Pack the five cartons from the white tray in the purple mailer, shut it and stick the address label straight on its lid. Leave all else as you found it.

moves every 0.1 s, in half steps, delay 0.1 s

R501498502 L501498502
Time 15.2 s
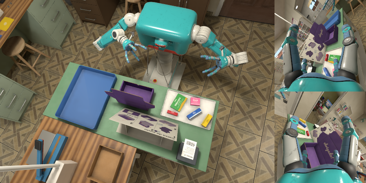C568 R467747414560508421420508440126t500427623i572500623m500572623r428500623e385791475 L576753389401507486487512598126t500573623i573500623m500427623r427500623e643811431

R501492502 L501492502
R501482502e509496495 L501482502e488494489
R501468502e513486495 L501468502e478486485
R501456504e511470500 L501458504e480474486
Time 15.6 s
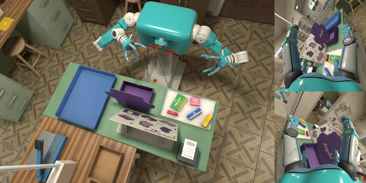C568 R467745414560508421420508440126t500427623i572500623m500572623r428500623e386790474 L576750389401507486486512598126t500573623i573500623m500427623r427500623e642810430

R501448504e506458500 L501448504498500501500e486462484
R501446502e506456498 L501446502e488458485
R500452500e507462502 L500452500e490460491
R500454500498500501500e506462504 L500456500e492462494
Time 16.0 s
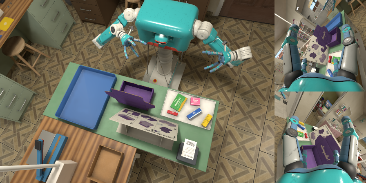C568 R467734414560508421420508440126t500427623i572500623m500572623r428500623e387782474 L576739389401506486487512598126t500573623i573500623m500427623r427500623e639802426

R501458502e504464505 L501456502e492462494
R501460502e505464502 L501458502e492464496
R500460500e505466502 L500460500e493464498
R500458500e505464502 L500460500e493464498
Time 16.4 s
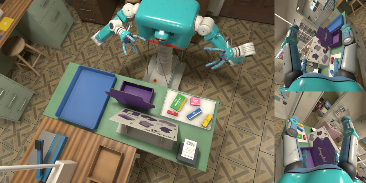C568 R467725414560508421420507440126t500427623i572500623m500572623r428500623e388773475 L576730389401506486487512598126t500573623i573500623m500427623r427500623e637794425

R501460502e505466502 L500460500e493464498
R501462502e505466502 L501460502e492464496
R500462500e505468502 L501462502e490466497
R500470500502500499500e506474506 L500470500502500499500e488472502
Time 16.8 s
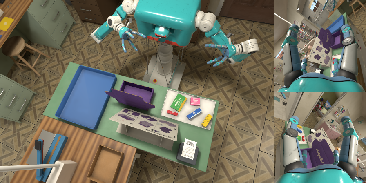C568 R467717414560508421420507440126t500427623i572500623m500572623r428500623e389766475 L576722389401506486487512598126t500573623i573500623m500427623r427500623e635786425

R500484500e506488506 L500484500e491484503
hold
hold
hold
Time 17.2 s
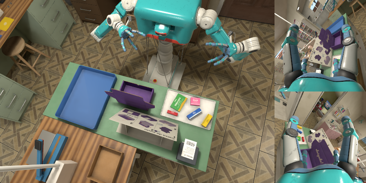C568 R467714414560508421420508440126t500427623i572500623m500572623r428500623e391762476 L576719389401507486487511598126t500573623i573500623m500427623r427500623e633782425

hold
hold
E510501
E531504
E553507
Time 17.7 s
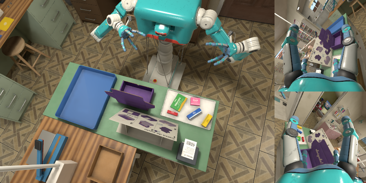C568 R467714413560508421420508440126t500427623i572500623m500572623r428500623e391762476 L576719389401507486487511598126t500573623i573500623m500427623r427500623e634782425

E560507
E545505
hold
hold
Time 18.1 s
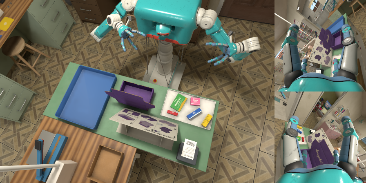C568 R467714414560508421420508440126t500427623i572500623m500572623r428500623e391762476 L576719389401507486487511598126t500573623i573500623m500427623r427500623e634782425

hold
hold
hold
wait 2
R500492502e502496500 L500490502e496496498
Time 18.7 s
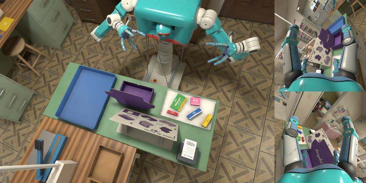C568 R467714414560508421420508440126t500427623i572500623m500572623r428500623e390762476 L576719389401507486487511598126t500573623i573500623m500427623r427500623e634782425

R500478502e504486500 L500478502e494484496
R500466502e504472500 L500466502e494472498
R502456502e502462500 L502456502e496462498
R502446502e502454496 L502446502e500452494
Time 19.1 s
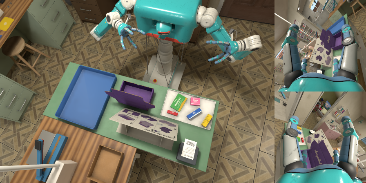C568 R467709414560508421420508440126t500427623i572500623m500572623r428500623e391759476 L576714389401507486487511598126t500573623i573500623m500427623r427500623e633778424

R500446502e502454496 L500448502e500452494
R500454502e502460500 L500456502e498460498
R500458502e502464502 L500458500e498462500
R500458502e502464502 L500458500e498462500
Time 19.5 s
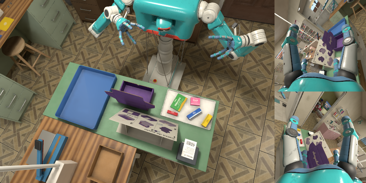C568 R467698414560508421420508440126t500427623i572500623m500572623r428500623e392749475 L576703389401507486487511598126t500573623i573500623m500427623r427500623e633768423

R500458500e502464502 L500458502e498462500
R500460500e502464502 L500458502e498462502
R502458502e502462502 L500456502e498460500
R502456502e502460502 L502458500e498460502
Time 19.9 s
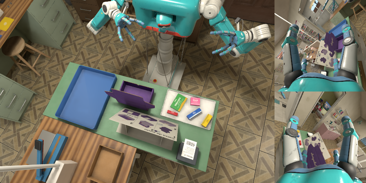C568 R467689413560508421420508440126t500427623i572500623m500572623r428500623e392740475 L576694389401507486487511598126t500573623i573500623m500427623r427500623e632759423

R500456502e502460502 L502456500e498460502
R500456500e502462502 L500456502e498460500
R500462502e502468504 L500462502e496466504
R500474502e503478508 L500476502e495476508
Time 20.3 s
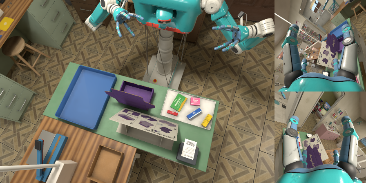C568 R467680413560508421420508440126t500427623i572500623m500572623r428500623e393731475 L576685389401507486487511598126t500573623i573500623m500427623r427500623e632750423

L500488502
hold
hold
hold
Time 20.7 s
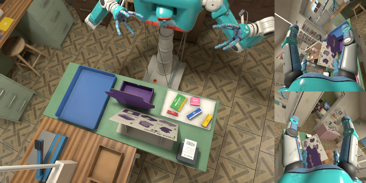C568 R467679414560508421420508440126t500427623i572500623m500572623r428500623e393729476 L576684389401507486487511598126t500573623i573500623m500427623r427500623e631747424

hold
B501500499
B505500490
B512500474
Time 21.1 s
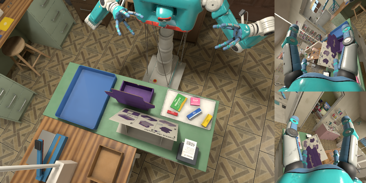C568 R467678414560508421420508440126t500427623i572500623m500572623r428500623e393728476 L575683389401507486487511598126t500573623i573500623m500427623r427500623e631747423

B519499457
R494500497 L493500495 B525499444
B528498437
B529496438
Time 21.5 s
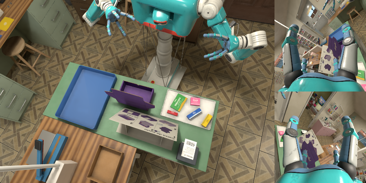C568 R452678413549508413413508452126t500427623i572500623m500572623r428500623e388728483 L557683374400507499500511599126t500573623i573500623m500427623r427500623e620747405

B526495450
B521493469
B513492488
R507496502 L508496503
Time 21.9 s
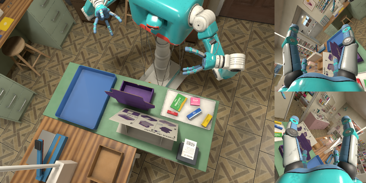C568 R435679416533508406406508467126t500427623i572500623m500572623r428500623e385728498 L531684359402507517518511598126t500573623i573500623m500427623r427500623e597747376

hold
hold
hold
hold
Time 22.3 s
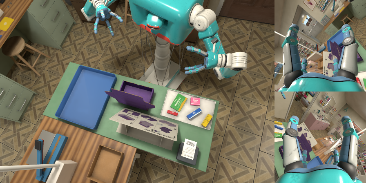C568 R437678415535508407406508466126t500427623i572500623m500572623r428500623e384728495 L535683360401507515515511598126t500573623i573500623m500427623r427500623e598747377

hold
hold
hold
hold
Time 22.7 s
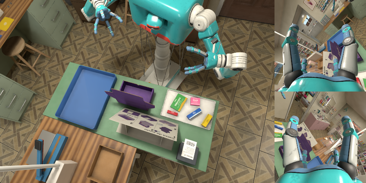C568 R437678415535508407406508466126t500427623i572500623m500572623r428500623e384728496 L535683360401507515515511598126t500573623i573500623m500427623r427500623e598747377

B500500500
E512508
E537524
E565541
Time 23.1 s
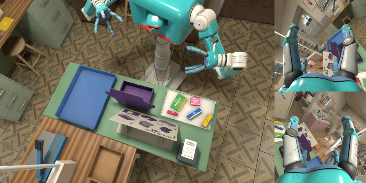C568 R438678415535508407406508466126t500427623i572500623m500572623r428500623e385728496 L535683361401507515515511598126t500573623i573500623m500427623r427500623e598747378

E581551
E575548
E550532
hold
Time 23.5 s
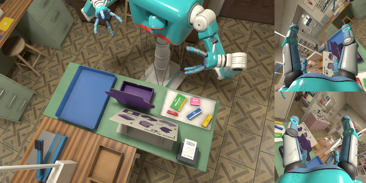C568 R437678415535508407406508466126t500427623i572500623m500572623r428500623e384728496 L535683360401507515515511598126t500573623i573500623m500427623r427500623e598747377

hold
hold
hold
hold
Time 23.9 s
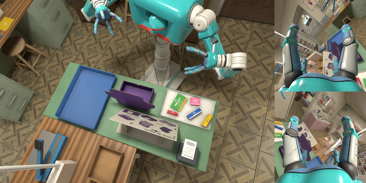C568 R437678414535508407406508466126t500427623i572500623m500572623r428500623e384728496 L534683360401507515515511598126t500573623i573500623m500427623r427500623e598747377

hold
L498530492500498498500
L494564484498496496500
L493586480496492494500
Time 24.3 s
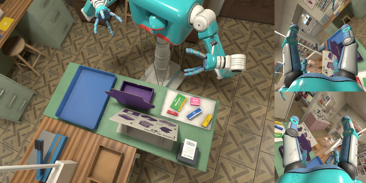C568 R437678414535508407406508466126t500427623i572500623m500572623r428500623e384728496 L534688358401508514514511598126t500573623i573500623m500427623r427500623e597748379

L493596478494486490500
L493602478494480486500
L493602478493478482500
L493600480491476480500
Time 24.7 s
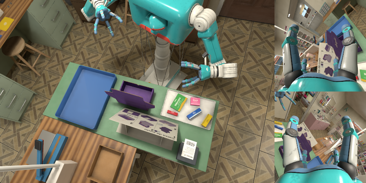C568 R437678414535508407406508466126t500427623i572500623m500572623r428500623e384728496 L532711353401517502504514599126t500573623i573500623m500427623r427500623e597759391

L495598480491474476500
L497594482491472474500
L496588486491474474500
L498588488491474474500e496522556
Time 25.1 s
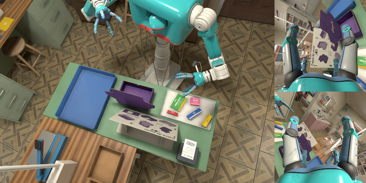C568 R437678414535508407406508466126t500427623i572500623m500572623r428500623e384728496 L531733348408534481488522597126t500573623i573500623m500427623r427500623e598766405

L502588490491474474500e492522560
L504590492491476474500e492518564
L508594494491476474500e492516568
L512598498489476474500e488516576
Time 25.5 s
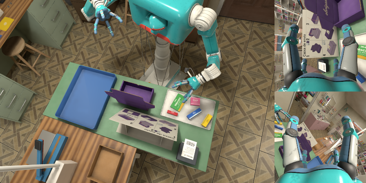C568 R437678414535508407406508466126t500427623i572500623m500572623r428500623e384728496 L532754345421549462476532591126t500573623i573500623m500427623r427500623e597770418

L516600502487476474500e483514582
L520598507487478474500e479508585
L524594509487478478500e475504585
L524584511489480482500e474502577
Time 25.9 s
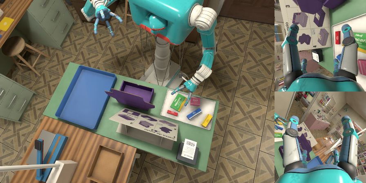C568 R437678414535508407406508466126t500427623i572500623m500572623r428500623e384728496 L536776346440558445469546583126t500573623i573500623m500427623r427500623e593773435

L522570513493482482500e472500565
L520554513494484486500e474498551
L516538512496488490500e479496537
L508520508498494494500
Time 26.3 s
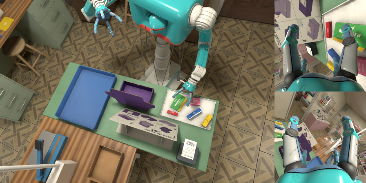C568 R437678415535508407406508466126t500427623i572500623m500572623r428500623e384728496 L541791348455561435465555576126t500573623i573500623m500427623r427500623e588773450

hold
hold
hold
hold
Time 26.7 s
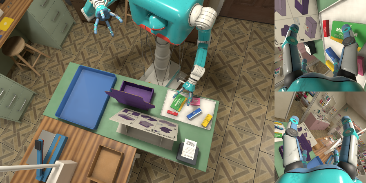C568 R437678414535508407406508466126t500427623i572500623m500572623r428500623e384728496 L541793349457561434465556575126t500573623i573500623m500427623r427500623e586772452

hold
L502496500
L502494500
hold
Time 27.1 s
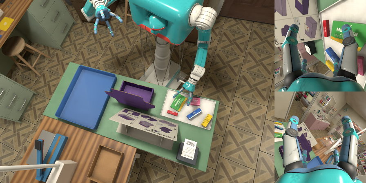C568 R437678415535508407406508466126t500427623i572500623m500572623r428500623e384728496 L541793349457561434465556575126t500573623i573500623m500427623r427500623e586772452

hold
hold
L490520498
L480540495
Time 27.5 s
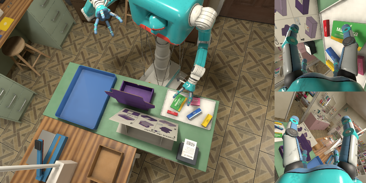C568 R437678415535508407406508466126t500427623i572500623m500572623r428500623e384728496 L541793349457561434465556575126t500573623i573500623m500427623r427500623e586772452

L476546493
L478544493
L482538493500502500500e484506494
L488528496
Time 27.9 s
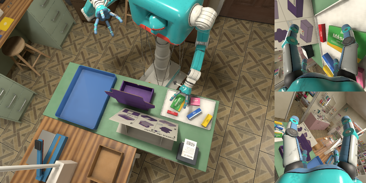C568 R437678415535508407406508466126t500427623i572500623m500572623r428500623e384728496 L536803347457561434465556575126t500573623i573500623m500427623r427500623e583773451

L494522496
L496520496
L498518494
L498516496
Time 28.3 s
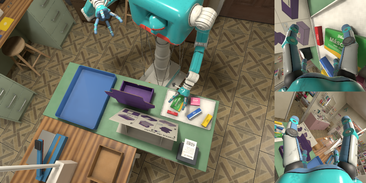C568 R437678415535508407406508466126t500427623i572500623m500572623r428500623e384728496 L535809346456561434465556575126t500573623i573500623m500427623r427500623e582774450

L498510498
hold
hold
hold
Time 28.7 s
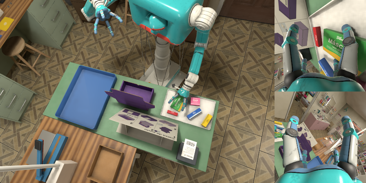C568 R437678415535508407406508466126t500427623i572500623m500572623r428500623e384728496 L534811345456561434465556575126t500573623i573500623m500427623r427500623e581774449

hold
hold
L502500502
hold
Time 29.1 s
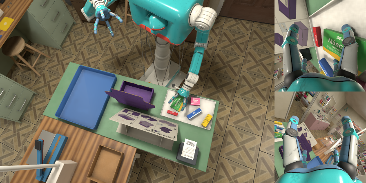C568 R437678415535508407406508466126t500427623i572500623m500572623r428500623e384728496 L534811345456561434465556575126t500573623i573500623m500427623r427500623e581774449

hold
hold
Lt500492500i491500500m500509500r508500500
L502498502t500488500i488500500m500512500r512500500
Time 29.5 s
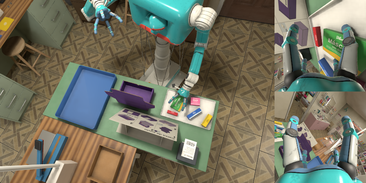C568 R437678415535508407406508466126t500427623i572500623m500572623r428500623e384728496 L534811346456561434465556575126t500572623i572500623m500428623r428500623e582774449

L502498502t500489500i489500500m500511500r511500500
L502498502t500494500i501500500m500499500r503500500
L502500502t500500501i497500501m500503501r505500502
L502500502t500495502i489500502m500511502r514500503
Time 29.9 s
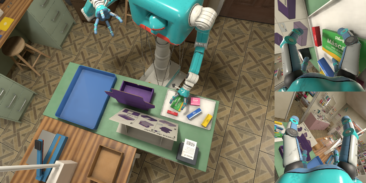C568 R437678415535508407406508466126t500427623i572500623m500572623r428500623e384728496 L535811346456561434465556575112t500563623i563500624m500437624r435500623e582774449

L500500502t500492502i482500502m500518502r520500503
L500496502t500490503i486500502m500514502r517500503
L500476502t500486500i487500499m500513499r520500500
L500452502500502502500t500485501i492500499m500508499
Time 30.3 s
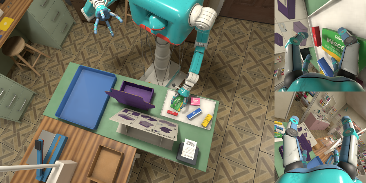C568 R437678414535508407406508466126t500427623i572500623m500572623r428500623e384728496 L535811346456562434465556575097t500564624i547500626m500453626r440500625e582774450

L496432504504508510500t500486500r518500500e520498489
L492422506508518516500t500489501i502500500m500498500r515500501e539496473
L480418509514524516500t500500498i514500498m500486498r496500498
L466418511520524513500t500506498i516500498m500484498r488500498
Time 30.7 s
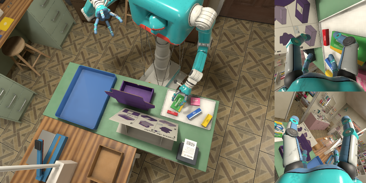C568 R437678415535508407406508466126t500427623i572500623m500572623r428500623e384728496 L533796347446560441468550581080t500551625i542500625m500458625r454500625e587774447

L466438511520518507500
L482470505512508502500t500503500
Lr498500500
hold
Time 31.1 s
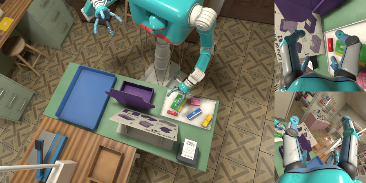C568 R437678414535508407406508466126t500427623i572500623m500572623r428500623e384728496 L527786349438563454474539588100t500557623i557500623m500443623r443500623e591774436

hold
L508514498496494496500t500504500i504500500m500496500r496500500
L518532497490490492500t500512500i513500500m500487500r488500500
L522538499488488492500t500515500i515500500m500485500r485500500
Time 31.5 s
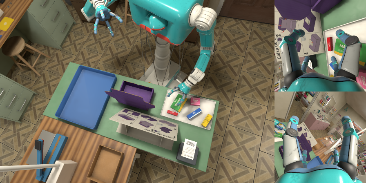C568 R437678414535508407406508466126t500427623i572500623m500572623r428500623e384728496 L529789349440564451473541587105t500559623i559500623m500441623r441500623e590774437

L520538499488486492500
L520538497488486490500
L520538495488488490500e477500533
L516538494490490494500e477500527
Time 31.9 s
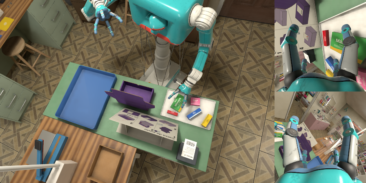C568 R437678415535508407406508466126t500427623i572500623m500572623r428500623e384728496 L534798348450563440468551580126t500573623i573500623m500427623r427500623e588773445

L512538496492490496500e483500519
L506536496496494496500e492500508
L500534496e494502500
L498528496
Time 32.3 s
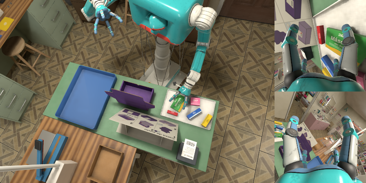C568 R437678415535508407406508466126t500427623i572500623m500572623r428500623e384728496 L536806347456562435466556576126t500573623i573500623m500427623r427500623e585773449

L496522496
L496516496
L498514496
L498510498
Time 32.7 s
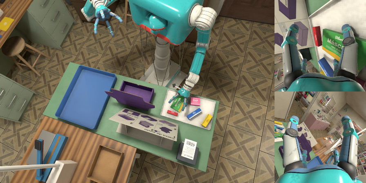C568 R437678415535508407406508466126t500427623i572500623m500572623r428500623e384728496 L535811345456561435466556576126t500573623i573500623m500427623r427500623e584774448

hold
hold
L500506500t500496500i495500500m500505500r504500500
L502506502t500488500i487500500m500513500r512500500
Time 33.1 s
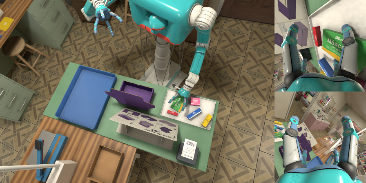C568 R437678415535508407406508466126t500427623i572500623m500572623r428500623e384728496 L535811345456562435466556576126t500573623i573500623m500427623r427500623e584774448

Lt500488500i488500500m500512500r512500500
L500502502t500490500i491500500m500509500r511500500
L502500502t500501500r497500500
L502500504t500501501i495500501m500505501r507500502
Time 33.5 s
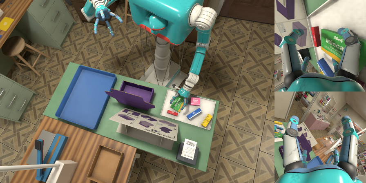C568 R437678415535508407406508466126t500427623i572500623m500572623r428500623e384728496 L535812346456562435466556576109t500563623i559500623m500441623r436500623e584774448

Lt500495502i488500501m500511501r514500502
L502502502t500489502i483500501m500517501r521500502
L502502502
L502498502
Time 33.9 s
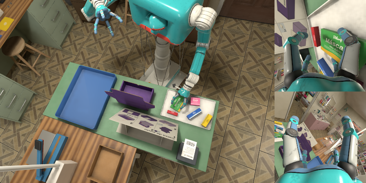C568 R437678415535508407406508466126t500427623i572500623m500572623r428500623e384728496 L535812346455561435466555576096t500563624i546500624m500453624r439500624e585774448

L502478502t500493501i499500500m500501500r515500501
L502452500500502500500t500496501i506500500m500494500r510500501
L496430500502508508500t500498501i510500500m500490500r506500501e522498487
L490418504508518514500t500499501i511500500m500489500r503501501e539494469
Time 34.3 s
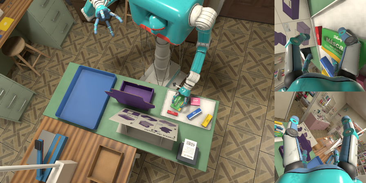C568 R437678415535508407406508466126t500427623i572500623m500572623r428500623e384728496 L535806346454561436466555577096t500565624i545500625m500455625r439500624e585774448

L478416507516524514500i509500499m500491499r501501500
L466416509522524513500t500499500i507500499m500493499r500501500
L456422511526520505500t500494501i499500500m500501500r507501501
L448430514530516497500t500490502i490500501m500510501r515502502
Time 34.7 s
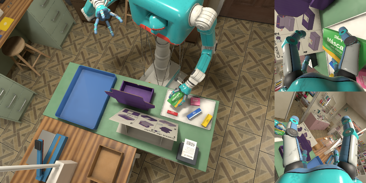C568 R437678415535508407406508466126t500427623i572500623m500572623r428500623e384728496 L529788348439563452475541588108t500566624i555500624m500445624r437500623e593773438

L439438516532510491500t500487502i486500501m500515501r519502502e459508401
L431446518532504485500i488500500m500512500r518502502e437506400
L419454520529496481500t500483500i488500498m500512498r523502499e433494396
L411462523521490479500t501488501i496500499m500504499r518502500e445480392
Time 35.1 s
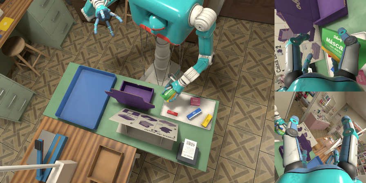C568 R437678414535508407406508466126t500427623i572500623m500572623r428500623e384729496 L515776352442577472482521596092t500563624i542500625m500458625r439500624e585774417

L413478523507482480500t501491500i503500499m500496499r514503500e461474407
L419494522492478484500t501494501i509500500m500491500r511502501e468474429
L439504516488480492500t501495501i510500500m500490500r508502501e477482453
L458506513486486496500t500495501i508500500m500492500r507502501e489484466
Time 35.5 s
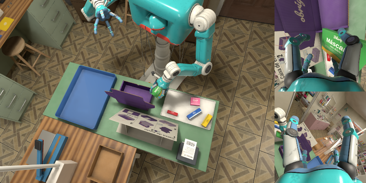C568 R437678414535508407406508466126t500427623i572500623m500572623r428500623e384728496 L496773356458584467472522593094t500563623i544500624m500456624r438500623e575769397

L468506511486488500500t500496501i506500500m500494500r506502501e506470448
L474508509488490500500i505500500m500495500r506501501e518446423
L476510509490492500500t500497501r506501501e513428406
L478510507488490500500i503500500m500497500r506501501e499414404
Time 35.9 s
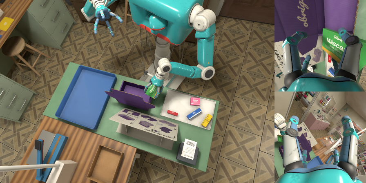C568 R437678414535508407406508466126t500427623i572500623m500572623r428500623e384728496 L489775358463581454464533587102t500564623i551500624m500448624r438500623e576762385

L478512509488490500500r505501501e481408409
L482514507490490500500t500496500r505501500e464404419
L482516503490490500500t500494501i499500500m500502500r507501501e446404430
L478518505488490500500t500490501i492500500m500508500r514501501e426408444
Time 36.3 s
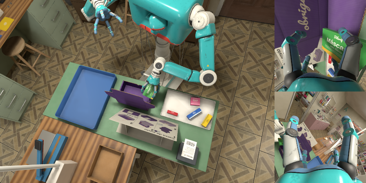C568 R437678414535508407406508466126t500427623i572500623m500572623r428500623e384728496 L484778358466576444457541581104t500564623i553500624m500447624r438500623e572742365

L470524509484488500500t500488502i490500500m500510500r517501502e397414461
L462530509480486499500t500490501i493500500m500507500r515501501e382436484
L454534509480486499500t500493501i499500500m500501500r512501501e386472511
L452538509484488502500t500495501i504500500m500496500r509502501e401498527
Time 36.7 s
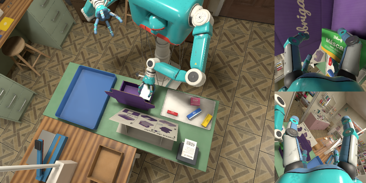C568 R437678414535508407406508466126t500427623i572500623m500572623r428500623e384728496 L477784359472567431450551570094t500563623i545500624m500455624r439500623e551725356

L458534509490492502500t500496501i506500500m500494500r508502501e423502528
L468524509494496500500i506500500m500494500r506502501e445498520
L484512506t500496501m500495500r505501501e472498511
Li503500500r505501501
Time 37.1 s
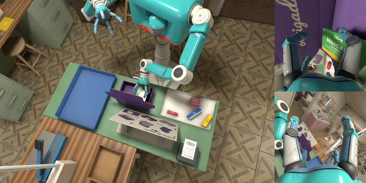C568 R437679414535508407406508466126t500427623i572500623m500572623r428500623e384729496 L468790360476561425446556563101t500564623i551500624m500449624r438500623e533724362

L502498502r505501501
Lt500496501i502500500m500498500r505501501
Lr505501501
Lt500495501i500500499m500501500r507501501
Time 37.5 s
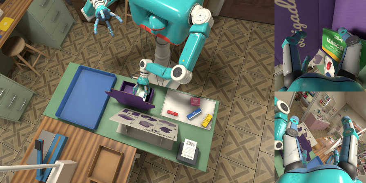C568 R437678414535508407406508466126t500427623i572500623m500572623r428500623e384728496 L468791360476561425446556563104t500564623i553500624m500447624r437500623e532724362

L498502492t500491501i493500500m500507500r513501501e498494498
L493512478500502500500t500487501i487500499m500513499r519501501e492486498
L489524476500504500500t500489501i490500500m500510499r517501501e482486503
L492538484t500492501i498500500m500502500r513501501e478496509
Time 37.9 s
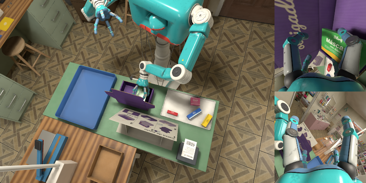C568 R437678414535508407406508466126t500427623i572500623m500572623r428500623e384729496 L467793357475561425447556564094t500563623i545500623m500455624r439500623e531723362

L498550492t500494501i505500500m500495500r510501501e471506517
L500558498t500495501i507500500m500493500r508502501e467510523
L500556502t500496501i507500500m500493500r507502501e467510525
L502548502i505500500m500495500r506501501e475516523
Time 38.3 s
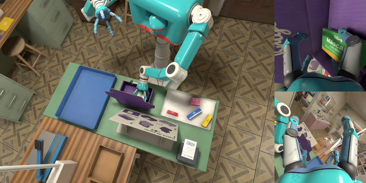C568 R437678414535508407406508466126t500427623i572500623m500572623r428500623e384728496 L466805355474561425448556564099t500564623i548500623m500452623r438500622e525723365

L502534502t500496501i504500500m500496500r506501501
L502524502t500496501i503500500m500497500r505501501
L502512502r505501501
L502508500t500498501i502500500r506501501
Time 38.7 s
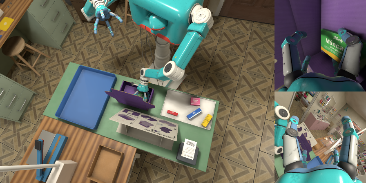C568 R437678415535508407406508466126t500427623i572500623m500572623r428500623e384728496 L466812356474561425447556564102t500563623i553500624m500447624r437500622e522726369

Lm500499500
Lm500499500
Lt500498500i499500500m500500499r507501501
L502504500t500499500i499500500m500501500r504500501
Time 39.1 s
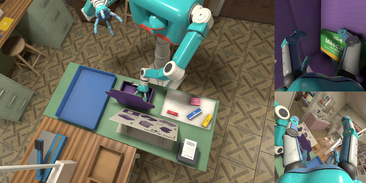C568 R437678415535508407406508466126t500427623i572500623m500572623r428500623e384728496 L466812356473562426448555565103t500563623i554500624m500446624r437500622e522726369

L502498500t500500501i499500500m500501500r500500501
L502494500t500502500i502500500m500498500r498500500
L502494498t500503500i504500500m500496500r497500500
L502494498t500504500i505500500m500495500r497500500
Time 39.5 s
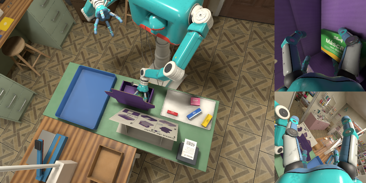C568 R437678414535508407406508466126t500427623i572500623m500572623r428500623e384728496 L466811355474562426448555565105t500565623i554500624m500446623r435500622e522726369

L500492498t500507500i511500500m500488500r493500500
L500492498t500509499i513500500m500486500r493500500
L500490498i511500500r498500501
L500486500
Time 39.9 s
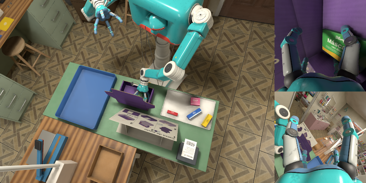C568 R437678414535508407406508466126t500427623i572500623m500572623r428500623e384728496 L466810355474562426448556564126t500572623i567500624m500433624r427500622e522725368

L500476500t500499500
L500470502t500496501
L500466502
L502474500
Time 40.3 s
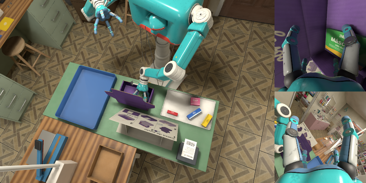C568 R437678414535508407406508466126t500427623i572500623m500572623r428500623e384728496 L465805355474562426448556564126t500572623i570500624m500430623r429500623e523722367

L502486500i500500499
hold
hold
hold
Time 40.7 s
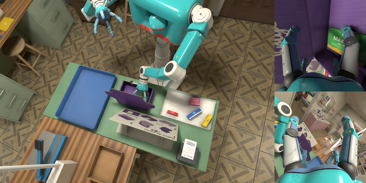C568 R437678414535508407406508466126t500427623i572500623m500572623r428500623e384728496 L466803355474562426448556564126t500571623i570500623m500430623r429500623e523720366

L506466502502500498500t500497501i496500501m500503501r504500501
L512434504506502496500t500493502i489500503m500510503r510500503
L528416505516508492500t500498501i496500501m500503501r503500501
L546414509526514487500t500501499i503500499m500498499r498500499
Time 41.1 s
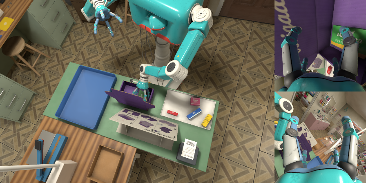C568 R437678414535508407406508466126t500427623i572500623m500572623r428500623e384728496 L467794355474565428450554567118t500567624i564500625m500435625r435500625e524714363

L556414510530516485500
L560416510532516485500i504500499
L564420508532516487500
L568424504532518491500e607410485
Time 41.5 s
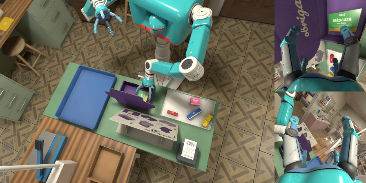C568 R437678414535508407407508465126t500427623i572500623m500572623r428500623e384728496 L479776358475582448464542584124t500569623i569500623m500431624r431500623e540693354

L576428500532520497500e620416498
L582434497532520501500e638430508
L586446489530518511500
L589462481527516519500
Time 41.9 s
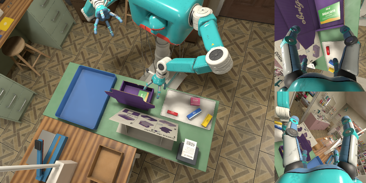C568 R437678414535508407407508465126t500427623i572500623m500572623r428500623e384728496 L496762358469591473478521595125t500569623i569500623m500431623r431500623e566675353

L587480473521512529500
L583496469515508534500
L579512468509502534500
L571520468505498534500
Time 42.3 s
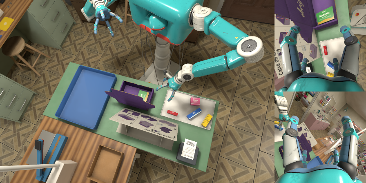C568 R437678414535508407407508465126t500427623i572500623m500572623r428500623e384729496 L514759352448585489484503599125t500569623i569500623m500431623r431500623e599673363

L553520474501498526500
L535514483498496516500
L526514489498496510500
L524514491498496510500e518512511
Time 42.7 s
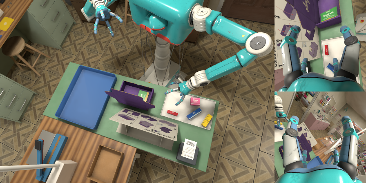C568 R437678414535508407406508466126t500427623i572500623m500572623r428500623e384728496 L525764347435575488481499598125t500569623i569500623m500431623r431500623e612676370

L526512491498496512500e518516515
L526512493498494510500e520514511
Re502502500 L522512491496494506500e518516511
Re502502498 L520514493496494506500e518520511
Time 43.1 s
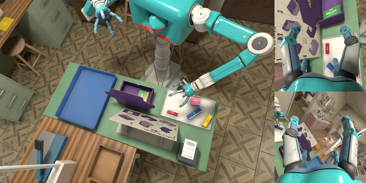C568 R437678415535508407406508466126t500427623i572500623m500572623r428500623e384728496 L530767345430570484477500597125t500569623i569500623m500431623r431500623e615679373

Re502502498 L522514493496494506500e518518511
L524512495496494506500e516514506
L524514499494492506500
L526520499492488504500
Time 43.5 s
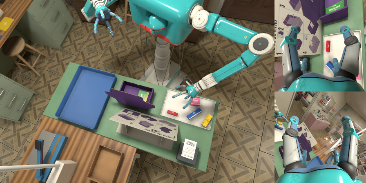C568 R437678414535508407406508466126t500427623i572500623m500572623r428500623e384729495 L535770343428566478472502596125t500569623i569500623m500431623r431500623e619682375

L528524499490484500500
L532526501486480496500
L536528505482478491500
L538530509482474487500
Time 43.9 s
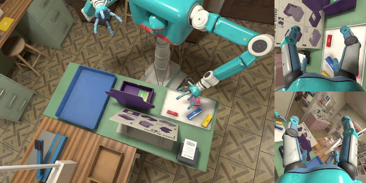C568 R437678414535508407406508466126t500427623i572500623m500572623r428500623e384729496 L541776343433564463460511591125t500569623i569500623m500431623r431500623e619683375

L538530513480472483500
L533530517481472481500
L531530521483472479500
L531528523483472479500
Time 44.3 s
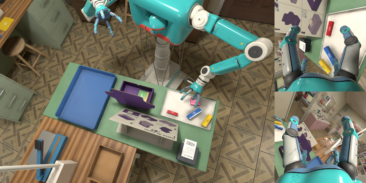C568 R437678415535508407406508466126t500427623i572500623m500572623r428500623e384729496 L549783345450564441445529578125t500569623i569500623m500431623r431500623e617688372

L531528523483474479500
L533530527483474479500e465562471
L535532533483474479500e459572473
L537534537485476480500
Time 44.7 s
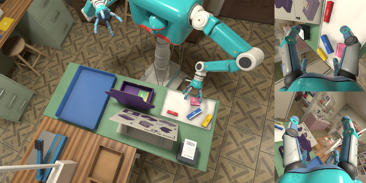C568 R437678415535508407406508466126t500427623i572500623m500572623r428500623e384729495 L557790351474562426437547562125t500569623i569500623m500431623r431500623e612700367

L539534537488482484500
L533528531492490492500
L523518521496494496500
L510508510498498498500
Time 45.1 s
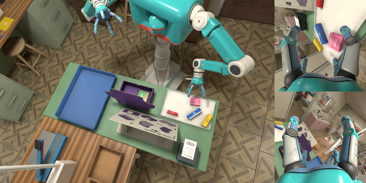C568 R437678415535508407406508466126t500427623i572500623m500572623r428500623e384729496 L564797358488558419435557550125t500569623i569500623m500431623r431500623e607714365

hold
hold
hold
hold
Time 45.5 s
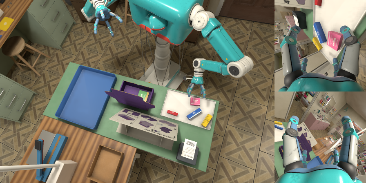C568 R437678414535508407406508466126t500427623i572500623m500572623r428500623e384729496 L565798358489557419436558550125t500569623i569500623m500431623r431500623e606716365

L505506480
L507516460
L507518452
L507518456
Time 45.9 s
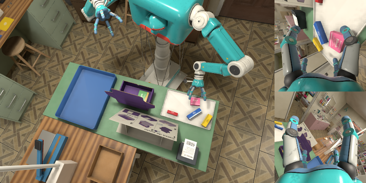C568 R437678415535508407406508466126t500427623i572500623m500572623r428500623e384729496 L566801353489557419436558550125t500569623i569500623m500431623r431500623e606714365

L505518468
L503518480
L500518488
L500518494
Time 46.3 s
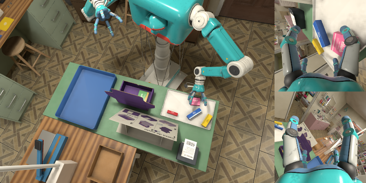C568 R437678415535508407406508466126t500427623i572500623m500572623r428500623e384729496 L567805346489557419436558550125t500569623i569500623m500431623r431500623e606714365

L500518496
L500516496
L500510498
L502502500
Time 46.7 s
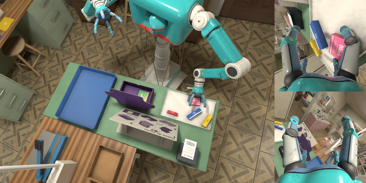C568 R437678414535508407406508466126t500427623i572500623m500572623r428500623e384729496 L566809345489557419436558550125t500569623i569500623m500431623r431500623e604717364

hold
hold
hold
L500498502t500495500i496500500m500504500r504500500
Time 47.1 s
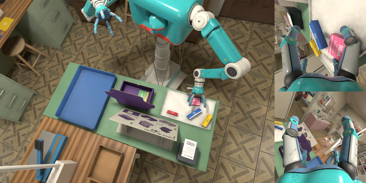C568 R437678415535508407406508466126t500427623i572500623m500572623r428500623e384729496 L567809345489557419436558550125t500569623i569500623m500431623r431500623e604718364

L500500502t500487500i488500500m500512500r512500500
L502502504
L502502504t500492500i489500500m500511500r511500500
Lt500495500i489500500m500511500r511500500
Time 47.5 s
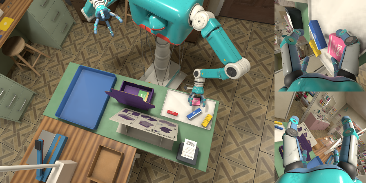C568 R437678414535508407406508466126t500427623i572500623m500572623r428500623e384729496 L567810345489557419436558550102t500557623i558500623m500442624r442500623e604718365

L500500504t500496500i489500500m500511500r511500500
L500502504t500501501i489500500m500511500r499500500
L500502504i497500500m500503500r504500500
L502502504t500496501i493500500m500507500r512500500
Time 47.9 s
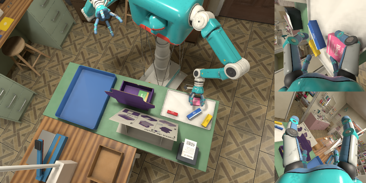C568 R437678415535508407406508466126t500427623i572500623m500572623r428500623e384729496 L567811346489557419436558550088t500556624i546500623m500454624r447500623e604719365

L502502502t500491500i488500499m500511499r518500499
Lt500490500r515500499
L500496502t500482499i484500497m500516497r523501497
L500476502i489500497m500511497r523501497
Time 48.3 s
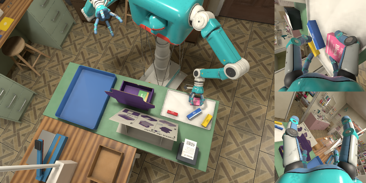C568 R437678415535508407406508466126t500427623i572500623m500572623r428500623e384729496 L567811346489557419436558550078t500555624i535500623m500464623r450500623e603719365

L496452500500500500500t500484499r523501497
L466444501510504498500i498500499m500502499r523501497
L434448500518508499500r523501497e471444471
L412452499522510499500r523502497e433438454
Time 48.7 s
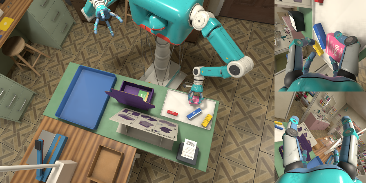C568 R437678415535508407406508466126t500427623i572500623m500572623r428500623e384729496 L562802346488562422437556554067t500553623i526500620m500473620r450500623e605713364

L404456501524510497500r523502497e411436451
L404456503522510497500r523502497e407432457
Re500502500 L402456503520508499500r523502497e407434469
L400458505518506501500r523502497e407440477
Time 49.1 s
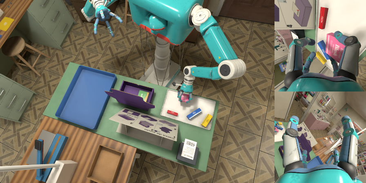C568 R437678414535508407406508466126t500427623i572500623m500572623r428500623e384729496 L541793347483574435442546567067t500553623i527500620m500473620r450500623e588699354

L400460509516506500500r523502497e412448485
L398462511512504502500r523502497e416464493
L397466515506500504500r523503497
L399472521498496506500r523503497
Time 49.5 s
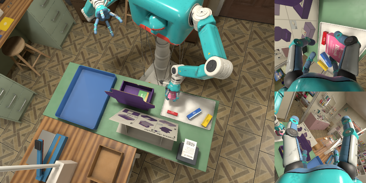C568 R437678414535508407406508466126t500427623i572500623m500572623r428500623e385729495 L518785349480580444444538574067t500553623i527500620m500473620r450500623e568688351

L397478525490494508500r523503497
L397488531480492509500r523503497
L399496535472490509500r523503497
L405506537470496507500r523503497
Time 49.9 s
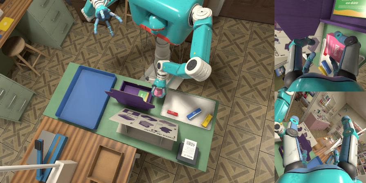C568 R437678414535508407406508466126t500427623i572500623m500572623r428500623e384729495 L495782354479573435438542567067t500553623i527500620m500473620r450500623e546691352

L409514537470504503500r523503497
L419520530476510497500r523504497e402536553
L431522518484516492500r523504497e420512550
L446520510492514492500r523504497e451510535
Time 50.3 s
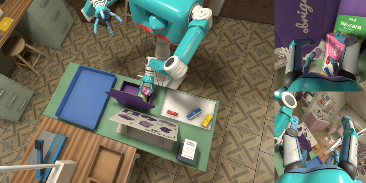C568 R437678414535508407406508466126t500427623i572500623m500572623r428500623e384729495 L475786361476558423441554559067t500553623i527500620m500473620r450500623e522702362

L462518507496510494500r523504497
L480508503r523504497
Lr523504497
L500498502r523504497
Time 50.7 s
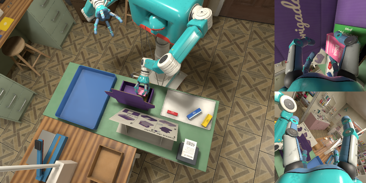C568 R437678414535508407406508466126t500427623i572500623m500572623r428500623e384729495 L468789362474557422446558561067t500553623i527500620m500473620r450500623e514704368

Lr523504497
L502500500r523505497
L496512490r523505497
L489528478r523505497
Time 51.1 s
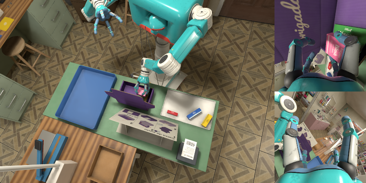C568 R437678414535508407406508466126t500427623i572500623m500572623r428500623e384729495 L468790361473557422446558561067t500553623i527500620m500473620r450500623e514704368

L489544480r523505497
L494556492r523505497
L500560500500502500500t501485499r522505497
L502556502t501485499r522505497
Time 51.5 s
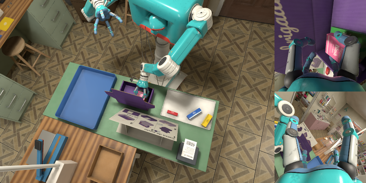C568 R437678414535508407406508466126t500427623i572500623m500572623r428500623e384729495 L466801358473557422447558561067t500553623i527500620m500473620r450500623e514712369

L502542502r522505497
L500526502r522505497
L500510500r522505497
Lr522505497
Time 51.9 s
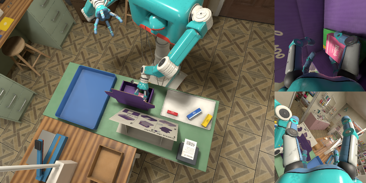C568 R437678415535508407406508466126t500427623i572500623m500572623r428500623e384729495 L466808358473557422447558561067t500553623i527500620m500473620r450500623e514719372

L502506502t501486500r521505498
Lt501486500i501500501m500499501r520505498
Lt501489500r516503499
L502502502t500496500i501500500m500499500r506502500
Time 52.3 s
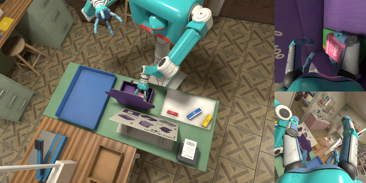C568 R437678415535508407406508466126t500427623i572500623m500572623r428500623e384729495 L466808358473558423447558562067t500553623i527500621m500472621r450500623e514719372

L502496502t500501500i500500499m500500499r499500500
L502494500t500502500i501500499m500499499r498500500
Lt500502500i503500500m500497500r498500500
L502494500t500503500i505500500m500495500r497500500
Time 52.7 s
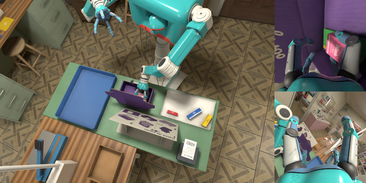C568 R437678414535508407406508466126t500427623i572500623m500572623r428500623e384729495 L466808358473558423447558562071t500556623i528500620m500472620r448500623e514719372

L502494500t500509500i521500503m500479503r489500500
L500492498t500513500i529500503m500472503r484500500
L500488498t500508500i525500502m500475502r491500500
L500480500t500499500i515500500r499500500
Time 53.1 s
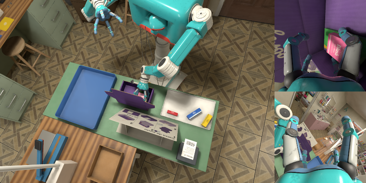C568 R437678414535508407406508466126t500427623i572500623m500572623r428500623e384729495 L466807357473557423447558562104t500567623i550500624m500450624r435500623e514718372

L500472500t500493501r505500500
L500468500
L500468500t500496500
L500478500i501500500m500499500
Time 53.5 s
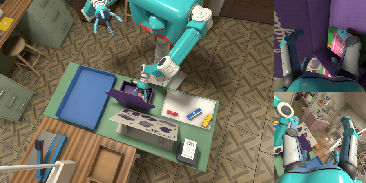C568 R437678414535508407406508466126t500427623i572500623m500572623r428500623e384729495 L466802357473557423447558562108t500562624i559500623m500441623r439500623e514714370

L502490502
hold
hold
L506470500504502500500t500497500i497500500m500503500r502500500
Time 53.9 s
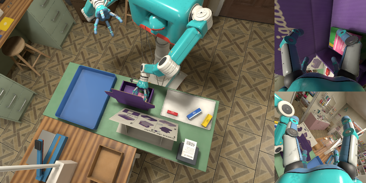C568 R437678414535508407406508466126t500427623i572500623m500572623r428500623e384729495 L466800357473557423447558562107t500560623i560500623m500440623r439500623e514712369

L514444500508504502500t500489500i489500500m500511500r511500500
L528444499518508505500t500489500i488500500m500511500
L544456499528512507500t500491500i489500500m500511500r511500500
L552464498534514509500t500495500i495500500m500505500r504500500
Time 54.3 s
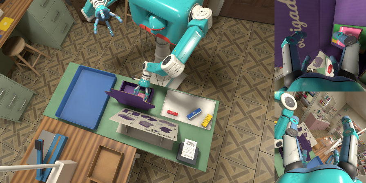C568 R437678415535508407406508466126t500427623i572500623m500572623r428500623e384729495 L470790357468564430449550570088t500550623i550500623m500449623r448500623e519702364

L554468496534516509500t500496500i496500500m500504500r504500500e599450453
L556470494532516509500t500506500
L558472494532514511500t500501500i490500499m500510499r510500499
L562474492532514513500t500497500i499500500m500501500r503500500
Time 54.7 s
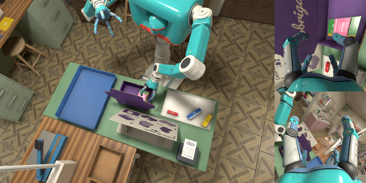C568 R437678414535508407407508465126t500427623i572500623m500572623r428500623e384729495 L482784356456576452455528585082t500550623i545500623m500454623r453500623e540690354

L564474486532514515500i494500500m500506500r506500500e622464490
L571476480529512519500i504500500m500497500r498500500e628466500
L577478472527512521500i503500500e640486512
L583484461521508523500e649510525
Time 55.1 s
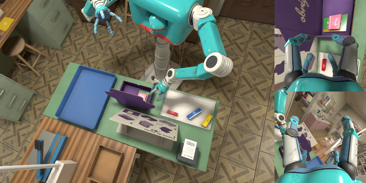C568 R437678414535508407407508465126t500427623i572500623m500572623r428500623e385729495 L496779353443578475462502593074t500545623i542500623m500458623r457500623e566682351

L586490449511504524500e645528536
L578500444501500520500e615536538
L568506444492498516500e591540537
L558510448484496512500
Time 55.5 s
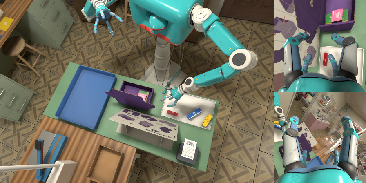C568 R437678414535508407406508465126t500427623i572500623m500572623r428500623e384729495 L514778342431569481465491593076t500545623i545500623m500456623r456500623e596686358

L556514450480496507500
L558518448474498503500
L564522448468500497500
L563524458468504493500
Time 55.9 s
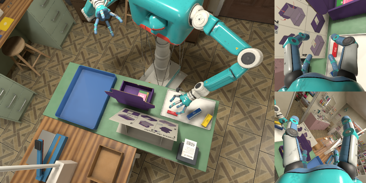C568 R437678414535508407407508465126t500427623i572500623m500572623r428500623e385729495 L527782330429563468464506593076t500545623i545500623m500456623r456500623e610695365

L561524468468510487500
L561522478471514483500
L560518486475518481500
L560520494479520479500
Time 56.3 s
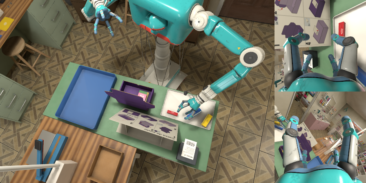C568 R437678414535508407406508466126t500427623i572500623m500572623r428500623e385729495 L540788323432562460473530592076t500545623i545500623m500456623r456500623e614698369

L562520500481520477500
L568522506485520476500
L574522508487520478500
L572522510489518482500
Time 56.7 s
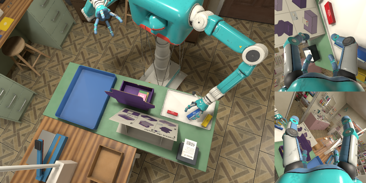C568 R437678414535508407406508466126t500427623i572500623m500572623r428500623e385729495 L555793324437568462494545589076t500545623i545500623m500456623r456500623e617697371

L568520512492514486500
L556516512496508492500
L540512509498504496500
L524506507
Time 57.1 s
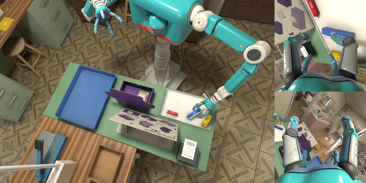C568 R437678415535508407406508466126t500427623i572500623m500572623r428500623e385729495 L568798326440572464506549587076t500545623i545500623m500456623r456500623e619695373

hold
hold
hold
hold
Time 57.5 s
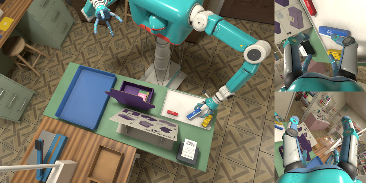C568 R437678415535508407406508466126t500427623i572500623m500572623r428500623e385729495 L570798326441572464507549587076t500545623i545500623m500456623r456500623e619695373

hold
L498496500
hold
hold
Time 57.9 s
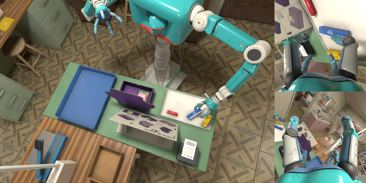C568 R437678415535508407406508466126t500427623i572500623m500572623r428500623e385729495 L570798326441572464507549587076t500545623i545500623m500456623r456500623e619695373

hold
L484510502
L466524501
L458530501500502500500
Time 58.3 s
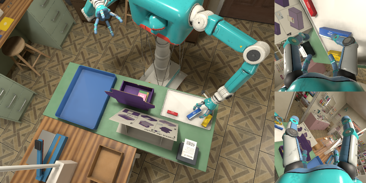C568 R437678415535508407406508466126t500427623i572500623m500572623r428500623e385729495 L567800326440572464507549587076t500545623i545500623m500456623r455500623e619696373

L462528501
L474524501
L484522500
L492520498
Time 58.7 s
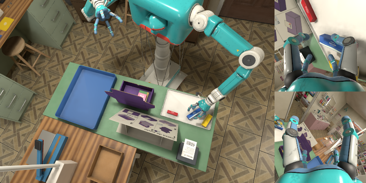C568 R437678415535508407406508466126t500427623i572500623m500572623r428500623e385729495 L560806326440572464508549587076t500545623i545500623m500456623r455500623e616704371

L496518498
L496516498
L496516500
L498508500
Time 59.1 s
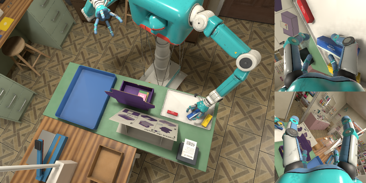C568 R437678414535508407406508466126t500427623i572500623m500572623r428500623e385729495 L559811326440572464508549587076t500545623i545500623m500456623r455500623e615708370

hold
hold
L502498500
hold
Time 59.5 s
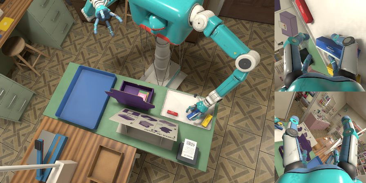C568 R437678415535508407406508466126t500427623i572500623m500572623r428500623e385729495 L559812326440572464508549587076t500545623i545500623m500456623r455500623e614710370

hold
L502498502t500496500i496500500m500504500r504500500
L502500502t500488500i488500500m500512500r512500500
L504502504t500488500i488500500m500512500r512500500
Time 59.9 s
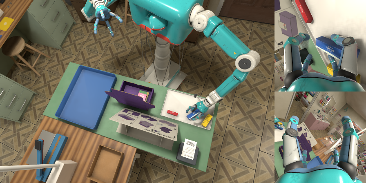C568 R437678414535508407406508466126t500427623i572500623m500572623r428500623e385729495 L559812325440572464508549587072t500543623i543500623m500457623r457500623e614710370

Lt500488500i488500500m500512500r512500500
L504500502t500488500i488500500m500512500r512500500
L504500502t500497499i496500499m500504499r504500499
L504500502t500494497i492500497m500508497r509500497
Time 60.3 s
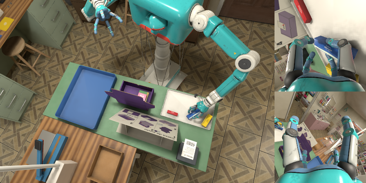C568 R437678414535508407406508466126t500427623i572500623m500572623r428500623e385729495 L560813326440572464508549587044t500529624i528500623m500472623r470500624e614710370

L504502502t500490495i488500495m500512495r515500494
Lt500489496i487500495m500513495r516500494
L504500502m500508497
L504500502i496500499m500503499
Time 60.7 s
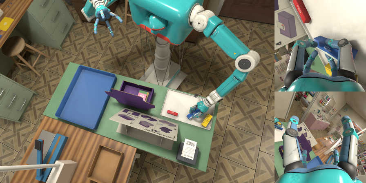C568 R437678415535508407406508466126t500427623i572500623m500572623r428500623e385729495 L560813326440572464508549587031t500528622i517500618m500483618r471500622e614710370

L504498502
L502478502i501500500
L498456504502500500500
L476440507512496498500
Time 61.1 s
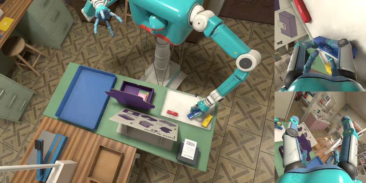C568 R437678414535508407406508466126t500427623i572500623m500572623r428500623e385729495 L561811327440572464508549587030t500528622i515500618m500485618r471500622e615709370

L454436515522492497500
L441444520526492495500
Re500498500 L437452522526492495500e471454475
L431452524528490495500e469466479
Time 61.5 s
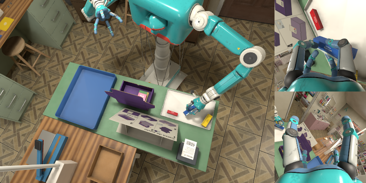C568 R437678414535508407406508466126t500427623i572500623m500572623r428500623e385729495 L550799330444579473504534594030t500528622i516500618m500485618r471500622e615699369

L421450530528488493500e477480483
L413454537526488491500e473496481
L411456535522488489500
L411460535518486489500
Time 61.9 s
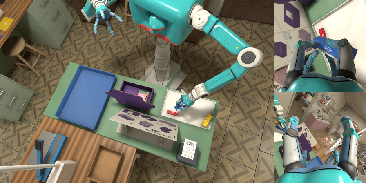C568 R437679415535508407406508466126t500427623i572500623m500572623r428500623e384729496 L533789336451586485496515599030t500528622i516500618m500485618r471500622e609693365

L409466537514484488500
L409474539508484488500
L407478539502482488500
L407484541496480490500
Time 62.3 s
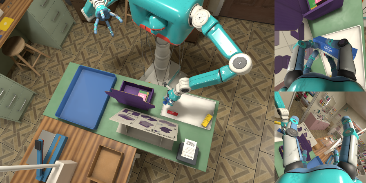C568 R437678414535508407406508466126t500427623i572500623m500572623r428500623e384729495 L513783344461591488485507599030t500528622i516500618m500485618r471500622e598697358

L405490541492482490500
L407494541488482490500e391540477
L407498541484480492500e380536484
L407504543480480493500e368536496
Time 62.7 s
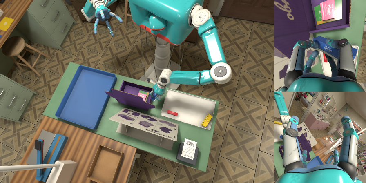C568 R437678414535508407406508466126t500427623i572500623m500572623r428500623e384729495 L492782353470592476472515595030t500528622i516500618m500485618r471500622e578706352

L405508541476482495500e364534508
L405510539472484499500
L407514535468484503500
L411520533470486505500
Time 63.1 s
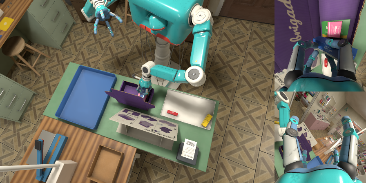C568 R437678414535508407406508466126t500427623i572500623m500572623r428500623e384729495 L471784361477586455460533585030t500528622i516500618m500485618r471500622e548714354

L413522529472490507500
L421522524476492507500
L433518518482494505500
L448516514490496504500e447512542
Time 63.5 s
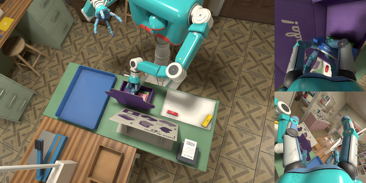C568 R437678414535508407406508466126t500427623i572500623m500572623r428500623e384729495 L452789366478575437452547574030t500528622i516500618m500485618r471500622e525722365

L460512513496498504500e455496533
L476506507498500502500e471492519
L492500504
hold
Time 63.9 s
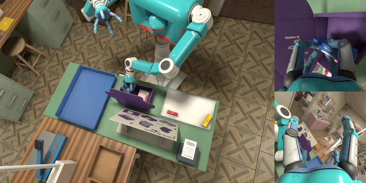C568 R437678415535508407406508466126t500427623i572500623m500572623r428500623e384729496 L444792368478572434450549571030t500528622i516500618m500485618r471500622e515723373

hold
hold
hold
hold
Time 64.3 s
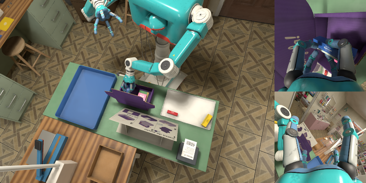C568 R437678414535508407406508466126t500427623i572500623m500572623r428500623e384729496 L444792368477572434450549571030t500528622i516500618m500485618r471500622e515723373

hold
hold
L494508488
L487522478500498500500
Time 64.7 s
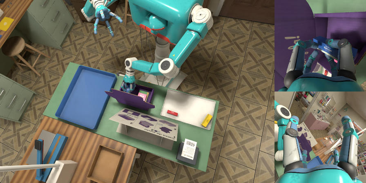C568 R437678414535508407406508466126t500427623i572500623m500572623r428500623e384729496 L444792367477572435450549571030t500528622i516500618m500485618r471500622e515723373

L487536482e485512520
L492548490e483512521
L498554496e485524526
L502558500e487526528
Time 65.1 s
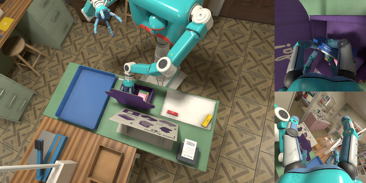C568 R437679414535508407406508466126t500427623i572500623m500572623r428500623e384729496 L442801363478572434449549571030t500528622i516500618m500485618r471500622e513726376

L502552502e485520528
L502542502e489520526
L502530502
L502518502
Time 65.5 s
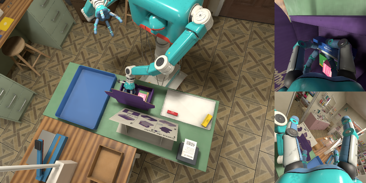C568 R437678414535508407406508466126t500427623i572500623m500572623r428500623e384729495 L442813363478572434449549571030t500528622i516500618m500485618r471500622e510731382

L502508502
hold
hold
L502500502t500493498r511501497
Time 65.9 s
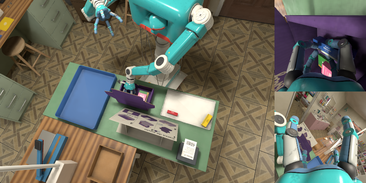C568 R437678415535508407406508466126t500427623i572500623m500572623r428500623e384729496 L442814363478572434449549571029t500527622i516500618m500485618r471500622e510732384

L502496502t500498499r504500499
L500494500t500501500i501500500m500499500r499500500
Lt500502500i502500500m500498500r498500500
L500494498t500503500i504500501m500496501r498500500
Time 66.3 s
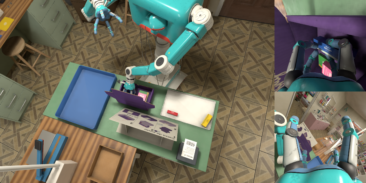C568 R437678414535508407406508466126t500427623i572500623m500572623r428500623e384729496 L442813363478572434450549571031t500529622i516500618m500484618r469500622e510731383

L500494498t500504500i505500501m500495501r497500500
L500492498t500507500i513500503m500486503r493500500
L500488498i514500504m500485504r493500501
L500480498t500503501i513500504m500487504r497500501
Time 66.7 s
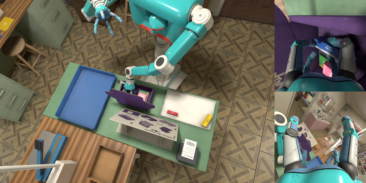C568 R437678414535508407406508466126t500427623i572500623m500572623r428500623e384729496 L442812362478572434449549571046t500535622i524500620m500475620r465500623e510731383

L502472500i509500502m500492502r500500501
L502468500i505500501m500495501r502500500
L500468500
L500480502
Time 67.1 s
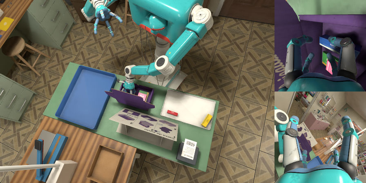C568 R437678414535508407406508466126t500427623i572500623m500572623r428500623e384729496 L442807362478572434449549571058t500536623i535500623m500465623r463500623e511727380

Li501500500
hold
hold
L512472502504500500500t500506500i506500500m500494500r494500500
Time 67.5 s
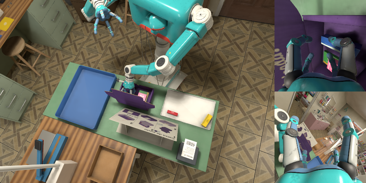C568 R437678414535508407406508466126t500427623i572500623m500572623r428500623e384729496 L442805362478572434449549571059t500536623i536500623m500464623r464500623e511726379

L528450501510502498500
L558448498522504497500
L588454495532506495500
L602458491534508497500
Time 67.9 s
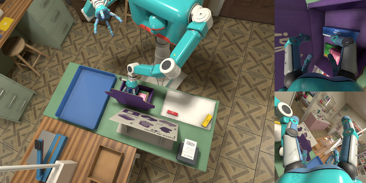C568 R437678414535508407407508465126t500427623i572500623m500572623r428500623e384729496 L451797362478580444452541577070t500542623i541500623m500459623r458500623e517719369

L606462489532510499500
L607466485530510501500
L607472479528510503500
L607478471524512507500
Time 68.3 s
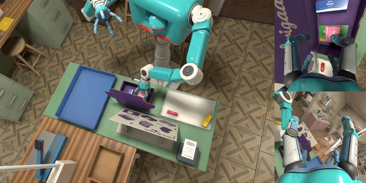C568 R437678414535508407407508465126t500427623i572500623m500572623r428500623e384729496 L473789360474590466458521588070t500542623i542500623m500458623r458500623e542707354

L605482465518514511500
L603490459512514512500
L599498453508514516500e620466512
L596504447501514518500
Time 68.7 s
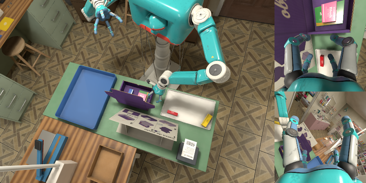C568 R437678414535508407407508465126t500427623i572500623m500572623r428500623e385729496 L496787352464591480467508594071t500542623i542500623m500458623r458500623e572699351

L594506441495514520500
L592512439491512522500
L590516439489512522500
L588520439485512520500
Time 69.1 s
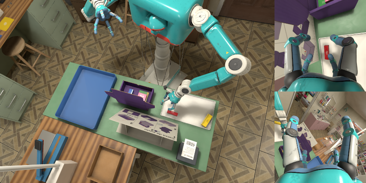C568 R437678414535508407407508465126t500427623i572500623m500572623r428500623e384729495 L516789338448583481475507597071t500542623i542500623m500458623r458500623e594695357

L588522439481510517500
L590522441480506513500
L592520443478504509500
L596518449478500501500e549528538
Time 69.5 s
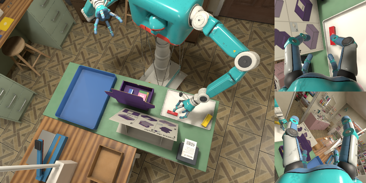C568 R437678414535508407407508465126t500427623i572500623m500572623r428500623e384729495 L536794325438574474481518596071t500542623i542500623m500458623r458500623e608699364

L597518457478494495500e545526537
L599516467478490489500e547526543
L603516477479488483500e550524550
L605512485483486479500
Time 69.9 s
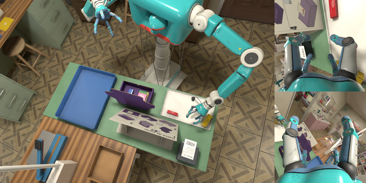C568 R437678414535508407406508466126t500427623i572500623m500572623r428500623e385729496 L558798316443572459478535591071t500542623i542500623m500458623r458500623e618705373

L600512495487488480500
L590506497490490484500
L578504498494492490500
L562502498496496494500
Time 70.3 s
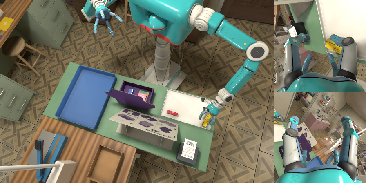C568 R437678415535508407407508465126t500427623i572500623m500572623r428500623e385729496 L579801314457574449476545586071t500542623i542500623m500458623r458500623e627707383

L546502501
L526500501
hold
hold
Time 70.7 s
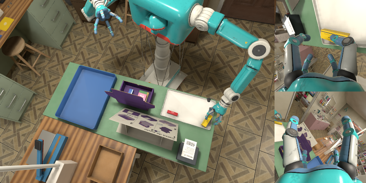C568 R437678415535508407406508466126t500427623i572500623m500572623r428500623e385729496 L587801314459574447476547585071t500542623i542500623m500458623r458500623e629706385

hold
hold
L482512495
L464526491
L464528489
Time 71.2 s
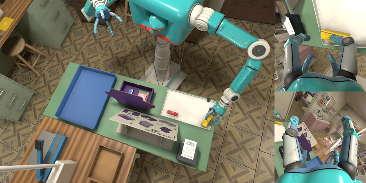C568 R437678415535508407406508466126t500427623i572500623m500572623r428500623e385729496 L586803314459575447476547585071t500542623i542500623m500458623r458500623e628707384

L478524491
L488520496
L494520498
L498520498
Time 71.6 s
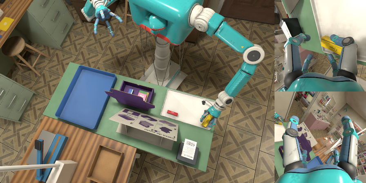C568 R437678415535508407406508466126t500427623i572500623m500572623r428500623e385729496 L580809312459574447476547585071t500542623i542500623m500458623r458500623e625714382

L498516496
L498510498
hold
hold
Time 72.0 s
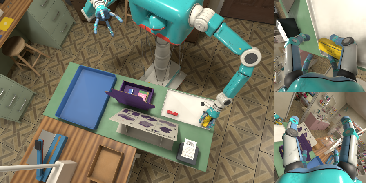C568 R437678414535508407406508466126t500427623i572500623m500572623r428500623e385729496 L580813311459574447476547585071t500542623i542500623m500458623r458500623e624718381

hold
L502500502t500491500i492500500m500508500r508500500
L504502504t500488500i488500500m500512500r512500500
L504502504t500488500i488500500m500512500r512500500
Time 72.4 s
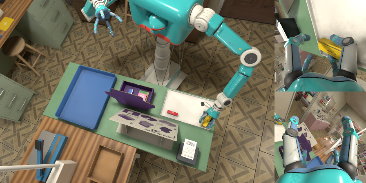C568 R437678415535508407406508466126t500427623i572500623m500572623r428500623e385729496 L580813311459575447476547585068t500540623i540500623m500460623r459500623e624718381

L502502504t500492500i489500500m500511500r512500500
Lt500496499i495500499m500505499r506500499
L502500502t500492497i492500497m500509497r511500496
L502502504t500488495i488500494m500512494r516500493
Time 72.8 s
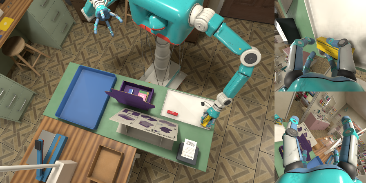C568 R437678415535508407406508466126t500427623i572500623m500572623r428500623e385729496 L580814312459575447476547585044t500530624i527500623m500473623r469500624e624719382

L502502504i490500496
Lt500490496m500506498r515500495
L502496502i498500500m500501500
L502476502
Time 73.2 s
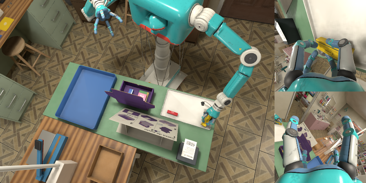C568 R437678415535508407406508466126t500427623i572500623m500572623r428500623e385729496 L580814312459574447476547585032t500529623i517500618m500483618r470500622e624719382

L496452502500500502500
L472442511508504510500
L443442522515506518500
L423444526521506521500
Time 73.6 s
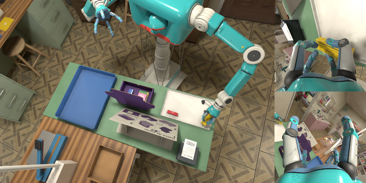C568 R437678415535508407406508466126t500427623i572500623m500572623r428500623e385729496 L578806314456574450476544586032t500529622i516500618m500483618r470500623e625711381

L415450533523504519500
L415454535524502515500
L415460541524500509500
L413462541522498503500
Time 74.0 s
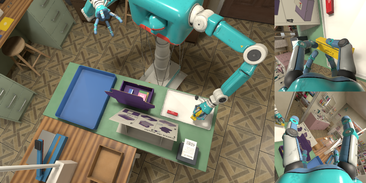C568 R437678414535508407406508466126t500427623i572500623m500572623r428500623e385729496 L559796320444575464474526593032t500529622i516500618m500483618r470500623e619699373

L409468545520494497500
L405472547518492491500
L404476551516492486500
Re500502500 L404480551513490482500e449510464
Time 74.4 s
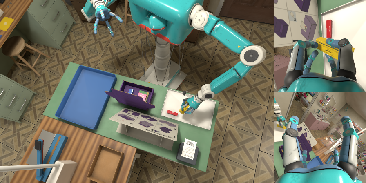C568 R437678414535508407406508466126t500427623i572500623m500572623r428500623e385729496 L539789330447580473470512595032t500529622i516500618m500483618r470500623e612693367

L404482551511488480500
L404484549505486480500
L404490551499486480500
L402494551491486482500
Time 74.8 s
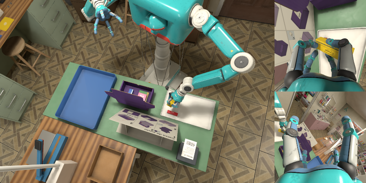C568 R437678414535508407406508466126t500427623i572500623m500572623r428500623e385729496 L518786341461589475462509592032t500529622i516500618m500483618r470500623e599697359

L403494547482486483500e381552468
L403498545474488489500e371554480
L403500545468490493500e366556494
L405504543466490497500
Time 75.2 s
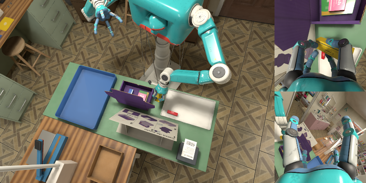C568 R437678414535508407406508466126t500427623i572500623m500572623r428500623e384729495 L496786351474588461455525586032t500529622i516500618m500483618r470500623e574709352

L409504541468492499500
L419504536474496501500
L429504528482498501500
L443504522490498500500
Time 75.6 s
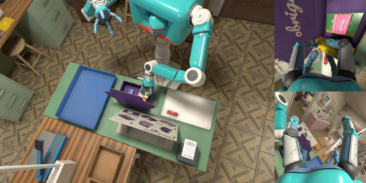C568 R437678414535508407406508466126t500427623i572500623m500572623r428500623e384729496 L476787359478577441450544575032t500529622i516500618m500483618r470500623e546720356

L457502519496500500500
L476500511
hold
hold
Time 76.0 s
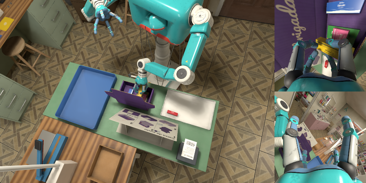C568 R437678414535508407406508466126t500427623i572500623m500572623r428500623e385729496 L466788362479575437450547573032t500529622i516500618m500483618r470500623e536723360

hold
L502514490
L501534478
L503544476
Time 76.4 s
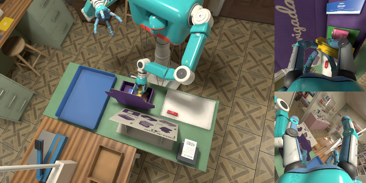C568 R437678415535508407406508466126t500427623i572500623m500572623r428500623e385729496 L466789361478575437450547573032t500529622i516500618m500483618r470500623e536724360

L501546482
L500550492
L502550500e490520514
L502538502e486508510
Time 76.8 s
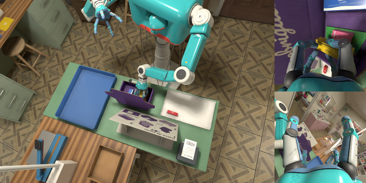C568 R437678414535508407406508466126t500427623i572500623m500572623r428500623e385729496 L466800357479575437450547573032t500529622i516500618m500483618r470500623e537729362

L500522500e486500506
L502508500500498500500
hold
hold
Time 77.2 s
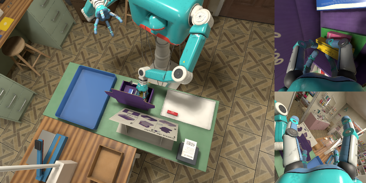C568 R437678414535508407406508466126t500427623i572500623m500572623r428500623e384729495 L466806357479574437450547572032t500529622i516500618m500483618r470500623e534729364

hold
L500496502t500495499r508500498
Lt500501500r501500500
L500494500t500501500i502500500m500498500r499500500
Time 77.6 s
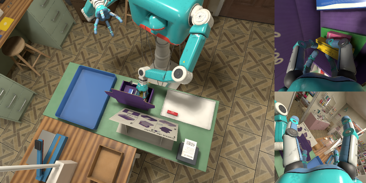C568 R437678414535508407406508466126t500427623i572500623m500572623r428500623e384729495 L466806357479575437449547572032t500529622i516500618m500483618r470500623e534729364

L500494498t500502500i503500501m500497501r498500500
L500494498t500503500i505500501m500496501r497500500
L500492496t500507500i513500502m500488502r493500500
L500490496t500508500i515500503m500485503r493500500
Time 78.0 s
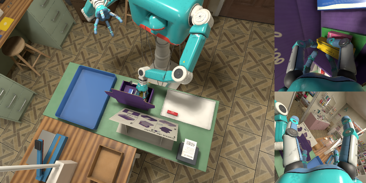C568 R437678414535508407406508466126t500427623i572500623m500572623r428500623e384729495 L466805357479575437450547572038t500532623i519500619m500481619r466500623e534729364

L500488498t500504500i514500503m500486503r496500500
L500482500i509500502m500490502r499500500
L500474500i506500501r501500500
L500468500m500497501
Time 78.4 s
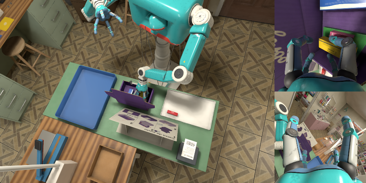C568 R437678414535508407406508466126t500427623i572500623m500572623r428500623e384729495 L466803356479575437450547572059t500538623i534500622m500466622r461500623e534727363

L500468500m500498501
L502480500
hold
hold
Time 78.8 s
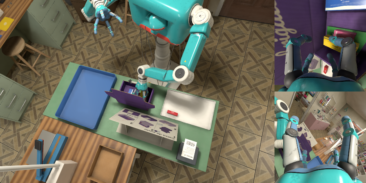C568 R437678414535508407406508466126t500427623i572500623m500572623r428500623e384729495 L466798356479575437449547572062t500538623i537500623m500462623r462500623e535724361

L500496502
L502492502500502500500m500501500
L506472502502506500500t500496500i495500500m500506499r506500499
L516452500504510498500t500498500i499500500m500501500r502500500
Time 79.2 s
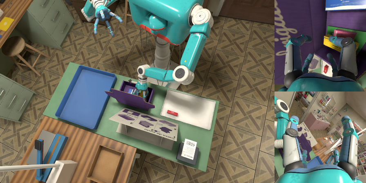C568 R437678414535508407406508466126t500427623i572500623m500572623r428500623e384729495 L466797356479575437450547573062t500538623i537500623m500462623r462500623e535724361

L538446499506520494500t500496499i494500499m500506499r506500499
L560448500508530490500t500501500i501500500m500498500r499500500
L572450498508534492500
L576452496508536494500i503500501r497500501
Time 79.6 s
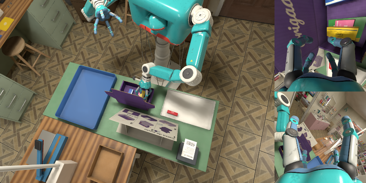C568 R437678414535508407407508465126t500427623i572500623m500572623r428500623e385729495 L474787356473578444463545581055t500535622i533500622m500467623r466500622e545714354

L580460490506536496500
L581468484506538498500
L577482478504538500500
L571496472502536502500
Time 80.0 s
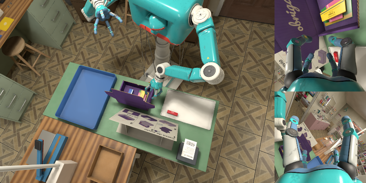C568 R437678414535508407407508465126t500427623i572500623m500572623r428500623e385729495 L491779354462582457489542590060t500537623i536500623m500464623r463500623e569700351

L559506470502536504500
L547510469502538504500
L539512473502538504500
L533512475502538504500e532486513
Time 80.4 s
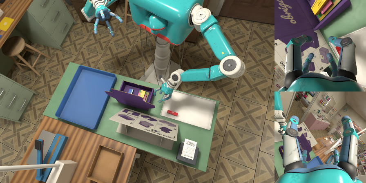C568 R437678414535508407407508465126t500427623i572500623m500572623r428500623e385729495 L504780348450581471514541590060t500537623i536500623m500464623r463500623e588693354

L527514475502538504500e522490509
L525514477502536506500e494478500
L523512477500536508500
L521510477500538508500
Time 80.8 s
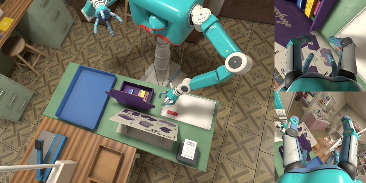C568 R437678414535508407406508466126t500427623i572500623m500572623r428500623e385729496 L510783343441580488538541583060t500537623i536500623m500464623r463500623e592689356

L523512477500536508500
L523512475500536508500
L525514475500536508500
L525516473500536510500
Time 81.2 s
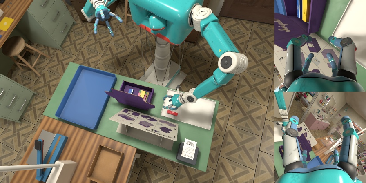C568 R437678414535508407406508466126t500427623i572500623m500572623r428500623e385729496 L515786338435576505557544569060t500537623i536500623m500464623r463500623e582684353

L531520469500536512500
L533522467500532512500
L531520469500524508500
L527516475500514506500
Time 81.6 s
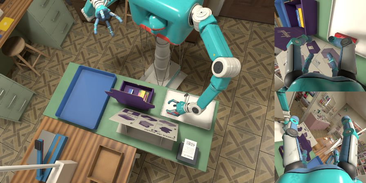C568 R437678414535508407406508466126t500427623i572500623m500572623r428500623e385729496 L521791331433571522570549552060t500537623i536500623m500464623r463500623e577691352

L514508486500506504500
hold
hold
hold
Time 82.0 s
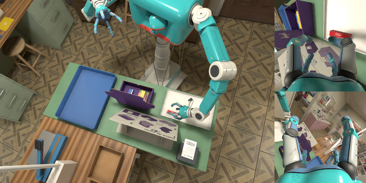C568 R437678414535508407406508466126t500427623i572500623m500572623r428500623e385729496 L525794328433569527572551547060t500537623i536500623m500464623r463500623e576697351

L500520506t500499500i497500499m500502500r503500499
L498544514t500494499i491500498m500508499r509500498
L497554518t500499500i498500500m500502500r503500500
L497552518t500494499i492500499m500508499r508500499
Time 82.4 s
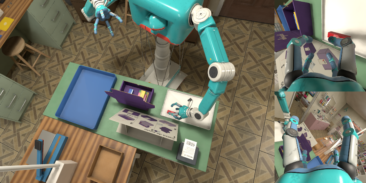C568 R437678414535508407406508466126t500427623i572500623m500572623r428500623e385729496 L524799329433569527572551547056t500535623i533500622m500466623r466500623e575701351

L498546516500502500500t500500501i502500501m500499501r498500501
L496536512m500498501
L496528508i504500501
L496522504
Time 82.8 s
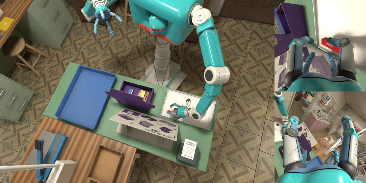C568 R437678414535508407406508466126t500427623i572500623m500572623r428500623e385729496 L523809332433569528572551547051t500533623i531500623m500468623r468500623e573710352

L496520502
L496518504
L498508504
L500500502
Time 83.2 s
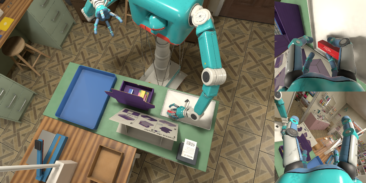C568 R437678414535508407406508466126t500427623i572500623m500572623r428500623e385729496 L522814333433569528572551547053t500533623i533500623m500467623r467500623e571715353

hold
L500498500
hold
Lt500495500i496500500m500505500r504500500
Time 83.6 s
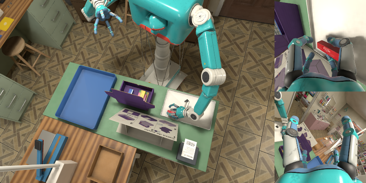C568 R437678414535508407406508466126t500427623i572500623m500572623r428500623e385729496 L522815333433569528572551547053t500533623i533500623m500467623r467500623e571716353

L502498502t500487500i488500500m500512500r512500500
L504500500t500487500i488500500m500512500r512500500
Lt500488500i488500500m500513500r513500500
L502500500t500496500i494500500m500506500r503500500
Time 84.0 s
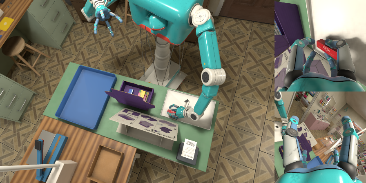C568 R437678414535508407406508466126t500427623i572500623m500572623r428500623e385729496 L522815332433569528572551547035t500523624i525500623m500475624r475500624e571716353

L502500500t500500499i494500500m500505500r500500499
L504500500t500493497i495500497m500505497r509500496
L504502500t500489495i490500495m500511494r515500494
L504502498t500485493i486500492m500515491r520500491
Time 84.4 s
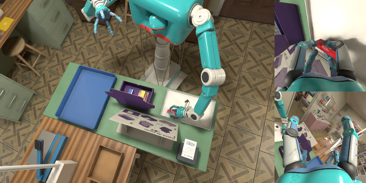C568 R437678415535508407406508466126t500427623i572500623m500572623r428500623e385729496 L523815332433569528572551547025t500521624i517500623m500483623r476500624e571716353

L504500500t500487494i490500494m500511494
L504496500i494500497m500505497
L504476500i497500499m500502499
L500454502500498498500
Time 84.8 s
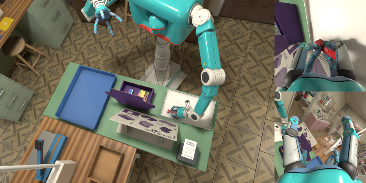C568 R437678414535508407406508466126t500427623i572500623m500572623r428500623e385729496 L523816332433569528572551547012t500519623i507500617m500494617r478500623e571717353

L488446510500488494500
L479452521502478488500
L473456529504472484500
L467458531507468482500
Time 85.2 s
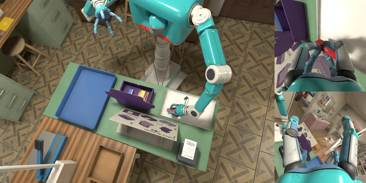C568 R437678414535508407406508466126t500427623i572500623m500572623r428500623e385729496 L521806334434572522570547554012t500519623i508500618m500493617r478500623e574704351

L465460533506468484500
L463460533504468486500
L461460533502466486500
L457460535502466486500
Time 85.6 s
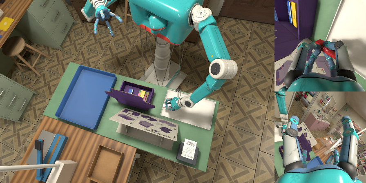C568 R437678414535508407406508466126t500427623i572500623m500572623r428500623e385729496 L513798340439579509559537572012t500519623i508500618m500493617r478500623e576691351

L455462537502466488500
L453464537502466488500
L451466535500466490500
L443468534498466492500
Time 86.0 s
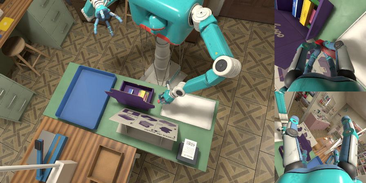C568 R437678414535508407406508466126t500427623i572500623m500572623r428500623e385729496 L503790348447584496541531586012t500519623i508500618m500493617r478500623e579690352

L435472536496464496500
L429478536494464498500e440540492
L423486534494464502500e422540494
L415490533492464504500
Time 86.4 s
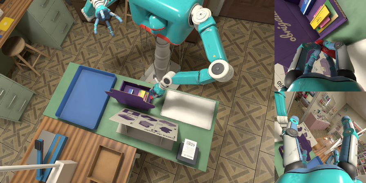C568 R437678414535508407406508466126t500427623i572500623m500572623r428500623e384729495 L489785355453586480518531593012t500519623i508500618m500493617r478500623e572698351

L411500531490464506500
L413506531488464506500
L421510528488466506500
L427512524488466506500
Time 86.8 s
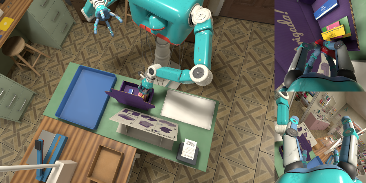C568 R437678414535508407406508466126t500427623i572500623m500572623r428500623e384729495 L470785361458582462491538592012t500519623i508500618m500493617r478500623e551709352

L439512522486466506500
L447510522486466506500
L451508523486466506500
L455508523486468506500
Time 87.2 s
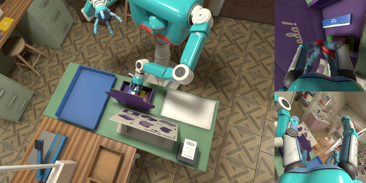C568 R437678414535508407406508466126t500427623i572500623m500572623r428500623e384729495 L456788366467576445466545583012t500519623i508500618m500493617r478500623e531720361

L459506523488476504500e430512552
L465504521492482504500e439494542
L480500511e467494523
L496500504498498500500e490500508
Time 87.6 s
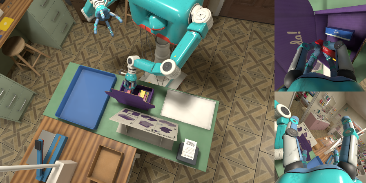C568 R437678414535508407406508466126t500427623i572500623m500572623r428500623e385729495 L447789370476570433449550570012t500519623i508500618m500493617r478500623e516723372

hold
hold
L494514492500498500500e492498508
L488534484e484498515
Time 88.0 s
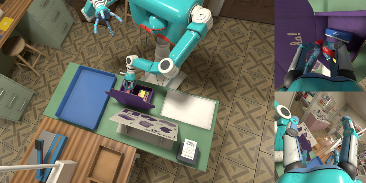C568 R437678414535508407406508466126t500427623i572500623m500572623r428500623e384729495 L446790370477569432449551569012t500519623i508500618m500493617r478500623e515723373

L488544484500498500500
L490550488e485520524
L496552494e483518525
L500548500e489518524
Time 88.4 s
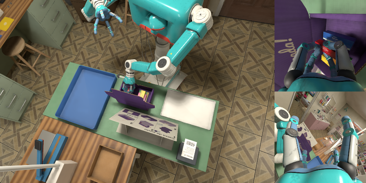C568 R437678414535508407406508466126t500427623i572500623m500572623r428500623e384729495 L444799367478570431447551568012t500519623i508500618m500493617r478500623e511725377

L502536502e495522520
L502522502
hold
L500500500
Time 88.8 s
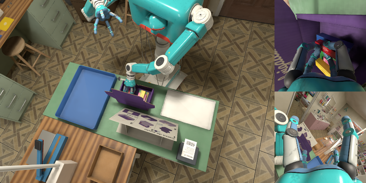C568 R437678414535508407406508466126t500427623i572500623m500572623r428500623e385729496 L443808367478570431447551568012t500519623i508500618m500493617r478500623e510729381

Lr519499492
hold
Lt500491496i498500498m500502499r514499494
L502496500t500497499i499500500m500501500r505500499
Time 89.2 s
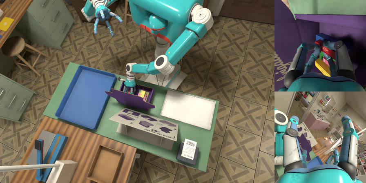C568 R437678415535508407406508466126t500427623i572500623m500572623r428500623e385729496 L443808366478570431448551568012t500519623i508500618m500493617r478500623e510729382

Lt500501500i501500500m500499500r499500500
L500494500t500502500i502500500m500498500r498500500
L500494498t500503499i503500500m500497500r497500499
L500494498t500503499i504500500m500496500r497500499
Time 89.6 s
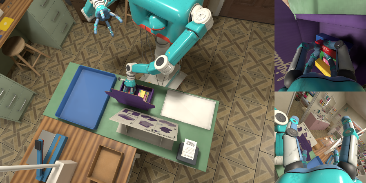C568 R437678414535508407406508466126t500427623i572500623m500572623r428500623e385729496 L443808366478570432448551568016t500521624i509500618m500492617r476500624e510729381

L500492498t500508499i514500503m500486503r492500499
L500490498t500507500i516500504m500484505r493500500
L500488498i514500504m500485505r497500501
L500482500t500501501i509500503m500490503r501500501
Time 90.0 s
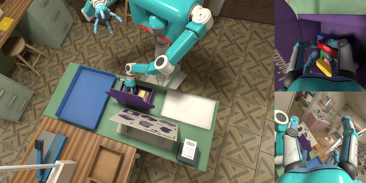C568 R437678414535508407406508466126t500427623i572500623m500572623r428500623e385729496 L443807366478570432448551568034t500529623i520500620m500481620r469500623e510728381

L502474500r502500500
L502468500
L500468502i502500500m500498500
L500480502500498500500i501500500
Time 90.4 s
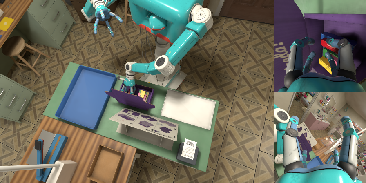C568 R437678414535508407406508466126t500427623i572500623m500572623r428500623e385729496 L443802365478570432448551568044t500530624i528500623m500472623r470500623e510725378

hold
hold
hold
L502474500
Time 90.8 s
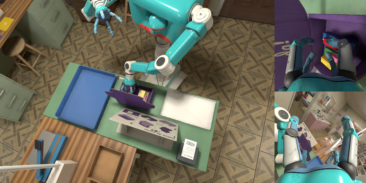C568 R437678414535508407406508466126t500427623i572500623m500572623r428500623e385729496 L443800366479570431447551568045t500530624i529500623m500471623r470500623e510723378

L502450502
L506444508
L512448516
L519454531
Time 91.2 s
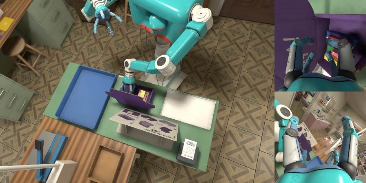C568 R437678414535508407406508466126t500427623i572500623m500572623r428500623e385729496 L443792366478570431447551568046t500530624i529500623m500471623r470500623e511718375

L527458545
L530462553
L532464555
L534466557
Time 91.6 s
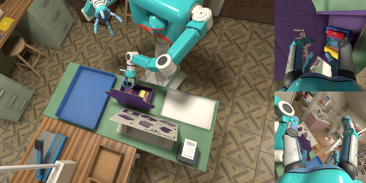C568 R437678414535508407406508466126t500427623i572500623m500572623r428500623e385729496 L448783375478570432447550568046t500530624i529500623m500471623r470500623e511713372

L532468553
L521480535e490486506
L508492512e492488504
Le498500502
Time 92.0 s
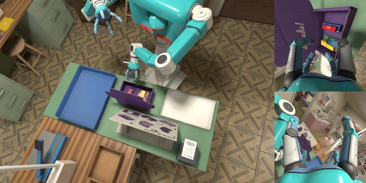C568 R437678414535508407406508466126t500427623i572500623m500572623r428500623e385729496 L455777385478570432447550568046t500530624i529500623m500471623r470500623e510710373

hold
hold
B500500501
B502500509
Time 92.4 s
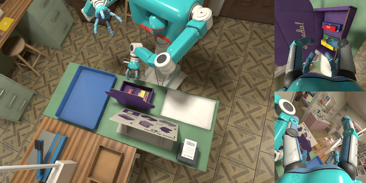C568 R437678414535508407406508466126t500427623i572500623m500572623r428500623e385729496 L455777385479570432447550568046t500530624i529500623m500471623r470500623e510710373

B507500524
B511501541
B514502554
R502498496 L502498498 B516503561
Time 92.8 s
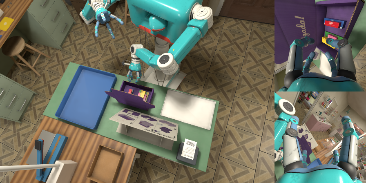C568 R440678408541508409409508459126t500427623i572500623m500572623r428500623e382729485 L459777380483570430442551564046t500530624i529500623m500471623r470500623e515710371

R502498498 L502498498 B517505561
B518507555
B516510543
B513511528
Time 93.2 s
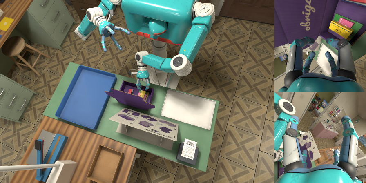C568 R451678388560508420420508440126t500427623i572500623m500572623r428500623e378729450 L476777365499570428430550550046t500530624i529500623m500471623r470500623e533710368

L498496506 B508513514
R499496508 B504515500
L500494506498500499500
hold
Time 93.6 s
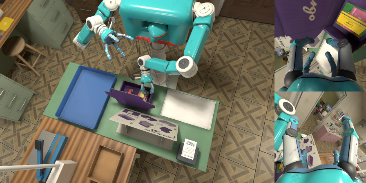C568 R455679379566508425425508435126t500427623i572500623m500572623r428500623e377729437 L482778359504570428426550545046t500530624i529500623m500471623r470500623e538710366

hold
hold
hold
hold
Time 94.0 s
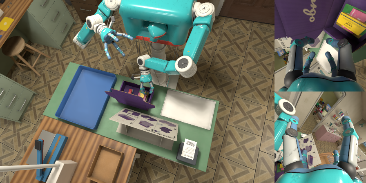C568 R454678380565508425424508435126t500427623i572500623m500572623r428500623e377729438 L481777359504569428427551545046t500530624i529500623m500471623r470500623e537710366

hold
B500500500 E496500
E477500
E447500
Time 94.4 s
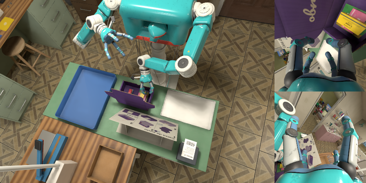C568 R454678380565508425424508435126t500427623i572500623m500572623r428500623e377729438 L481777359504569428427551545046t500530624i529500623m500471623r470500623e537710366

E412500
E383500
E365500
E359500
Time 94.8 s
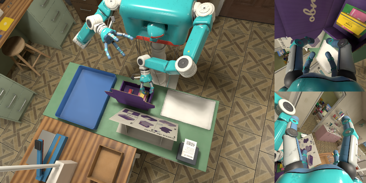C568 R454678380565508425424508435126t500427623i572500623m500572623r428500623e377729438 L481777359504569428427551545046t500530624i529500623m500471623r470500623e537710366

E367500
E387500
E418500
E453500
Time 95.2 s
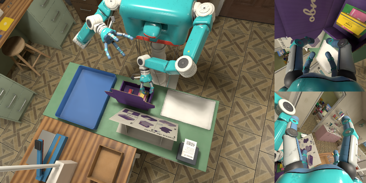C568 R454678380565508425424508435126t500427623i572500623m500572623r428500623e377729438 L481777359504569428427551545046t500530624i529500623m500471623r470500623e537710366

hold
hold
hold
hold
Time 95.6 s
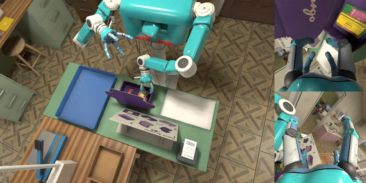C568 R454678380565508425424508435126t500427623i572500623m500572623r428500623e377729438 L481777359504569428427551545046t500530624i529500623m500471623r470500623e537710366

hold
hold
R497512490500498510500t500506500i494500500m500494500r506500500 L527504488520504499500t500498499i499500500r501500500
R492524478502498519500t500512500i488500500m500488500r512500500 L553508477542506497500t500494498i493500498m500506498r506500498
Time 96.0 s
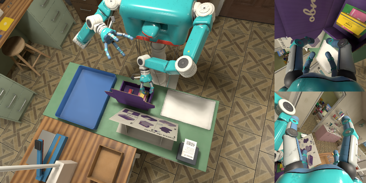C568 R454678380565508425424508435126t500427623i572500623m500572623r428500623e377729438 L481777359504569428427551545046t500530624i529500623m500471623r470500623e537710366

R493528472503496523500t500511500i489500500m500489500r511500500 L569506474550508501500t500498500i498500500m500502500r503500500
R491526476503494526500t500509499i490500499m500490499r510500499 L572500480552508507500t500497499i495500499m500504499r505500499
R490526482504494527500t500506500i490500500m500490500r510500500 L572492487553504511500t500501501i501500501m500500501r500500501
R490524485504494527500t500505500i489500500m500489500r511500500 L572486490552500517500
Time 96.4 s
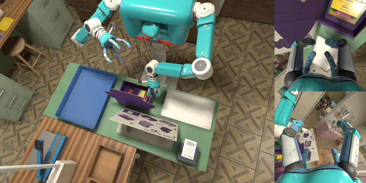C568 R452685375565520427426497433106t500440623i559500624m500559624r441500624e374725439 L494780355500590456430531564039t500526623i525500623m500474622r474500622e559705360

R490526485504492527500t500505500i488500500m500488500r512500500 L575480490549496522500m500499501
R489530483502490527500t500506500i489500500m500489500r511500500 L575474490547490526500
R485532484502490527500t500508500i489500500m500489500r511500500 L572472487544484529500i501500500
R482536484503490526500t500508500i488500500m500488500r512500500 L571472486541480531500
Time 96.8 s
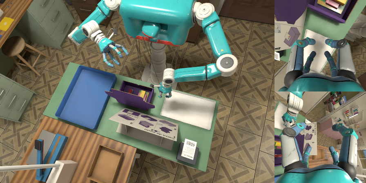C568 R450692371564536432432484428086t500447623i546500623m500546623r454500623e372720439 L510776353485598491426494567040t500527623i526500623m500473623r474500623e587701361

R479542484503490526500t500509500i488500500m500488500r512500500 L570472487539478532500
R476550483502490527500t500508500i488500500m500488500r512500500 L567474487538474531500
R472556484500488526500t500512500i494500500m500494500r506500500 L561476486538470531500
R469560484500488526500t500512500i494500500m500494500r506500500 L554478487537470532500
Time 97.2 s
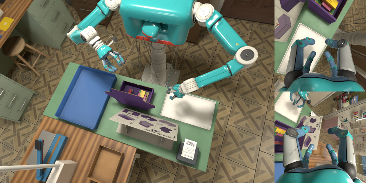C568 R445702367561550438443473423062t500458623i533500624m500533624r467500624e371719440 L525770350461591515422459546040t500527623i527500623m500473623r474500623e609701371

R466564484500486526500t500512500 L548480486532468533500
R466566484500486526500t500508498i485500496m500485496r515500496 L541480484529466533500
R465568485500486526500t500503500i498500500m500498500r501500500 L534478482526464535500
R463566486500486526500t500502500 L526478478522460536500
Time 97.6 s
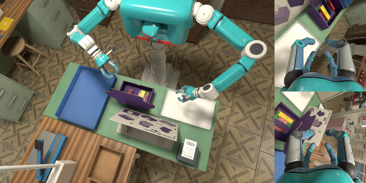C568 R438717363556561444458463417040t500472623i525500623m500525623r475500623e370720443 L535766347435573523428432514040t500527623i527500623m500473623r474500623e621704380

R464562488502486524500r495500501 L517482476517456533500
R467558491503484523500m500503500 L508482475514454530500
R471552493505482522500 L500484474512450527500
R472546494505482522500i501500500m500501500 L490486475509446521500
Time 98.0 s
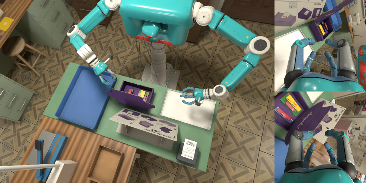C568 R430732361551571452475458413039t500473623i526500623m500526623r474500623e370722444 L539762341414551507449416483040t500527623i527500623m500473623r474500623e629707389

R473542496505482522500 L484488480511444517500
R475538495505482522500 L477490485513444513500
R476536496506482521500 L476490489514446511500
R477534498508480519500 L474488493516446510500
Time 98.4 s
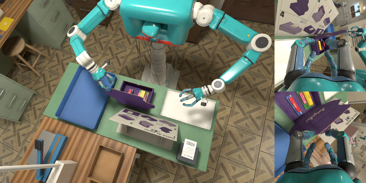C568 R424742359545581461495459409040t500473623i526500623m500527623r474500623e371721442 L536759335412540474473413459040t500527623i527500623m500473623r474500623e632709394

R479532499508480519500 L473488496519448508500
R480530501508480519500 L473486499522448508500e482482471
R480530501510480518500 L472486500526448507500e475492466
R478530502510480518500 L468488503532452505500e463498458
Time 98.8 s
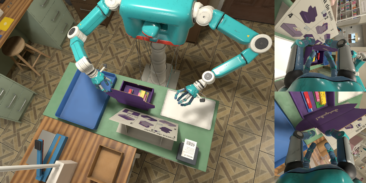C568 R418750359537589473514466407040t500473623i527500623m500527623r474500623e373719438 L530757333425540446499419441040t500527623i527500623m500473623r474500623e630705390

R476530502508480516500 L460490499538454502500e453500448
R473534502509480514500 L451494496543458499500
R473534502509482514500 L445502496546464493500
R476532502507484512500 L441506494550470488500
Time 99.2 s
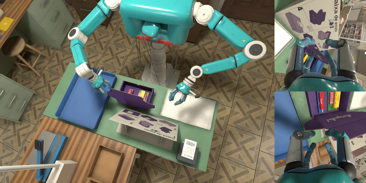C568 R413758360530594485532475409040t500473623i527500623m500527623r474500623e375718435 L521755333445555437525439425040t500527623i527500623m500473623r474500623e619705379

R478528505505488509500 L442510493550476482500
R481524505504492505500 L444512494549480481500
R490514503 L446514497550484479500
L449514501553488480500
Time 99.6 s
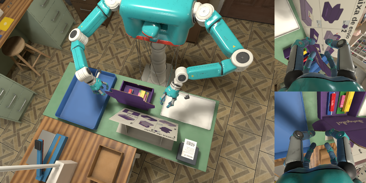C568 R408765360525596492543481411040t500473623i527500623m500527623r474500623e376719434 L509759331464581453536465413040t500527623i527500623m500473623r474500623e599702366

L450514502555490486500
R500496503 L452514501555492491500
L457514501552494497500
L463512502544494503500
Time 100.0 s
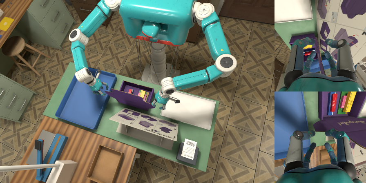C568 R407766360525597492543482412040t500473623i527500623m500527623r474500623e376719434 L498763331477597488541498409040t500527623i527500623m500473623r474500623e579702360

L478508502527496504500
hold
hold
hold
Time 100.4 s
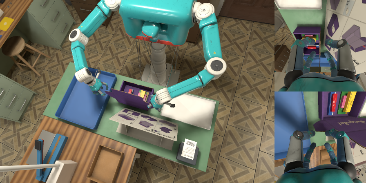C568 R407766360525597492543482411040t500473623i527500623m500527623r474500623e376719434 L493765332475597509543519412040t500527623i527500623m500473623r474500623e571706359

hold
hold
R501496502
R503494503
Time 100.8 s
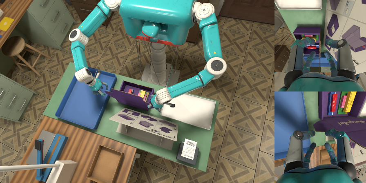C568 R407765360525597492543482411040t500473623i527500623m500527623r474500623e376719434 L493765332475597508543518412040t500527623i527500623m500473623r474500623e571706359

hold
hold
hold
R504516512t500505500i494500500m500495500r505500500 L495514504500502500500t500494500i495500500m500505500r505500500
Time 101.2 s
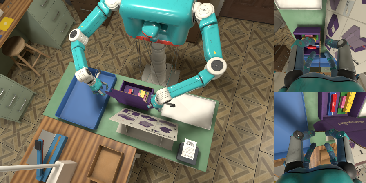C568 R408765360525597492543482411040t500473623i527500623m500527623r474500623e376719434 L493765332475597508543518412040t500527623i527500623m500473623r474500623e571706359

R511532520 L489532506
R511536517t500505500i494500500m500495500 L488536507t500494500i495500500m500505500r505500500
R509530508t500505500i494500500m500495500r505500500 L489528506t500494500i495500500m500505500r505500500
R510526502t500505500i494500500m500495500r505500500 L494524502t500494500i495500500m500505500r505500500
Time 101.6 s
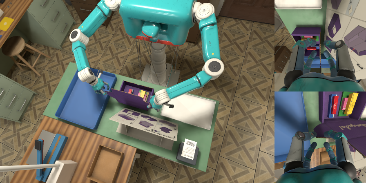C568 R409771363525597492543482411031t500478623i521500624m500522623r478500623e375722436 L491771333475597509542519411030t500521623i523500623m500477623r478500623e569709360

R507524499t500505500i494500500m500495500r505500500 L495522504t500494500i495500500m500505500r505500500
R503514500t500505500i494500500m500494500r505500500 L497512505t500494500i495500500m500505500r505500500
Rt500505500i494500500m500494500r505500500 L500502503t500494500i495500500m500505500r505500500
Rt500505500i494500499m500494500r505500500 Lt500494500i494500500m500505500r506500500
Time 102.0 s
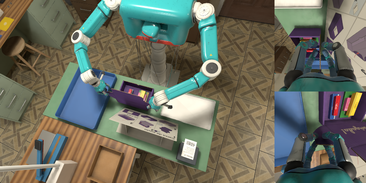C568 R410776363525597492543482411019t500484623i515500624m500517623r483500623e377725436 L490776333475597509542519411018t500514624i517500623m500483623r483500623e567712360

Rt500505500i493500499m500494500r505500500 Lt500494500i494500500m500505500r506500500
Rt500505500i494500499m500494499r505500500 Lt500494500i494500500m500505500r506500500
Rt500505500i495500500m500493499r505500500 Lt500499500m500506500r506500500
Rt500505500i500500499m500499499 Lt500500499i499500499m500501499r506500499
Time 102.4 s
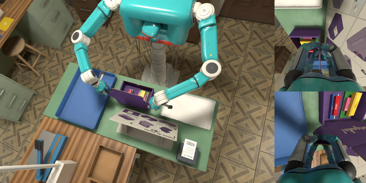C568 R410776363525597492543482411008t500490623i509500624m500511624r488500624e377725436 L490776333475597508542518411007t500508624i512500624m500488624r489500624e567712360

R501498502500502500500t500506496i490500494m500490494r509500494 L500498503500498500500r507500499
R504498507500512500500t500511492i481500487m500480487r518500488 L501498507500488500500t500490495i488500494m500511494r510500494
R506496513500522500500t500516488i475500482m500474482r524500483 L503498513500478500500t500483491i479500488m500520489r518500488
R508494516500530500500i476500483m500477484r522500484 L505496519500470500500t500480487i473500482m500526483r524500481
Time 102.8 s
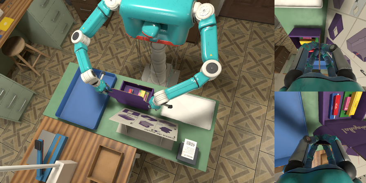C568 R411776363525597491539482410003t500492623i507500623m500509623r491500623e376725437 L490776333475597507546518413006t500508624i511500624m500489623r493500624e568712360

R510496518500536500500t500514490i477500484m500478485r521500485 L504496520500466500500t500481488i476500484m500524484
R511496517500538500500 L504496520500464500500r523500483
R511498517499538498500 L502498522500462500500
R514496517499538498500 L498498523500460500500
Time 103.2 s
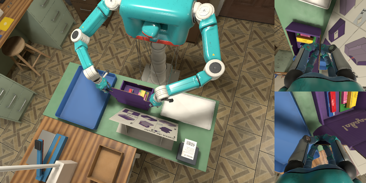C568 R412776366521597486515482403002t500493622i507500622m500508622r491500622e374727441 L491776337474597501565518427002t500506624i508500623m500491623r494500623e572712361

R515496516500540500500 L498496523500460500500
R517496515500540500500 L496496521500460500500e499494498
R519496513500538500500 L495498522502460499500
R517498512500538500500 L492496522500462500500
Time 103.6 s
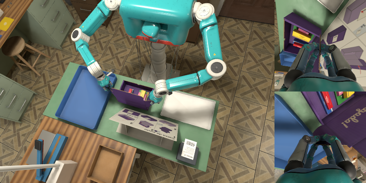C568 R415776369516597479486482403002t500493622i507500622m500508622r491500622e373729444 L490776341475597493584518449002t500506624i508500623m500491623r494500623e573711361

R519496510500540500500e504506499 L491496520500462500500
R520496509500540500500 L491496520500460500500
R520496509500538500500 L490496519500460500500
R522498508500538500500 L487498519500462500500t500480487i478500485m500523485
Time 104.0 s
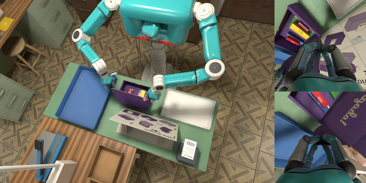C568 R418776371509597476458481411002t500493622i507500622m500508622r491500622e374731444 L489776345478597486595518476002t500506624i508500623m500491623r494500623e571712361

R522498505500540500500 L487498519500462500500
R521498504500540500500 L487496516500460500500
R521496504500538500500 L486496514500460500500
R523496502500538500500 L483496514500462500500
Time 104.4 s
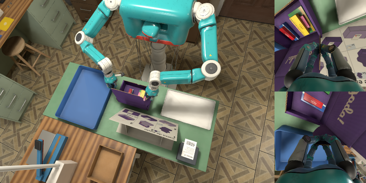C568 R422776372501597474434481427002t500493622i507500622m500508622r491500622e378735442 L486776348483597480598518505002t500506624i508500623m500491623r494500623e567713361

R521498501499538498500m501478486r521500486 L483498511500462500500
R521498501499538498500m501478486 L483498511497462500500
R523500502497536500500m501478486 L486500514496464501500
R522504505490534503500m501478485 L488504517491466505500
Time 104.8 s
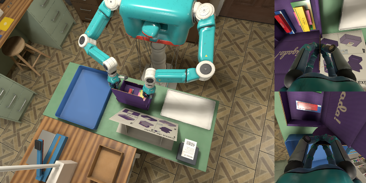C568 R427776372494596474416481450002t500493622i507500622m500508623r491500622e383738439 L482776350489596476593518533002t500506624i508500623m500491623r494500623e560716362

R523508512484532505500m501478485 L492508522485468507500
R522512518478528505500m502478485 L496512527479472509500
R519516520475522505500m502478485 L497516528476476512500
R516520523472514507500m502478485e502526527 L502520527473484512500e491522508
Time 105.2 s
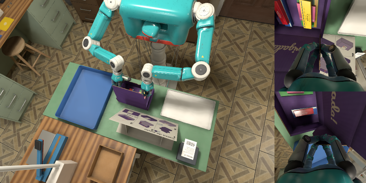C568 R431778374484593466407475474002t500493622i507500622m500508623r491500622e387744439 L480778354492593464581528552002t500506624i508500623m500491623r494500623e556719363

R513524525471506508500m502478485 L507522528470492511500e492522509
R509526526469500510500m502478485 L509526526469498510500
R507530528469496513500t501514491m502478485 L510528525469504510500t500480486i478500486m500522485
R503532526471490516500t501514491m502478485 L515530521468510505500
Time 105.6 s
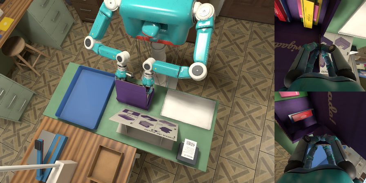C568 R434782379476582447407465487002t500493622i507500622m500508623r492500622e387750446 L481783360487582444574546549002t500506624i508500623m500491623r494500623e555725365

R498528523474486516500t501514491i477499483m502478485 L515528519471512503500
R497518513485490510500t501514491m502478485 L509516511481510502500
R498506504t501514491m502478485 L504506502
Rt501514491m502478485r521499486
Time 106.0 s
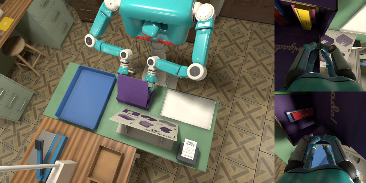C568 R434787383474568432412454488002t500493622i507500622m500508623r491500622e386753455 L483787364480568430575557534002t500506623i508500623m500491623r494500623e555729367

Rt501514491i477499483m502478485r521499486
Rt501514491i477499483m502478485r521499486 Lt500484490i483500490m500517490r518500488
Rt501514491i477499483m502478485r521499486 Lt500494497i494500497m500506497r506500496
Rt501514491i477499483m503478485r521499486 Lt500501500i501500500m500499500r499500500
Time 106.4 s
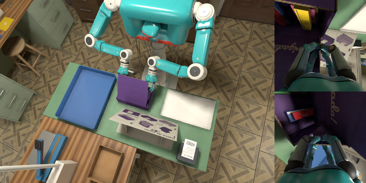C568 R434788383474568432412454488002t500493622i507500622m500508623r491500622e385753455 L484788364479568430575557533002t500506623i508500623m500491623r494500623e555729368

Rt501514491i477499483m503478485r521499486 Lt500502500i502500500m500498500r498500500
Rt501514491i477499483m503478485r521499486 Lt500503500i503500500m500497500r497500500
Rt501514491i477499483m503478485r521499486 Lt500504500i504500500m500496500r497500500
Rt501514491i476499483m503478485r521499486 Lt500513499i513500500m500487500r487500500
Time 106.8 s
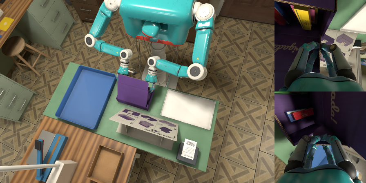C568 R434788383474568432412454488002t500493622i507500622m500508623r491500622e385753455 L484788363479568430575557533007t500509624i511500623m500489623r491500624e555729367

Rt501514491i476499483m503478485r521499486 Lt500523498i519500500m500481500r479500499
Rt501514491i476499483m503478485r521499486 Lt500522497i514500500m500486500r483500500
Rt501514491i476499483m503478485r521499486 Lt500517497r490500500
Rt501514491i476499483m503478485r520499486 Lt500502500m500498500
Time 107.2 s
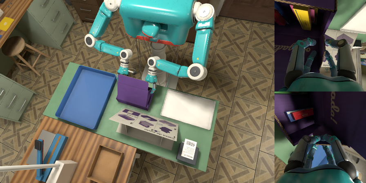C568 R434787383474568432412454488002t500493622i507500622m500508623r491500622e385753455 L484788363479568430575557533043t500530622i526500623m500473623r475500623e555730368

Rt501514491i476499483m503478485r520499486 Lt500495502
Rt501514491i476499483m503478485r520499486 Lt500493502
Rt501514491i476499483m503478485r520499486
Rt501514491i476499483m503478485r520499486
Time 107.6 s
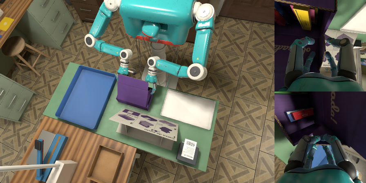C568 R434787383474568432412454488002t500493622i507500622m500508623r491500622e385753455 L484788363479568430575557533046t500531623i528500623m500471623r471500623e555730368

Rt501514491i476499483m503478485r520499487
Rt501514491i476499483m503478485r520499487 L501494504
Rt501514491i476499483m503478485r520499487 L506478521
Rt501514491i476499483m503478485r520499487 L511464535501498502500e495490497
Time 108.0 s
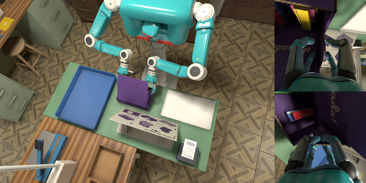C568 R434787383474568432412454488002t500493622i507500622m500508623r491500622e385753455 L484788364479568430575557533044t500529623i529500623m500471623r471500623e555729368

Rt501514491i476499483m504478485r520499487 L515464534508496509500
Rt501514491i476499483m504478485r520499487 L517472527515492519500
Rt501514491i476499483m504479486r520499487 L519480520522488524500
R500500500500500500500t501514491i476499483m504479486r520499487 L517482517525488524500
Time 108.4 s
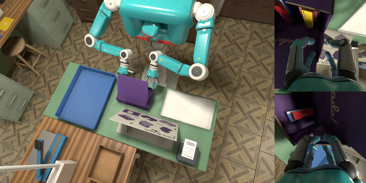C568 R434787383474568432412454488002t500493622i507500622m500508623r491500622e385753455 L487781371477571433570560539044t500529623i529500623m500471623r471500623e558729367

Rt501514491i476499483m504478485r520499487 L514482517525486524500
Rt501514491i476499483m504478485r520499487 L513480515526486523500
Rt501514491i476499483m504479486r520499487 L514478514526484523500
Rt501514491i476499483m504479486r520499487 L513476515526484520500
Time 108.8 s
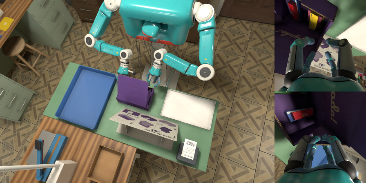C568 R434787383474568432412454488002t500493622i507500622m500508623r491500622e385753455 L490777374469578445554562557044t500529623i529500623m500471623r471500623e568731367

Rt501514490i476499482m504479485r520499487 L510472515526484520500e533500502
Rt501514490i476499482m504479485r520499487 L506470513528484518500
Rt501514490i476499482m504479485r520499487 L502466512528484518500
Rt501514491i476499482m504479485r520499487 L495460512528484518500
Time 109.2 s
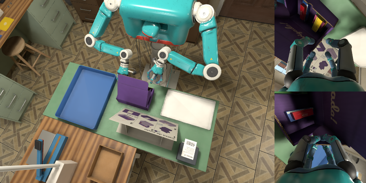C568 R434787383474568432412454488002t500493622i507500622m500508622r491500622e385753455 L492772378463583457536555575044t500529623i529500623m500471623r471500623e576732368

Rt501514491i476499482m504479485r520499487 L488452510526482520500
Rt501514491i476499482m504479485r520499487 L481448508526484520500
Rt501514491i476499483m504479486r520499488 L473446504525486524500
Rt501514491i476499483m504479486r519499488 L467446501524486527500
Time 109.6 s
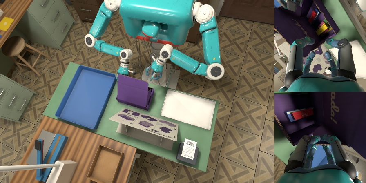C568 R434787383474568432412454488002t500493622i507500622m500508622r491500622e385753455 L489762380455584470519542589044t500529623i529500623m500471623r471500623e578732368

Rt501514491i476499482m504479486r519499487 L465452498523486528500
Rt501514491i476499482m504479486r520499487 L467462494520488528500e504512507
Rt501514491i476499482m504479486r519499487 L471474493521490529500e513518513
Rt501514491i476499482m504479486r519499487 L477482491521490529500
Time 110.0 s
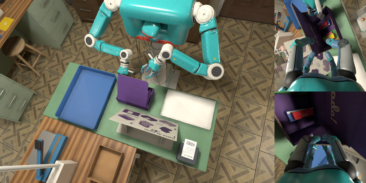C568 R434787383474568432412454488002t500493622i507500622m500508622r491500622e385753455 L481752380441578479502528596044t500529623i529500623m500471623r471500623e578734369

Rt501514491i476499482m504479486r519499487 L480488491521492529500
Rt501514491i476499482m504479486r519499487 L481492490523492528500
Rt501514491i476499482m504479486r519498487 L480500488526494528500
Rt501514491i476499482m504479486r519498488 L479504486526496528500
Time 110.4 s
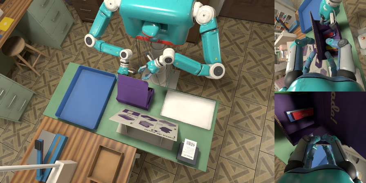C568 R434787383474568432412454488002t500493622i507500622m500508622r491500622e385753455 L476750378426566487491510599044t500529623i529500623m500471623r471500623e582741374

Rt501514491i476499482m504479486r519498488 L478508482523496522500
Rt501514491i476499482m504479486r519498488 L478510482520496518500
Rt501514491i476499482m504479486r519498488 L486508489512498511500
Rt501514491i476499482m504479486r519498488
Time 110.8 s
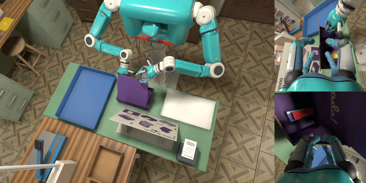C568 R434787383474568432412454488002t500493622i507500622m500508622r491500622e385753455 L471751374416554495488491599044t500529623i529500623m500471623r471500623e584747380

Rt501514491i476499482m505479486r519498488
Rt501514491i476499482m505479486r519498488
Rt501514491i476498482m505479486r519498488 L500498503500500497500t500496500i495500500m500504500r504500500
Rt501514491i476498482m505479486r519498488 L492500506497494487500t500495500m500505500r505500500
Rt502514491i475498482m505479486r519498488 L484500508492486478500t500495500i495500500m500505500r505500500
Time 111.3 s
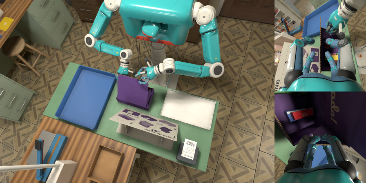C568 R434787383474568432412454488002t500493622i507500622m500508622r491500622e385753455 L470752374415553496488488599043t500528623i528500623m500472623r472500623e584748380

R500500500t502514491i475498482m505479486r519498488 L481498508490484472500t500499499i498500499m500502499r502500499
Rt502514491i475498482m505479486r519498488 L482498507492482471500t500494498i491500497m500508497r509500497
Rt502514491i475498482m505479486r519498488 L482500507493484475500t500498500i498500500m500502500r503500500
Rt502514491i475498482m505479486r519498488 L481502505492486478500t500495499i492500498m500508498r508500498
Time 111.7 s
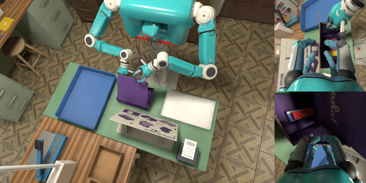C568 R434787383474568432412454488002t500493622i507500622m500508622r491500622e385753455 L467753375428568483475498597032t500523622i522500622m500477622r477500622e571745376

Rt502514491i475498482m505479486r519498488 L483508501495490484500t500490496i485500493m500515493r515500493
Rt502514491i475498482m505479486r519498488 L482514497498494491500t500501501i502500501m500498501r498500501e473492496
Rt502514491i475498482m505479486r519498488 L481520495i507500503
Rt502515491i475498482m505479486r519498488 L482520494m500489505
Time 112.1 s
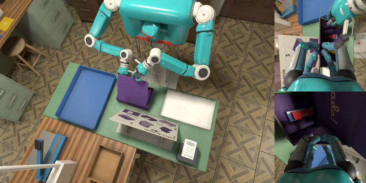C568 R434788383474568432412454488002t500493622i507500622m500508622r491500622e385753455 L463755375438575475468505595014t500515620i512500619m500488619r488500619e562742374

Rt502515490i475498481m505479486r519498488 L489512496m500495502
Rt502515490i475498481m505479486r519498488
Rt502514490i475498481m505479486r519498488
Rt502514490i475498481m505479486r519498488
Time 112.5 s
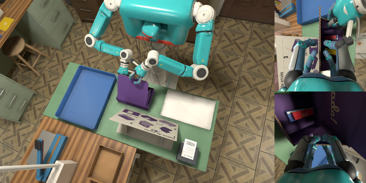C568 R434788383474568432412454488002t500493622i507500622m500508622r491500622e385753455 L461758374439575475468505594030t500521623i521500623m500478623r479500623e560743375

Rt501511493i481499487m502484490r514499491 Lt500496500i496500500m500504500r504500500
Rt500504498i493499496m501494497r505499497 Lt500495500i495500500m500505500
Rt500499500i501500500m500501500r499500500 Lt500495500i495500500m500505500r505500500
Rt500498500i502500500m500502500r498500500 Lt500495500i495500500m500505500r505500500
Rt500497500i503500500m500503500r497500500 Lt500495500i495500500m500505500r505500500
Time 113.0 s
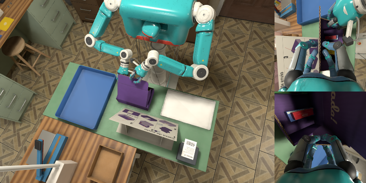C568 R434787383474568432412454488005t500492622i508500623m500510623r490500623e385753455 L461758374439575475468505594021t500516623i517500623m500482623r483500623e560743375

Rt500497500i503500500m500503500r497500500 Lt500495500i494500500m500506500r505500500
Rt500497500i503500500r497500500 Lt500495500i494500500m500506500r505500500
Rm500502500 Lt500495500i494500500m500506500r505500500
Ri501500500r498500500 Lt500495500i499500499m500502499r505500500
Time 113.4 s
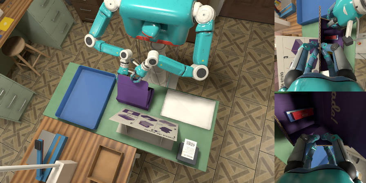C568 R434788383474568432412454488011t500488622i511500623m500513623r487500622e385753455 L461758374439575475468505594009t500510623i512500624m500488624r488500623e560743375

L500498503t500498500r506500500
Lt500500499r506500500
Lt500498499i497500499m500503499r504500499
Rm500499500r501500500 Lt500491495i488500494m500512494r510500493
Lt500485492i479500488m500521488r519500486
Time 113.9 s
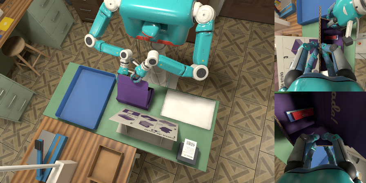C568 R434788383474568432412454488013t500488622i512500623m500514623r485500623e385753455 L461758374439575475468505594008t500509624i512500624m500488624r492500625e560743375

Lt500482488i475500483m500525483r524500481
Lt500483489i477500484m500523484
R501494504 Lt500488493i484500491m500516491r517500489
R508480519r501500499e497496500 Lr516500490
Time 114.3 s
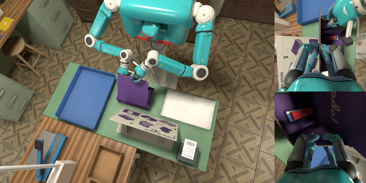C568 R434788383474568432412454488013t500488622i512500623m500513623r485500623e385753455 L460758374439575475468505594002t500506623i509500622m500491623r494500623e560743375

R509464534r502500499e491494502
R481452534505498496500 Li484500490
R446448526510496490500m500500499
R421452510511492486500i502500500r501500500e421426546
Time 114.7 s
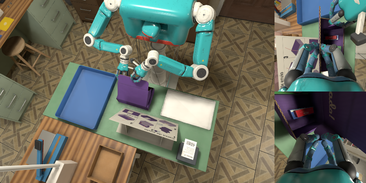C568 R433781388475570433412455486013t500488622i512500623m500513623r486500622e382750456 L461758374438575475468505594003t500507623i509500623m500491623r493500623e560743375

R410458494513490484500t500499500m500501500r500500501e418406549
R412462474513488484500t500498501r499500501e432404537 Lm499516490
R429470457515486483500 Lm499516490
R458480433515480483500 Lt500487492i483500490m499517490r517500489
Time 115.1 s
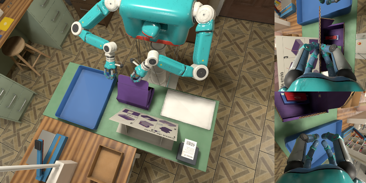C568 R415773387488578438409467476014t500487622i514500623m500514623r486500623e366732466 L460758374439575475468505594003t500507623i509500623m500491623r493500623e560743375

R488490412516474485500 L501500502497500500500i484501490m499516490r516501489
R518502405515474487500m500501500 L504506512485500504500m499516490
R538512407517474489500r499500500 L508512519472500510500i484501490m499516490
R553520413518472490500i501500500 L509516524466500512500t500486491i482501488m499518488r518501488
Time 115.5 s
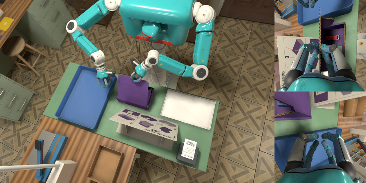C568 R412771370507585448411481457015t500486623i514500623m500514623r486500623e366725456 L461759375438573472467509594003t500507623i509500623m500491623r493500623e561744376

R559526421517472489500 L509518524466500512500t499484490i479501486m498520487r520501486
R562534434517474489500 L509518524465500513500t499483489i477501484m498522485r522501484e520528525
R562538447518474488500 L508518522463500512500t499483489i477501484m498522485r521501485e520526525
R564542458518474488500 L509520521468500511500i477501484m498522485r521501485e519528526
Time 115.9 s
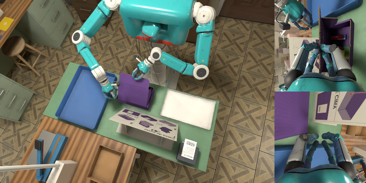C568 R425778352524590463421496438016t500486623i515500623m500515623r485500623e378727435 L462762379431557455466529589002t500506623i509500623m500491622r493500623e565751381

R564546468518476488500 L508520519470500511500t499484489i477501484m498522485r522501485e517528527
R560546479515482490500 L507516515472500510500t499484489i477501484m498522485r522501485e515522524
R551542487511486491500 L505512509475500507500t499484489i477501484m498522485r522501485
R541536493506492495500 L504510505477500506500t499484489i476501483m498522485r522501485
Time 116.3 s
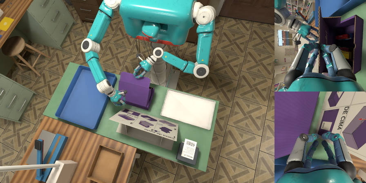C568 R439788345538591481434513426016t500486623i515500623m500515623r485500623e394730422 L464766383427540444463546581001t500506622i509500623m500491622r493500623e568756386

R530526496503496497500 L501510504478500508500t499484489i476501483m498522485r522501485
R517512499 L501506502485500504500t499484489i476501483m498522485r522501485
R506502501 Lt499484489i476501483m498522485r522501485
L500498500t499484489i476501483m497522485r521501485
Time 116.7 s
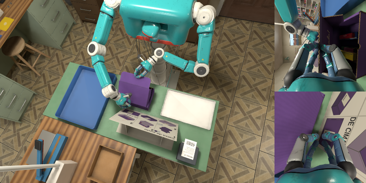C568 R446794344542590486438517424016t500486623i515500623m500515623r485500623e403733419 L464768384426529439461555574001t500506622i509500623m500491622r493500623e570759389

Lt499484489i476501483m497522485r521501485
R501500502t500504500i497500500m500497500r504500500 Lt499484489i476501483m497522485r521501485
R501518502t500505500i496500500m500496500 Lt499484489i476501483m497522485r521501486
R504536502t500505500m500496500r505500500 Lt499484489i476501483m497522485r521501486
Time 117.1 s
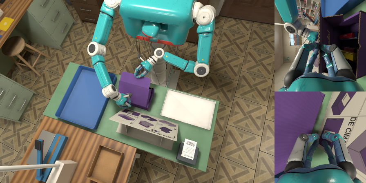C568 R446795344542590486438517424015t500486623i514500623m500514623r486500623e403733419 L464768384426529439461555574001t500506622i509500623m500491622r493500623e570759389

R507538505t500505500i496500500m500495500r505500500 Lt499484489i476501483m497522485r521501486
R506530508t500505500i496500500m500495500r505500500 L501500502496500501500t499484489i476501483m497522485r521501486
R506520511t500505500i496500500m500495500r505500500 L501506504482498507500t499484489i476501483m497522485r521501486e503508510
R506512513t500505500i495500500m500495500r506500500 L502516506468498511500t499484489i476501483m497522485r521501486
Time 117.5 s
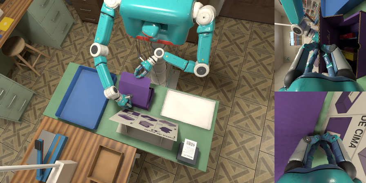C568 R447803344542590486438517424003t500493624i510500623m500509623r491500623e406736419 L464768384426528439461555573001t500506622i509500623m500491622r493500623e570759390

R503504510t500504499i495500500m500494500r506500499 L504518507465500511500t499484489i476501483m496522485r521501486
Ri494500499 L502518509468500511500t499484489i476501483m496522485r521501486
Rt500507496i493500496m500493496r509500495 L502520506469500510500t499484489i476501483m496522485r521501486e501510514
Ri493500496r509500496 L502520506469500510500t499484489i476501483m496522485r521501486e496506508
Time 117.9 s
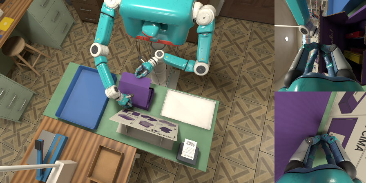C568 R448805346541590486438517424000t500494625i509500625m500507625r492500625e405738420 L464771385425508434455567559001t500506622i509500623m500491622r493500623e572763394

Rm500493496r509500496 L500518503472500510500t499484489i476501483m496522485r521501486
Ri493500496m500492496r510500495 L500518500474500509500t499484489i476501483m496522485r521501486
Rr509500495 L500516500472500507500t499484489i476501483m496522485r521501486
L499516498471500508500t499484489i476501483m496522485r521501486
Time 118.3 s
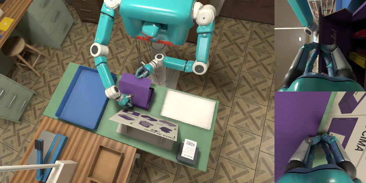C568 R448805346541590486438517424000t500494624i508500624m500507624r493500625e405738420 L465775386425488435450574544001t500506622i509500623m500491622r493500623e571764396

L497516497472500510500t499484489i476501483m496522485r521501486
Rm500493496 L499516496474500509500t499484489i476501483m496522485r521501486
Rt500506497r508500496 L498514494475498507500t498484489i476501483m496522485r521501486
L498514494476498509500t498484489i476501483m496522485r520501487
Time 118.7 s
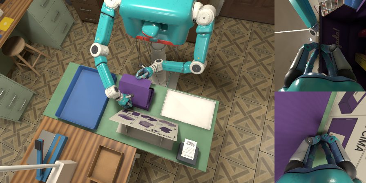C568 R448805346542590486438517424000t500494624i508500624m500507624r493500625e405738420 L465779385426470440445578529001t500506622i509500623m500491622r493500623e567765398

Rt500505496 L497508497484500505500t498484489i476501483m496522485r520501487
Lt498484489i477501483m496522485r520501487
L500498500t498484489i477501483m496521485r520501487
Ri494500497r507500496 Lt498484489i477501483m496521485r520501487
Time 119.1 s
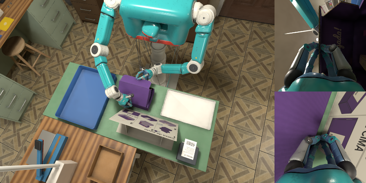C568 R448805346542590486438517424000t500494624i508500624m500507624r493500625e405738420 L464781384428460443442579519001t500506622i509500623m500491622r493500623e563765399

Lt499496497r504500497
Lt500506499i485500491m500515491r496500500
Rt500505497 Lr496500500
Lt500506499i486500492m500514492r496500500
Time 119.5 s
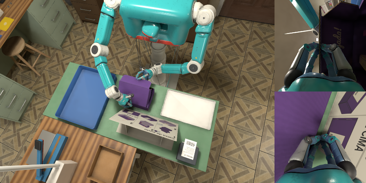C568 R448805346542590486438517424000t500494623i508500624m500507624r493500624e405738420 L464781384428461443442579519003t500508622i508500622m500492622r491500623e563765399

Rm500494496 Lt500507499r496500500
Rr506500496 Lt500507499i487501492m499512492r496500499
Lt500509500m500512492r496500499
Lt500513502m500512492r496500499
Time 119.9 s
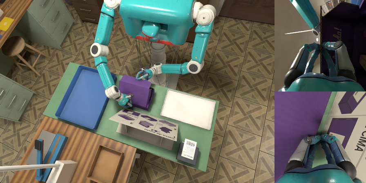C568 R448805346542590486438517424000t500494623i508500624m500507624r493500624e405738420 L464781385428460443442579519009t500517621i506500621m500494621r486500623e563765399

Lt500515503r496500499
Rt500504497i495500497 Lt500515503r494500501
Lt500514501r493500501
Lt500513500r492500502
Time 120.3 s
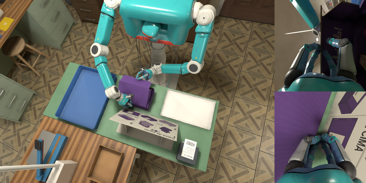C568 R448804346542590486438517424000t500494623i508500624m500507623r493500624e405738420 L464781384428460443442579519025t500533624i506500621m500494621r482500622e563765399

Rr505500497 Lt500510499r492500501
Lr492500501
R500498500 L502504496t500503500r492500501
R502498499 L504508492r492500501
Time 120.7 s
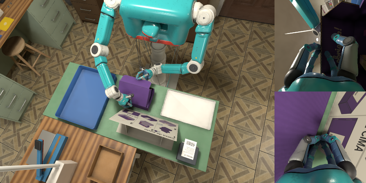C568 R448804346542590486438517424000t500494623i508500623m500507623r493500624e405738420 L464781384428460443442579519039t500546623i506500621m500494621r472500623e563765399

Rm500495497 L501512489502500499500t500501500r492500501
L499514486506500498500r493500500
Rt500504498 L496512485510498497500m500512493r493500500
L496510485517498496500r493500500
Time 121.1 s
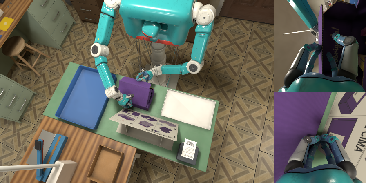C568 R448805346542590486438517424000t500494623i508500623m500507623r492500624e406737420 L464783383427462443442579521040t500548623i506500621m500494621r464500624e563765399

R501498502 L496508488529500497500r493500500
L497504490537500498500r494500499e513498494
L498500494542500497500r494500499e516498495
R503496503 L499498496544500497500r496500499
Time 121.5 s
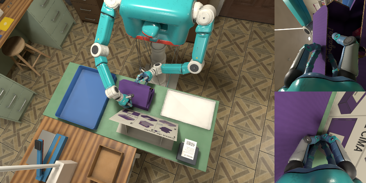C568 R448804346541590486438517424000t500494623i508500623m500507623r492500624e406737420 L463785380427475437444575535040t500548623i506500621m500494621r456500624e565765398

R505486509 L500498497546498499500
R507474518r505500497 L499498498546498499500
R509466526t500503497 L500496500546496499500e511500501
R509464526e463490515 L500494500544496500500
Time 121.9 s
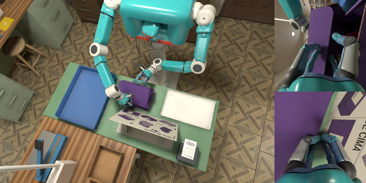C568 R449802347542590486438517424000t500494623i508500623m500507623r492500623e403737421 L463786379427498431444560557040t500548623i506500621m500494621r452500623e569766399

R509464526t500503498e466488512 L499496498543496499500
R509464526r504500498 L499496498542494497500
R509462526 L500496500540494496500
R510462528 L498496501539494494500e494494492
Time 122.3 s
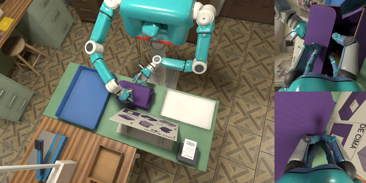C568 R451794353541590486437517424000t500493622i508500623m500507623r492500623e396735424 L463785379430521431442539571040t500548623i506500621m500495621r452500623e570766399

R509464526 L499494498538494492500
R509464526 L499494498536494491500
R510464525 L499494498534496491500
R510466525 L497494500526496491500e487490485
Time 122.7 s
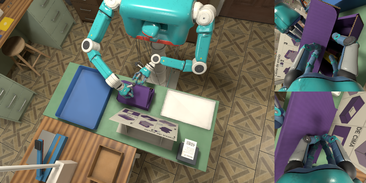C568 R453787359541590486437517424000t500493622i508500623m500507623r492500623e391733426 L463785379435544438440521577039t500548623i506500621m500495620r452500623e568764397

R505478516t500499500i498500500m500498500r500500501 L497496500515498496500
hold
Ri497500500m500498500
R501498502 L500498500500500500500
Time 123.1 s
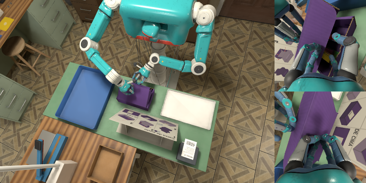C568 R454782362541590486437517424002t500492623i509500624m500507624r492500624e389732427 L463785379438554443439513578040t500548623i506500621m500495621r452500623e566763395

hold
Rt500497499i498500498m500499498r499500499
Rt500499498i494500496m500494496r503500497 Lt500496500i500500502m500499503r504500500
R501502507500502500500t500502497i490500494m500490494r507500495 L496500495t500495500r505500500
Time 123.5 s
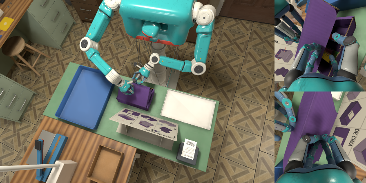C568 R454782362541590486437517424003t500491623i508500624m500508624r491500624e389732427 L463785379438554443439513578040t500548623i506500621m500495621r452500623e566763395

R500506510t500508495i483500489m500483489r515500490 L494502492502500499500t500495500i499500501m500500502r505500500
R503510513i484500490m500484490 L496502495503500497500t500495500i496500500m500502501r505500500
R504510515t500509496i483500489m500482489r515500491 L498504501504500499500t500495500m500502500r505500500
R505510516t500510495i481500487m500480487r517500489 L500506503504500499500t500495500r505500500
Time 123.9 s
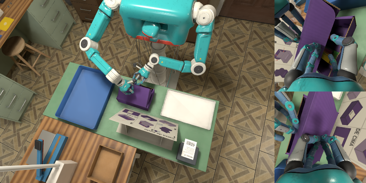C568 R454783363541590485437517424000t500493620i506500623m500506623r494500621e388733428 L462786379438555444439512579035t500542623i507500624m500494623r457500623e566763395

R505512516t500512494i478500485m500478485r520500487 L501508504504498499500t500495500i497500499r505500500
R507512518t500513492i476500483m500476482r522500484 L501508504505498496500t500495500r505500500
R507514518 L501510504505500496500t500495500i498500499r505500500
R507514518499500496500t500513492 L501510504506500498500t500495500m500501499r505500500
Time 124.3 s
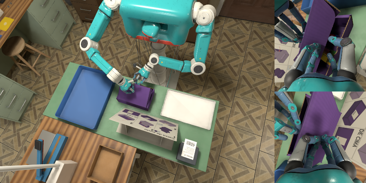C568 R454785366541590485437516424000t500494621i505500623m500506623r495500622e388734430 L463788380440559446439510579029t500536623i507500624m500494624r463500623e566763396

R507514518496502493500t500510494i480500486m500479486r518500488 L501510504504500499500t500494500r505500500
R507514518494502492500t500504498i489500494m500489494r509500495 L501508504t500494500r505500500
R507516518494502492500t500499501i496500498m500495498r502500499 L502508506500500500500t500494500i499500499r505500500e500500500
R505516516495502491500t500499500 L502510506t500494500r505500500
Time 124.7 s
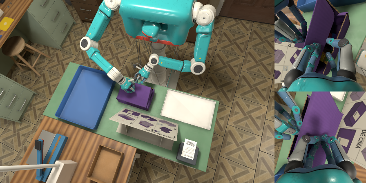C568 R455787368544588482437516424000t500493621i506500623m500506623r495500622e386737433 L463792382441562448439508579022t500529623i507500624m500494624r468500623e566764397

R505516516495502491500 L501510504t500494500r505500500
R505516516494502492500t500507496i486500491m500485491r511500493 L501508504t500494500r505500500
R505516516494500492500t500513492i478500484m500477483r519500486 L501508504t500494500r505500500
R506516513494500492500t500515491i476500482m500474481r521500484 L501508504t500494500m500499500r505500500
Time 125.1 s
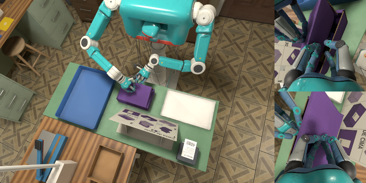C568 R456790370549584477436516425003t500492621i506500623m500507624r495500622e385740438 L464795383441562449439508579015t500522623i507500624m500494624r474500623e566765398

R504516512495502494500m500475482r521500485 L500506503t500494500m500498500r506500500
R504516512496502495500 L500502500t500494500i500500499r506500500
R506516511496502495500 L502496499t500494500i503500500m500497500r506500500
R506516511495502494500t500514492i476500483m500474482r521500485 L509488505t500494500m500496500r506500500
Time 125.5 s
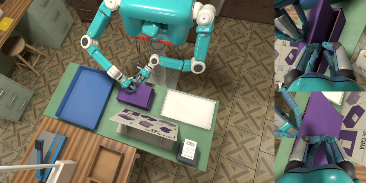C568 R456792371552581473437516424000t500493621i505500622m500507623r496500621e384743442 L464797384441562449439508579008t500514623i507500623m500493623r480500623e567766399

R503516510495502494500t500511494i480500487m500479486r517500488 L519480513t500494499i504500500r506500499
R503516510495504494500t500504498i489500494m500488493r508500495 L524478517t500494500i504500501m500495501r506500500e518500500
R502514509492504494500t500500499i496500498m500495497r502500499 L526480523t500495500i503500500m500496500r506500500e518500500
R502514509492502494500t500500499r502500498 L525480524t500495500r505500500e519502505
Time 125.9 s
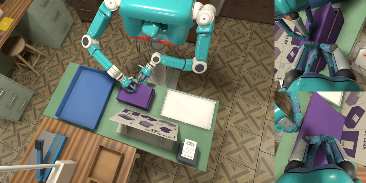C568 R457795373555577469436515425001t500493622i506500623m500507623r496500622e384746446 L468794387441562448439508579005t500507623i510500623m500489623r487500623e570766400

R501514507492502494500t500501499i495500497 L526480523m500498500r506500499e519504508
R502516506492504494500 L526480523i501500500m500498500r506500499e519504508
R501516504491504495500 L525482521r507500499e516502507
R501516504493502495500 L514488514t500497498i498500499m500501499r504500498e509500505
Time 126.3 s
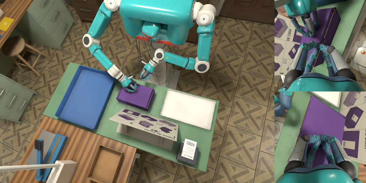C568 R457799374558573463435514425004t500491622i506500623m500508624r495500622e384749450 L473790392440561448439508579004t500504624i512500623m500487623r490500624e574767401

R501514504495502497500 Lt500495497i494500497m500505498r507500496e501500502
R501514504 L500498500
R501512502
R501510502m500494497r502500499
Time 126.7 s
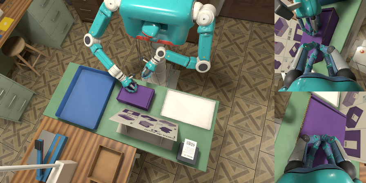C568 R457802374559570460434513426004t500491622i507500623m500508624r495500621e385751453 L475789393441562448439508579000t500503623i510500622m500489621r491500624e576767401

R501510502r501500499
Rm500494497 Lr506500497
hold
Rm500494497 Lt500497498r505500497
Lm500501500
Rm500495497
Rt500501500 Lt500497498r505500497
Rt500501499r499500499
L499498498
Rr499500500 Lt500497498
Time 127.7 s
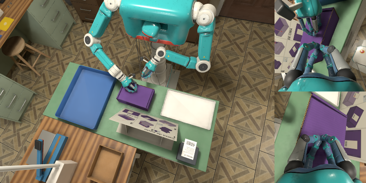C568 R457802375559570459434512426005t500490622i507500623m500509624r497500620e385751453 L475789393441561448439508579000t500503623i510500622m500491621r491500623e576767401

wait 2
Lr504500498
hold
Lt500501500i498500501m500501502r503500500
Rm500495497
Li497500501m500502502
Li495500499m500505500r504500499
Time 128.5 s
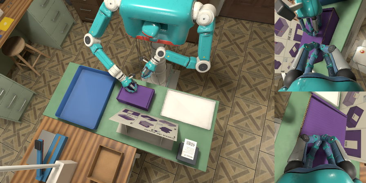C568 R457802375559570459434512426006t500490621i507500623m500509624r497500620e385751453 L475789393440561448439508579000t500505623i510500624m500491623r491500625e576767401

Li494500499m500506499
Lt500500499i496500498m500503498r503500498
Rr498500500 Lt500497497i493500496m500506496r507500496
Li493500496
Lt500497498m500506497
hold
hold
hold
Ri495500497
hold
hold
Lr506500497
hold
Li494500497
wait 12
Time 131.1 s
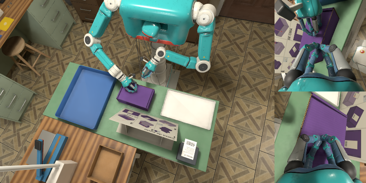C568 R457802375559570459434512426006t500490621i507500623m500509623r498500619e385751453 L475789393440561448439508579000t500506622i508500624m500494623r491500624e576767401

Lt500498498
Lr505500497
Li495500497
hold
hold
hold
hold
hold
Rt500501499 Lr506500497
hold
hold
Rt500501500m500495498 Li494500497
hold
hold
hold
Rt500502499
hold
hold
Rr497500501
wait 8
R503478500 L520500474499498498500t500499499i495500497m500504497r505500497
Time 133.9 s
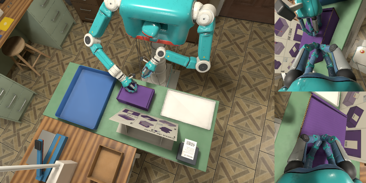C568 R457802375559570459434512426006t500490621i507500623m500509623r498500619e385751453 L475789393440561448439508579000t500506622i509500623m500494623r491500624e576767401

R500454500503504497500 L540502444497498497500t500505500i502500499m500498499r498500499
R499456496508514491500 L555502424495498494500t500514501i510500500m500489500r489500500e556466462
R496478498514522486500 L561502417492498491500t500517501i513500500m500485500r485500500e557458456
R492488496516528485500t500502499 L561502414490496488500m500487501e554458461
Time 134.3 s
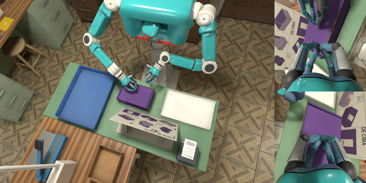C568 R457795374559569459430519431006t500490621i507500623m500509623r495500620e384750454 L484790380444562445438512578012t500514622i513500623m500489622r486500623e583763397

R492490496516530485500 L562502411490494485500r493500501e547458469
R493490495516528485500t500503499m500495497 L563504413490494485500t500501500r498500500e544458472
R493492495517528483500r501500500 L563506413490496485500e541458474
R491492495517528483500 L563506413490496485500e539458478
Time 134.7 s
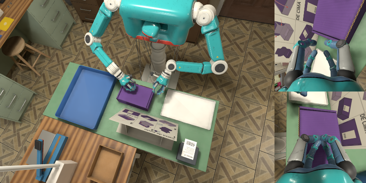C568 R455794373558568455420535451005t500490621i506500623m500509623r495500620e385753457 L498791361452563439438525574031t500523623i522500623m500479623r477500623e594753389

R488490495517528486500 L564506414491496486500e537458482
R488490495517528486500 L565506416494496489500e536458484
R488488492517528486500 L564506414495496491500t500499501r501500500e533460486
R485488491519528485500 L564508414495496494500e530462489
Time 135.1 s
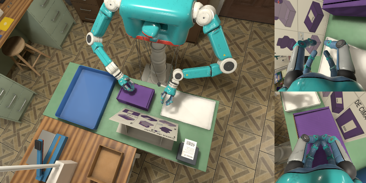C568 R453792371555568452417550475005t500491622i507500623m500509623r495500620e387755459 L513793341460564434438535571031t500523623i522500623m500479623r478500623e603744385

R482490491520528484500t500503499 L564510414495498494500
R482492491520526484500e502500496 L565510416495498494500
R485490491520524484500i495500498 L566508413492498494500
R485492491522522482500t500503499 L566510413486498493500
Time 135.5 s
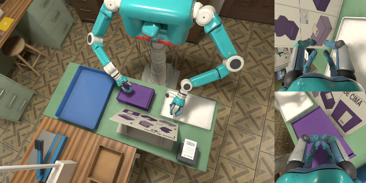C568 R449790369553569451421561500005t500491622i507500623m500509623r495500620e388757459 L527795322465563431439541568030t500522623i522500623m500479623r478500623e609736383

R486492493523520481500 L565512416484498493500e503494500
R488492495523520481500 L564512420480498491500e497502500
R486492493523520481500 L559510421477500491500
R486494493523520481500 L552512431481500492500
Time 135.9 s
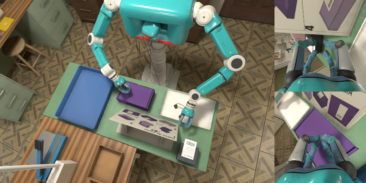C568 R446789367556569455432570524005t500491622i506500623m500509623r495500620e388756458 L541798303469555423441553561030t500522623i522500623m500479623r478500623e609734382

R484492493524520483500 L546508442485498494500
R481492492523518484500i494500498 L537504454491498495500
R478490489519516485500 L527502467495498497500
R486492493511510491500i494500497 L513500481
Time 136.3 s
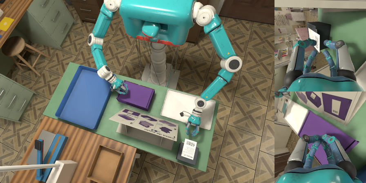C568 R442788365559570459447572545005t500491622i506500623m500509623r495500620e389756456 L551800290472549417444561555030t500522623i522500623m500479623r478500623e607738383

hold
R500498503 L501496502
hold
Rm500494498
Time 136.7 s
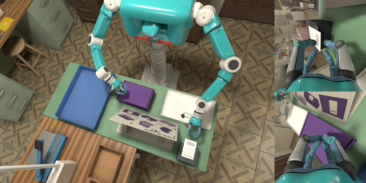C568 R441788365559570459450571549005t500491622i506500623m500509623r495500620e389756455 L552800289473549417444562555030t500522623i522500623m500479623r478500623e606739383

hold
hold
Rt500504499 L500496503
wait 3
L500502484500502500500t500498500i498500500m500502500r502500500
L497508468t500495498i494500498m500507498r506500498
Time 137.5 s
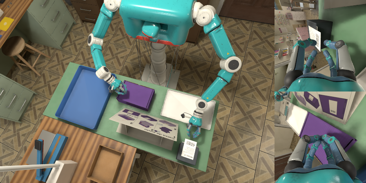C568 R441788365559570459450571549004t500491623i506500623m500509624r495500620e389756455 L552800289473549417444562555030t500522623i522500623m500479623r478500623e606739383

L495510468t500498500i498500500m500502500r502500500
L494508474
L494508477m500498501
L494508479
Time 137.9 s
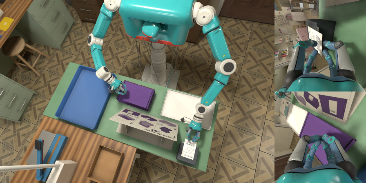C568 R441788365559570459450571549004t500491623i506500623m500509624r495500620e389756455 L551803282472549417444562555025t500519623i519500623m500481623r481500623e599740380

hold
L499500498
hold
L501496502
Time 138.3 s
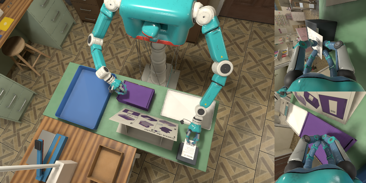C568 R441788365559570459450571549004t500491623i506500623m500509624r495500620e389756455 L550805280472549417444562555026t500520623i520500623m500481623r481500623e595742379

Lt500495500i497500500m500504500r504500500
Lt500494500i496500500m500505500r505500500
Lt500494500i496500500m500505500r505500500
Lt500494500i495500500m500506500r505500500
Lt500494500i495500500m500506500r505500500
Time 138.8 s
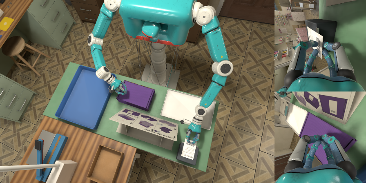C568 R441788365559570459450571549004t500491623i506500623m500509624r495500620e389756455 L550804279472549417444562555016t500514624i517500623m500485623r485500623e595742379

Lt500494500i495500500m500506500r505500500
Lt500494500i495500500m500506500r505500500
Lt500499499i495500500m500501499r506500500
Li495500500r506500500
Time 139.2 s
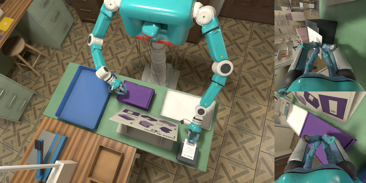C568 R441788365559570459450571549004t500491623i506500623m500509624r495500620e389756455 L550804280472549417444562555007t500509625i511500623m500489625r490500624e595742379

Rm500494497 Li499500499
Lt500492497i493500496m500510496r507500495
Lt500487494i487500492m500515493r513500491
Lt500484492i482500489m500520489r517500488
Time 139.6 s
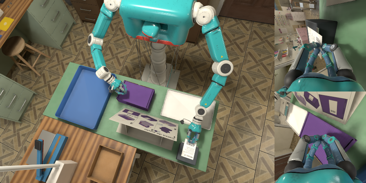C568 R441788365559570459450571549004t500491623i506500623m500509624r495500620e389756455 L550804280472549417444562555007t500509624i511500624m500489623r492500625e595742379

L501502502500500500500
hold
L501504502
hold
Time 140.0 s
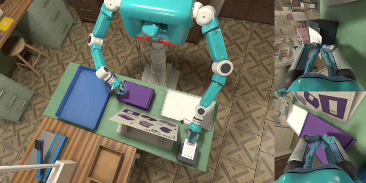C568 R441788365559569459450571549004t500491623i506500623m500509624r495500620e389756455 L550804279472548417444562555003t500507624i509500623m500491624r493500623e595742379

hold
hold
hold
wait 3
L501500504
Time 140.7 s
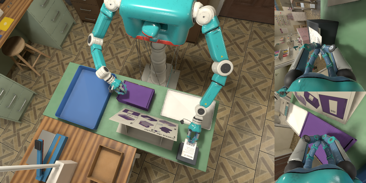C568 R441788365559569459450571549004t500491623i506500623m500509624r495500620e389756455 L550803279472548417444562555002t500507623i509500623m500491623r493500623e595742379

L502496506
L504488507
L504480512e521476494
L505470516i487500492m500516491
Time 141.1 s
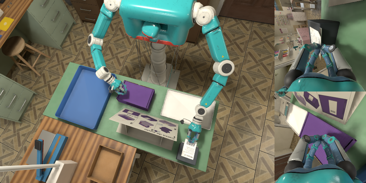C568 R441788364559570459450571549004t500491623i506500623m500509624r495500620e389756455 L550802279472548417444562555000t500506623i507500622m500493623r493500623e596741379

L506460513t500489493i489500493m500512493r514500491
L504456512t500491495i491500495m500509495r511500493
L504452512
L504452515
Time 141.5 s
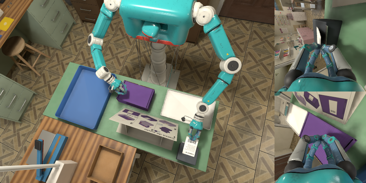C568 R441788364559570459450571549004t500491623i506500623m500509624r495500620e389756455 L551794282472548417444562555000t500506623i507500622m500493623r493500623e603734378

L505456519r512501493
L512458534
L519460554500500497500e551462518
L519456574501498494500e556456524
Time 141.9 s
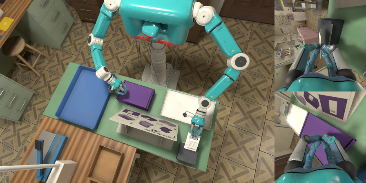C568 R441788364559570459450571549004t500491623i506500623m500509624r495500620e389756455 L553785288472549417444562555000t500506623i507500622m500493623r493500623e611727379

L514452587499496493500t500490494i490501494m500510494r513501492e555458530
L501458592500496490500t500489493i489501493m500512493r514501491
L483464594500496490500t500488493i487501492m499513492r516501490
L462474590499496493500t500487492i486501491m499514491r516501489
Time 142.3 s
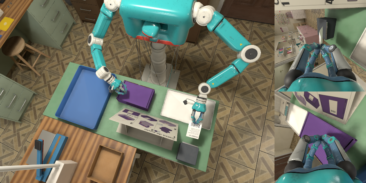C568 R441788365559569459450571549004t500491623i506500623m500509624r495500620e389756455 L555776307478550416447566553000t500506623i507500622m500493623r493500623e622718385

L445482584502498496500i486501492m499514492r516501490e488516495
L433490576i486501492m499514492r516502490e473528486
L425498569t500491495i491502495m499509495r511502493e462542482
L419502566500502500500i491502495m499509495r511502493e452554482
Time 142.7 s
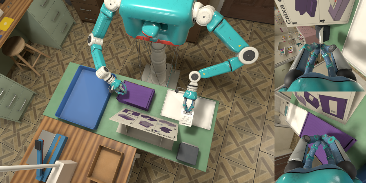C568 R441788365559570459450571549004t500491623i506500623m500509624r495500620e389756455 L542773325480551416448566553000t500506623i507500622m500493623r493500623e621721385

L417504563500504503500i491502495m499509495r512502493e445556483
L417506560501504504500i491502495m499509495r512502493e439556485
L416506558501502504500i491502494m499509495r512502493e430556487
L413508555501502504500i491502494m499509495r512502493e424556492
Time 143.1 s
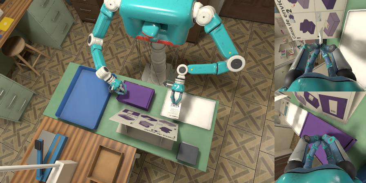C568 R441788365559570459450571549004t500491623i506500623m500509624r495500620e389756455 L524775338477551417447565555000t500506623i507500622m500493623r493500623e609733381

L414508552501504504500i491502495m499509496r512502493e421552495
L414510552501504504500i491502495m499509496r512502493e419550499
L412510551501504504500i491502495m499509496r512502493e414546506
L411510552501504504500t500490494i491502495m499509495r512502493e412540510
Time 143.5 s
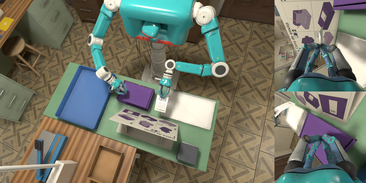C568 R441788365559570459450571549004t500491623i506500623m500509624r495500620e389756455 L504777350474551418446563556000t500506623i507500622m500493623r493500623e592745380

L412510551501504504500i491502495m499509495r512502493e412536512
L411510549501502504500i491502495m499508495r512503493e410532517
L411508549500502503500i491502495m499508496r512503493e408526523
L413506548500502503500i491503495m499508496r512503493e409520525
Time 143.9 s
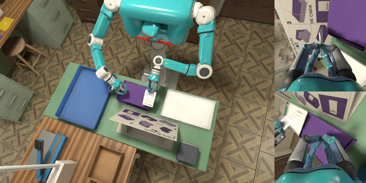C568 R441788365559570459450571549004t500491623i506500623m500509624r495500620e389756455 L484780361471551419446561558000t500506623i507500622m500493623r493500623e572753382

L417506544i491503495m499508496r512503493e413514527
L428502535498500501500i491503495m499508496r512503493e423508526
L439498529500498500500i491503495m499508496r512503493e433502526
L451498525500498500500i491503495m499508496r512503493e445500521
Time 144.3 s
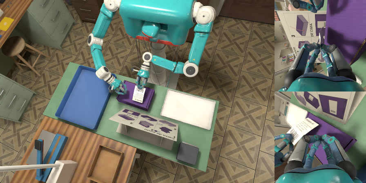C568 R441788365559570459450571549004t500491623i506500623m500509624r495500620e389756455 L467781369470550419445561557000t500506623i507500622m500493623r493500623e553756388

L464496519i491503495m499508496r512503493
L480496511i491503495m499508496r512503493
Li491503495m499508496r512503493
L501498502i491503495m499508496r512503493
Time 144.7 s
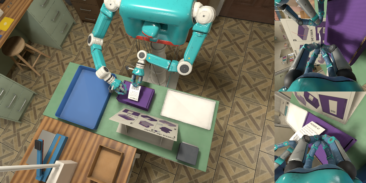C568 R441788365559570459450571549004t500491623i506500623m500509624r495500620e389756455 L460781372471550418445561557000t500506623i507500622m500493623r493500623e544756392

Li491503495m499508496r512503493
Li491503495m499508496r512503493
Li491503495m499508496r512503493
L500504500499500498500i491503495m499507496r512503492
L500514500500502497500i491503495m499507496r513503492
L500522500500502497500i491503495m499507496r513503492
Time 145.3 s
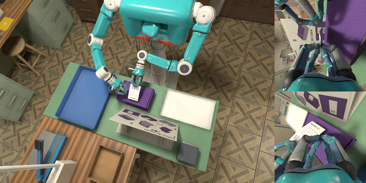C568 R441788365559570459450571549004t500491623i506500623m500509624r495500620e389756455 L460782372471550418445561557000t500506623i507500622m500493623r493500623e544756392

L500524500497502497500i491503495m499507497r512503493
L500522503i491504495m499508496r511500494
L502522506500502500500i491504495m499508496
R512500496 L503524510i491504495m499508496
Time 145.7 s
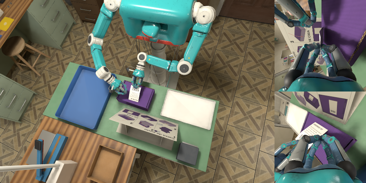C568 R441788365559570459450571549004t500491623i506500623m500509624r495500620e389756455 L460787372471550418447563557000t500506623i507500622m500493623r493500623e544757393

R530506483 L504522512i491504495m499508496e499504506
R544510475 L503520510i491504495m499508496
R547510472 L504520507i491505495m499508496
R547510475 L504516507i491505495m499508496
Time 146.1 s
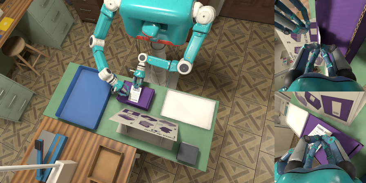C568 R446789361559569459450571549004t500491623i506500623m500509624r495500620e393757451 L461793374470550419448563558000t500506623i507500622m500493623r493500623e545759395

R547510475 L504510507i491505495m499508496
R541512477 Li491505495m499508496
R534516482 L500500503i491505495m499508496
R522520489 Li491505495m499508496
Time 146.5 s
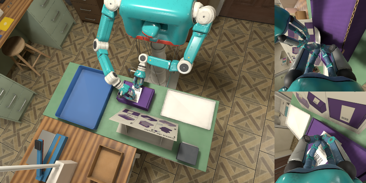C568 R456793355559569459450571549004t500491623i506500623m500509624r495500620e400758445 L461796375470550419448563558000t500506623i507500622m500493623r493500623e545760396

R509524495 Li491505495m499508496
R501526502 Li491505495m499508496
R500524503 Li491505494m499508496
R501520502 Li491505494m499508496
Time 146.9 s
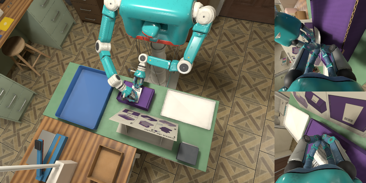C568 R459798354559569459450571549004t500491623i506500623m500509624r495500620e404759443 L461796375470550419448563558000t500506623i507500622m500493623r493500623e545760396

R501516502 Li491505495m499508496
R500514503 Li491505495m499508496
Li491505495m499508496
R500512500i495500497 Lt500488493i489505494m499509495r513500492
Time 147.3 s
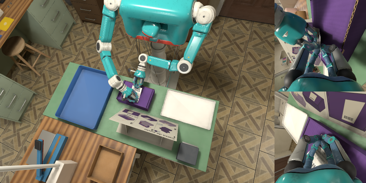C568 R459801354559569459450572549002t500491623i506500624m500507623r494500621e405759444 L461796375470550419448563558000t500506623i507500622m500493623r493500623e545760396

Rm500497498 Lt500489494i491505495m499508496r511500493
Li490505495m499509496r512500493
Lt500501500i503500500m500497500r501500500
Ri495500497m500498498r501500499 Lt500500499r501500500
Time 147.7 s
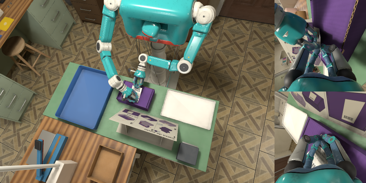C568 R459801354559569459450571549002t500491623i507500624m500506623r494500621e405759443 L461796375470550419448563558000t500506623i507500622m500493623r493500623e545760396

L500498500i503500500m500497500r501500500
Lt500499500i503500500m500497500
Ri495500497 Li503500500m500497500r501500500
Ri495500497 Li503500500m500497500r501500499
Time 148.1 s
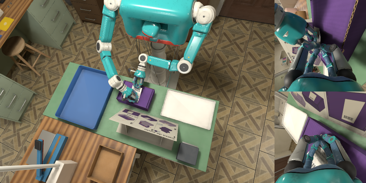C568 R459801354559570459450571549000t500492623i507500623m500505622r493500621e405759443 L461796375470550419448563558004t500507623i510500622m500490623r492500624e545760396

Rm500500499r502500499 Li503500500m500497500r501500499
Ri495500497r502500499 Li503500500m500497500
Li503500500m500497500
Ri495500497 Li503500500m500497500
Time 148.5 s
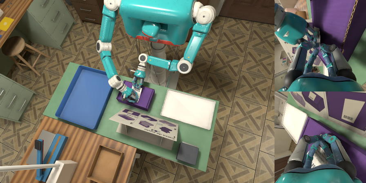C568 R459801354559570459450571549000t500492623i508500624m500504621r491500621e405759443 L461796376470550419448563558007t500507624i514500622m500486623r492500624e545760396

Li503500500m500497500
Li503500500m500497500
Li504500500m500497499
Ri495500497 Li504500500m500497499
Rm500503500 Li505500501m500497500
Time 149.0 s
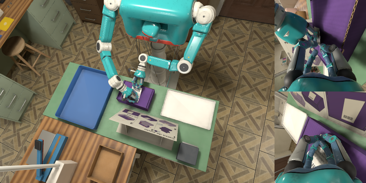C568 R459801354559570459450571549000t500492623i509500623m500503620r491500621e405760443 L461796376470550419448563558012t500507624i518500622m500482622r492500624e545760396

L500500497i505500501m500496500
Rm500503501 Li505500501m500496500
Li505500501m500496501
L502498499i505500501m500495501
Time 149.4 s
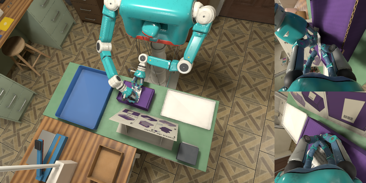C568 R459801354559570459450571549000t500492623i509500623m500503619r491500621e405760443 L461796375470550419448563558016t500507624i524500623m500478622r492500623e545760396

Lm500495501
Lm500496500
Rr503500498 Lm500497500
hold
Ri496500497
Ri496500498
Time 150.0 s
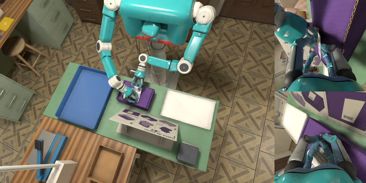C568 R459801354559569459450571549000t500492623i509500623m500503619r490500621e405760443 L461796375470550419448563558022t500507624i528500623m500472623r492500623e545760396

Rr503500499 L501498502
L504498505
L505498509
L506496513
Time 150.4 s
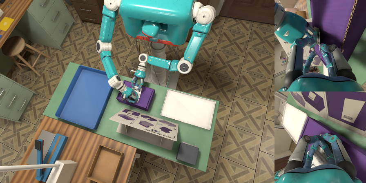C568 R459801354559569459450571549000t500492623i509500623m500502619r490500622e405760443 L462796376470550419448563558022t500508624i528500623m500472623r492500624e546760396

L505494519500500500500
Rm500504502 L505492525
L504492527
L505494525
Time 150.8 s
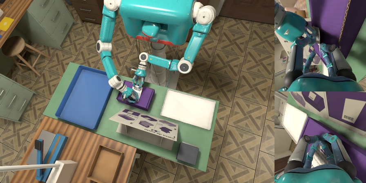C568 R459801354559569459450571549000t500492623i509500623m500502619r490500622e405760443 L463796379471550419448563557022t500508624i528500623m500472623r492500624e546761397

L505496516e500500500
L503496510
hold
hold
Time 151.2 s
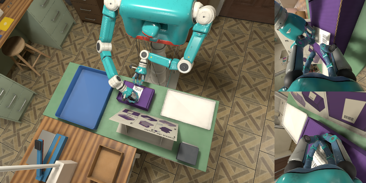C568 R459801354559569459450572549000t500492623i509500623m500502619r490500622e405760443 L464795382470550419447563558022t500507624i528500623m500472623r492500623e546761398

hold
hold
hold
hold
hold
Rr504500498
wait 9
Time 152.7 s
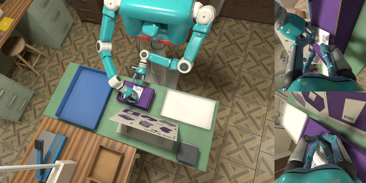C568 R459801354559569459450572549000t500492623i509500623m500502619r490500622e405760443 L464795382470550419448563558022t500507624i528500623m500472623r492500623e546761398

hold
Ri495500497
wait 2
R501506507i495500498 L522490505
R503506513 L543482509
R507506525e491506518 L557478497
R509506534 L565474485
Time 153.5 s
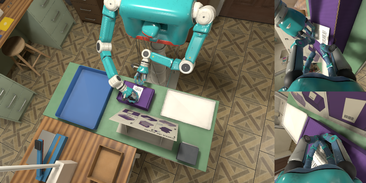C568 R459801354559569459450572549000t500492623i509500623m500502619r490500622e405760444 L468793383470550419448563558022t500507624i528500623m500472623r492500623e550762397

R510508538 L570474479e564490468
R512508540 L571474476e564484468
R513508541i494500497 L569474477e565482472
R513508541 L564476481e563484479
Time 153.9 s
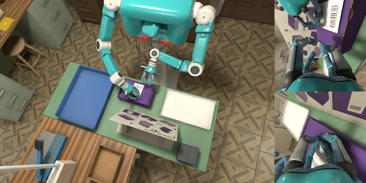C568 R461801361559569458450572549000t500492623i510500624m500502619r490500622e403762449 L483788379470550419448563558022t500507624i528500623m500472623r492500623e564760391

R514508543 L540484488
R513508541
R510508538m500505502
R511508535
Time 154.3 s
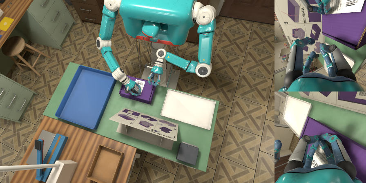C568 R464801368559569458450572548000t500492623i510500623m500502619r490500622e402764455 L492785376470550419448563558022t500507624i528500623m500472623r492500623e573757388

R510508531 L501498502
R507508525
hold
R502508509i493500497
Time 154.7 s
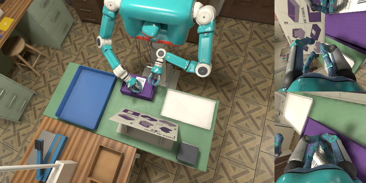C568 R466801374559569458450572549000t500492623i510500623m500501619r490500622e402766460 L492785376471550419447563558022t500507624i528500623m500472623r492500623e573758388

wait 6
Rt500502498
Rm500506502
hold
Ri492500497
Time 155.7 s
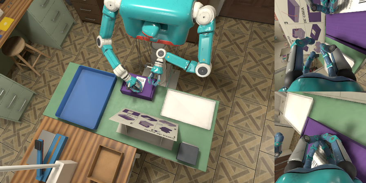C568 R466801374559569458450572549000t500491622i510500624m500501618r490500622e402766460 L492785376471550419448563558022t500507624i528500623m500472623r492500623e573758388

hold
Rm500506503
Ri492500496
hold
hold
hold
hold
Rt500503499i491500496
hold
hold
hold
hold
hold
hold
Ri490500496
hold
Rr505500498
hold
Ri491500495
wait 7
R498508501 L494504489506504498500t500495499i495500500m500504500r505500500
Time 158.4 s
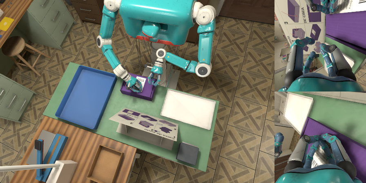C568 R466801374559569458450572548000t500492622i509500624m500501618r490500622e402766460 L492785376471550419448563558022t500507624i528500623m500472623r492500623e573758388

R497508497 L487510477509510495500m500505500
R494508487 L483512473511512494500i494500500m500505500r505500499
R490508475 L483512473511512494500i494500500m500505500
R486508467 L484512471513512494500i494500500m500505500e504478476
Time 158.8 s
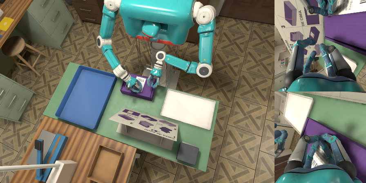C568 R466801373559569459450572549000t500492622i509500624m500501618r490500622e402766459 L490787372468555423453561564017t500506625i524500623m500476623r493500625e574755386

R485508466 L484512471513512494500i494500500m500505500e501476476
R484508464 L483512473512512496500i494500499m500505500e502478480
R484508464 L484512471511512494500t500497498i494500500m500505500
R484506464 L486514473512512493500i494500500m500505500
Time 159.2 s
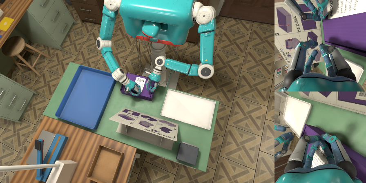C568 R464801366559569459450572549000t500492622i509500624m500501618r490500622e403764453 L486791366464563432461556573012t500506625i517500623m500481623r493500625e574751381

R483506467 L483512473512512496500i495500500m500505500r504500498
R485506469 L483512473512512496500i494500500m500505500
R487504475 L485510476511510494500i494500500m500506500
R492500481 L491504486507506496500i494500500m500506500
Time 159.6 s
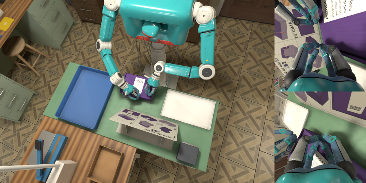C568 R461802359559570459450571549000t500492622i509500624m500503618r490500622e404761447 L483794361461571441471551581006t500506624i511500624m500487623r493500625e574747378

R496496485m500501501 Lt500497499i493500499m500506500r503500499
L501498502m500506500
R499496498 Lt500497498i495500498m500503499r504500498
Lt500494496i490500495m500508496r509500495
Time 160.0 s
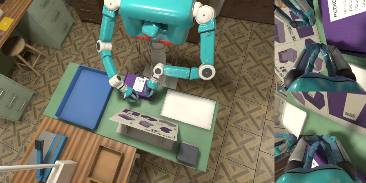C568 R459802355559569459450571549002t500493622i507500623m500508621r492500621e405760445 L481795359461573445474549583002t500507625i508500625m500491625r492500625e573746376

hold
Rr504500498 Lm500507496
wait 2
L501498504
Li492500496r507500496
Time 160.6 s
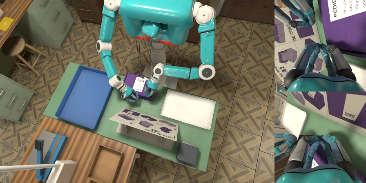C568 R459803355559569459450572549002t500493622i507500623m500508621r492500621e405760445 L481795359461573444474549583001t500507624i507500625m500493624r493500624e573746376

hold
hold
Lt500495497
hold
hold
hold
Lt500495497
Lm500506497r506500497
Li493500496
hold
Rm500498499
Lt500496497i493500496r506500496
hold
hold
Lr506500497
hold
hold
hold
Lr506500497
hold
Rm500497499
Li494500496
hold
hold
Lm500505497r505500497
hold
hold
Li494500497m500505497
Lt500497497
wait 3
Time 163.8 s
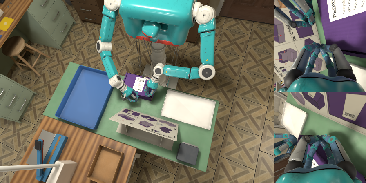C568 R459803355559569459450571549002t500493622i507500623m500508621r492500621e405760445 L481795359461573444474549583001t500507622i507500623m500493623r493500623e573746377

Lt500496498
Lt500504500i499500500m500502500r498500501
Lt500502500i498500500m500504500r499500501
hold
Lt500500501r501500500
hold
Lt500499500
Lt500497500i499500499r499500499
Lt500497500
Lt500497500
Lt500496500i499500499r498500500
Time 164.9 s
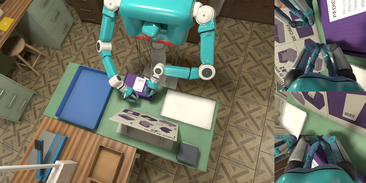C568 R459803355559569459450571549002t500493622i507500623m500508621r492500621e405760445 L481795359461573444474549583001t500508623i509500625m500493625r490500624e573746377

Lt500499498i496500497m500506496r502500498
Lt500495496i489500494m500513493r510500495
Lt500498497i493500496m500508496r506500497
Lt500498499i494500497
Rm500497499
Lm500506496r504500498
hold
Lt500500501i499500500m500501500r499500501
Lt500498501i498500500m500501500r501500501
Lt500497500r502500501
Lr504500500
Rr504500498 Lt500499499i498500498m500503498r501500499
Lt500496497i493500496m500507496r505500496
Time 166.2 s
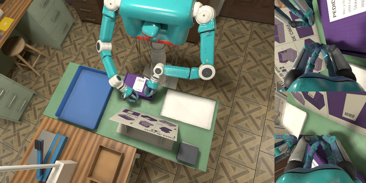C568 R459803355559569459450571549002t500493622i507500623m500507622r492500621e405760445 L481795359461573444474549583000t500506623i509500624m500494624r490500624e573746377

hold
hold
Rr505500498 Li494500497
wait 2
R501484502 L502500537494512499500e504502502
R501470502 L503504573490522498500e506510508
R502464506e484492500 L504504587489526499500e506516513
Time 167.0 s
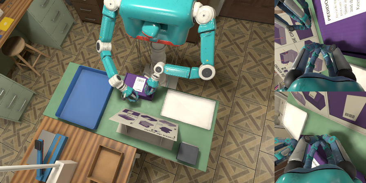C568 R459801355559569459450571549002t500493622i507500623m500507622r492500622e404760445 L481796364458572445479551583000t500506623i509500624m500495624r491500623e574746377

R503470510 L502506588489526499500e503518516
R503476513 L504506587489524496500e498520517
R504480515i494500497 L504504584489524496500e495520517
R504486512 L503506586489526499500e495520517
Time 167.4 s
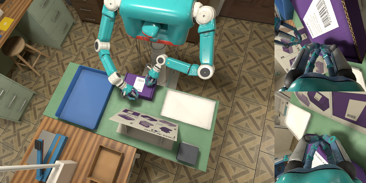C568 R460795357559569459450571549002t500493622i507500623m500507622r492500622e402759445 L482797383449568448496559581000t500506623i509500624m500495624r491500623e574750380

L503506586489526499500e491520518
Rr505500498 L503508583490524498500e488520520
L500512575490522498500i495500497e485520520
L493522558493516498500e482520522
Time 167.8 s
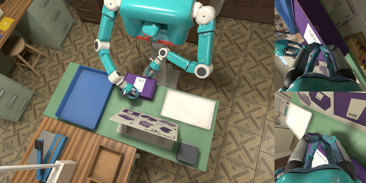C568 R460794358559569459450571549002t500493622i507500623m500507622r492500622e401759446 L482799402440565453512565575000t500506623i509500624m500495624r491500623e572754384

L486532540496510498500e481520524
L480542526e479520525
L477548516e478520523
L473550512e476520525
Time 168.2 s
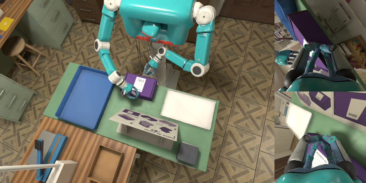C568 R460794358559569459450571549002t500492622i507500623m500508622r492500622e401759446 L478808410438564455517567572000t500506623i509500624m500495624r491500623e568759389

L475548510e479518525
R500496500 L478536502e483510517
L484524493e488502507
L488510482e492496496
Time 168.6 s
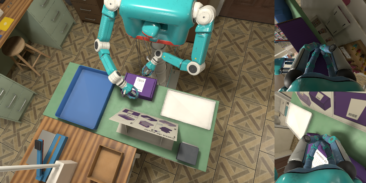C568 R460794358559569459450571549002t500492622i507500623m500508622r492500622e401759446 L473817410438564455517567572000t500506623i509500624m500495624r491500623e563762394

L490502475e496492488
L490498469e497490484
L489496465e497488484
L487496462e496486483
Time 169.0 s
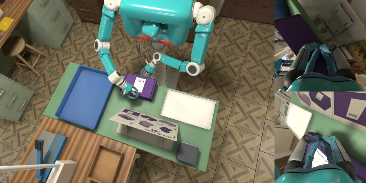C568 R460794358559569459450571549002t500492622i507500623m500508622r492500622e401759446 L471818405438565455517567572000t500506623i509500624m500495623r491500623e562761392

L486496460e495486484
L486494460e495486484
L488496463e495486484
Rm500497499 L489496468m500505497e494488487
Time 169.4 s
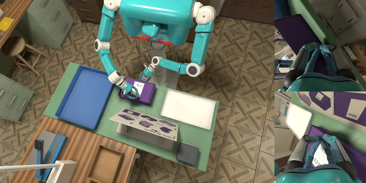C568 R460794358559569459450571549002t500492622i507500623m500508622r492500622e401759446 L468818396438565455517567572000t500506623i509500624m500495623r491500623e561758389

L493496475e495492491
L496498488i495500497e498494494
L497498497
hold
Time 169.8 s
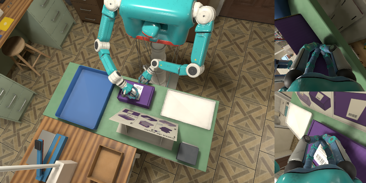C568 R460794358559569459450571549002t500492622i507500623m500508622r492500622e401759446 L466818391438565455517567572000t500506623i509500623m500495623r491500623e560756386

Lm500505497
R501500502
R504512502500496500500
R507524502500494500500
R507524502500494500500
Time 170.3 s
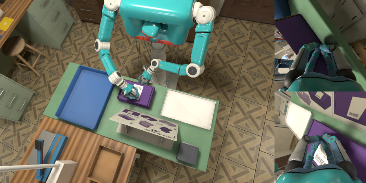C568 R461796358560570460449571548002t500492622i507500623m500508622r492500622e401759446 L466818391438565455517567572000t500506623i509500623m500495623r491500623e559756386

R504522502500496500500
R501520502
R501518504
R502512509i493500496
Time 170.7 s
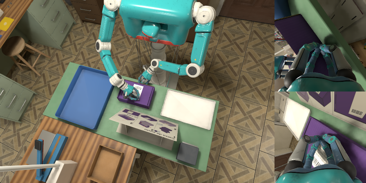C568 R462801358561569461448572547000t500492622i507500623m500506621r492500622e403760446 L466818391438565455517567572000t500506623i509500623m500495623r491500623e559756386

R506510513
R508508522i493500496
R508508529m500501500
R509508534i493500496r505500497
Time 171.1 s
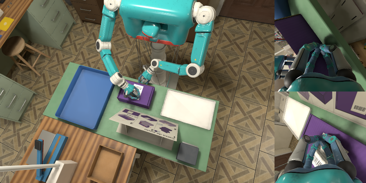C568 R462801361561569461448572547000t500492622i508500624m500504621r492500622e403761447 L466818391438565455517567572000t500506623i509500623m500495623r491500623e559756386

R510508538 Li496500498
R510506538m500502500
R510506538i493500496
R510506538
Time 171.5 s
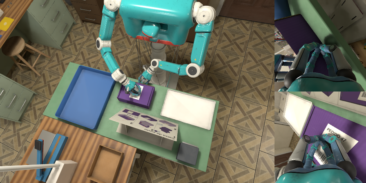C568 R465801368561569461448572547000t500492622i508500623m500504620r491500622e402763453 L466818391438565455517567572000t500506623i509500623m500495623r491500623e559756386

R510506538i494500497e493506526
R509506536r505500498
R509506534
R508506529r504500498
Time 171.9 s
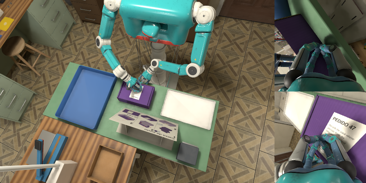C568 R467801375561569461448572547000t500492622i508500623m500504620r491500622e401765458 L466818391438565455517567572000t500506623i509500623m500495623r491500623e559756386

R506506523
hold
Rm500502501
Rm500503501
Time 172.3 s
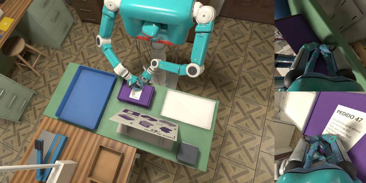C568 R468802378561569461448572547000t500492622i508500623m500504620r491500622e401766461 L466818391438565455517567572000t500506623i509500623m500495623r491500623e559756386

Ri495500497
R499500506 L504496502t500497498r504500498
R499478506t500496501i502500499m500511503r497500500 L514486511t500504500i503500499m500497499r497500499
R495454507t500484501i516500500m500524504r483500501 L526476523t500517501i517500501m500482501r484500501
R482442512t500479500i525500500m500530502r474500500 L533468525t500521501i525500501m500473501r476500501
R468448524t500481500 L535462518t500522500i522500501m500476501r479500501
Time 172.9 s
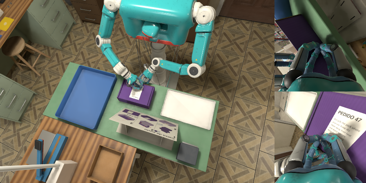C568 R467797379561570462448571547013t500487623i511500623m500514622r487500622e400765461 L469815394438565455517567572007t500511623i513500623m500491623r487500623e562756386

R450458533m500513500r487500500 L539452507t500513500e534482478
R439464542i506500500m500504500 L546442496i505500499r495500499e538472471
R434468546i502500500r499500500 L548438489i501500499e543466470
R434468546m500499500 L548436486e546464470
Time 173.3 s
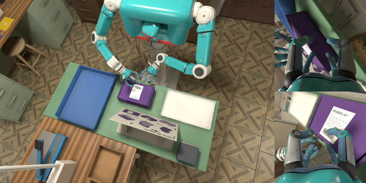C568 R457788386561570462448571547053t500469623i533500623m500535623r467500623e391762468 L478805395438565455517567572051t500532623i534500624m500468624r467500624e570752382

R433468544i499500500m500498500r501500500 L549440478i499500500m500500499e550460472
R433468544 L553446470r501500500e555454473
R433466544m500498500 L555450460t500499500e562446475
R433468547 L557456453e568440478
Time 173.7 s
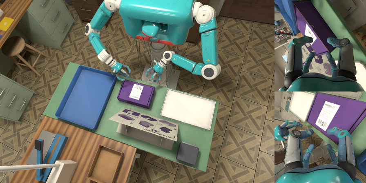C568 R442781396561570462448571547052t500468623i533500623m500534623r467500623e380754480 L489793390438565455517567572052t500533623i533500623m500468623r467500623e581743375

R433468547 L556458449i499500500m500501500e571434483
R433468544m500499500r501500500 L553464451e566434490
R433466544m500499500 L534476469e540458496
R439470542 Le514486499
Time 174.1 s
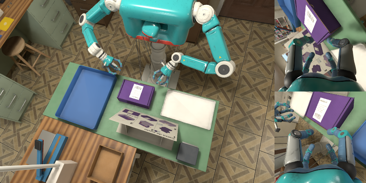C568 R427774406561570462448571547051t500468623i532500623m500533623r467500623e372744494 L502784380438565455517567572050t500532623i532500623m500468623r468500623e596729372

R462482526
R486492509
hold
hold
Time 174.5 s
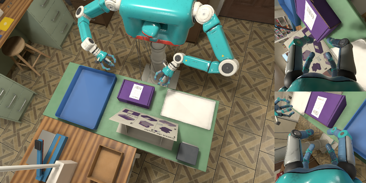C568 R419770411561570462448571547051t500468623i532500623m500532623r468500623e369737501 L503783379438564455517567572050t500532623i532500623m500468623r468500623e598727372

R501498502
hold
hold
hold
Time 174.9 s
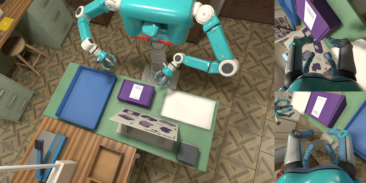C568 R419770411561570462448571547051t500468623i532500623m500532623r468500623e369737501 L503783378438565455517567572050t500532623i532500623m500468623r468500623e598727372

hold
hold
hold
hold
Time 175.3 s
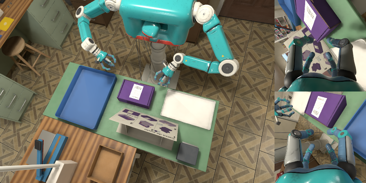C568 R419770411561570462448571547051t500468623i532500623m500532623r468500623e369737501 L503783378438565455517567572050t500532623i532500623m500468623r468500623e598727372

done
